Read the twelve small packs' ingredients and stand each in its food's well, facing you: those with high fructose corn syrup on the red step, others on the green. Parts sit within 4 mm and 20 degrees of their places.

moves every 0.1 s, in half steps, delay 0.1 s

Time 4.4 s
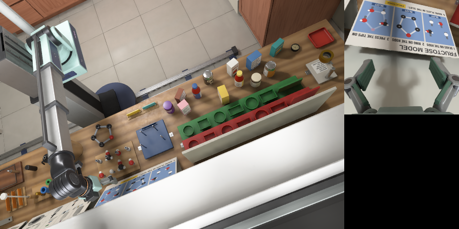C568 R378735258508600498583494555096e362686279

hold
B505500500
B516500500
B532500500
B547500500
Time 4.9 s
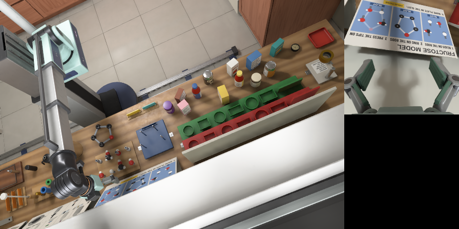C568 R382735259508600498583494555096e364686280

B556500500
B558500500
B554500500
B545500500
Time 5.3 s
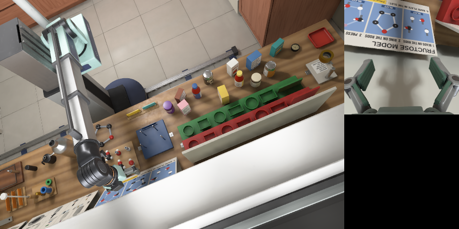C568 R403735267508600498583494555096e384686288

B532500500
B515500500
hold
hold
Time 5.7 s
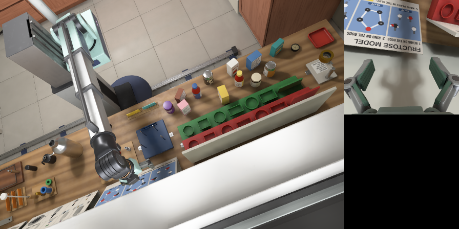C568 R414736272508600498583495555096e398686293

hold
hold
hold
hold
R507500515497494500500
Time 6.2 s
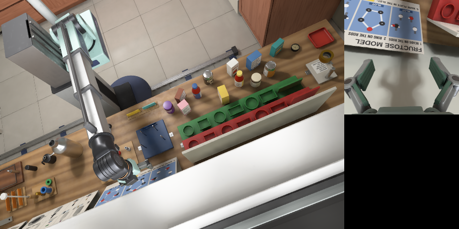C568 R413735271508600498583494555096e397686293

R513502531495486504500
R524504556491474506500
R532504576489466509500
R539506591485458511500
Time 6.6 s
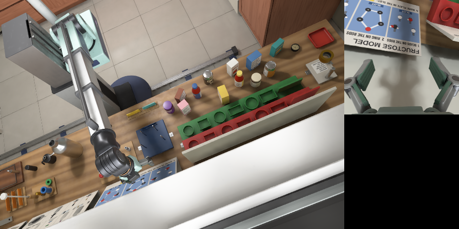C568 R415736275507600497580496560096e399686297

R541506599484454513500
R543506603484452513500
R544506604484450513500
R544506604485450514500
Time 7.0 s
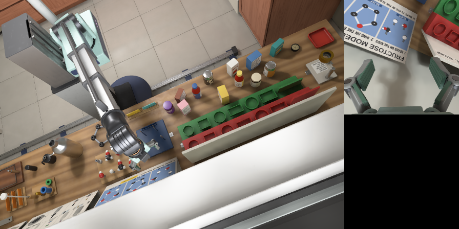C568 R421737289502599490564507577096e406688314

R544506604485450514497
R544506601485450514500
R544506601485452514492
R542506600484452516500
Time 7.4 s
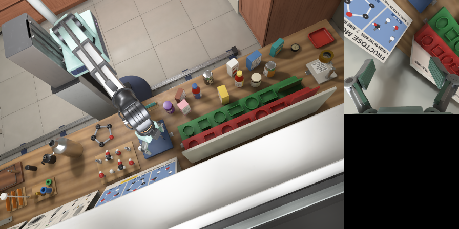C568 R428737305499598482541517590093e413689333

R542506600486452517496
R543506599486450517500
R543504599486450517495
R543504599486450517500
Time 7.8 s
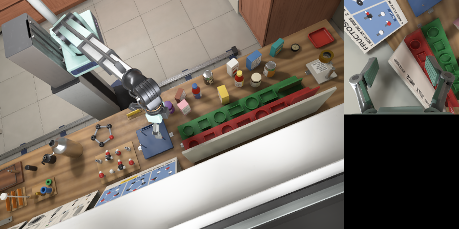C568 R435738320496596473515527595084e420691352

R542504600486452517495
R542506597486452517500
R542506597486452517496
R543506596487452518500
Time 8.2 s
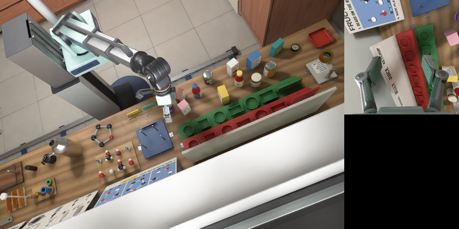C568 R441739335496593465487535593073e425694370

R542506597486452520495
R543506596486452520500
R542506597486452520496
R541504595485452519500
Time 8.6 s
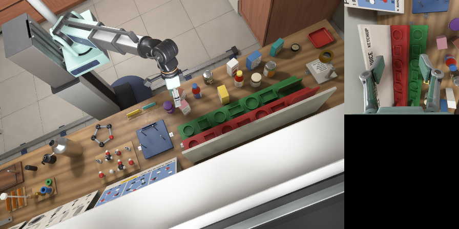C568 R448740350496590457460538583064e429696387

R541504595485452519495
R541504595485452521500
R543506596485452521497
R543506596485454521500
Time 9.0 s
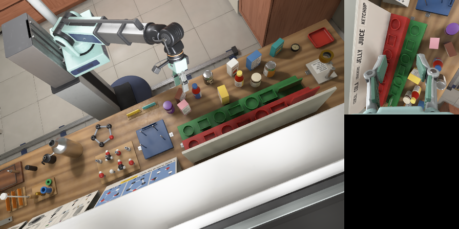C568 R454741365499586449437539567055e433699403

R543506596483454520500
R541504595482454522500
R541504595482454522500
R541504595484454523500
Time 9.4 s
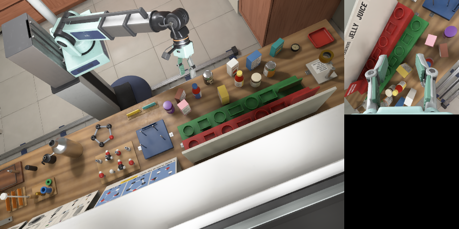C568 R461741379503581442418535546052e436702419

R541504595484454523500
R541506595481456523500
R543506596481456523500
R543506596481456523500
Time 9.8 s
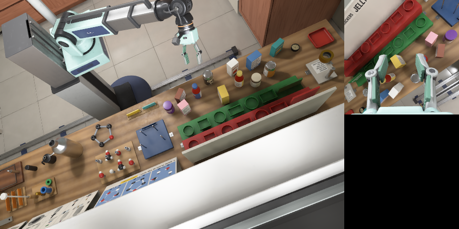C568 R467742394508577436406528521052e439705435

R543504596481456523500
R542504597478456524500
R541504595478458524500
R539504588480462522500
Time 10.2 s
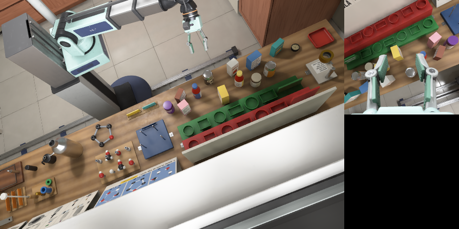C568 R474743408514571431401516496052e442709450

R534504577482466519500
R528504561487474515500
R520502545490480510500
R512502528
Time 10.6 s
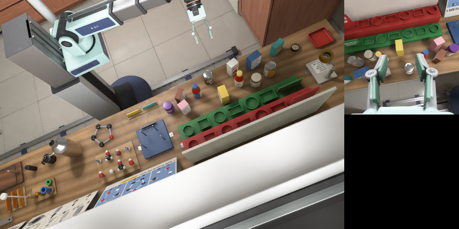C568 R480743421520565427403504476052e444712462

R505500513498494503500
hold
hold
hold
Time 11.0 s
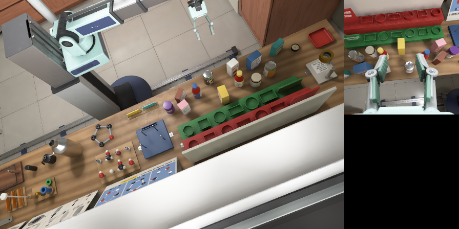C568 R481743424522564427404500471052e444712465

R514514500500498500500
R530530502500496500500
R557552503500492500500
R575568504500488500506
R590582504500486500500
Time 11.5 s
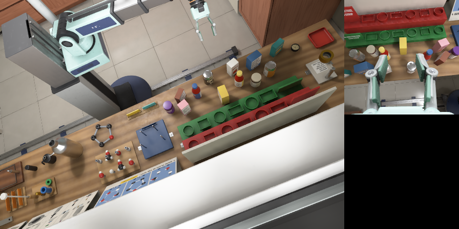C568 R485747425523564427405500470052e447715465

R600592504500484500517
R604596504500484500500
R606598506500482500514
R606598506500482500500
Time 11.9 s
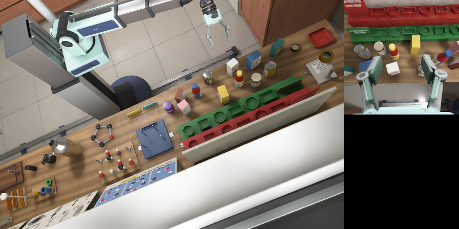C568 R499760425528564429407500463071e458726465

R606596506500482500511
R606596506501484498500
R606598506501484498500
R604598504501484498500
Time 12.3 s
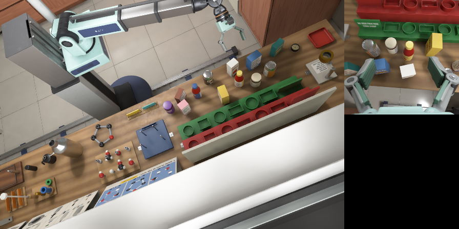C568 R513773426534564431410499456092e471739464

R603596506500482500500
R594588505500484500500
R583576504500486500500
R564560503500490500500
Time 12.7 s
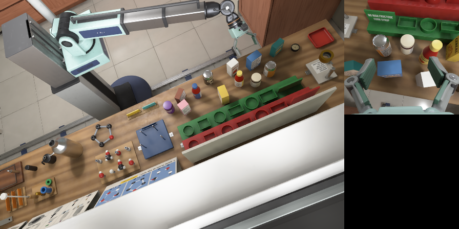C568 R531789426540564435415500447092e483752463

R548544502500492500500
R529528501
hold
hold
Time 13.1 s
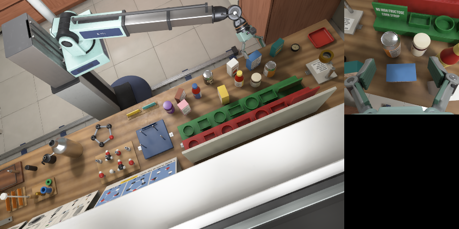C568 R539797427543564436417499444092e490759463

R502500501
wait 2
R499516502
R496536502503500500500
R496558502
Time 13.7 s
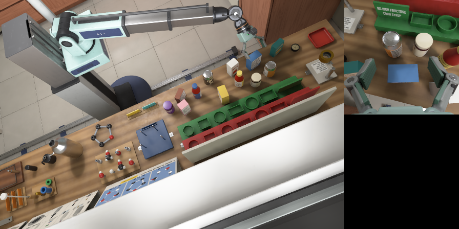C568 R541799427544564437418500443092e491760463

R496570502
R497570500
R499560502
R500542500
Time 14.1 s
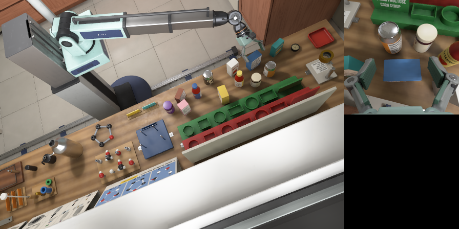C568 R540808427544565437418500443092e490768463

R500528500500500500472
R500514500
R500510500
hold
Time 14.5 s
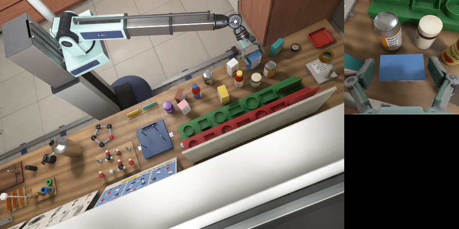C568 R540814427544565437418500443091e490773463

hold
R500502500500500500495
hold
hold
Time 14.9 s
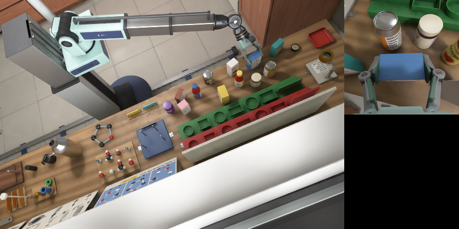C568 R540814427544564437418501443066e490774463

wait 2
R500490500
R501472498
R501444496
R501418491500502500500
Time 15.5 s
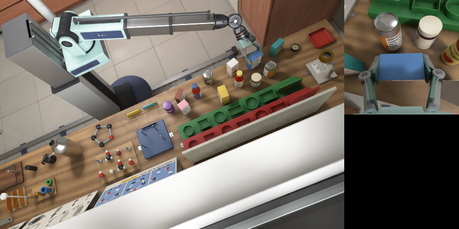C568 R540812427544564437418501443066e490773463

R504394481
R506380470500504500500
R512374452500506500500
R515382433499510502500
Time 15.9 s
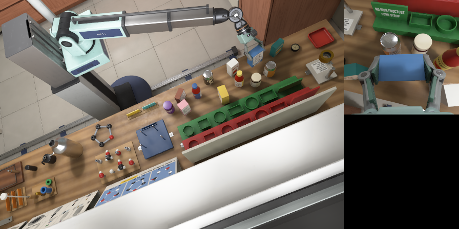C568 R541796424543565437417501444067e491760461

R523404411499512502500
R528432390500514500500
R532468374498516499500
R533502369498516499500
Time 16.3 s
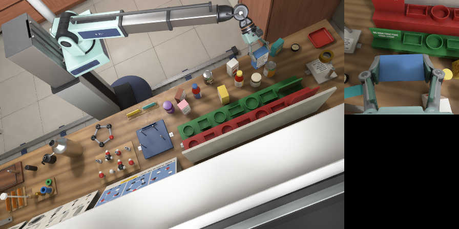C568 R544782411539565435414500449066e496746451

R531532368498516499500
R530552372500516500500
R529562381500514500500
R526566393500514500500
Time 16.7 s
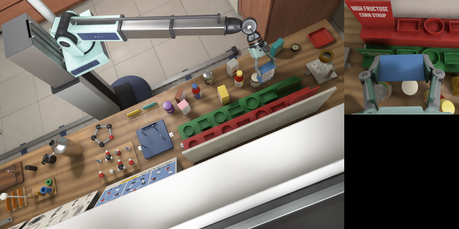C568 R549786391533565431410500457066e504748435

R522562413500512500500
R515556430
R512542452500506500500
R506530470
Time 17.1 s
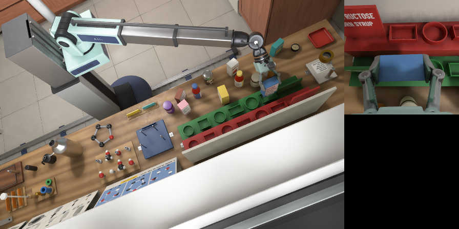C568 R552796377529565429407500462066e511757423

R503520485
hold
hold
hold
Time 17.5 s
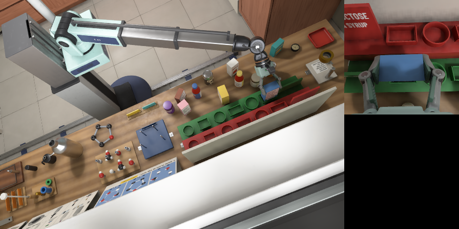C568 R553799374528565429407500463066e512760420

hold
R499508502
R497516500
R497526500
R497532500
R499532502
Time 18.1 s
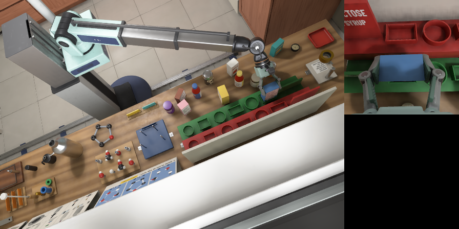C568 R553801374528565429407500463066e512762420

R499532502
R502534501
R502534497
hold
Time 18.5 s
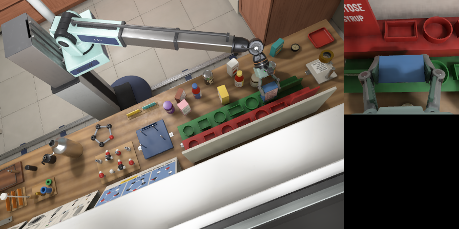C568 R552803375529563428407501463066e512765421

R503524495502500501500
hold
hold
hold
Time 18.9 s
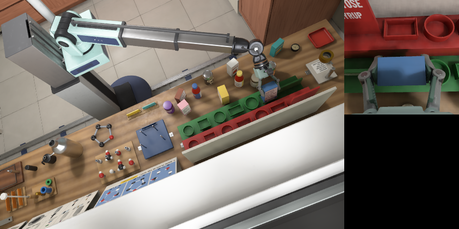C568 R552804375529564428407500463066e512766421

hold
R501506498
R501494498
R501488498508500503500
R502482497515500506500
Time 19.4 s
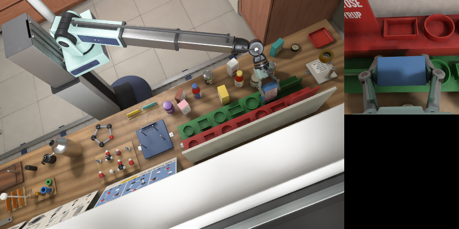C568 R552804375528564429407500463066e512766420

R503478495521500508500
R505482493526500511500
R505486493525500510500
R503490495520500509500
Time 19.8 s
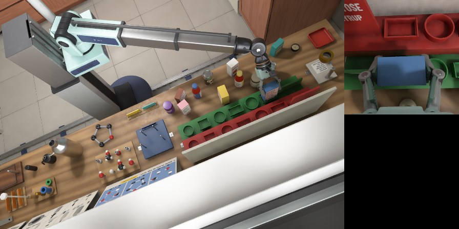C568 R553802374525572436407500463066e513760417

hold
R501498498508500503500
R500498500
hold
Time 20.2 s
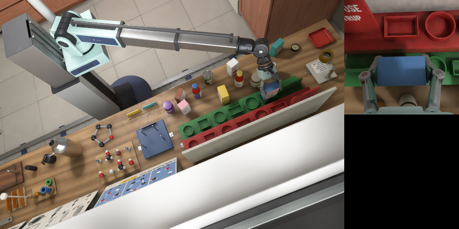C568 R553801374523578441407500463066e516756413

hold
hold
R498510499498500499500
R497518500497502500500
R497528500
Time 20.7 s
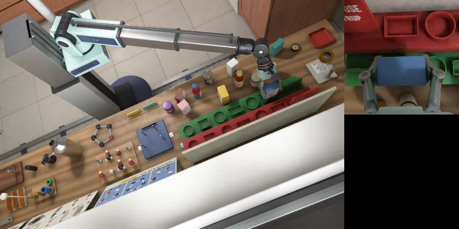C568 R553801374523578442407500463066e516755412

R499534502
R500534500
R500530500
R500524500
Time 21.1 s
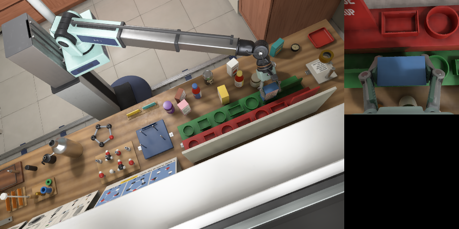C568 R553805374522577441407500464066e516760413

R500516500
R500510500
hold
hold
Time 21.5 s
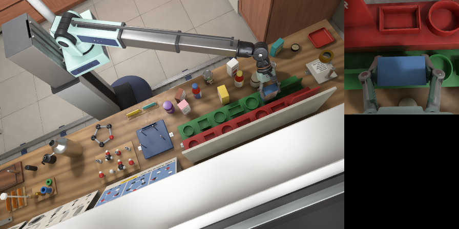C568 R553808374522577441407499464066e516762413

R500502500500500500518
hold
hold
R500502500
hold
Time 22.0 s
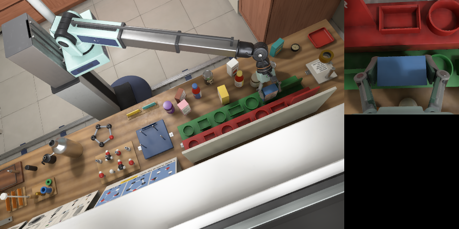C568 R553809374523577441407500464083e516763413

hold
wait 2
R500480503
R501458506
R504428525497500498500
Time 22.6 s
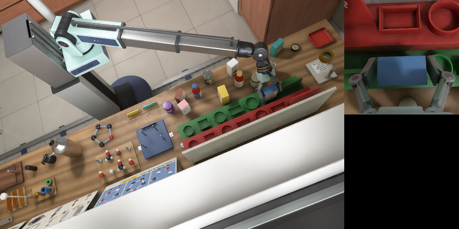C568 R553808374522577441407500464084e516763413

R507412546494502498500
R512424581489504495500
R517450609485506494497
R522490630483506493500
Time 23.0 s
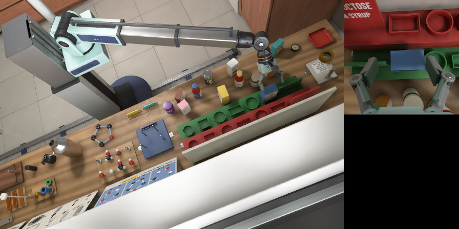C568 R554796381523575438406500465084e516753419

R523522635482506495500
R521538624483506496500
R517540609485506494500
R513532587489504495500
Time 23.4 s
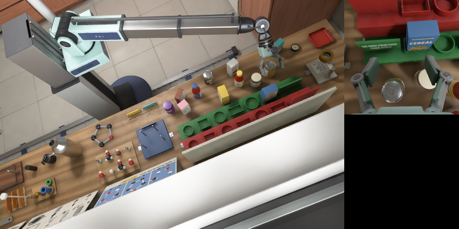C568 R557798401523568431405500468081e519757440

R509524565491504496500
R507514539
hold
R501502508
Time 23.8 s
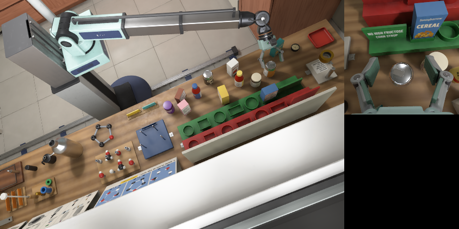C568 R559802411523564427405500470081e521763453

hold
hold
hold
R500516500
R500534500
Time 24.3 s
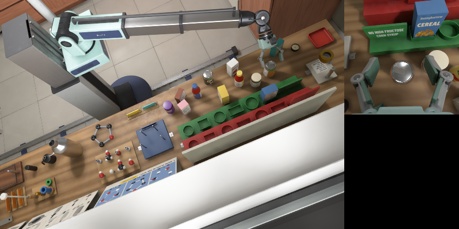C568 R559802412523564427405500470081e521763454

R500558500
R498572499
R498572499
R500560500
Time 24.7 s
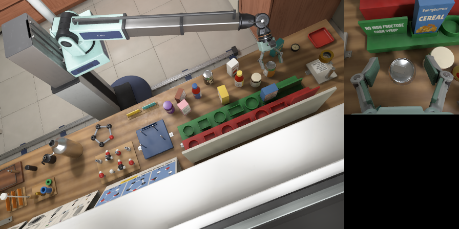C568 R559809412523564427405500470081e521769454

R500542500
R500528500502500501460
R500514500502500501460
R500508500500500500460
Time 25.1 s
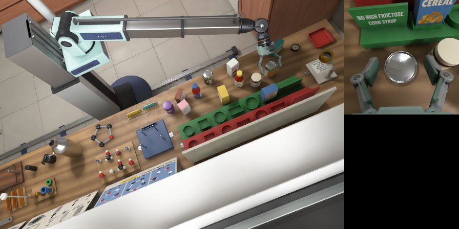C568 R559817412523564427405500470081e521777454

R500506500500500500460
R500504500500500500460
R500504500500500500490
R500504500500500500490
R500504500500500500490
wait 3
R498490499498498499500
R498472496498496496500
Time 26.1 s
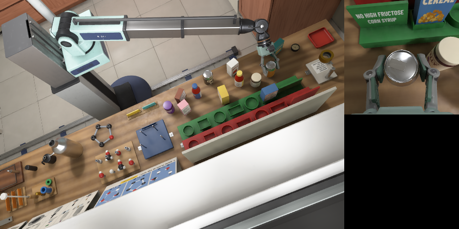C568 R559817412523564427405500470055e521777454

R494450491491490491500
R491430484486484485500
R489422478480476479500
R487422474478470475500
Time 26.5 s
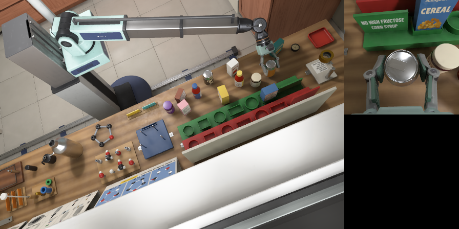C568 R558812411528561426406502466055e518774454

R485424470475466473500
R483430469473462472500
R483434469473460472500
R481438467474460474500
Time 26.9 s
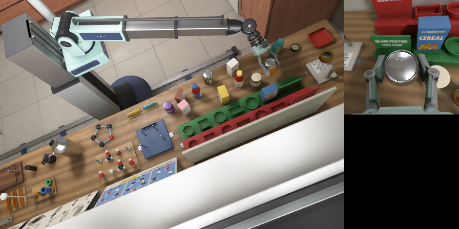C568 R556800406547547425413509451055e504770450

R481440467476458476500
R481440467476458478500
R481442467477456481500
R480444466477454484500
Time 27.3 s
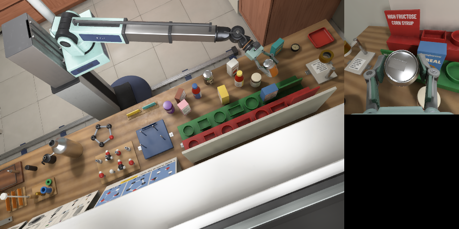C568 R554791401568529433428512432055e490771442

R480446466479452488500
R478450465480452491500
R478452465482450495500
R477454467482450497500
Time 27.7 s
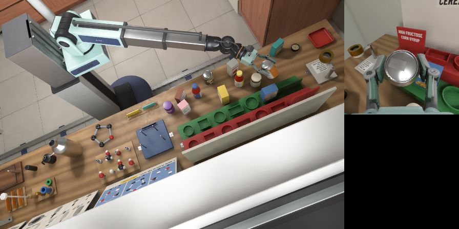C568 R551783396585517449448508415055e478769429

R475458466484450499500
R476460464483450500500
R476464464483450500500
R476468464482448502500
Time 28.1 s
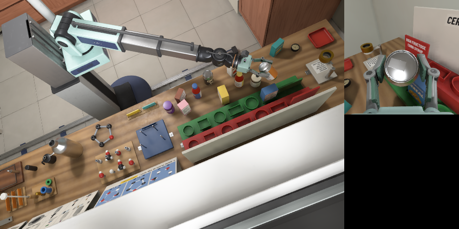C568 R547776390595512472472500404055e469766413

R476474464483448503500
R476478464485448507500
R476486464486450512500
R475492466487452518500
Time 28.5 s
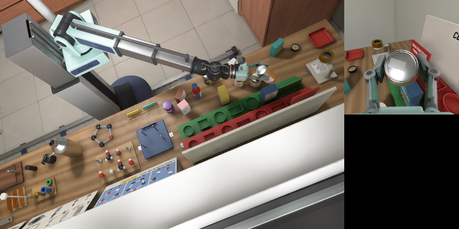C568 R544772385599512498499491400055e464762396

R477500467487454522500
R476508468489456526500
R477516467488458531500
R477524467490460535500
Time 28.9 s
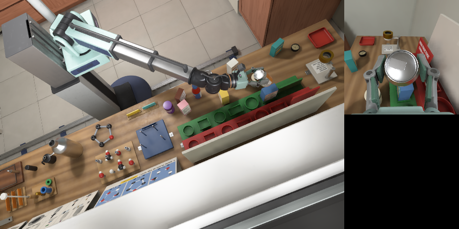C568 R540771380595523521525485404055e464756379

R477532467491462538500
R476540468493464539500
R477554470491466540500
R479570471493468541500
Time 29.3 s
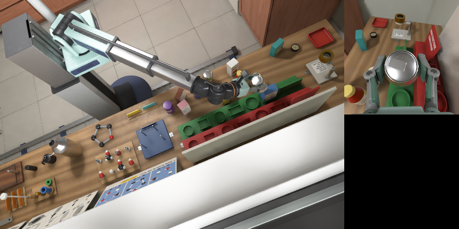C568 R537776375583542538547488412055e468751366

R481590472493472539500
R483602476495476535500
R485602482496482527500
R491590489497488518500
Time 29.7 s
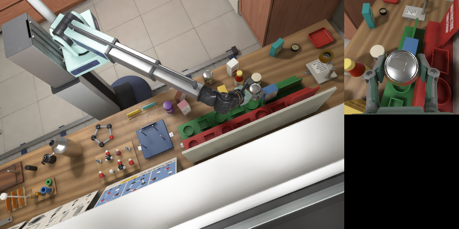C568 R534788371565559548562496421055e475754357

R495568494498494510500
R497548498
hold
hold
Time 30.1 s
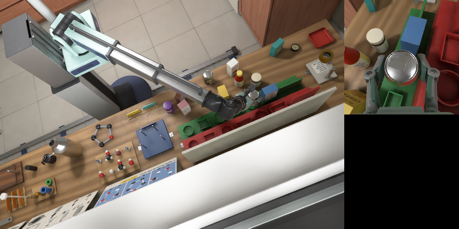C568 R533801369558564550566500425055e478762354

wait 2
R500500500
hold
R500502500
R500508500
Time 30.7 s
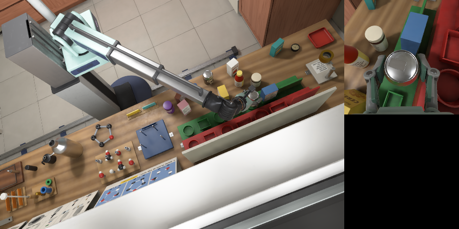C568 R533802369558564550566500425055e478763354

R500516503
R500524503
R499530502
R500530500
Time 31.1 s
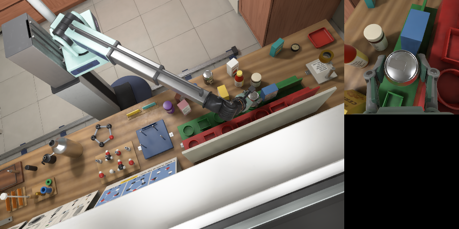C568 R533804370558564550566500425055e479765354

R500528500
R500520500
R500514500
R500508500
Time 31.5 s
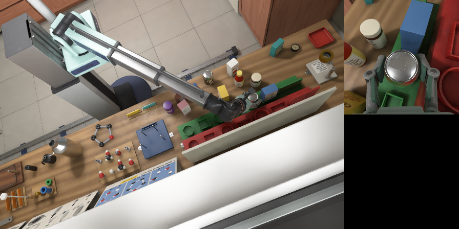C568 R533809370558564550566500425055e479769354

hold
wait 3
R500502500500500500517
hold
hold
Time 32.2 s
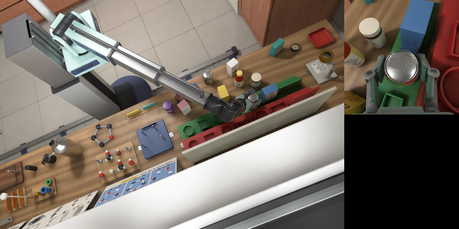C568 R533810370558564550566500425055e479770354

hold
hold
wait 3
R497478500
R493456500
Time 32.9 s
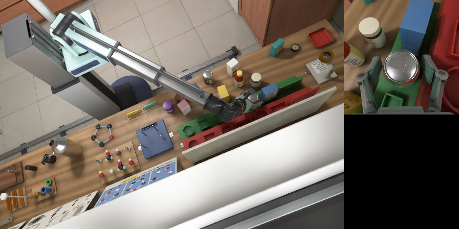C568 R533810370558564550566500425072e479770354

R470430501499498502500
R441418500498496503500
R406424502494492505500
R377440502493490507500
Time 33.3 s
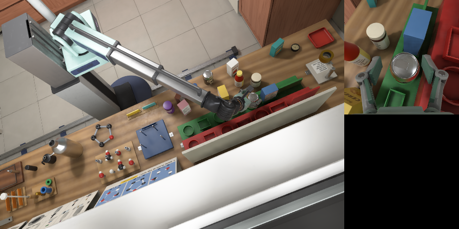C568 R531803370557565550566500425072e476763354

R358458504491488509500
R350474502491488509500
R346484504491486509500
R344492503491486509500
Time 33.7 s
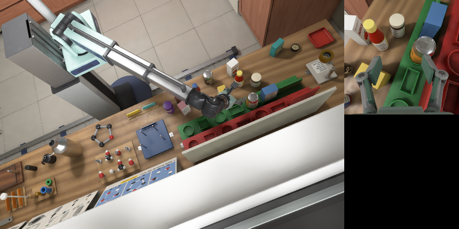C568 R510794370552569550570500429072e459753356

R344498503491486509500
R344502503491486509500
R344506503490486510500
R344510503490486510500
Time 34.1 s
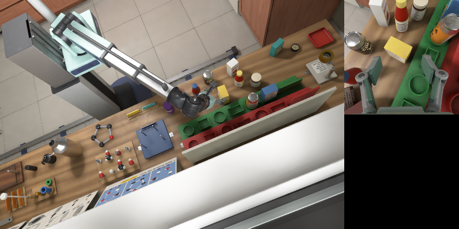C568 R486793371545574550575499434072e440750357

R344512503490486510500
R344516503491488509500
R344518503490488508500
R344520503490488508500
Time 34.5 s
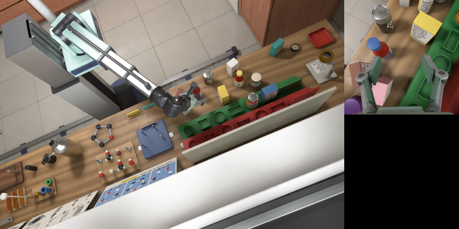C568 R462794371538578550579500439072e421749359

R346524504490486508500
R350528502490486508500
R364532503490488508500
R384534502493490507500
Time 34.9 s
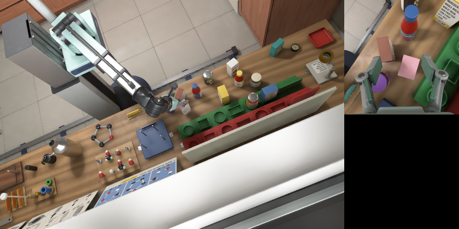C568 R438798372532582548583499445072e402750362

R416536502494492505500
R444536503
R470528501
hold
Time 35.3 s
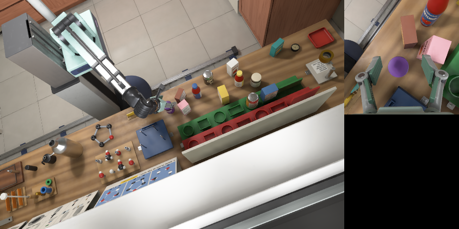C568 R423803372528584546586500448072e390754365

hold
hold
hold
R500516500499500502500
R503534500
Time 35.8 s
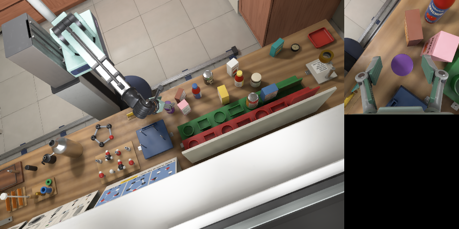C568 R421805372527585546586500449072e389755365

R503558500
R503572500
R500572500
R500562500
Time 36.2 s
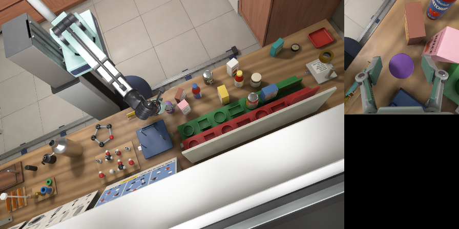C568 R421812372527585545586500449072e389761365

R500542500
R500526500500500500460
R500514500500500500460
R500510500500500500460
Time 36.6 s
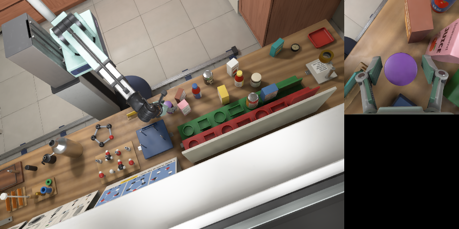C568 R421820372527585546586500449072e389768365

R500506500500500500460
R500504500500500500490
R500504500499500502490
R500504500500500500490
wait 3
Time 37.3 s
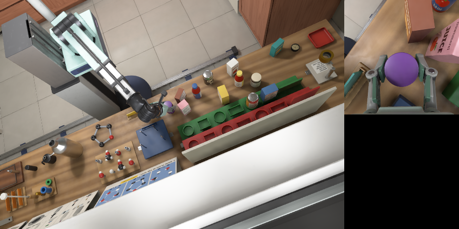C568 R421821372527585546586500449050e389768365

hold
R500490500
R500472500
R500442500
R502412501500502497500
R506384499499506492500
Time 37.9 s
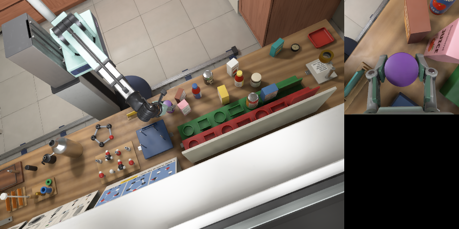C568 R421816372527585545586500449050e389766365

R512366496499510484500
R519366494498514474500
R526376494500520466500
R532398493500524458500
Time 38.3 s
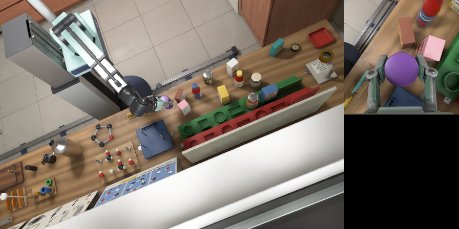C568 R423799372534583543584494445050e387751366

R535418492499526456500
R536436491499528456500
R537448489501530457500
R535456488501532457500
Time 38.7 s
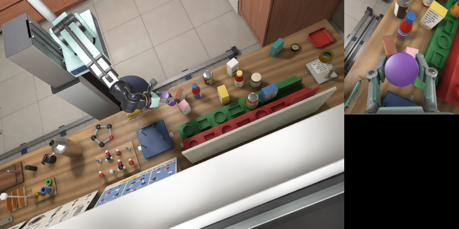C568 R429784370559572536571475434050e380744369

R535462488503532458500
R537468489504534459500
R538474487504534459500
R538478487505536462500
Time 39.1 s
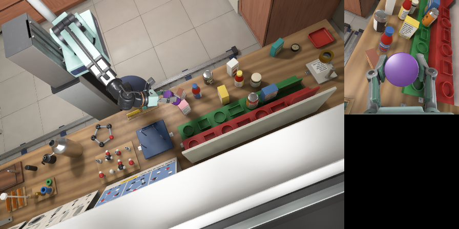C568 R434779369579556525551462423050e374746373

R536482486506538463500
R536484486508538464500
R538486487510540465500
R539488486512540469500
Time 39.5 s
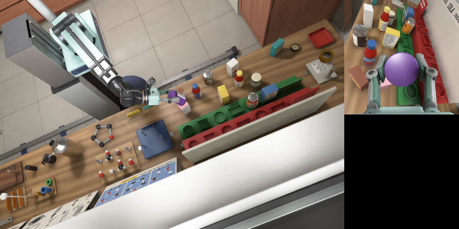C568 R440776367591541512530457415050e372751379

R539492486513542470500
R539494486514542473500
R539498486516544474500
R539500486516544477500
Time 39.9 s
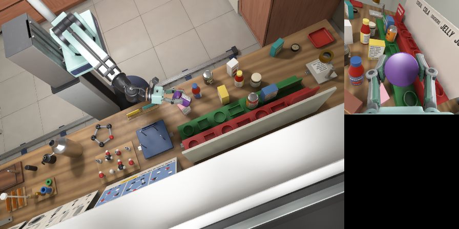C568 R446775365597525494504460408050e374757386

R539502486518546481500
R540504484520546485500
R542506485522546486500
R541510487522546489500
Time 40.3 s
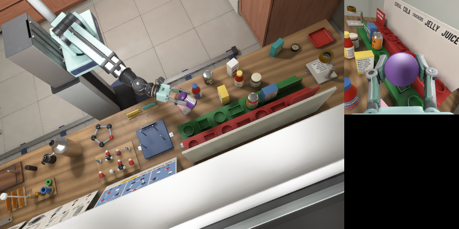C568 R453775362594516470475471408050e379761394

R541512487524546490500
R541512487525544493500
R541512487526544491500
R541514487526544491500
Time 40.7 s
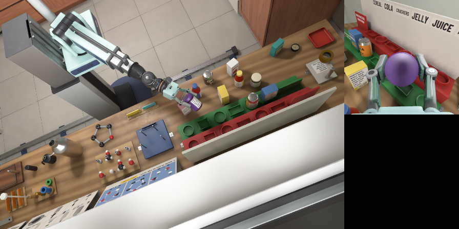C568 R459777360585516450452484414050e389763401

R539514486524546490500
R539514486524546490500
R539516486523546492500
R538518487526546494500
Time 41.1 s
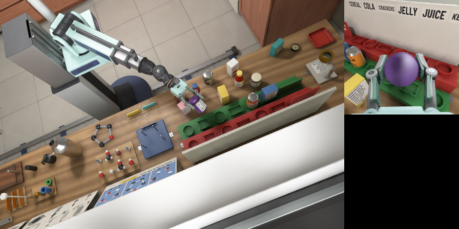C568 R465779357573519435434496425050e401764407

R538520487527544497500
R537522489528544498500
R537522489529542501500
R536524491532542503500
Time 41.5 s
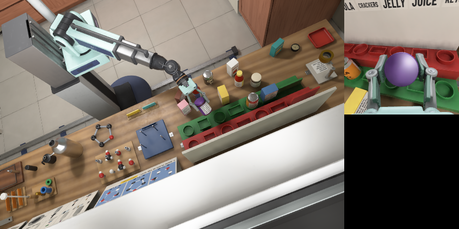C568 R471782355555529421417509445050e416763410

R535524492533540506500
R533526491534538507500
R535524492536538508500
R535526492536536508500
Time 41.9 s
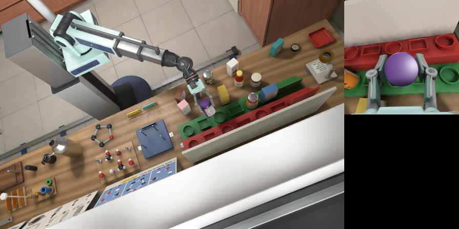C568 R476786353536544418407514466050e431759410

R535528492536536511500
R532530493538534512500
R532530493540534513500
R531534495540532513500
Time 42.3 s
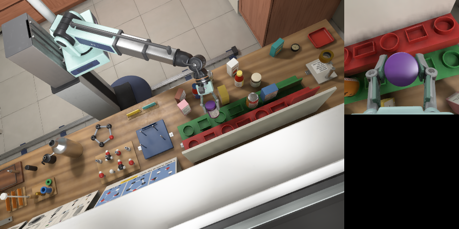C568 R482791352518561423402514488050e446755406

R532536493539530515500
R529538493539528515500
R528540495536526515500
R522546496531520512500
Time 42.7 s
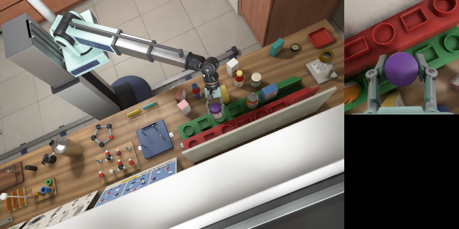C568 R486796351502577436400507506050e460752398

R518550498525516510500
R510544500
R506534499509506504500
R502520501
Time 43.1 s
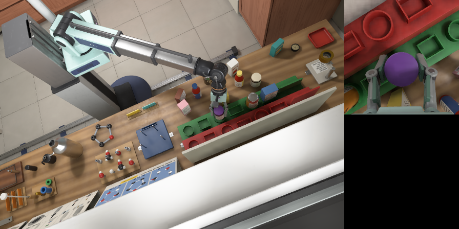C568 R489804351492584447401500515050e470754391

hold
R500504500
hold
hold
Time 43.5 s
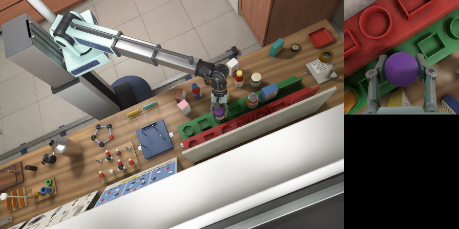C568 R489806351492585448401500516050e471756390

hold
R498506499
R497516500
R497526500
R497530500
R498528499
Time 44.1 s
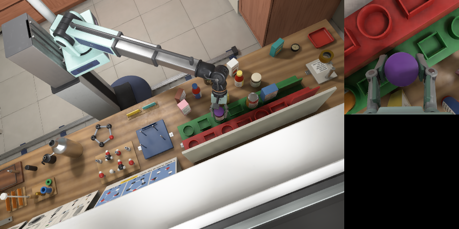C568 R489808351492585448401500516050e471758390

R500524500
R500520500
R500516500
hold
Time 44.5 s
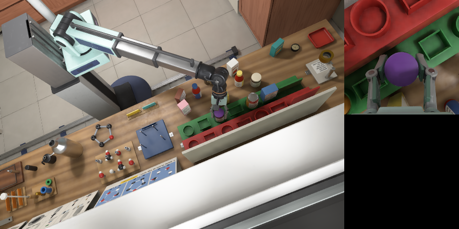C568 R489812350492585448401500516050e471762390

hold
hold
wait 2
R500500500500500500517
hold
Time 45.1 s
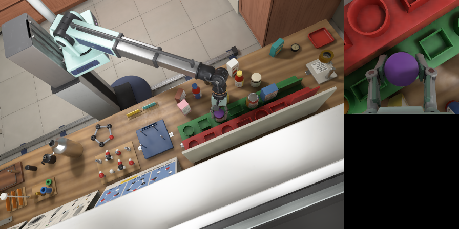C568 R489813350492585448401500516050e471763390

hold
hold
hold
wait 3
R501482506497498500500
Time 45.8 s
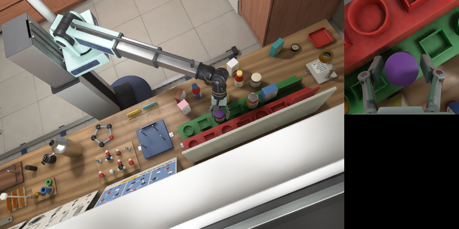C568 R489813350492585448401500516067e471763390

R502460511496494499500
R507438532490486500500
R513428555484476501497
R518438576477468501500
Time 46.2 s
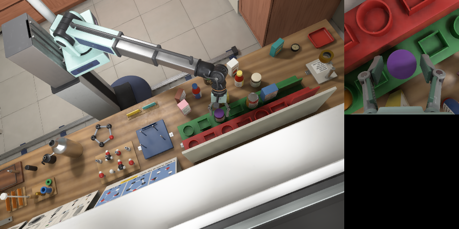C568 R489809352493584446401500513067e470759392

R521454588473462501500
R524474592471460499500
R524488592471458497500
R523496586473462496500
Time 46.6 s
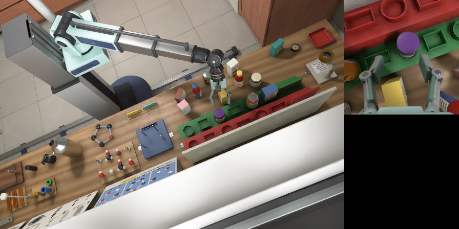C568 R492801364503576435400500495064e466756408

R519502577476466496500
R516502560482474497500
R512502545487480498500
R508502527
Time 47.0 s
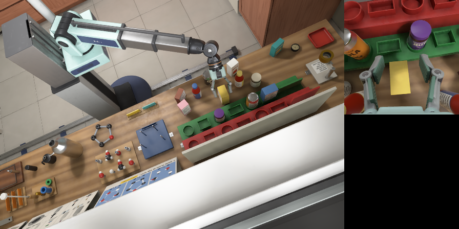C568 R495800376518567428403500476064e461760423

R504502515497492498500
hold
hold
R498500499500500500500
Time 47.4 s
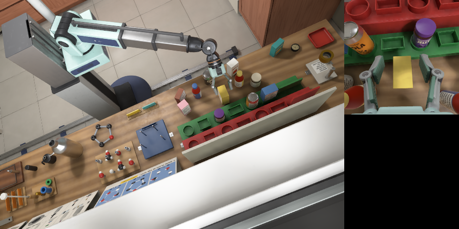C568 R496801380522564427404500471064e459761427

hold
R498502499
R500516500
R500536500
R500558500
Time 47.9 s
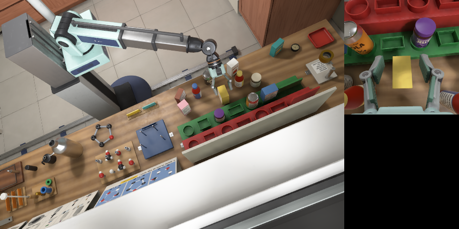C568 R496802380522564427404500471064e459762427

R500570500
R498570499
R498560499
R498542499
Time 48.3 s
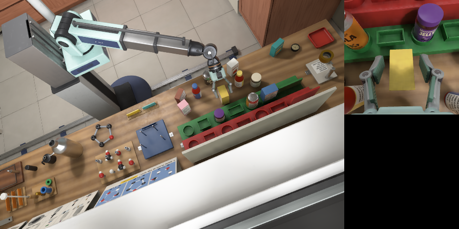C568 R496812380522564427404500471064e459770427

R500526500500500500471
R500514500
R500510500
hold
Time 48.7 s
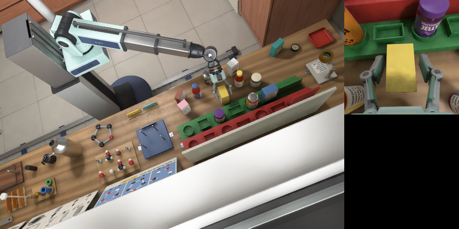C568 R496816380522564427404500471057e459775427

hold
hold
R500504500500500500495
R500504500500500500495
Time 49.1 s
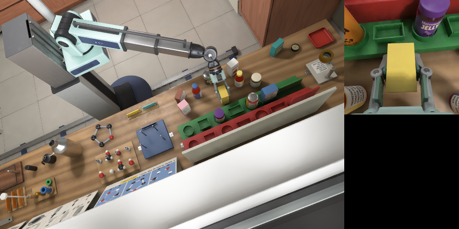C568 R496816380522564427404500471038e459775427

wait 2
R500490500
R503472500498498499500
R507442497497496498500
R511416495492494494500
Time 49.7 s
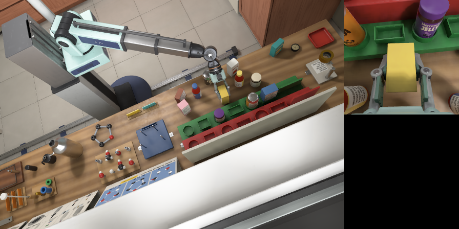C568 R496814380523564426404500470038e459774427

R521394490484490489500
R532382486477484481500
R544386482471478475500
R548398480469474474500
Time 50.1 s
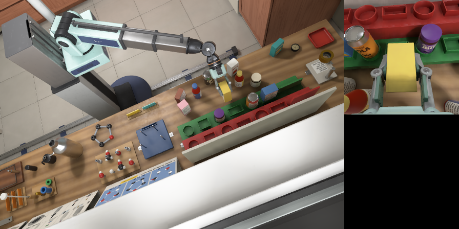C568 R500799378531556423406503465038e458765427

R552414478468472473500
R554426479468470473500
R555440480469466474500
R558450480471464475500
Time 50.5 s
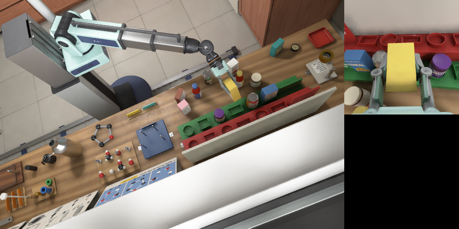C568 R507785375549538421413509451038e456761426

R558458480473460479500
R559464478475458480500
R559470478477456484500
R561476479481454489500
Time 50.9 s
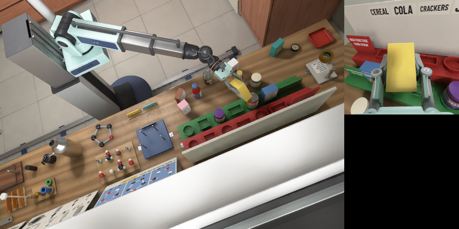C568 R517778371568520429427510433038e454764419

R561482479483452496500
R563488480486450500500
R562492477488450504500
R562496477489450505500
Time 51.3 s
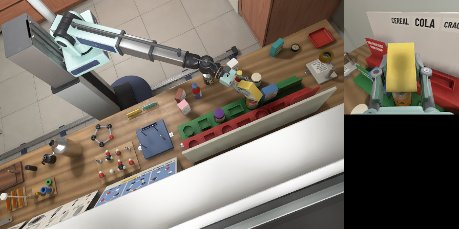C568 R525776368582513444443506418038e455765408

R562500477489450505500
R562502477490450508500
R562504477490450508500
R559506478492450511500
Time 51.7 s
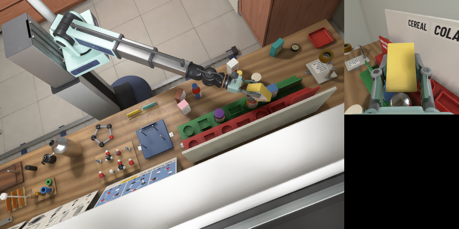C568 R535776365594512467467500406038e459766394

R558510480492452514500
R556512478493454520500
R555516480496456524500
R552518478497458529500
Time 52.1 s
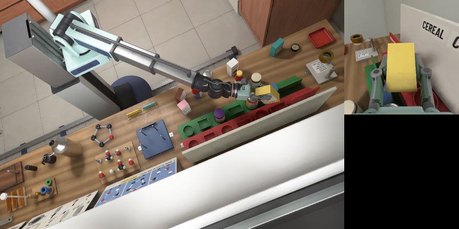C568 R545777362598519494495493400038e466764378

R551522479497460532500
R549522478496462537500
R549522478497466539500
R546522479496470541500
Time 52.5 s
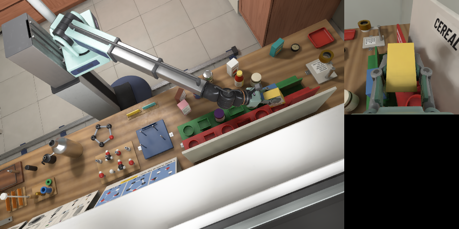C568 R553780358593535514517493402038e477759364

R544524482496474541500
R539524483497478539500
R533522484498482535500
R526522487498486530500
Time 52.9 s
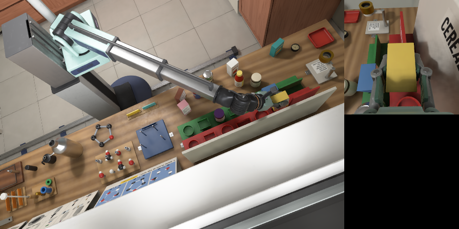C568 R560784355580554525532496405038e491753354

R519520491500490522500
R513518495500494514500
hold
hold
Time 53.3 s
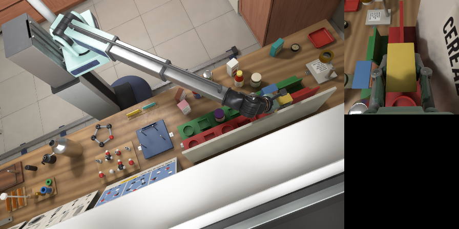C568 R563787354572563529537500407038e500750350

R501502498499500502500
R500500500
R500500500
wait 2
R500508500
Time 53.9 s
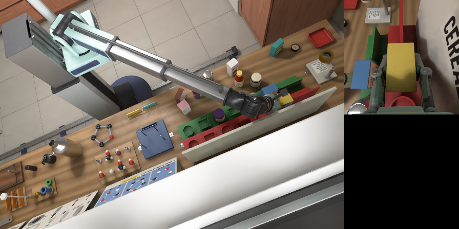C568 R563787354571564529537500407038e501750350

R500516500
R500526500
R500532500
R500532500
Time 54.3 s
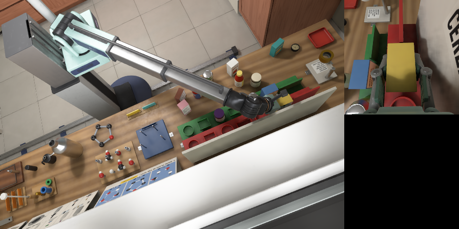C568 R563790354571564529537500407038e501752350

R500528500
R500522500
R500516500
hold
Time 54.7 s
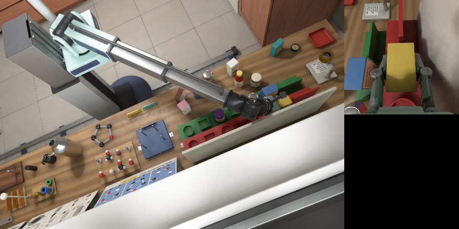C568 R563794354571564529537500407038e501756350

hold
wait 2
R500500500500500500510
hold
hold
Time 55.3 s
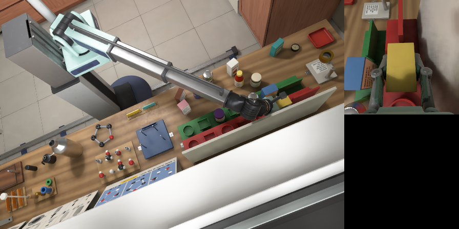C568 R563795354571564529537500407038e501757350

hold
hold
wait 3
R500480500
R499456502
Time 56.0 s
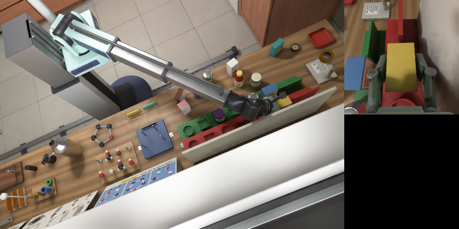C568 R563795354571564529537500407048e501757350

R496422502
R494394505
R487376515500504500500
R476368527500506500500
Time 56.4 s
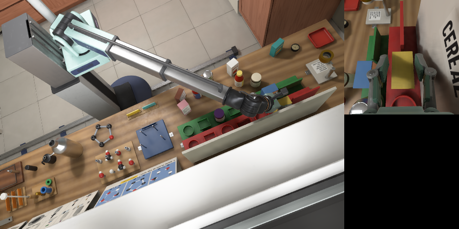C568 R563784354571564529537500407048e500749350

R458376549500512500500
R439394567500516500503
R423426585500522500500
R411458596500524500507
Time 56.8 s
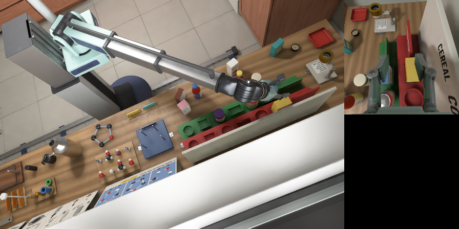C568 R556765362573564524532500405051e495732358

R405490605500526500500
R403512608500526500503
R404534606500526500500
R407548606500526500500
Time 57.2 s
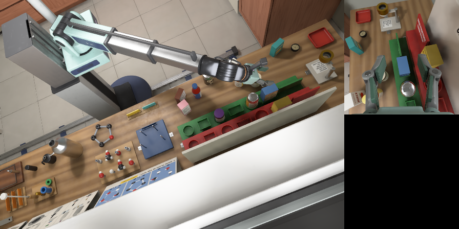C568 R544762375575564515520500402059e479728377

R411564599500526500500
R415576594500524500500
R423592583500522500500
R432606572500518500500
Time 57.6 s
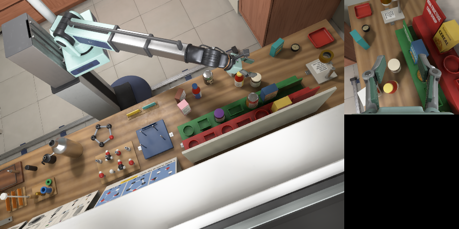C568 R530771391576564505506500400059e463736397

R449608555500514500500
R466604538
R481586521
R491566509
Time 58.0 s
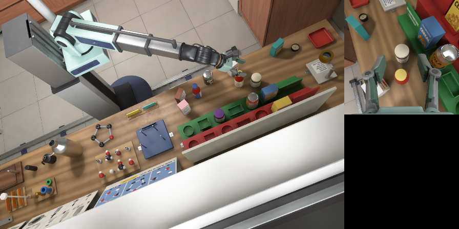C568 R521789401577564498497500400059e454750410

R497542505
R499522502
hold
hold
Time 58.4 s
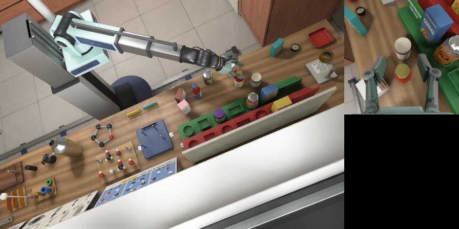C568 R520795402577564498497500400059e453757411

hold
R500518500
R500538497
R500564497498502499500
R500582497
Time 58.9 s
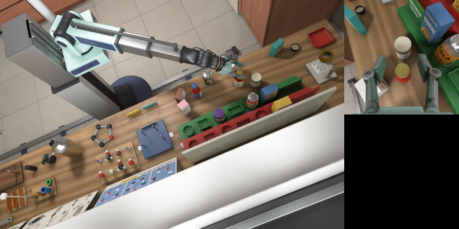C568 R520797402576564498497500400059e453759411

R500594500
R500592500
R500582500
R498566499
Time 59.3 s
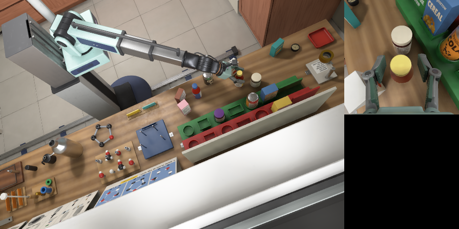C568 R520810402577564497496500400059e453770411

R500544500
R500528500500500503460
R500516500499500502460
R500510500500500500460
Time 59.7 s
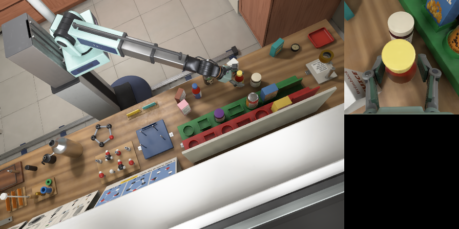C568 R520819401577564497496500400059e453778411

R499506502500500500460
R500506500500500500490
R500506500500500500490
R500506500500500500490
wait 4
R495494497502498501500
R489480492502496501500
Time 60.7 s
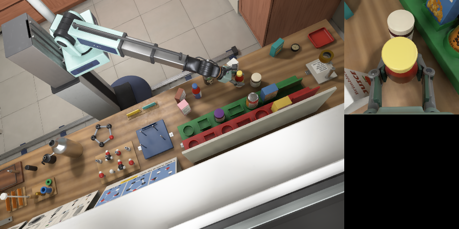C568 R520820401577564497496499400044e453778411

R474462477500490500500
R458444463500484500500
R437436444500476500500
R421438428500470500500
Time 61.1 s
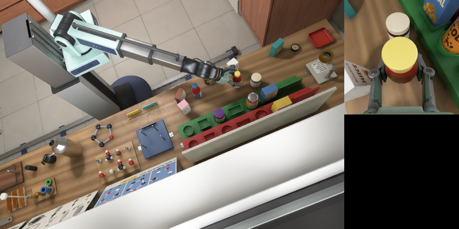C568 R516814398577564501502500400044e450774408

R409440417500466500500
R404444414500464500500
R401450411501462498500
R399454410501462498500
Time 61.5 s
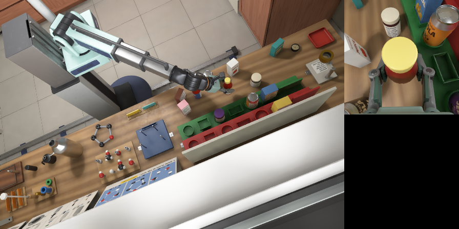C568 R502805386575565514519500402044e439766392

R396460408500462500500
R396464408500462500500
R394468407500460500500
R395472405500460500500
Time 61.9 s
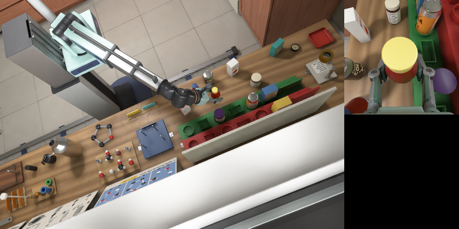C568 R487799372571564529538500408044e427761373

R394478404500460500500
R394484404502460501500
R392494403502460501500
R394502404502460501500
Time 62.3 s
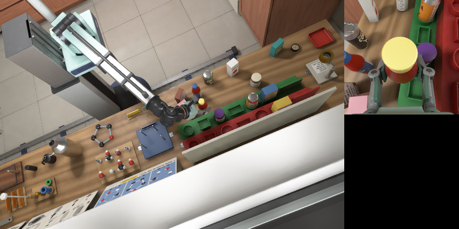C568 R470796357563564543557499418044e417758353

R399514407500462500500
R407524416500466500500
R423536432499472502500
R442542447500478503500
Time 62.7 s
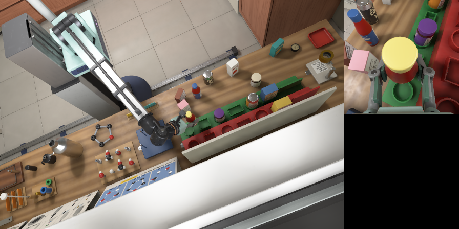C568 R455798344554564555572499430044e409759334

R462540466500486503500
R479532481
R491520491500496500500
hold
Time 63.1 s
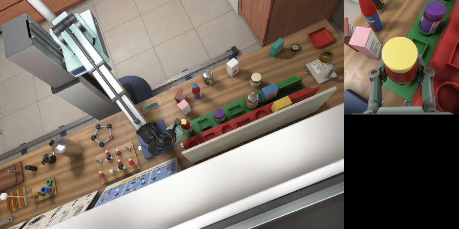C568 R449804338549564559577500436044e406764325

hold
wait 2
R499508502
R497516500
R497526500
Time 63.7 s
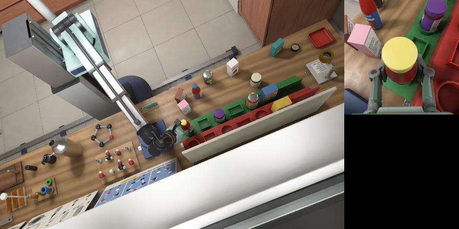C568 R449805338549564560577500437044e406765324

R497532500
R500532500
R500528500
R500520500
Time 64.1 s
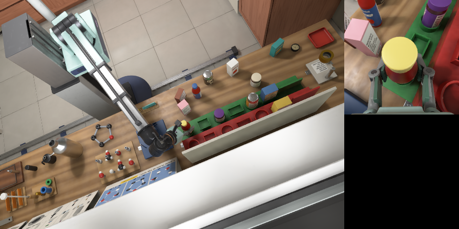C568 R448809338549564559577500437044e406769324

R500514500
R499508502
hold
hold
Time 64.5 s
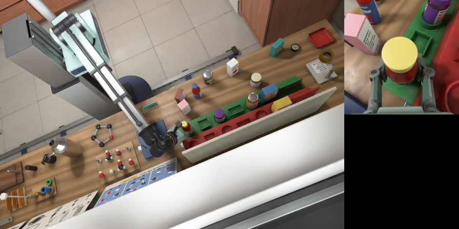C568 R448812338549564560577500437044e406772324

hold
hold
R500502500500500500518
hold
hold
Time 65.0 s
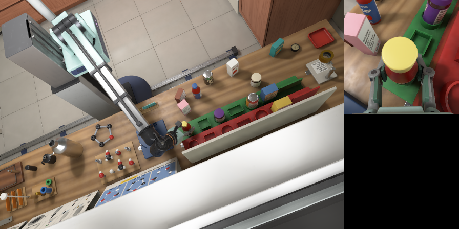C568 R448812338549564559577500437048e406772324

hold
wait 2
R500482500
R499460502
R499426504
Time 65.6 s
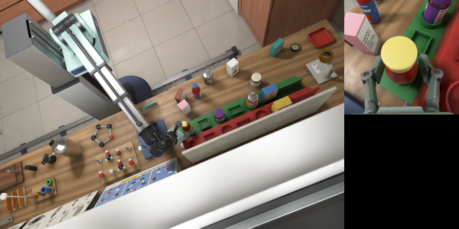C568 R448812338549564559577500437062e406772324

R496402512499498502500
R494388530498496503500
R490386549495492504496
R485400577494488505500
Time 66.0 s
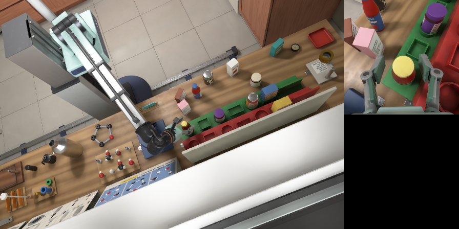C568 R448799340548565559578500437062e406760326

R479420600494484505489
R474450618491482506500
R471474629490480508492
R471498633490480508500
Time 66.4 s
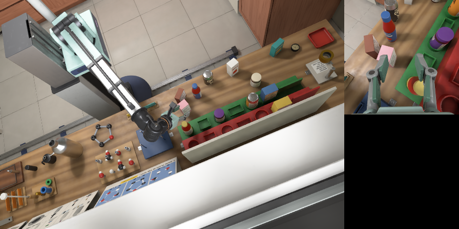C568 R445786353542568560582500443049e405747338

R471516633490480508500
R471536629488480506500
R474552621488480506500
R479566597491484506500
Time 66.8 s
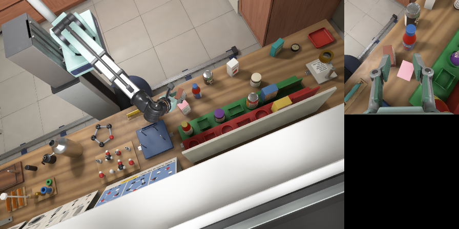C568 R441787373533573560588500452042e405745357

R484574572495488504500
R490568542
R495556521
R497536508
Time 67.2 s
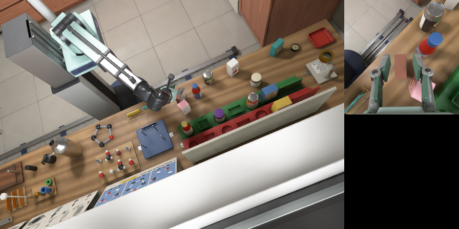C568 R438797386527576559591500458042e404752370

hold
hold
hold
hold
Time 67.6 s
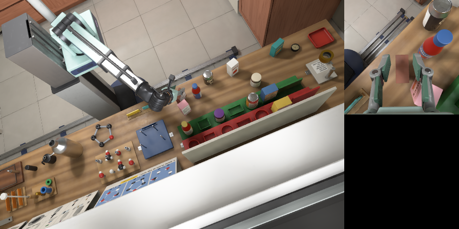C568 R438802387526576559591500459042e404756371

R500516500497500500500
R500536500497502500500
R500558500
R500572500
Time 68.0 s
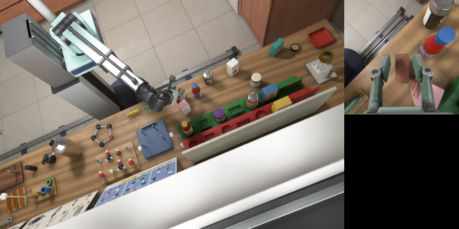C568 R438804387527577558591500459042e404757371

R501570498
R500562500
R498542499
R498526499500500500484
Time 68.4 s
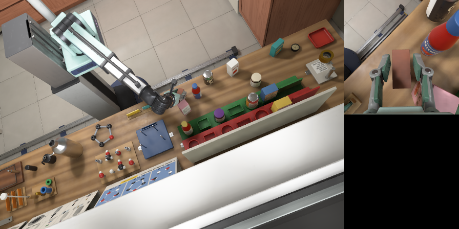C568 R438815387527577558591500458042e404766371

R498514499
R500510500
hold
R500504500500500500494
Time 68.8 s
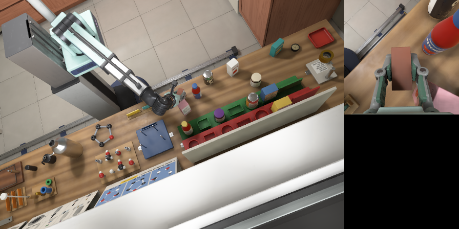C568 R438817387527577558591500458029e404769371

hold
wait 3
R502490501
R503472500
R506442499
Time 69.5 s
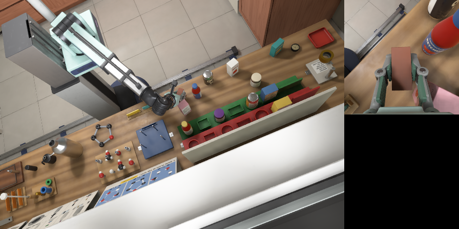C568 R438817387527577558591500458029e404769371

R507414497500502500500
R515390496500506500500
R525372493500508500500
R538362487500512500500
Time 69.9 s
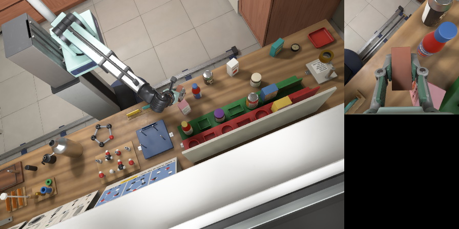C568 R439804387528577557590500457029e405760371

R550360484500516500500
R568366476501520498500
R584378471501526498500
R603398464501530498500
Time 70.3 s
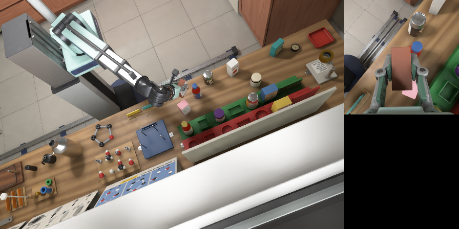C568 R447783384532577555586500449029e409742370

R619418459501536498500
R631448455500540500500
R639474451500542500500
R642504450500544500500
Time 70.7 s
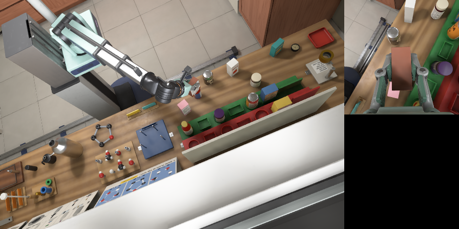C568 R465771378542577548575500434029e420730366

R642526450501544498500
R636548451500542497500
R631564452500540497500
R624578455498538499500
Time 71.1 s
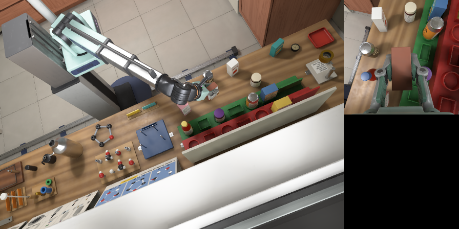C568 R484773371550577539561501421029e435732363

R617588458500536500500
R604596463500534500500
R588598469498528499500
R566592475498522499500
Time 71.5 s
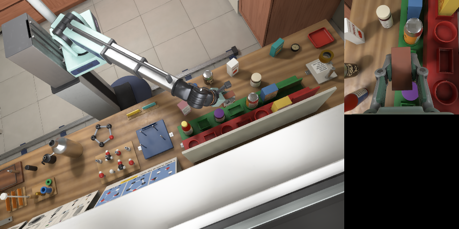C568 R504788364558577528543501410029e449742362

R544582482498516499500
R524564490
R512546496
R506526499
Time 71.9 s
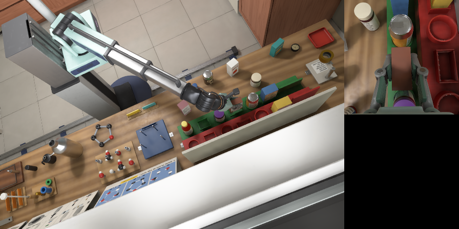C568 R511800361560577522535500406029e456754362

hold
R500506500
hold
hold
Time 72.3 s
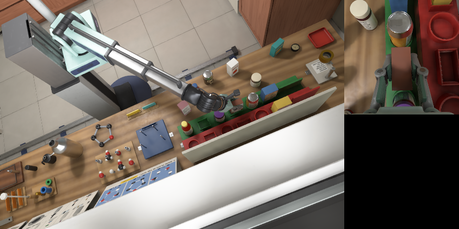C568 R512802361560577522535500406029e457757362

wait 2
R497508500
R497516500
R497526500
R500530500
R500530500
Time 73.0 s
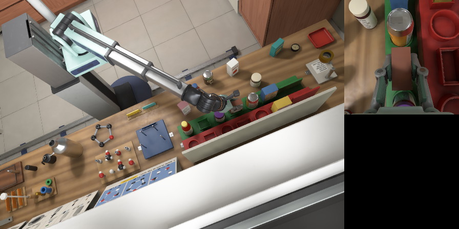C568 R512804361560577522535500406029e456759362

R500526500
R500522500
R500516500
R500510500
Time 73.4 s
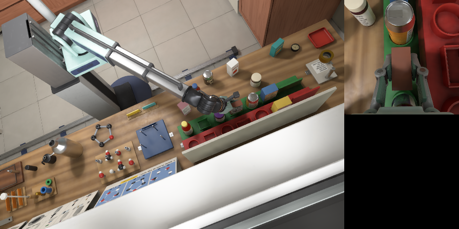C568 R512808361560577522535500406029e456762362

hold
hold
hold
R500500500500498500517
hold
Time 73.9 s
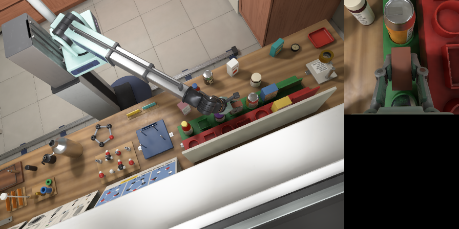C568 R512810361560577522535500406029e456764362

hold
hold
hold
hold
R499480502
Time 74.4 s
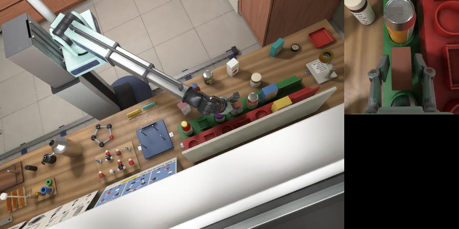C568 R512810361560577523535500407046e457764362

R496458502500502500500
R483426510500504500500
R466408520500506500500
R439406535500510500500
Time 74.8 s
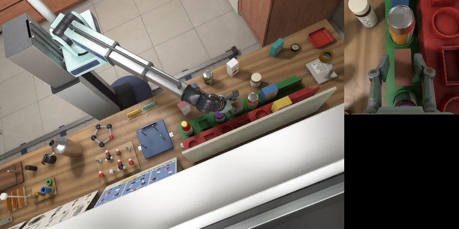C568 R510803362560577522534500406046e456759362

R413418551500514500512
R392438564500518500500
R379458569500522500523
R374476573500522500500
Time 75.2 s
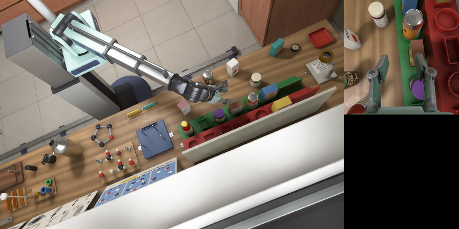C568 R498791369562577517527500404057e444748371

R371488573500522500504
R370502575500522500500
R374510573500522500500
R385522566500520500500
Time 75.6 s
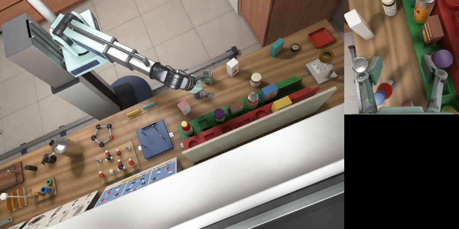C568 R480789379563577511517500401071e423745386

R402530556500516500500
R431536540500512500500
R456536525
R479528512
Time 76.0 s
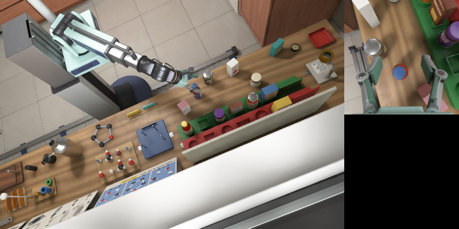C568 R463793389564576504507500400071e406748399

hold
hold
hold
hold
R498518499
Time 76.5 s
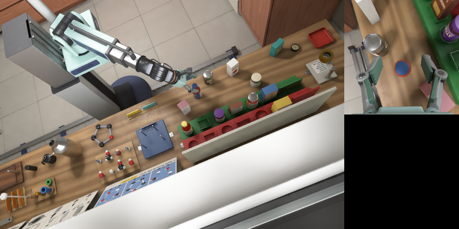C568 R462796390564576504506500400071e404751401

R498538499502502501500
R498566499
R500584500
R500592500
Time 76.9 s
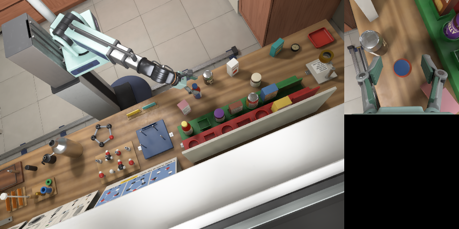C568 R462802390564577504505500400071e404755401

R500592500
R499582502
R497566500
R500546500
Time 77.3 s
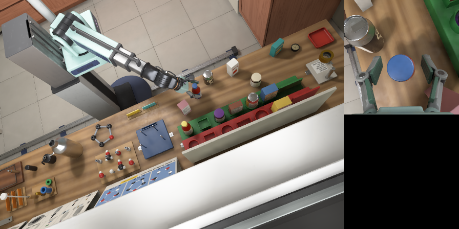C568 R462816390564577504505500400071e404766400

R498528499499500502460
R500516500499500502460
R500510500500500500460
R500506500500500500460
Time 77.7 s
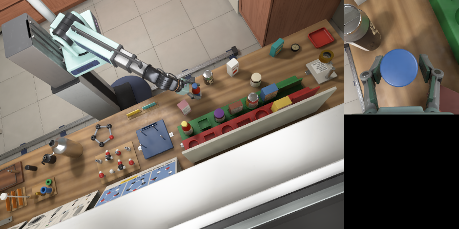C568 R461820390564577503505500400053e404771400

R500504500500500500460
R500504500500500500490
R500504500500500500490
R500504500500500500490
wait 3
R500490497501500498500
R499472494501500496500
R500450483502504487500
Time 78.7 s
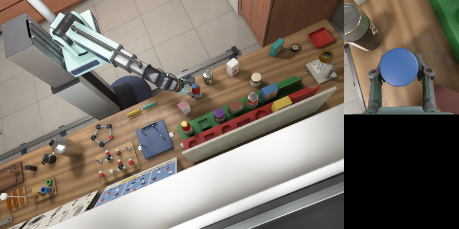C568 R461820390564577503505500400045e404771400

R499432473502508477500
R501424457502514465500
R501426447503518458500
R500432441500522454500
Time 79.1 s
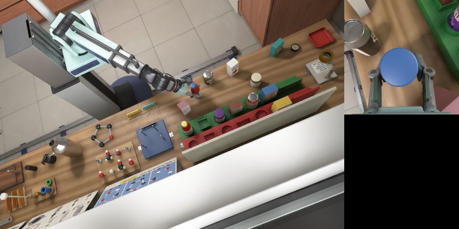C568 R462812386571570502502501400045e400767399

R499438438499526453500
R499444436496530456500
R498448433495534458500
R498450430495538462500
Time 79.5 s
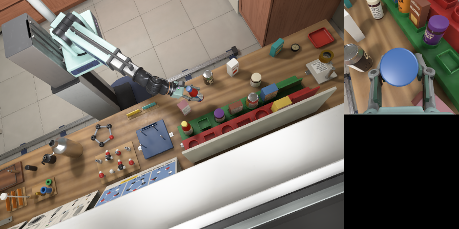C568 R462802377586551492490502401045e393768396

R496454429494540464500
R494456428493544471500
R494460425494546474500
R494462425495550479500
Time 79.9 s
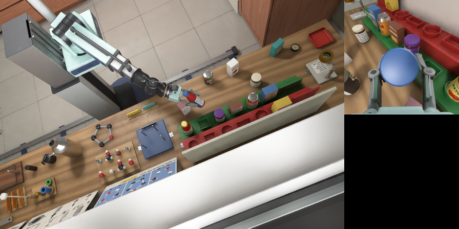C568 R461795366590533473471502404045e390770396

R494464425497550483500
R495466426499552484500
R494468428499552484500
R494470428499552484500
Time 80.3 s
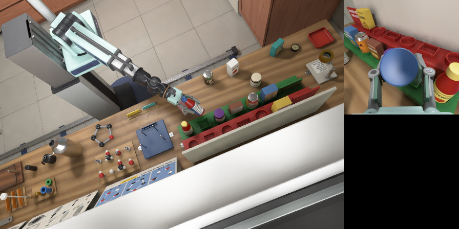C568 R461789355583524450447505415045e393770398

R493472429499552487500
R493474429501552491500
R493478429505554493500
R494482432510552500500
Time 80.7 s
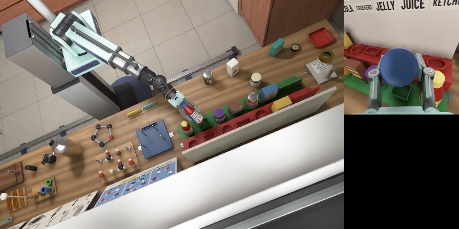C568 R460785344568518429427509433045e400769398

R494488435515552503500
R493492437519548508500
R494496439524546512500
R494498442530542513500
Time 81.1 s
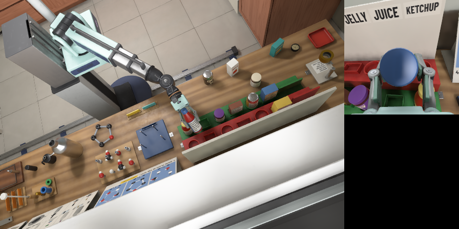C568 R458782333546523414411512456045e411765395

R495500445534538514500
R495504448537534516500
R496506451539530517500
R496512451543526518500
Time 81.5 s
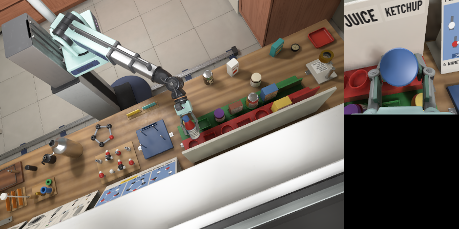C568 R457782324525540412403511478045e422757388

R497514452545524516500
R495520455546518515500
R497522459544514514500
R497528466538510512500
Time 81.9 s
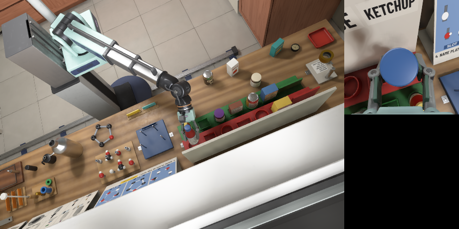C568 R457785317509561421400505493045e431749375

R498528472532508510500
R500528483523504506500
R498526489
R499518494506502502500
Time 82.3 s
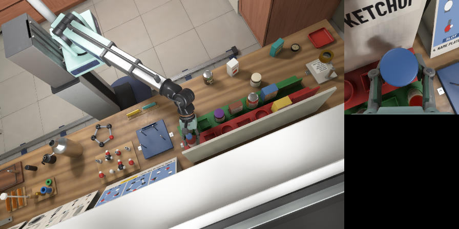C568 R456789312501575433400500498045e435746364

hold
R500502500502500501500
hold
hold
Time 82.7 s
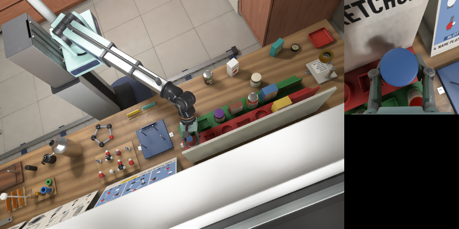C568 R456792311500576436400500499045e436748363

hold
R499508502
R497518500
R497528500498500499500
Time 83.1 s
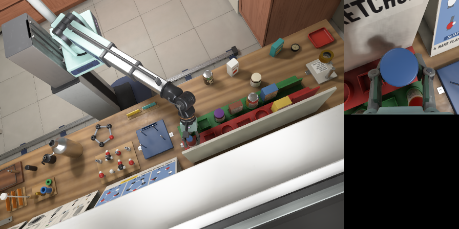C568 R456792311501577436400500499045e436748363

R497532500
R499532502
R500528500
R500522500
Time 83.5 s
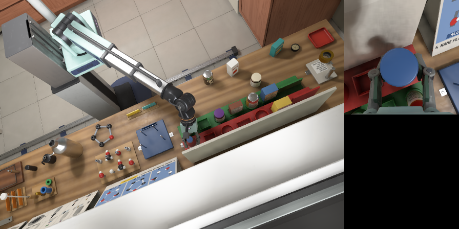C568 R456797311501576435400500499045e435752363

R500516500
hold
hold
hold
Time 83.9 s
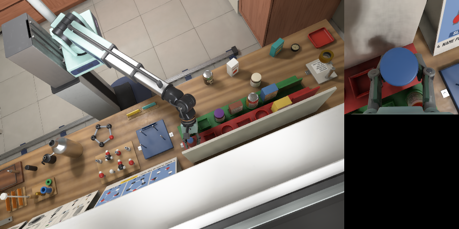C568 R456799311501576435400500499045e435754363

R500504500502500501518
hold
hold
R500500500500500500500
hold
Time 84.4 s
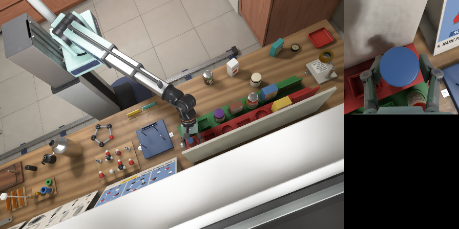C568 R456800311501577436400500499063e435755363

hold
R500500500
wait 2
R500482503
R499460509500498500500
R493434527498492499500
R487418550498482499500
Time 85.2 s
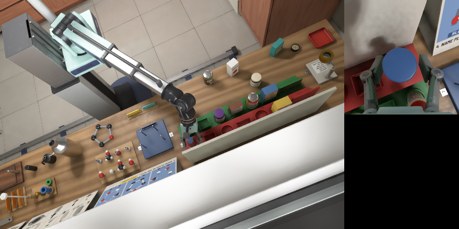C568 R456798311501577436400500498063e435753363

R481424579496472499500
R476440605496464499506
R471468621494458498500
R470494630494454498509
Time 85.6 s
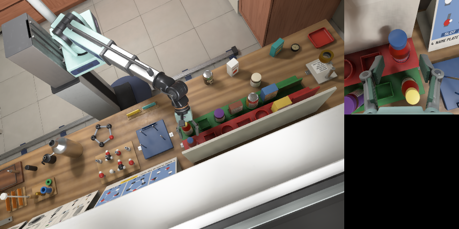C568 R453785324511575435401500484069e428743373

R471516633494454498500
R471532633494454498500
R471544633494454498500
R470552628495456497500
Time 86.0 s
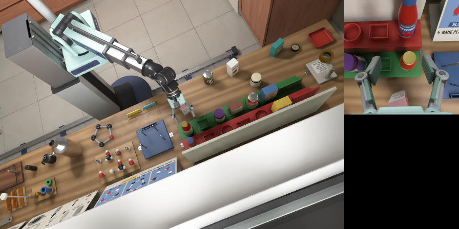C568 R449787344527573437408500461073e414745391

R472554614497460498500
R479552597497466498500
R484548572498476499500
R490540549498484499500
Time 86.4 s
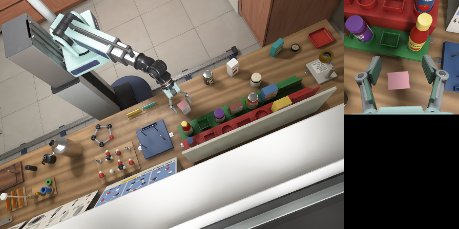C568 R445796361540571442418499442073e401752405

R493528527501490498500
hold
hold
hold
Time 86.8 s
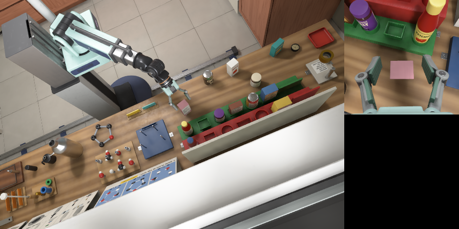C568 R444800366544571445422500438073e397757410

hold
R500516500500504500500
R503536500499506502500
R503558500
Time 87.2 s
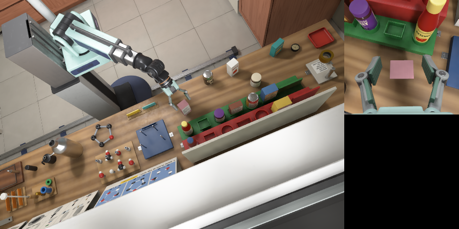C568 R444801366544571444421500438073e397757409

R503572500
R500570500
R500560500
R499542502
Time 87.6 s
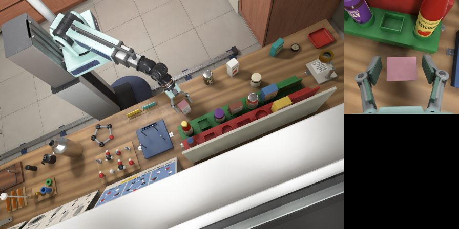C568 R444811366542571443420499440073e398765410

R500526500500500500460
R500516500500500500460
R500510500500500500460
hold
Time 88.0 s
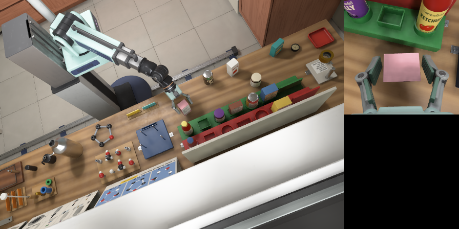C568 R444815366542571443420499440069e398770410

R500502500500500500460
R500502500500500500490
R500502500502500501490
R500502500502500501490
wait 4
R503490495500502500500
R511474488500504500500
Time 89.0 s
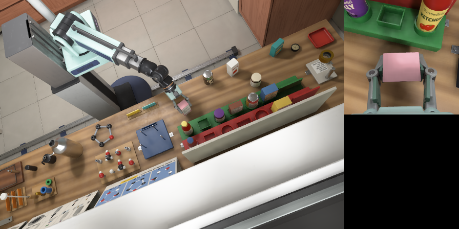C568 R444816366542571443420499440049e398770410

R528454473500510500500
R547438457500516500500
R567426439500522500500
R581422425500526500500
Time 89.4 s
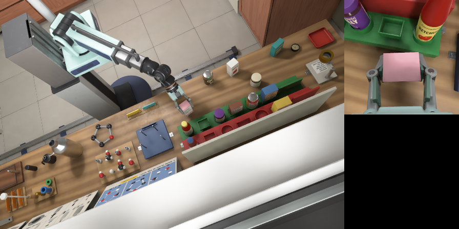C568 R448809362539571441417499444049e403766408

R590428416500528500500
R590442416498528499500
R580468424498526499500
R565490438498522499500
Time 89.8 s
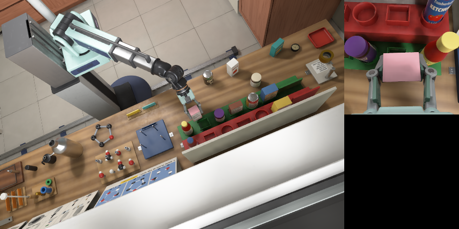C568 R462799349530571437410500457049e420757398

R544508458
R527514475
R512514489500504500500
hold
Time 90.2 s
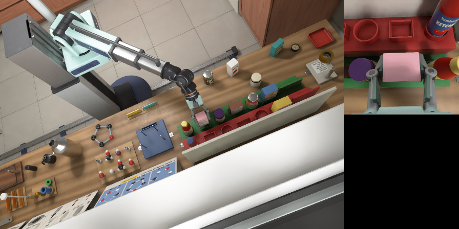C568 R469800343526571434407500464049e432757392

hold
hold
hold
R497508500
R496516499
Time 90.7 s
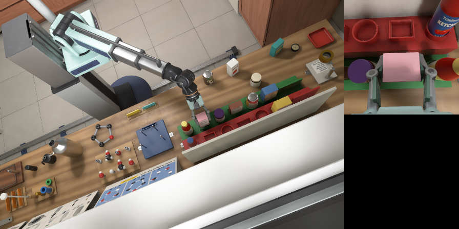C568 R469801342525571434407500464049e433758392

R496526499
R497530500
R499530502
R500526500
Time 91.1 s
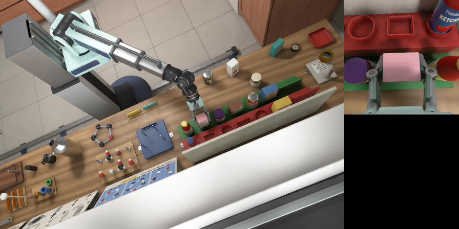C568 R468805342525571434407500464049e432761392

R500520500
R500514500
hold
hold
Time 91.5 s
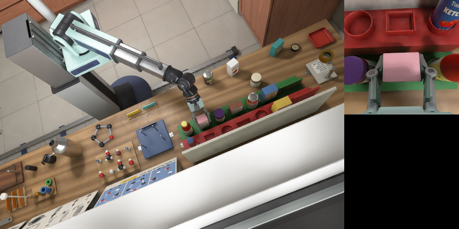C568 R469808342525571434407500464049e432764392

hold
hold
R500500500498500499516
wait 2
R500500500500500500500
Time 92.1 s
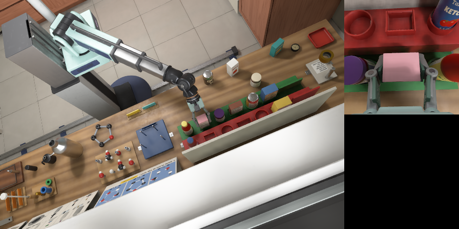C568 R469808342525570434407500464052e432765392

hold
hold
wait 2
R500480500
R499456502
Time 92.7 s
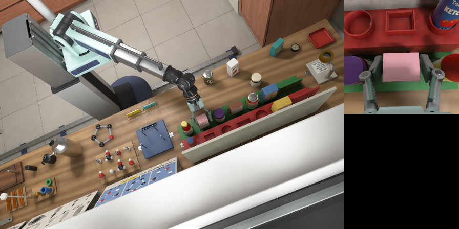C568 R469808342525570434407500464065e432765392

R496420499
R490394500
R475374497
R455368498
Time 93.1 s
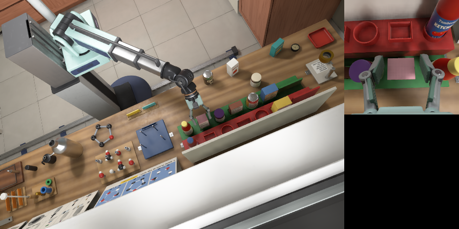C568 R468796342525570434407500464065e432757392

R424384493
R398406492
R386442491
R390470494
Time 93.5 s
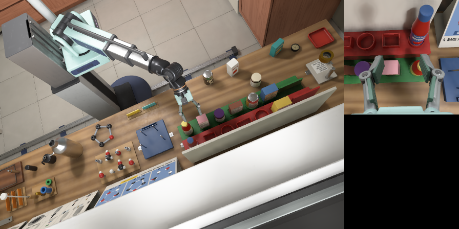C568 R457779341525571434407500464065e423741392

R409492495
R432502496
R459506496
R480504498
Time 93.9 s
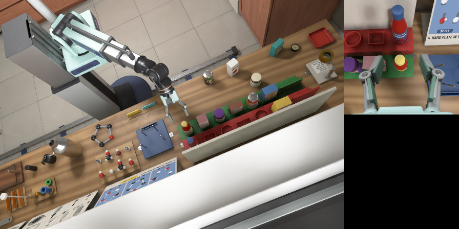C568 R443777341525570434407500464065e408738392

hold
hold
hold
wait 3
B503500500
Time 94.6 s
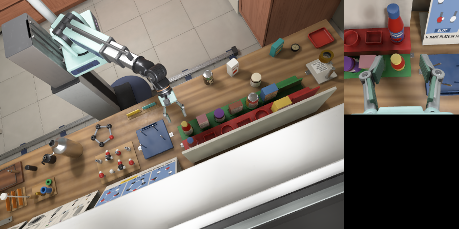C568 R441777340525570434407500464065e406738392

B508500500
B516500500
B523500500
B529500500
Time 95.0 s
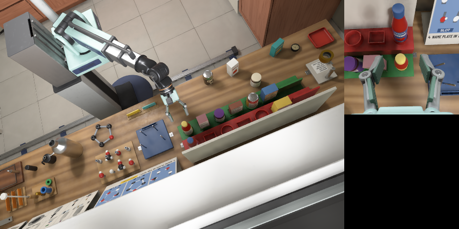C568 R445777342525570434407500464065e409738393

B535500500
B541500500
B547500500
B552500501
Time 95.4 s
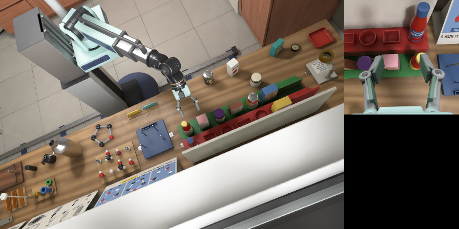C568 R457777347525570434407500464065e422738398

B557500501
B562499500
B565499500
B568500500
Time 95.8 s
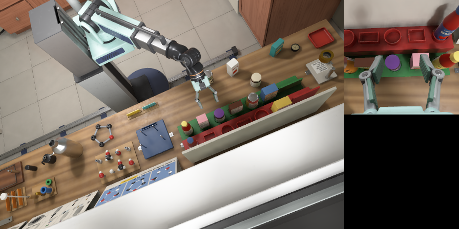C568 R482777356525570434407500464065e444738407

B571500501
B574500500
B576500500
B576500500
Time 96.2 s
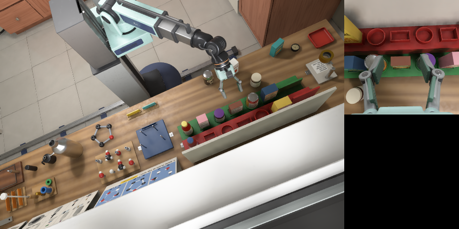C568 R510777367525570434407500464065e471738417

B576500501
B576499501
B576499500
B575500500
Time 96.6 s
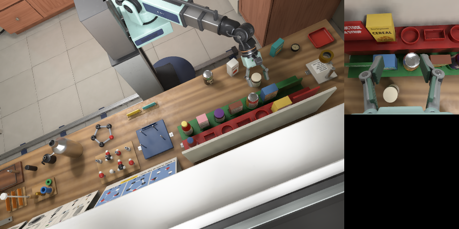C568 R540777379526570434407500464065e501738429

B573500500
B570500501
B567500501
B563499500
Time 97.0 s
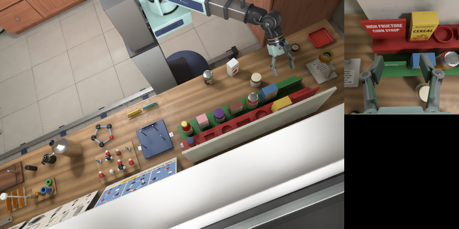C568 R568777390525570434407500464065e529738440

B559499500
B554500500
B549500500
B544500500
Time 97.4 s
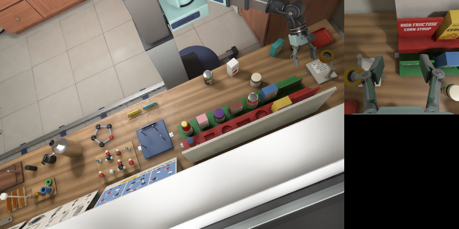C568 R590777399526570434407500464065e553738449

B539500500
B533499501
B526499500
B519500500
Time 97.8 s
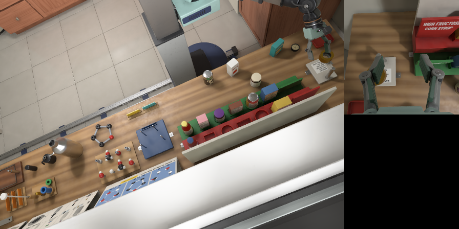C568 R605777404526570434407500464065e568738455

B512501500
B506500500
R498500499
hold
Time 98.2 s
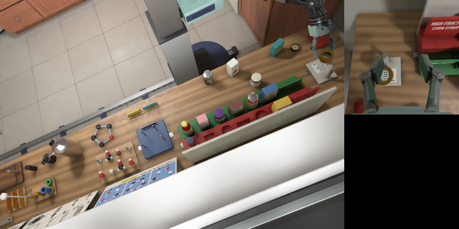C568 R609777405526570434407500464065e574738457

hold
hold
hold
R484506499500506500500
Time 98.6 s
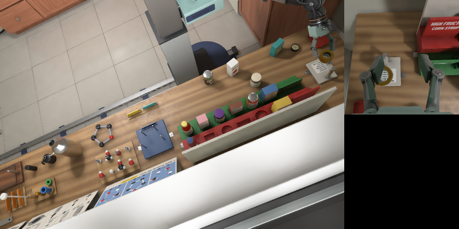C568 R609777405526570434407500464065e573738457

R463516496502514501500
R434528493502526501500
R411538491503536500500
R393546489504544501500
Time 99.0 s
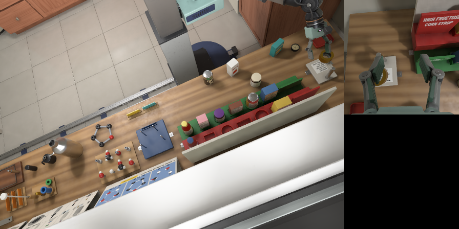C568 R603780405520571432404500471065e572740457

R382550488504548501505
R377552487504552501500
R374552488504552501508
R374554488504552501500
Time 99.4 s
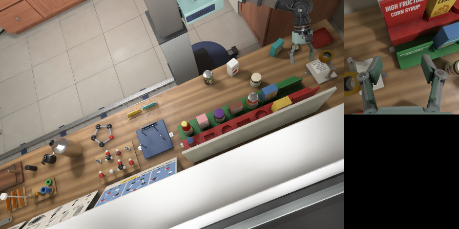C568 R585787403503572431400501496073e564745457

R374554488504552501500
R374554488504552501500
R375554491506552499500
R375554491506552499500
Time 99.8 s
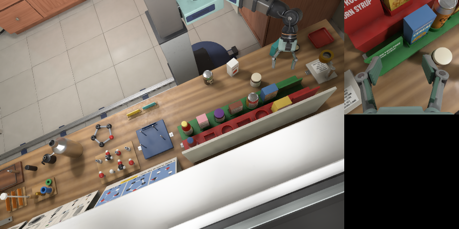C568 R566796401485574434403501523073e556751455

R378552490506552499503
R386548491504548501500
R401542492503542500500
R423532495503532500500
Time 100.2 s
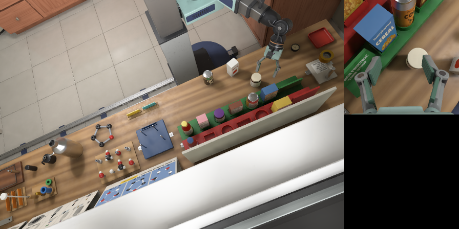C568 R547804400469576443412500548076e548757450

R442524496503524500500
R465514498
hold
hold
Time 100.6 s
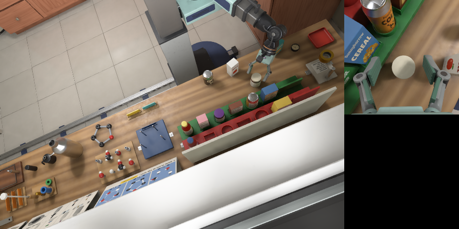C568 R539807399463577448419500558076e543760447

hold
hold
R500518500
R500536500499502502500
R500560500
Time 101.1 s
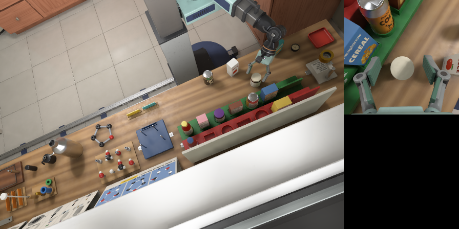C568 R538809399462577448419500559076e543761446

R500572500
R500572500
R499562502
R500542500
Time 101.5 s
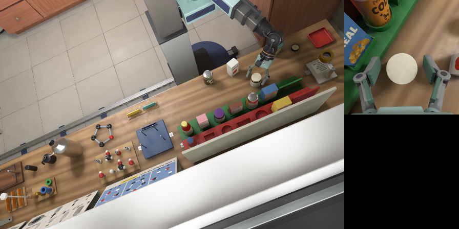C568 R538819399461576448420500560076e544769446

R500526500501500498460
R500514500501500498460
R500510500500500500460
R500506500500500500460
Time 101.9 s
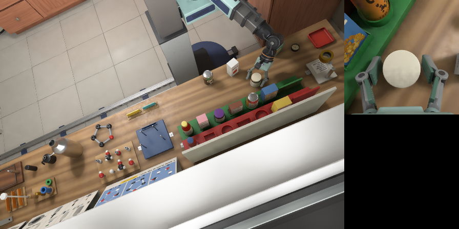C568 R538823399461576448420500560063e544773446

R500504500500500500460
R500504500500500500490
R500504500500500500490
R500504500500500500490
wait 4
R500490500
R500472500
R498442496496498499500
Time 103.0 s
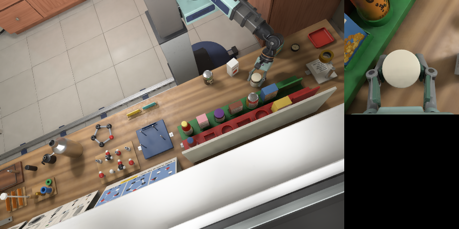C568 R538823399461576448420500560050e544774446

R496414492493496500500
R495388482484494501500
R492372473476490503500
R489368460466486503500
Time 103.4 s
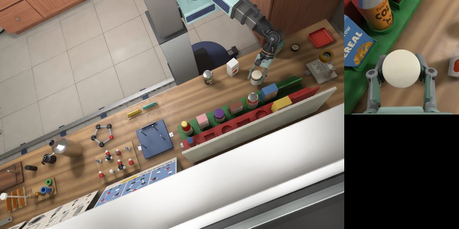C568 R538813398462575446419502559050e542765447

R486374451459484503500
R483390447453482504500
R483404444453480504500
R481420443452476506500
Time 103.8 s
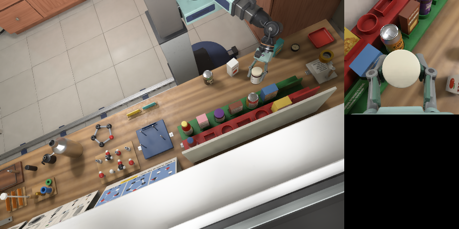C568 R536793391466563430415511551050e539755449

R480432442455474505500
R479444439455472505500
R477450438457472506500
R474458436460468509500
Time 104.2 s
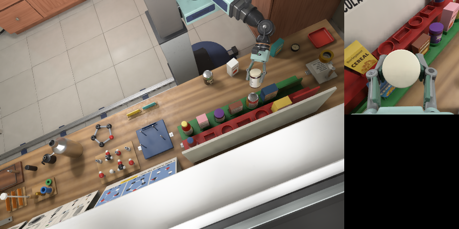C568 R533782382474543413409519536050e531755451

R473464435463466508500
R470474431469460510500
R467482428473458511500
R464490426481454513500
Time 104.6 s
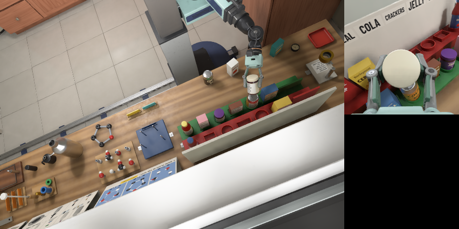C568 R529776372489523403403521516050e521759447

R462498425487454515500
R459504425496452517500
R457512426502452518500
R454516429505454521500
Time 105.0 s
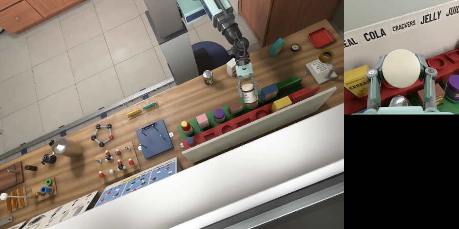C568 R523774360512514402401514490050e507762439

R455518432505454521500
R455522435508454520500
R457524439511454520500
R460528443515456520500
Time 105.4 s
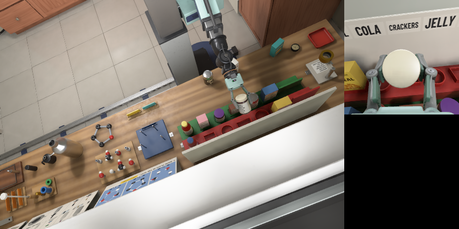C568 R517777349534519408406504466050e492762426

R462530446518458523500
R464532450523462523500
R464532453526466526500
R465532456529468528500
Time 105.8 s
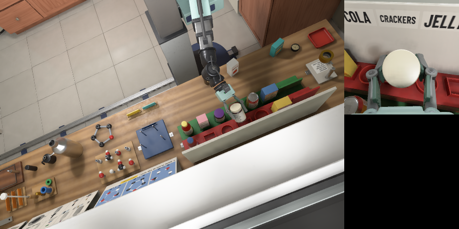C568 R511782340551531420416498446050e480760411

R467532460531472529500
R468530463534474528500
R468530465534476528500
R471528468534480528500
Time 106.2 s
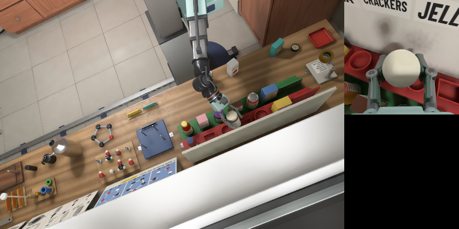C568 R506787334557551435427496432050e473756396

R473528472532482527500
R477526477529486525500
R479522481522490520500
R486518485517494514500
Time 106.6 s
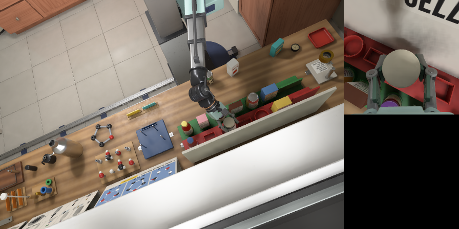C568 R502791329554569452434498424050e471751382

R491516491510496510500
R496512495
hold
R500502500502500501500
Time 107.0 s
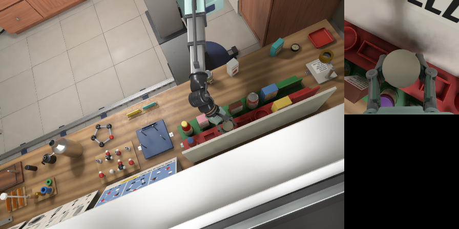C568 R500794327551576459437500423050e471750376

hold
hold
hold
R497506500
R494516501
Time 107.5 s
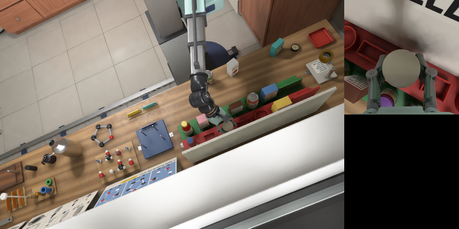C568 R500795327550576459437500423050e471750376

R494526501
R497530500
R499530502
R500526500
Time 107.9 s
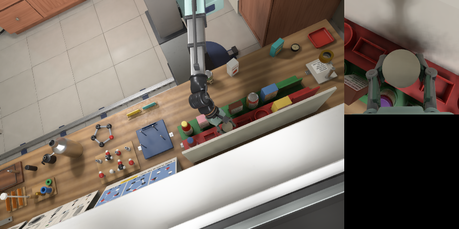C568 R499798327550576459437500422050e471753376

R499522502
R500516500
hold
R500502500499500502500
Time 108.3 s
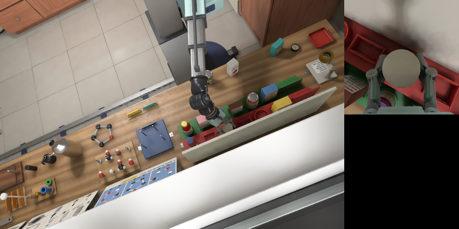C568 R499802328550576459437500423050e471756376

hold
hold
hold
R500502500500500500518
hold
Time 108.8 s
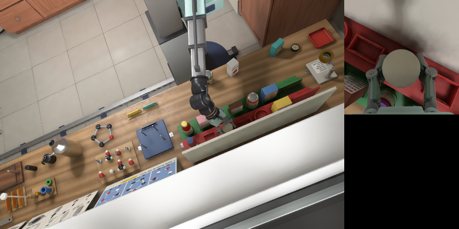C568 R499802328550576459437500423050e471757376

hold
R500500500
hold
hold
R500480500
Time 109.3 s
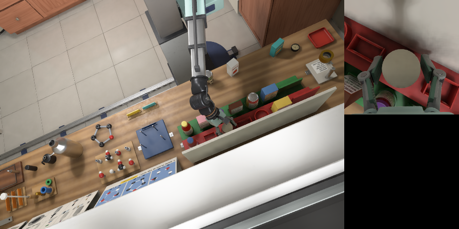C568 R499802328550576459437500423068e471757376

R500458503
R502426511500496500500
R504404525500490500500
R508400552500478500500
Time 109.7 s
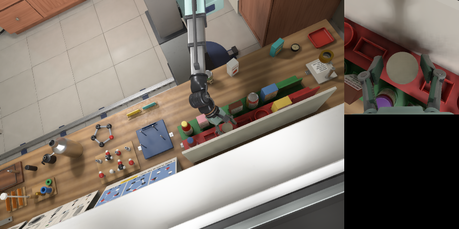C568 R500796328550576459437500422068e471753376

R510408580500468500500
R514430602500460500500
R516452616500454500500
R517474622501450498500
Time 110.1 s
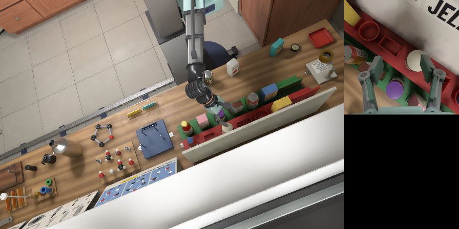C568 R501782340556577468451499413068e470740382

R519488623501450498497
R516498624501450498497
R518506625500450500500
R516512624500450500500
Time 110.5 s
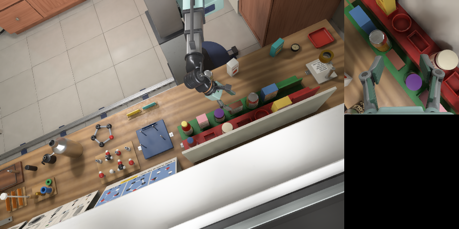C568 R504780359562576483475499403065e469738392

R518516625502450501500
R516520624502450501500
R516524624502448501500
R515526625501448498497
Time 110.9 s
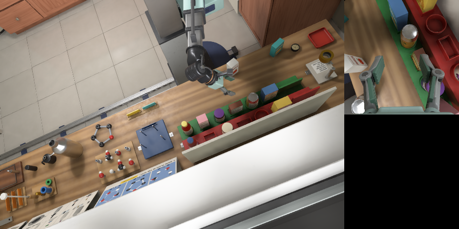C568 R506782378564577500501499400065e470739402

R515530625501450498500
R515532625501450498500
R513536624502450501500
R515540622502450501500
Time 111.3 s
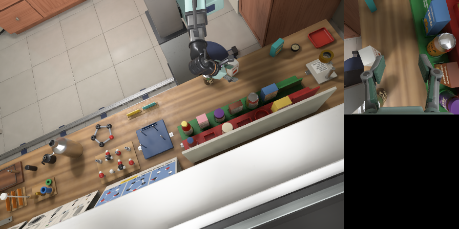C568 R509787397562576517527499404062e472743411

R514544620502450501500
R513546611502454501500
R511546596500460500500
R507544571500472500500
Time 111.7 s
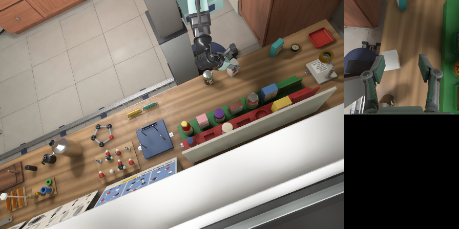C568 R511794415555577533551500414062e477748420

R505540545500482500500
R503528524
hold
hold
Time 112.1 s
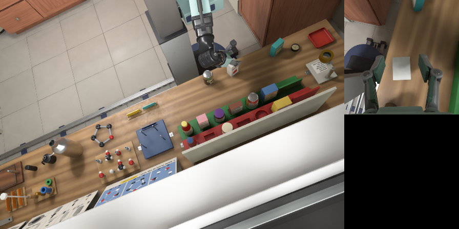C568 R512799423552576538559500420062e480753426

hold
hold
R498518499
R498538499
R497560498
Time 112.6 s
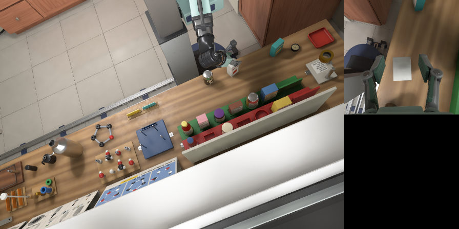C568 R512800423552577538560500420062e480754426

R498572499500498500500
R498570499
R500562500
R500544500
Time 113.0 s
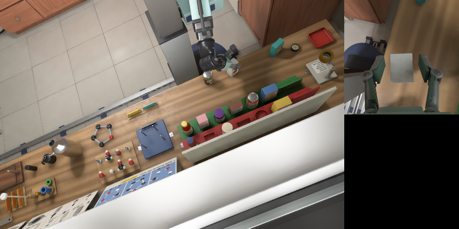C568 R512810423552576539560500420062e480762425

R500528500499500502460
R500514500499500502460
R500508500500500500460
R500506500500500500460
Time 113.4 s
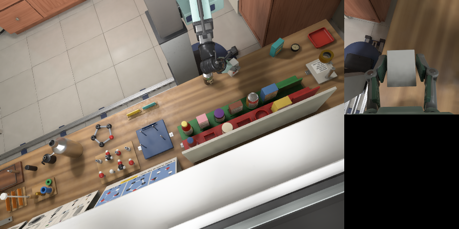C568 R512816423551577539560500420042e480767425

R500504500500500500490
R500506500500500500490
R500506500500500500490
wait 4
R497492493500502500500
R496478485
R489456463500504500500
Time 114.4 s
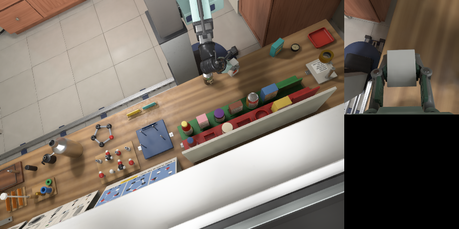C568 R512816423551577539560500420038e480767425

R482438441498506499500
R472428415498508499500
R467422394498510499500
R461422380500510500500
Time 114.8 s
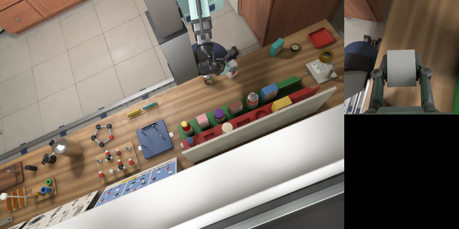C568 R509808415552577537558499419038e478761419

R460422375500512500500
R462428376496516495500
R464434384491522491500
R470446403484528484500
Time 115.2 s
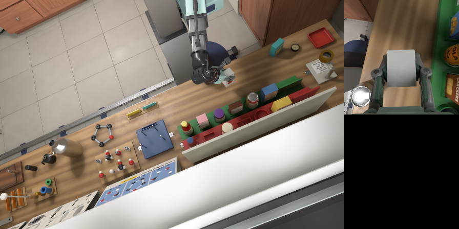C568 R504796396555577533553499415038e472751403

R476458422479534481500
R484468440474538477500
R487474449473540476500
R489478456473540476500
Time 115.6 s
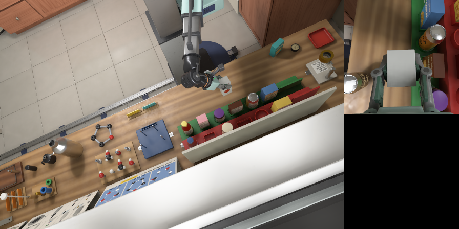C568 R499789383566574516538487409038e463747399

R489480460476540476500
R489480463476542476500
R491482464477542474500
R491482467478542475500
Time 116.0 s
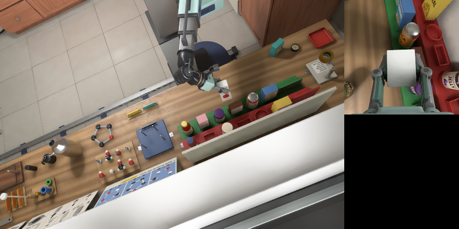C568 R498786376575565492515470406038e457748406

R491484467481542475500
R488484468481544475500
R488484468481544475500
R489484470483546476500
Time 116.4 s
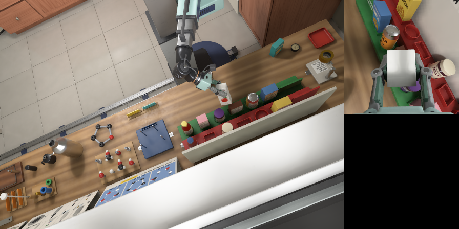C568 R496783371579553468490460409038e455752414

R489486470486546475500
R489486470487546476500
R489486470488546475500
R489486470490546476500
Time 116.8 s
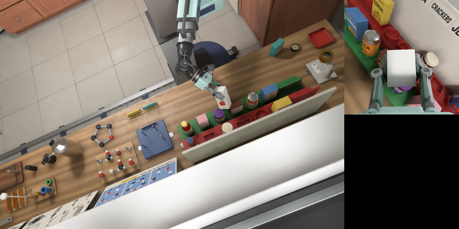C568 R495781366574539445463456418038e456756422

R488486472490548476500
R488488472493548475500
R488488472494548477500
R488488472497548476500
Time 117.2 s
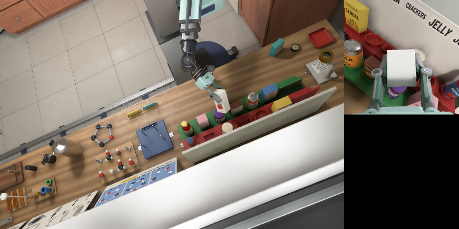C568 R493779361562526427439458433038e460760428

R488490472497548476500
R488490472499548477500
R488490472502548477500
R488490472503548478500
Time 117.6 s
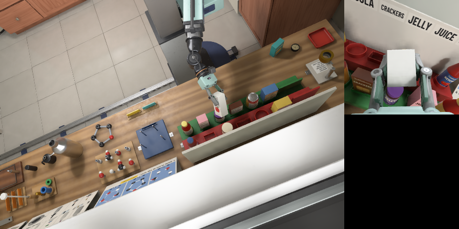C568 R491777357545518412419466452038e467762431

R485490472506548477500
R487492474506548477500
R487492474506548477500
R488492472504548476500
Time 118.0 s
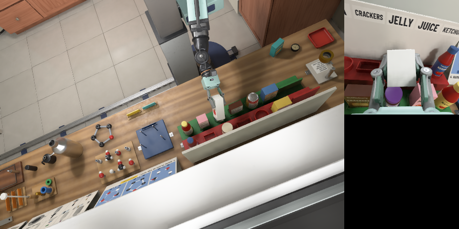C568 R489776352523517404406477473038e475762432

R488490472504548476500
R488490472504548476500
R487490474504548476500
R487492474504548476500
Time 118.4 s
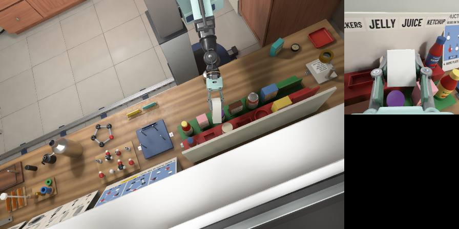C568 R487775348501518402401490498038e484761429

R487494474506546477500
R487496474508546479500
R488496475510546478500
R489498473513546478500
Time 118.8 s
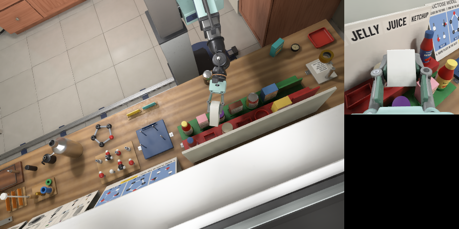C568 R485774344479522405403502522038e492758422

R489498473514546476500
R489498473516546477500
R489500473518544478500
R489500473520544478500
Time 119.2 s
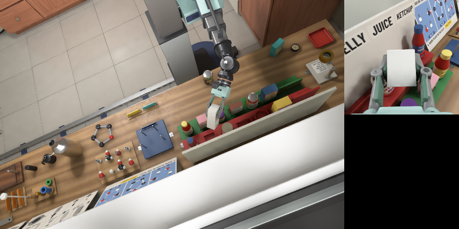C568 R483774340460533415412511546038e500754413

R489502473522542479500
R489502473525542478500
R488502472525542478500
R489504470528540478500
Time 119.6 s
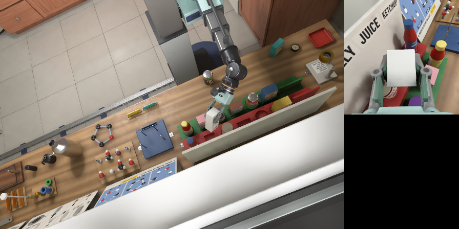C568 R481774336446547430426514566038e505747400

R488506468528540478500
R488508465529538479500
R486512461531538480500
R485522455531536480500
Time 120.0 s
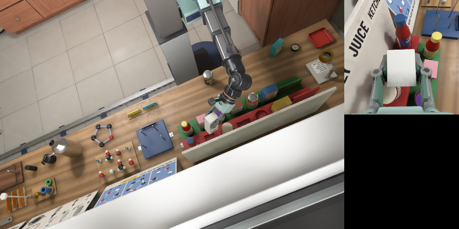C568 R480775332440561448442512580038e507740383

R483532451530532482500
R484544453522524486500
R485550458514518490500
R491548472
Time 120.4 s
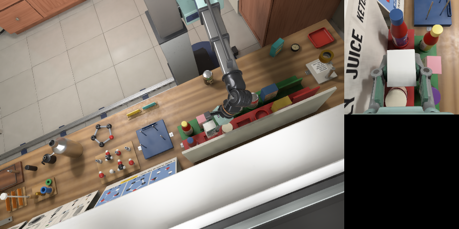C568 R477780324440575472460502592038e506738364

R494538484
R497524493
R500510497500500500500
hold
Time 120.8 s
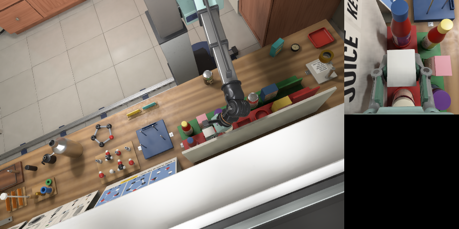C568 R476786320440577477464500593038e505743358

hold
hold
R499508502
R496516502
R496526502
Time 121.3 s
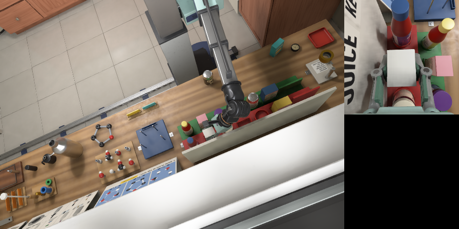C568 R476787320440577477464500593038e505744358

R497530500
R499530502
R500526500
R500520500
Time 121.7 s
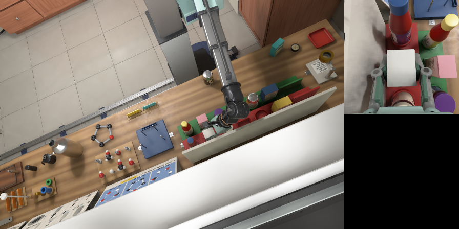C568 R475791320440577477464500593038e504747358

R500514500
hold
hold
hold
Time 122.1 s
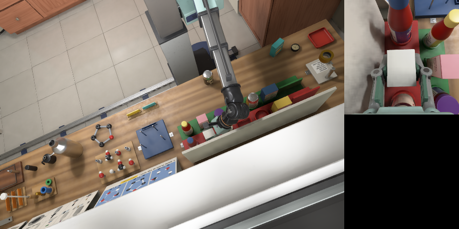C568 R475794320440577477464500593038e504750358

hold
R500500500500500500510
hold
hold
hold
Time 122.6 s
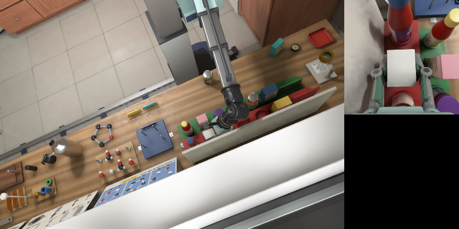C568 R475794320440577477464500593043e504750358

hold
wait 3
R500480500
R499458502
R499422504
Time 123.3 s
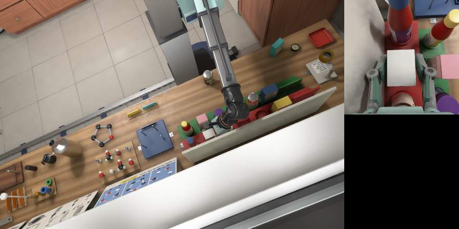C568 R475793320440577477464500593048e504750358

R500396510500502500500
R501378527500506500500
R500374546500510500500
R499388578502514501500
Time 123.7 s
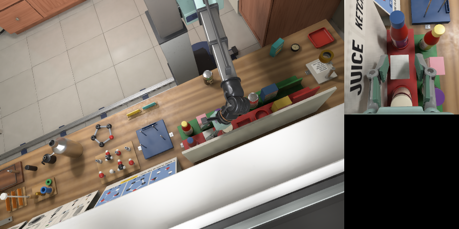C568 R475778322440577478465500594048e504738359

R498410604502520501504
R498440625502524501500
R498466640500528500512
R497492647500528500500
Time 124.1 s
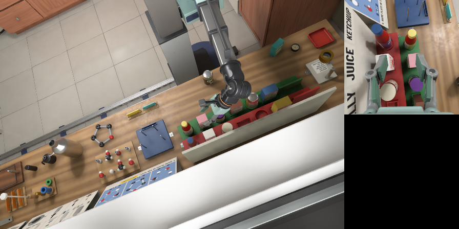C568 R475764338438577484475500597055e505724369

R496508649499530502509
R497522647502530501500
R499532645502530501509
R500542644502528501500
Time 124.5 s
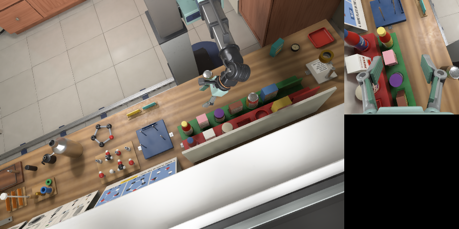C568 R475765360436577493490500599073e505725386

R498550643500528500500
R498558640500528500500
R498566635500528500500
R499572631501526498500
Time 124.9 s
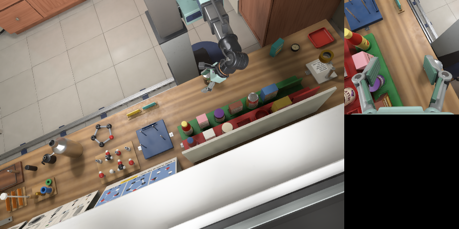C568 R475773382436576503505500600079e505731403

R500580626501524498503
R498590618501522498500
R498600604500520500500
R500604580500516500500
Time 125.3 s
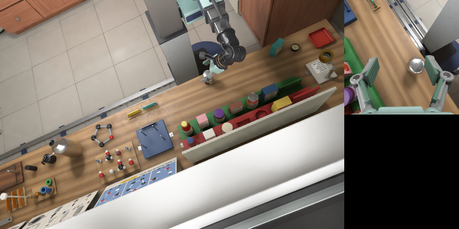C568 R474786401437577511517500599082e503741417

R501598554500512500500
R500582532
R500564514
R500540507
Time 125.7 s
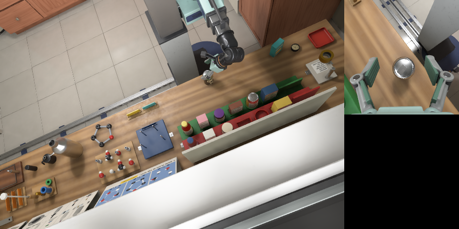C568 R474799410437576514523501597082e503754425

hold
hold
R500502500
hold
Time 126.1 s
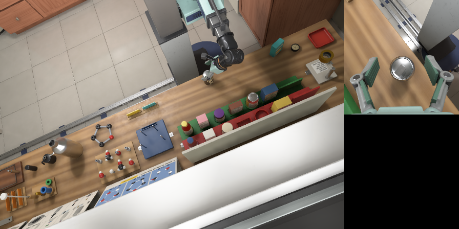C568 R474804411437577515524500597082e502757426

hold
R500518500
R500536500503500500500
R499560502
R500572500
R502572501
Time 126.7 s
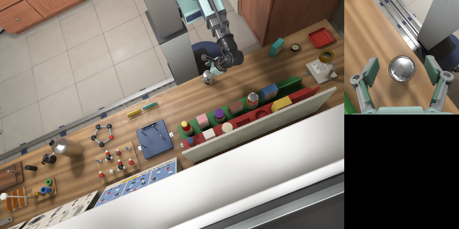C568 R474808411437576516524500597082e502761425

R502562501
R502544501
R500526500498500499460
R500516500498500499460
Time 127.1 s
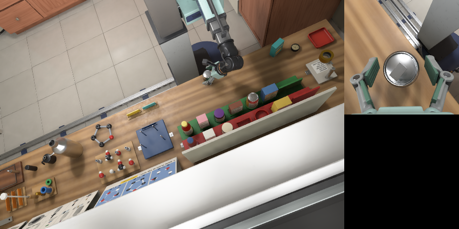C568 R474818411437576516524499597082e503769425

R500508500498500499460
R500506500500500500460
R500502500500500500460
R500504500500500500490
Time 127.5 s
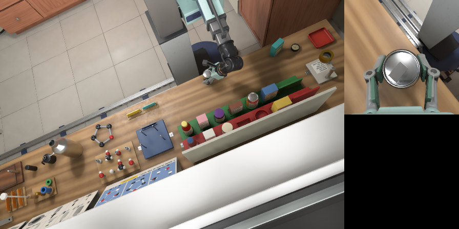C568 R474820411438577515524500597055e502771425

R500504500500500500490
R500504500500500500490
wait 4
R501488498
R502472494497496500500
R509448484491490503500
R516432474483482507500
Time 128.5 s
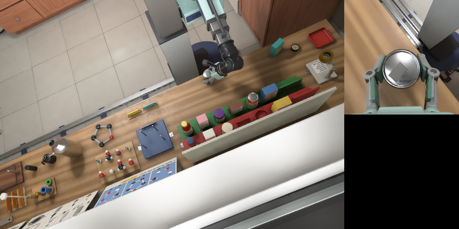C568 R475818410437577515523500597055e503770425

R525426461476474513500
R532428451472468515500
R537434448470464515500
R539442444467462516500
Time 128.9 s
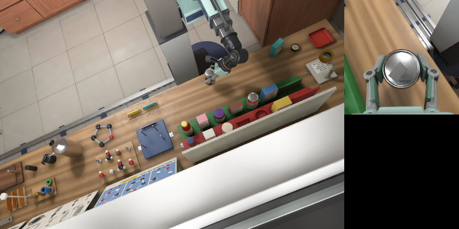C568 R478807404432573497509513599055e507762428

R541448445467460516500
R542454447467460516500
R542458447467460516500
R544460448467460516500
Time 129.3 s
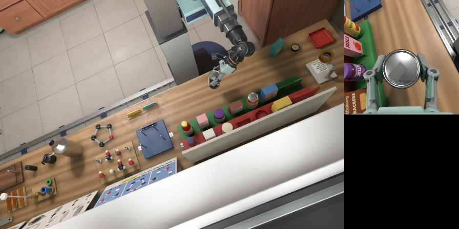C568 R484800396430565471488529595055e513759434

R544464448470458515500
R545464449470458515500
R544466448471456517500
R545468449472456515500
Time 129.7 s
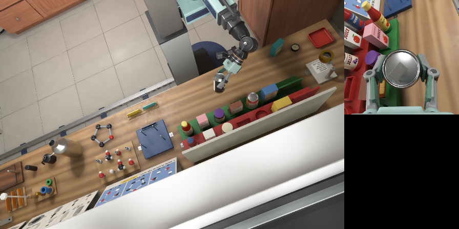C568 R490795389433554449468541585055e517760439

R547470447472456515500
R545472449474456516500
R545472449474454516500
R545474449477454516500
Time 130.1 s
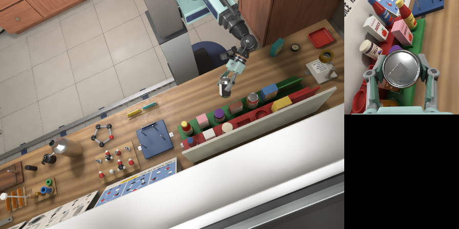C568 R498789379445538426444549567055e517763443

R545476449480452515500
R544476448481452516500
R544478448483452517500
R541478448483452517500
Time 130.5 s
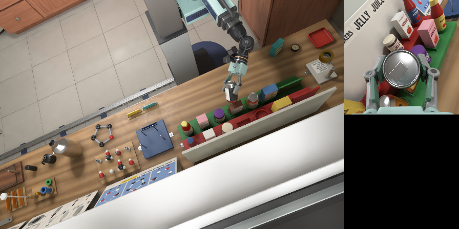C568 R505785371463525410425550545055e515766444

R541480448486452517500
R540482450489450519500
R539484451492450519500
R538484453495450521500
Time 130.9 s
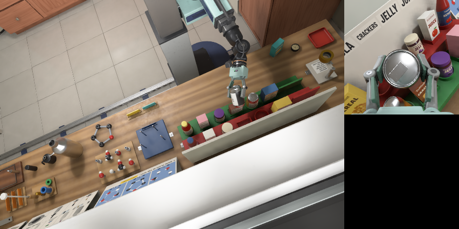C568 R511782363485516402413544520055e510768441

R536486455498450520500
R535488456502452521500
R536490459504452522500
R536492462506452523500
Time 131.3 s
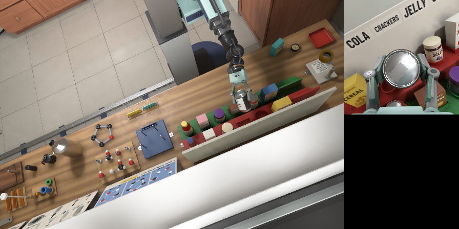C568 R517781356510515402406534496055e504767436

R535492464504452525500
R535494468504452525500
R535494471506452523500
R533496474506454523500
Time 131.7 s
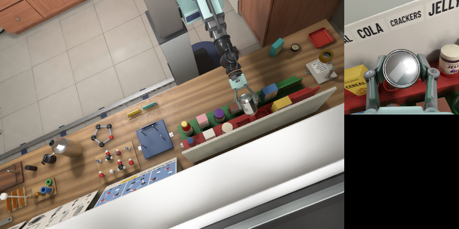C568 R523780351532520407406522473055e498764428

R533498477506454523500
R532500478507454525500
R534504482509454526500
R533504484512456528500
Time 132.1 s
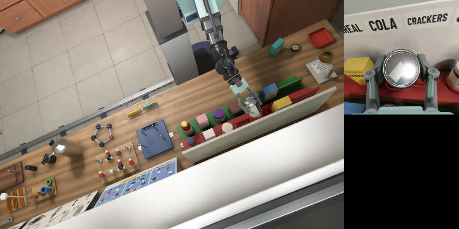C568 R528780347550529419414512451055e494761419

R532508488514458529500
R531510490515460530500
R530512492517462531500
R529514493520462534500
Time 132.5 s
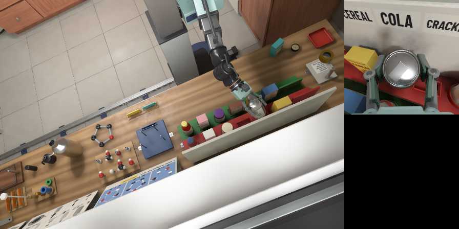C568 R533781345562543434426504433055e493755408

R529516496522464535500
R528520498523466533500
R526522498523470533500
R523526499522474532500
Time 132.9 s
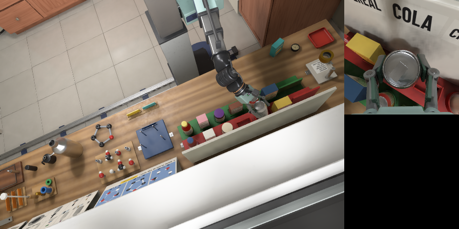C568 R538784344563561452440500420055e496749398

R519528501519478528500
R516528501516482523500
R512528501510488517500
R506524502506492512500
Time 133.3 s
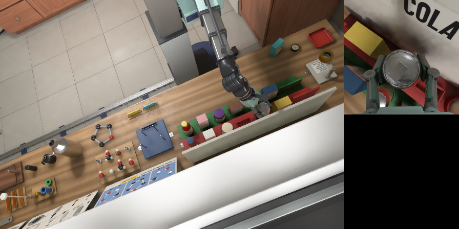C568 R541788344558574466449500414055e501746389

R503518502
R502508501
hold
hold
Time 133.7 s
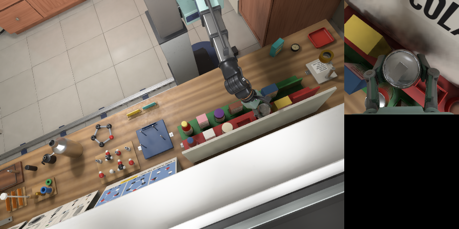C568 R541791344556577469452500413055e504747387

hold
R500508500
R498516499
R498526499
R498528499
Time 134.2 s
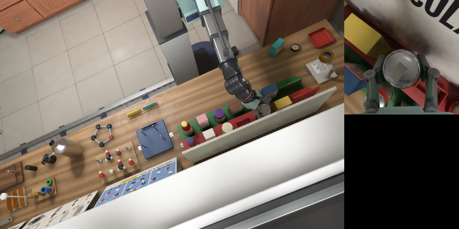C568 R541793344556577469452500413055e504748386

R500528500
R500526500
R500520500
R500514500
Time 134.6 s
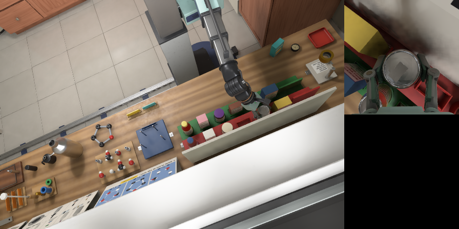C568 R541797344556577469452500412055e504752386

hold
hold
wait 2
R500500500500500500510
hold
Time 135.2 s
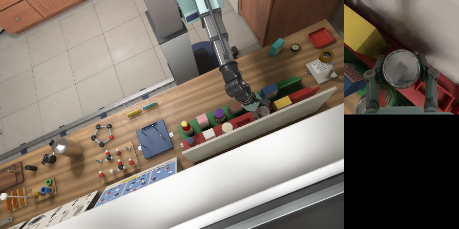C568 R541799344556577469452500413055e504753386

hold
hold
hold
hold
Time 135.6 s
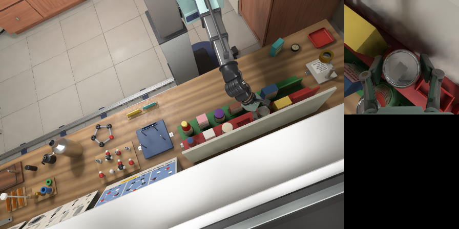C568 R541799344556577469452500413065e504753386

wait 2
R499482502
R500458503
R504426512500496500500
R509402526500490500500
R517398556500480500500
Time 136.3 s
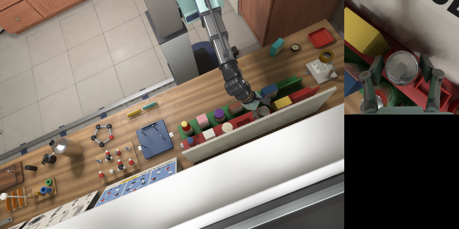C568 R541794345556577469452500412065e504749387

R527406584500470500500
R534428612501462498500
R540450628501456498497
R540470638501452498500
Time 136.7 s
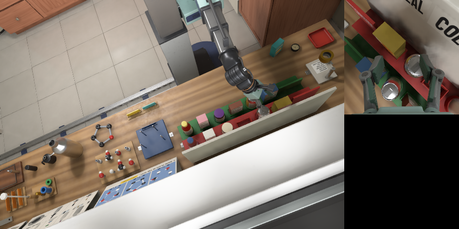C568 R545779355560577476463500407065e505737393

R541486643500450500500
R543496645500448500500
R543506645500448500495
R543512645501448498500
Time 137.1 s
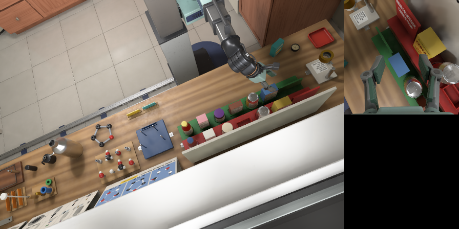C568 R551775376564577492488500401062e508734405

R543518645501450498500
R541522643501450498500
R542526642500450500496
R541530641502450501500
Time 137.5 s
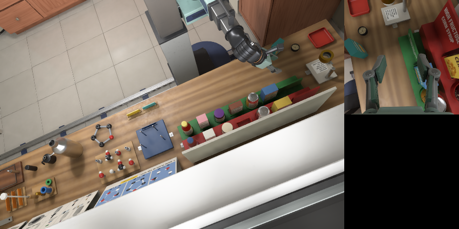C568 R558778399564576509515500401057e513736417

R541536641502450501500
R539540640502452501500
R538546638500452500500
R537552636501452498500
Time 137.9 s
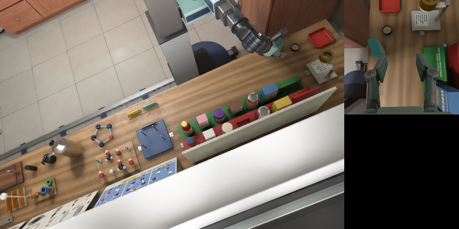C568 R565783420559577526540500408053e520740428

R534560629501454498500
R531566609501460498500
R523568586500470500500
R515564555500480500500
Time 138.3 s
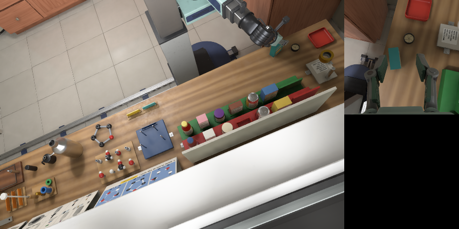C568 R570792440551576539561500421053e527748439

R508554530
R504536512
hold
hold
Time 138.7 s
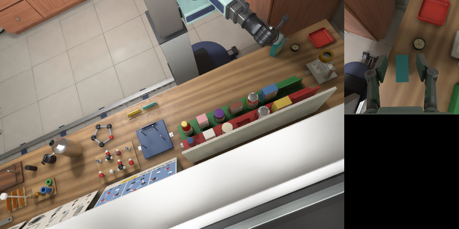C568 R572801447548576543568500426053e530755443

hold
hold
R498518499502502501500
R498536499
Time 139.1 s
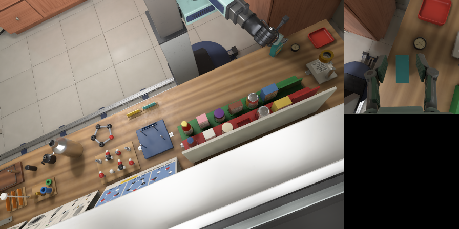C568 R572801447548576543568500426053e530755443

R500560497
R501572498499502502500
R500572500
R500562500
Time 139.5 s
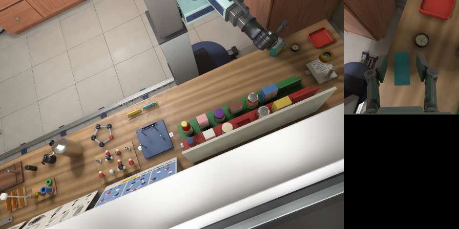C568 R572810447548576543567500426053e530761442

R498544499
R498528499500500500472
R500514500
R500508500
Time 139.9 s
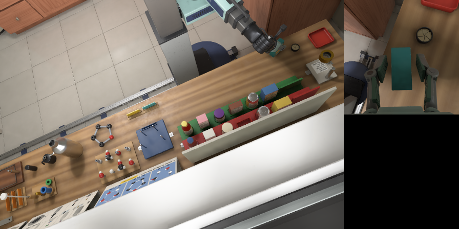C568 R572817447548577543567500426049e531768442

R500506500
hold
hold
R500504500499500502494
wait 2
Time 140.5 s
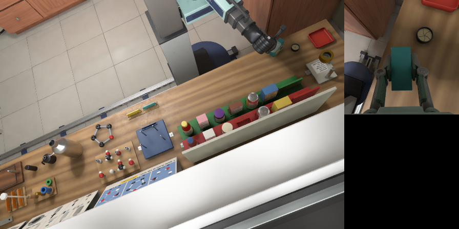C568 R572817447548577543567500426029e531768442

hold
R500490497500502500500
R498474489
R493450471500506500500
R488432450500508500500
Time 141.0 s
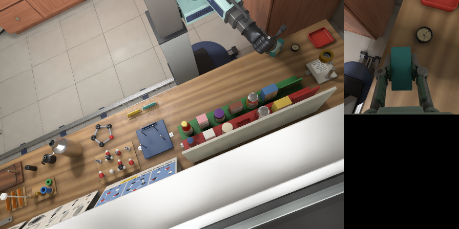C568 R572816447548577543566500425029e530767442

R482418424500512500500
R477412404500516500500
R471410387500518500500
R466412381500520500500
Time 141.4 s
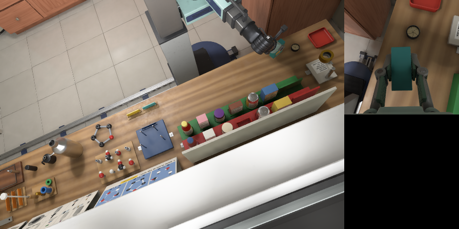C568 R570805437550577540562500422029e528758435

R462414376500520500500
R459418377500520500500
R458418375501522498500
R457422377499524494500
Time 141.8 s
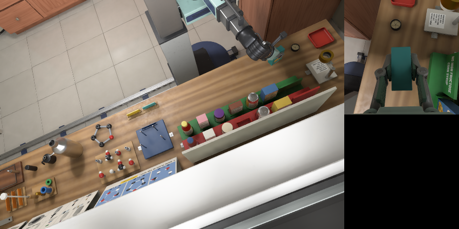C568 R564792418554577535554500416029e522747421

R457430387496530488500
R461440402492534480500
R467454421489538473500
R473460435487538469500
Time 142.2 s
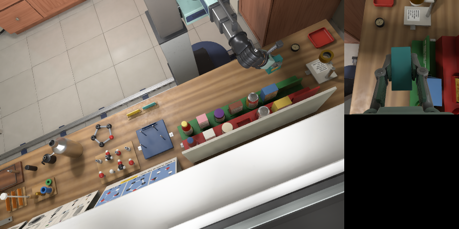C568 R558780401562574525541497409029e514739410

R477468445486540468500
R479470449487540466500
R482474456487540466500
R481474457487540466500
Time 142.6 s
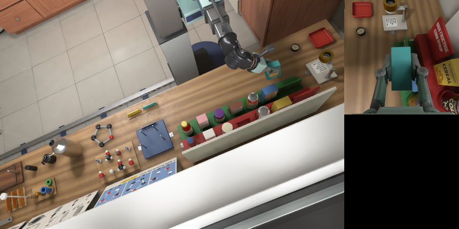C568 R554775391576564507520486403029e503740411

R481478460486542468500
R483478461487542469500
R485480463489542470500
R485480463490542469500
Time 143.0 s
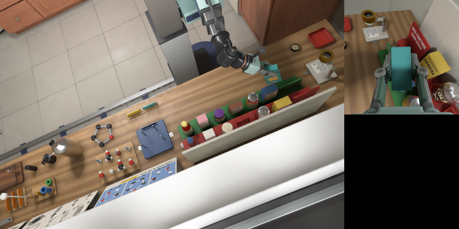C568 R551771385586550485496478403029e496743418

R484480464492544470500
R482482466492544470500
R484482467493546471500
R484482467495546472500
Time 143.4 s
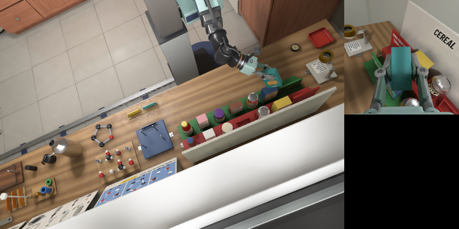C568 R549768379587534464471476408029e494748424

R486484468497546473500
R486484468497546473500
R485486470498546474500
R485486470501548474500
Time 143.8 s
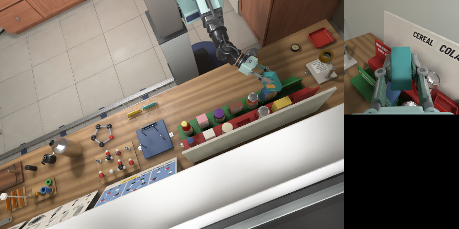C568 R547765374579521443446480418029e495752431

R485486470503548475500
R486486471504548476500
R486488471506548477500
R486490471508548479500
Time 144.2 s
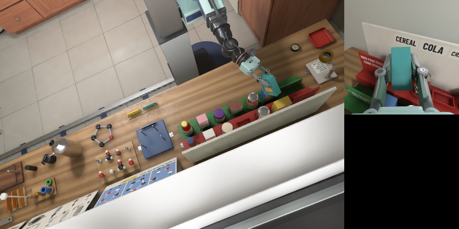C568 R544763369565512425425489434029e500754436

R485490472509548480500
R483492471509548480500
R484490474509548480500
R484490474508548479500
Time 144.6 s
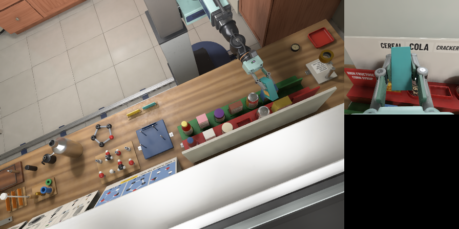C568 R543762365548509413412499452029e507754438

R484490474508548479500
R484492474508548479500
R482494473509548480500
R481496475511548481500
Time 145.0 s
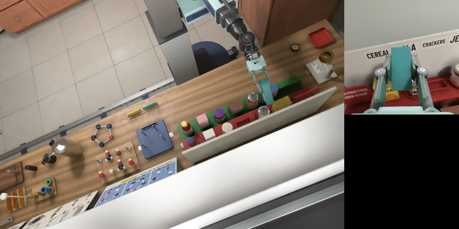C568 R540760361522510403403513479029e515753438

R483496476515548481500
R483498476517548483500
R483500476519546484500
R482500477520546485500
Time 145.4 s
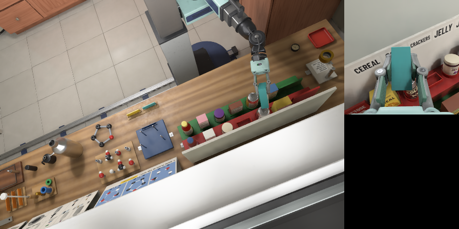C568 R537760357501514401402522502029e525750434

R482502477523546484500
R482502477525544486500
R482504477526544487500
R480506476528544488500
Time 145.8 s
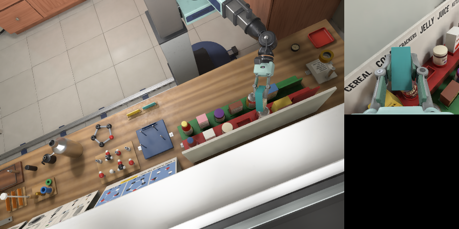C568 R534760353477527407409529531029e534744427

R479506478529542486500
R479508478531542487500
R477508477531540487500
R478510475532540488500
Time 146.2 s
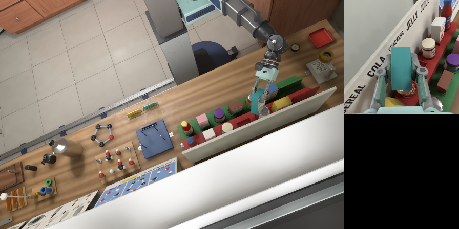C568 R531761350460543419421529555029e540738417

R478514475535540488500
R477516474537538489500
R475520473537538489500
R473526472537536489500
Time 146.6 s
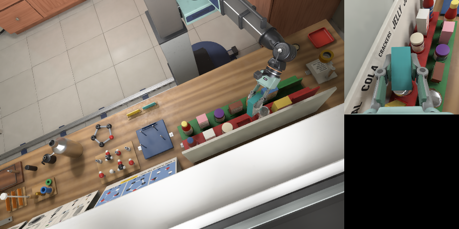C568 R527763346448559438437522574029e544732402

R471540468538536490500
R466554464537536492500
R465578463532530493500
R466594464523524494500
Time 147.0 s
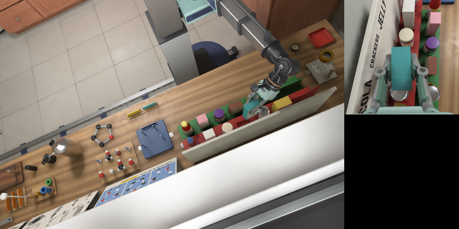C568 R523768341441572462453508588029e544730385

R475598473513516495500
R484588481
R491568491
R495546497
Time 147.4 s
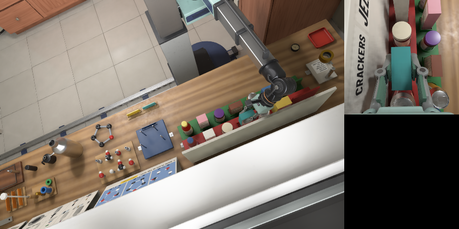C568 R518782336440576476463500593029e542740373

R498526499
hold
hold
hold
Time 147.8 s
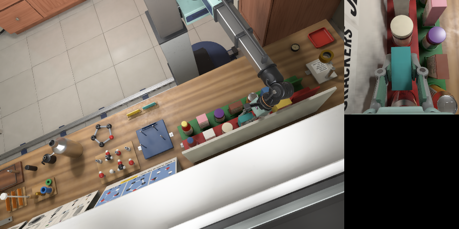C568 R518788336440577476464500593029e541745372

hold
R499508502
R497516505502500501500
R495526504
R496530502
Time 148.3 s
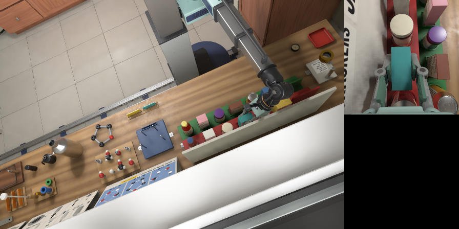C568 R518789336440577477464500593029e541746372

R499530502
R500528500
R500522500
R500516500
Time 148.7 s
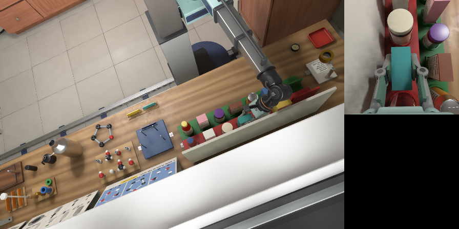C568 R517794336440576477464499593029e541750372

R500510500
hold
hold
hold
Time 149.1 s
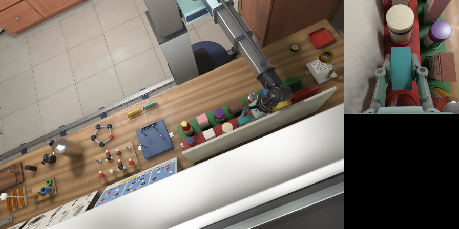C568 R517796336440577477464499593029e541752372

R500500500500502500517
hold
hold
hold
hold
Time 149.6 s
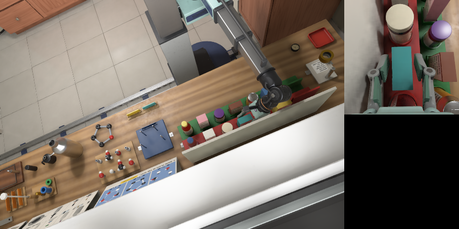C568 R517796336440577477464499593046e541752372

hold
R500482500
R500462503
R498432506
R495410514500498500503
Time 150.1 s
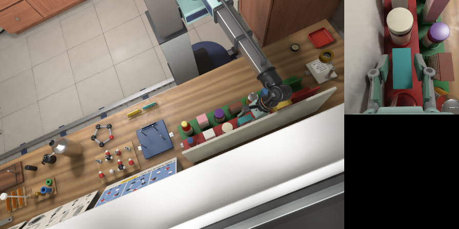C568 R517794336440577477464499593046e541750372

R489396529
R481392548499500502540
R474402569499500502538
R466416584499500502535
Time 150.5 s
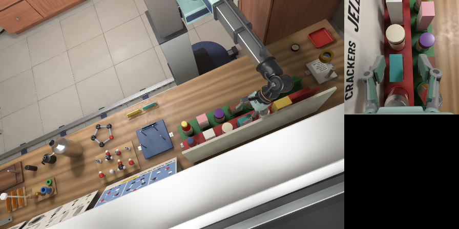C568 R516780340440577477464500593061e540737376

R464438590500500500500
R465454585
R472472571
R479482554
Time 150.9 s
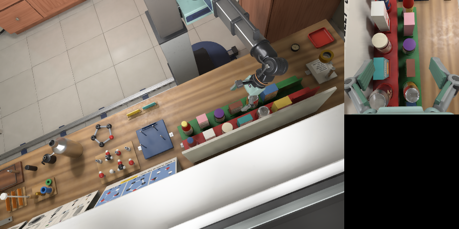C568 R510768354440576477464500593096e534728388

R487492532
hold
hold
hold
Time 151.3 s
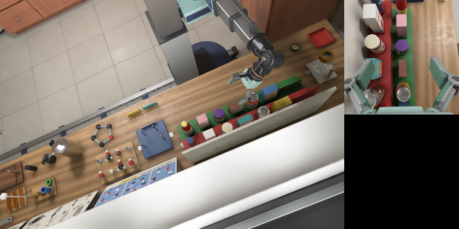C568 R508766360440576477464500593096e532726395

hold
hold
hold
hold
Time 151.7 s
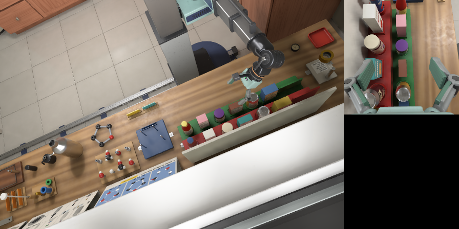C568 R508766360440576477464500593096e532726395

hold
hold
hold
hold
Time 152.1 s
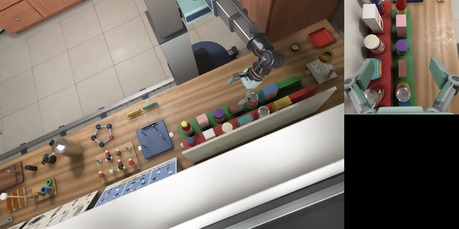C568 R508766360440576477464500593096e532726395

done
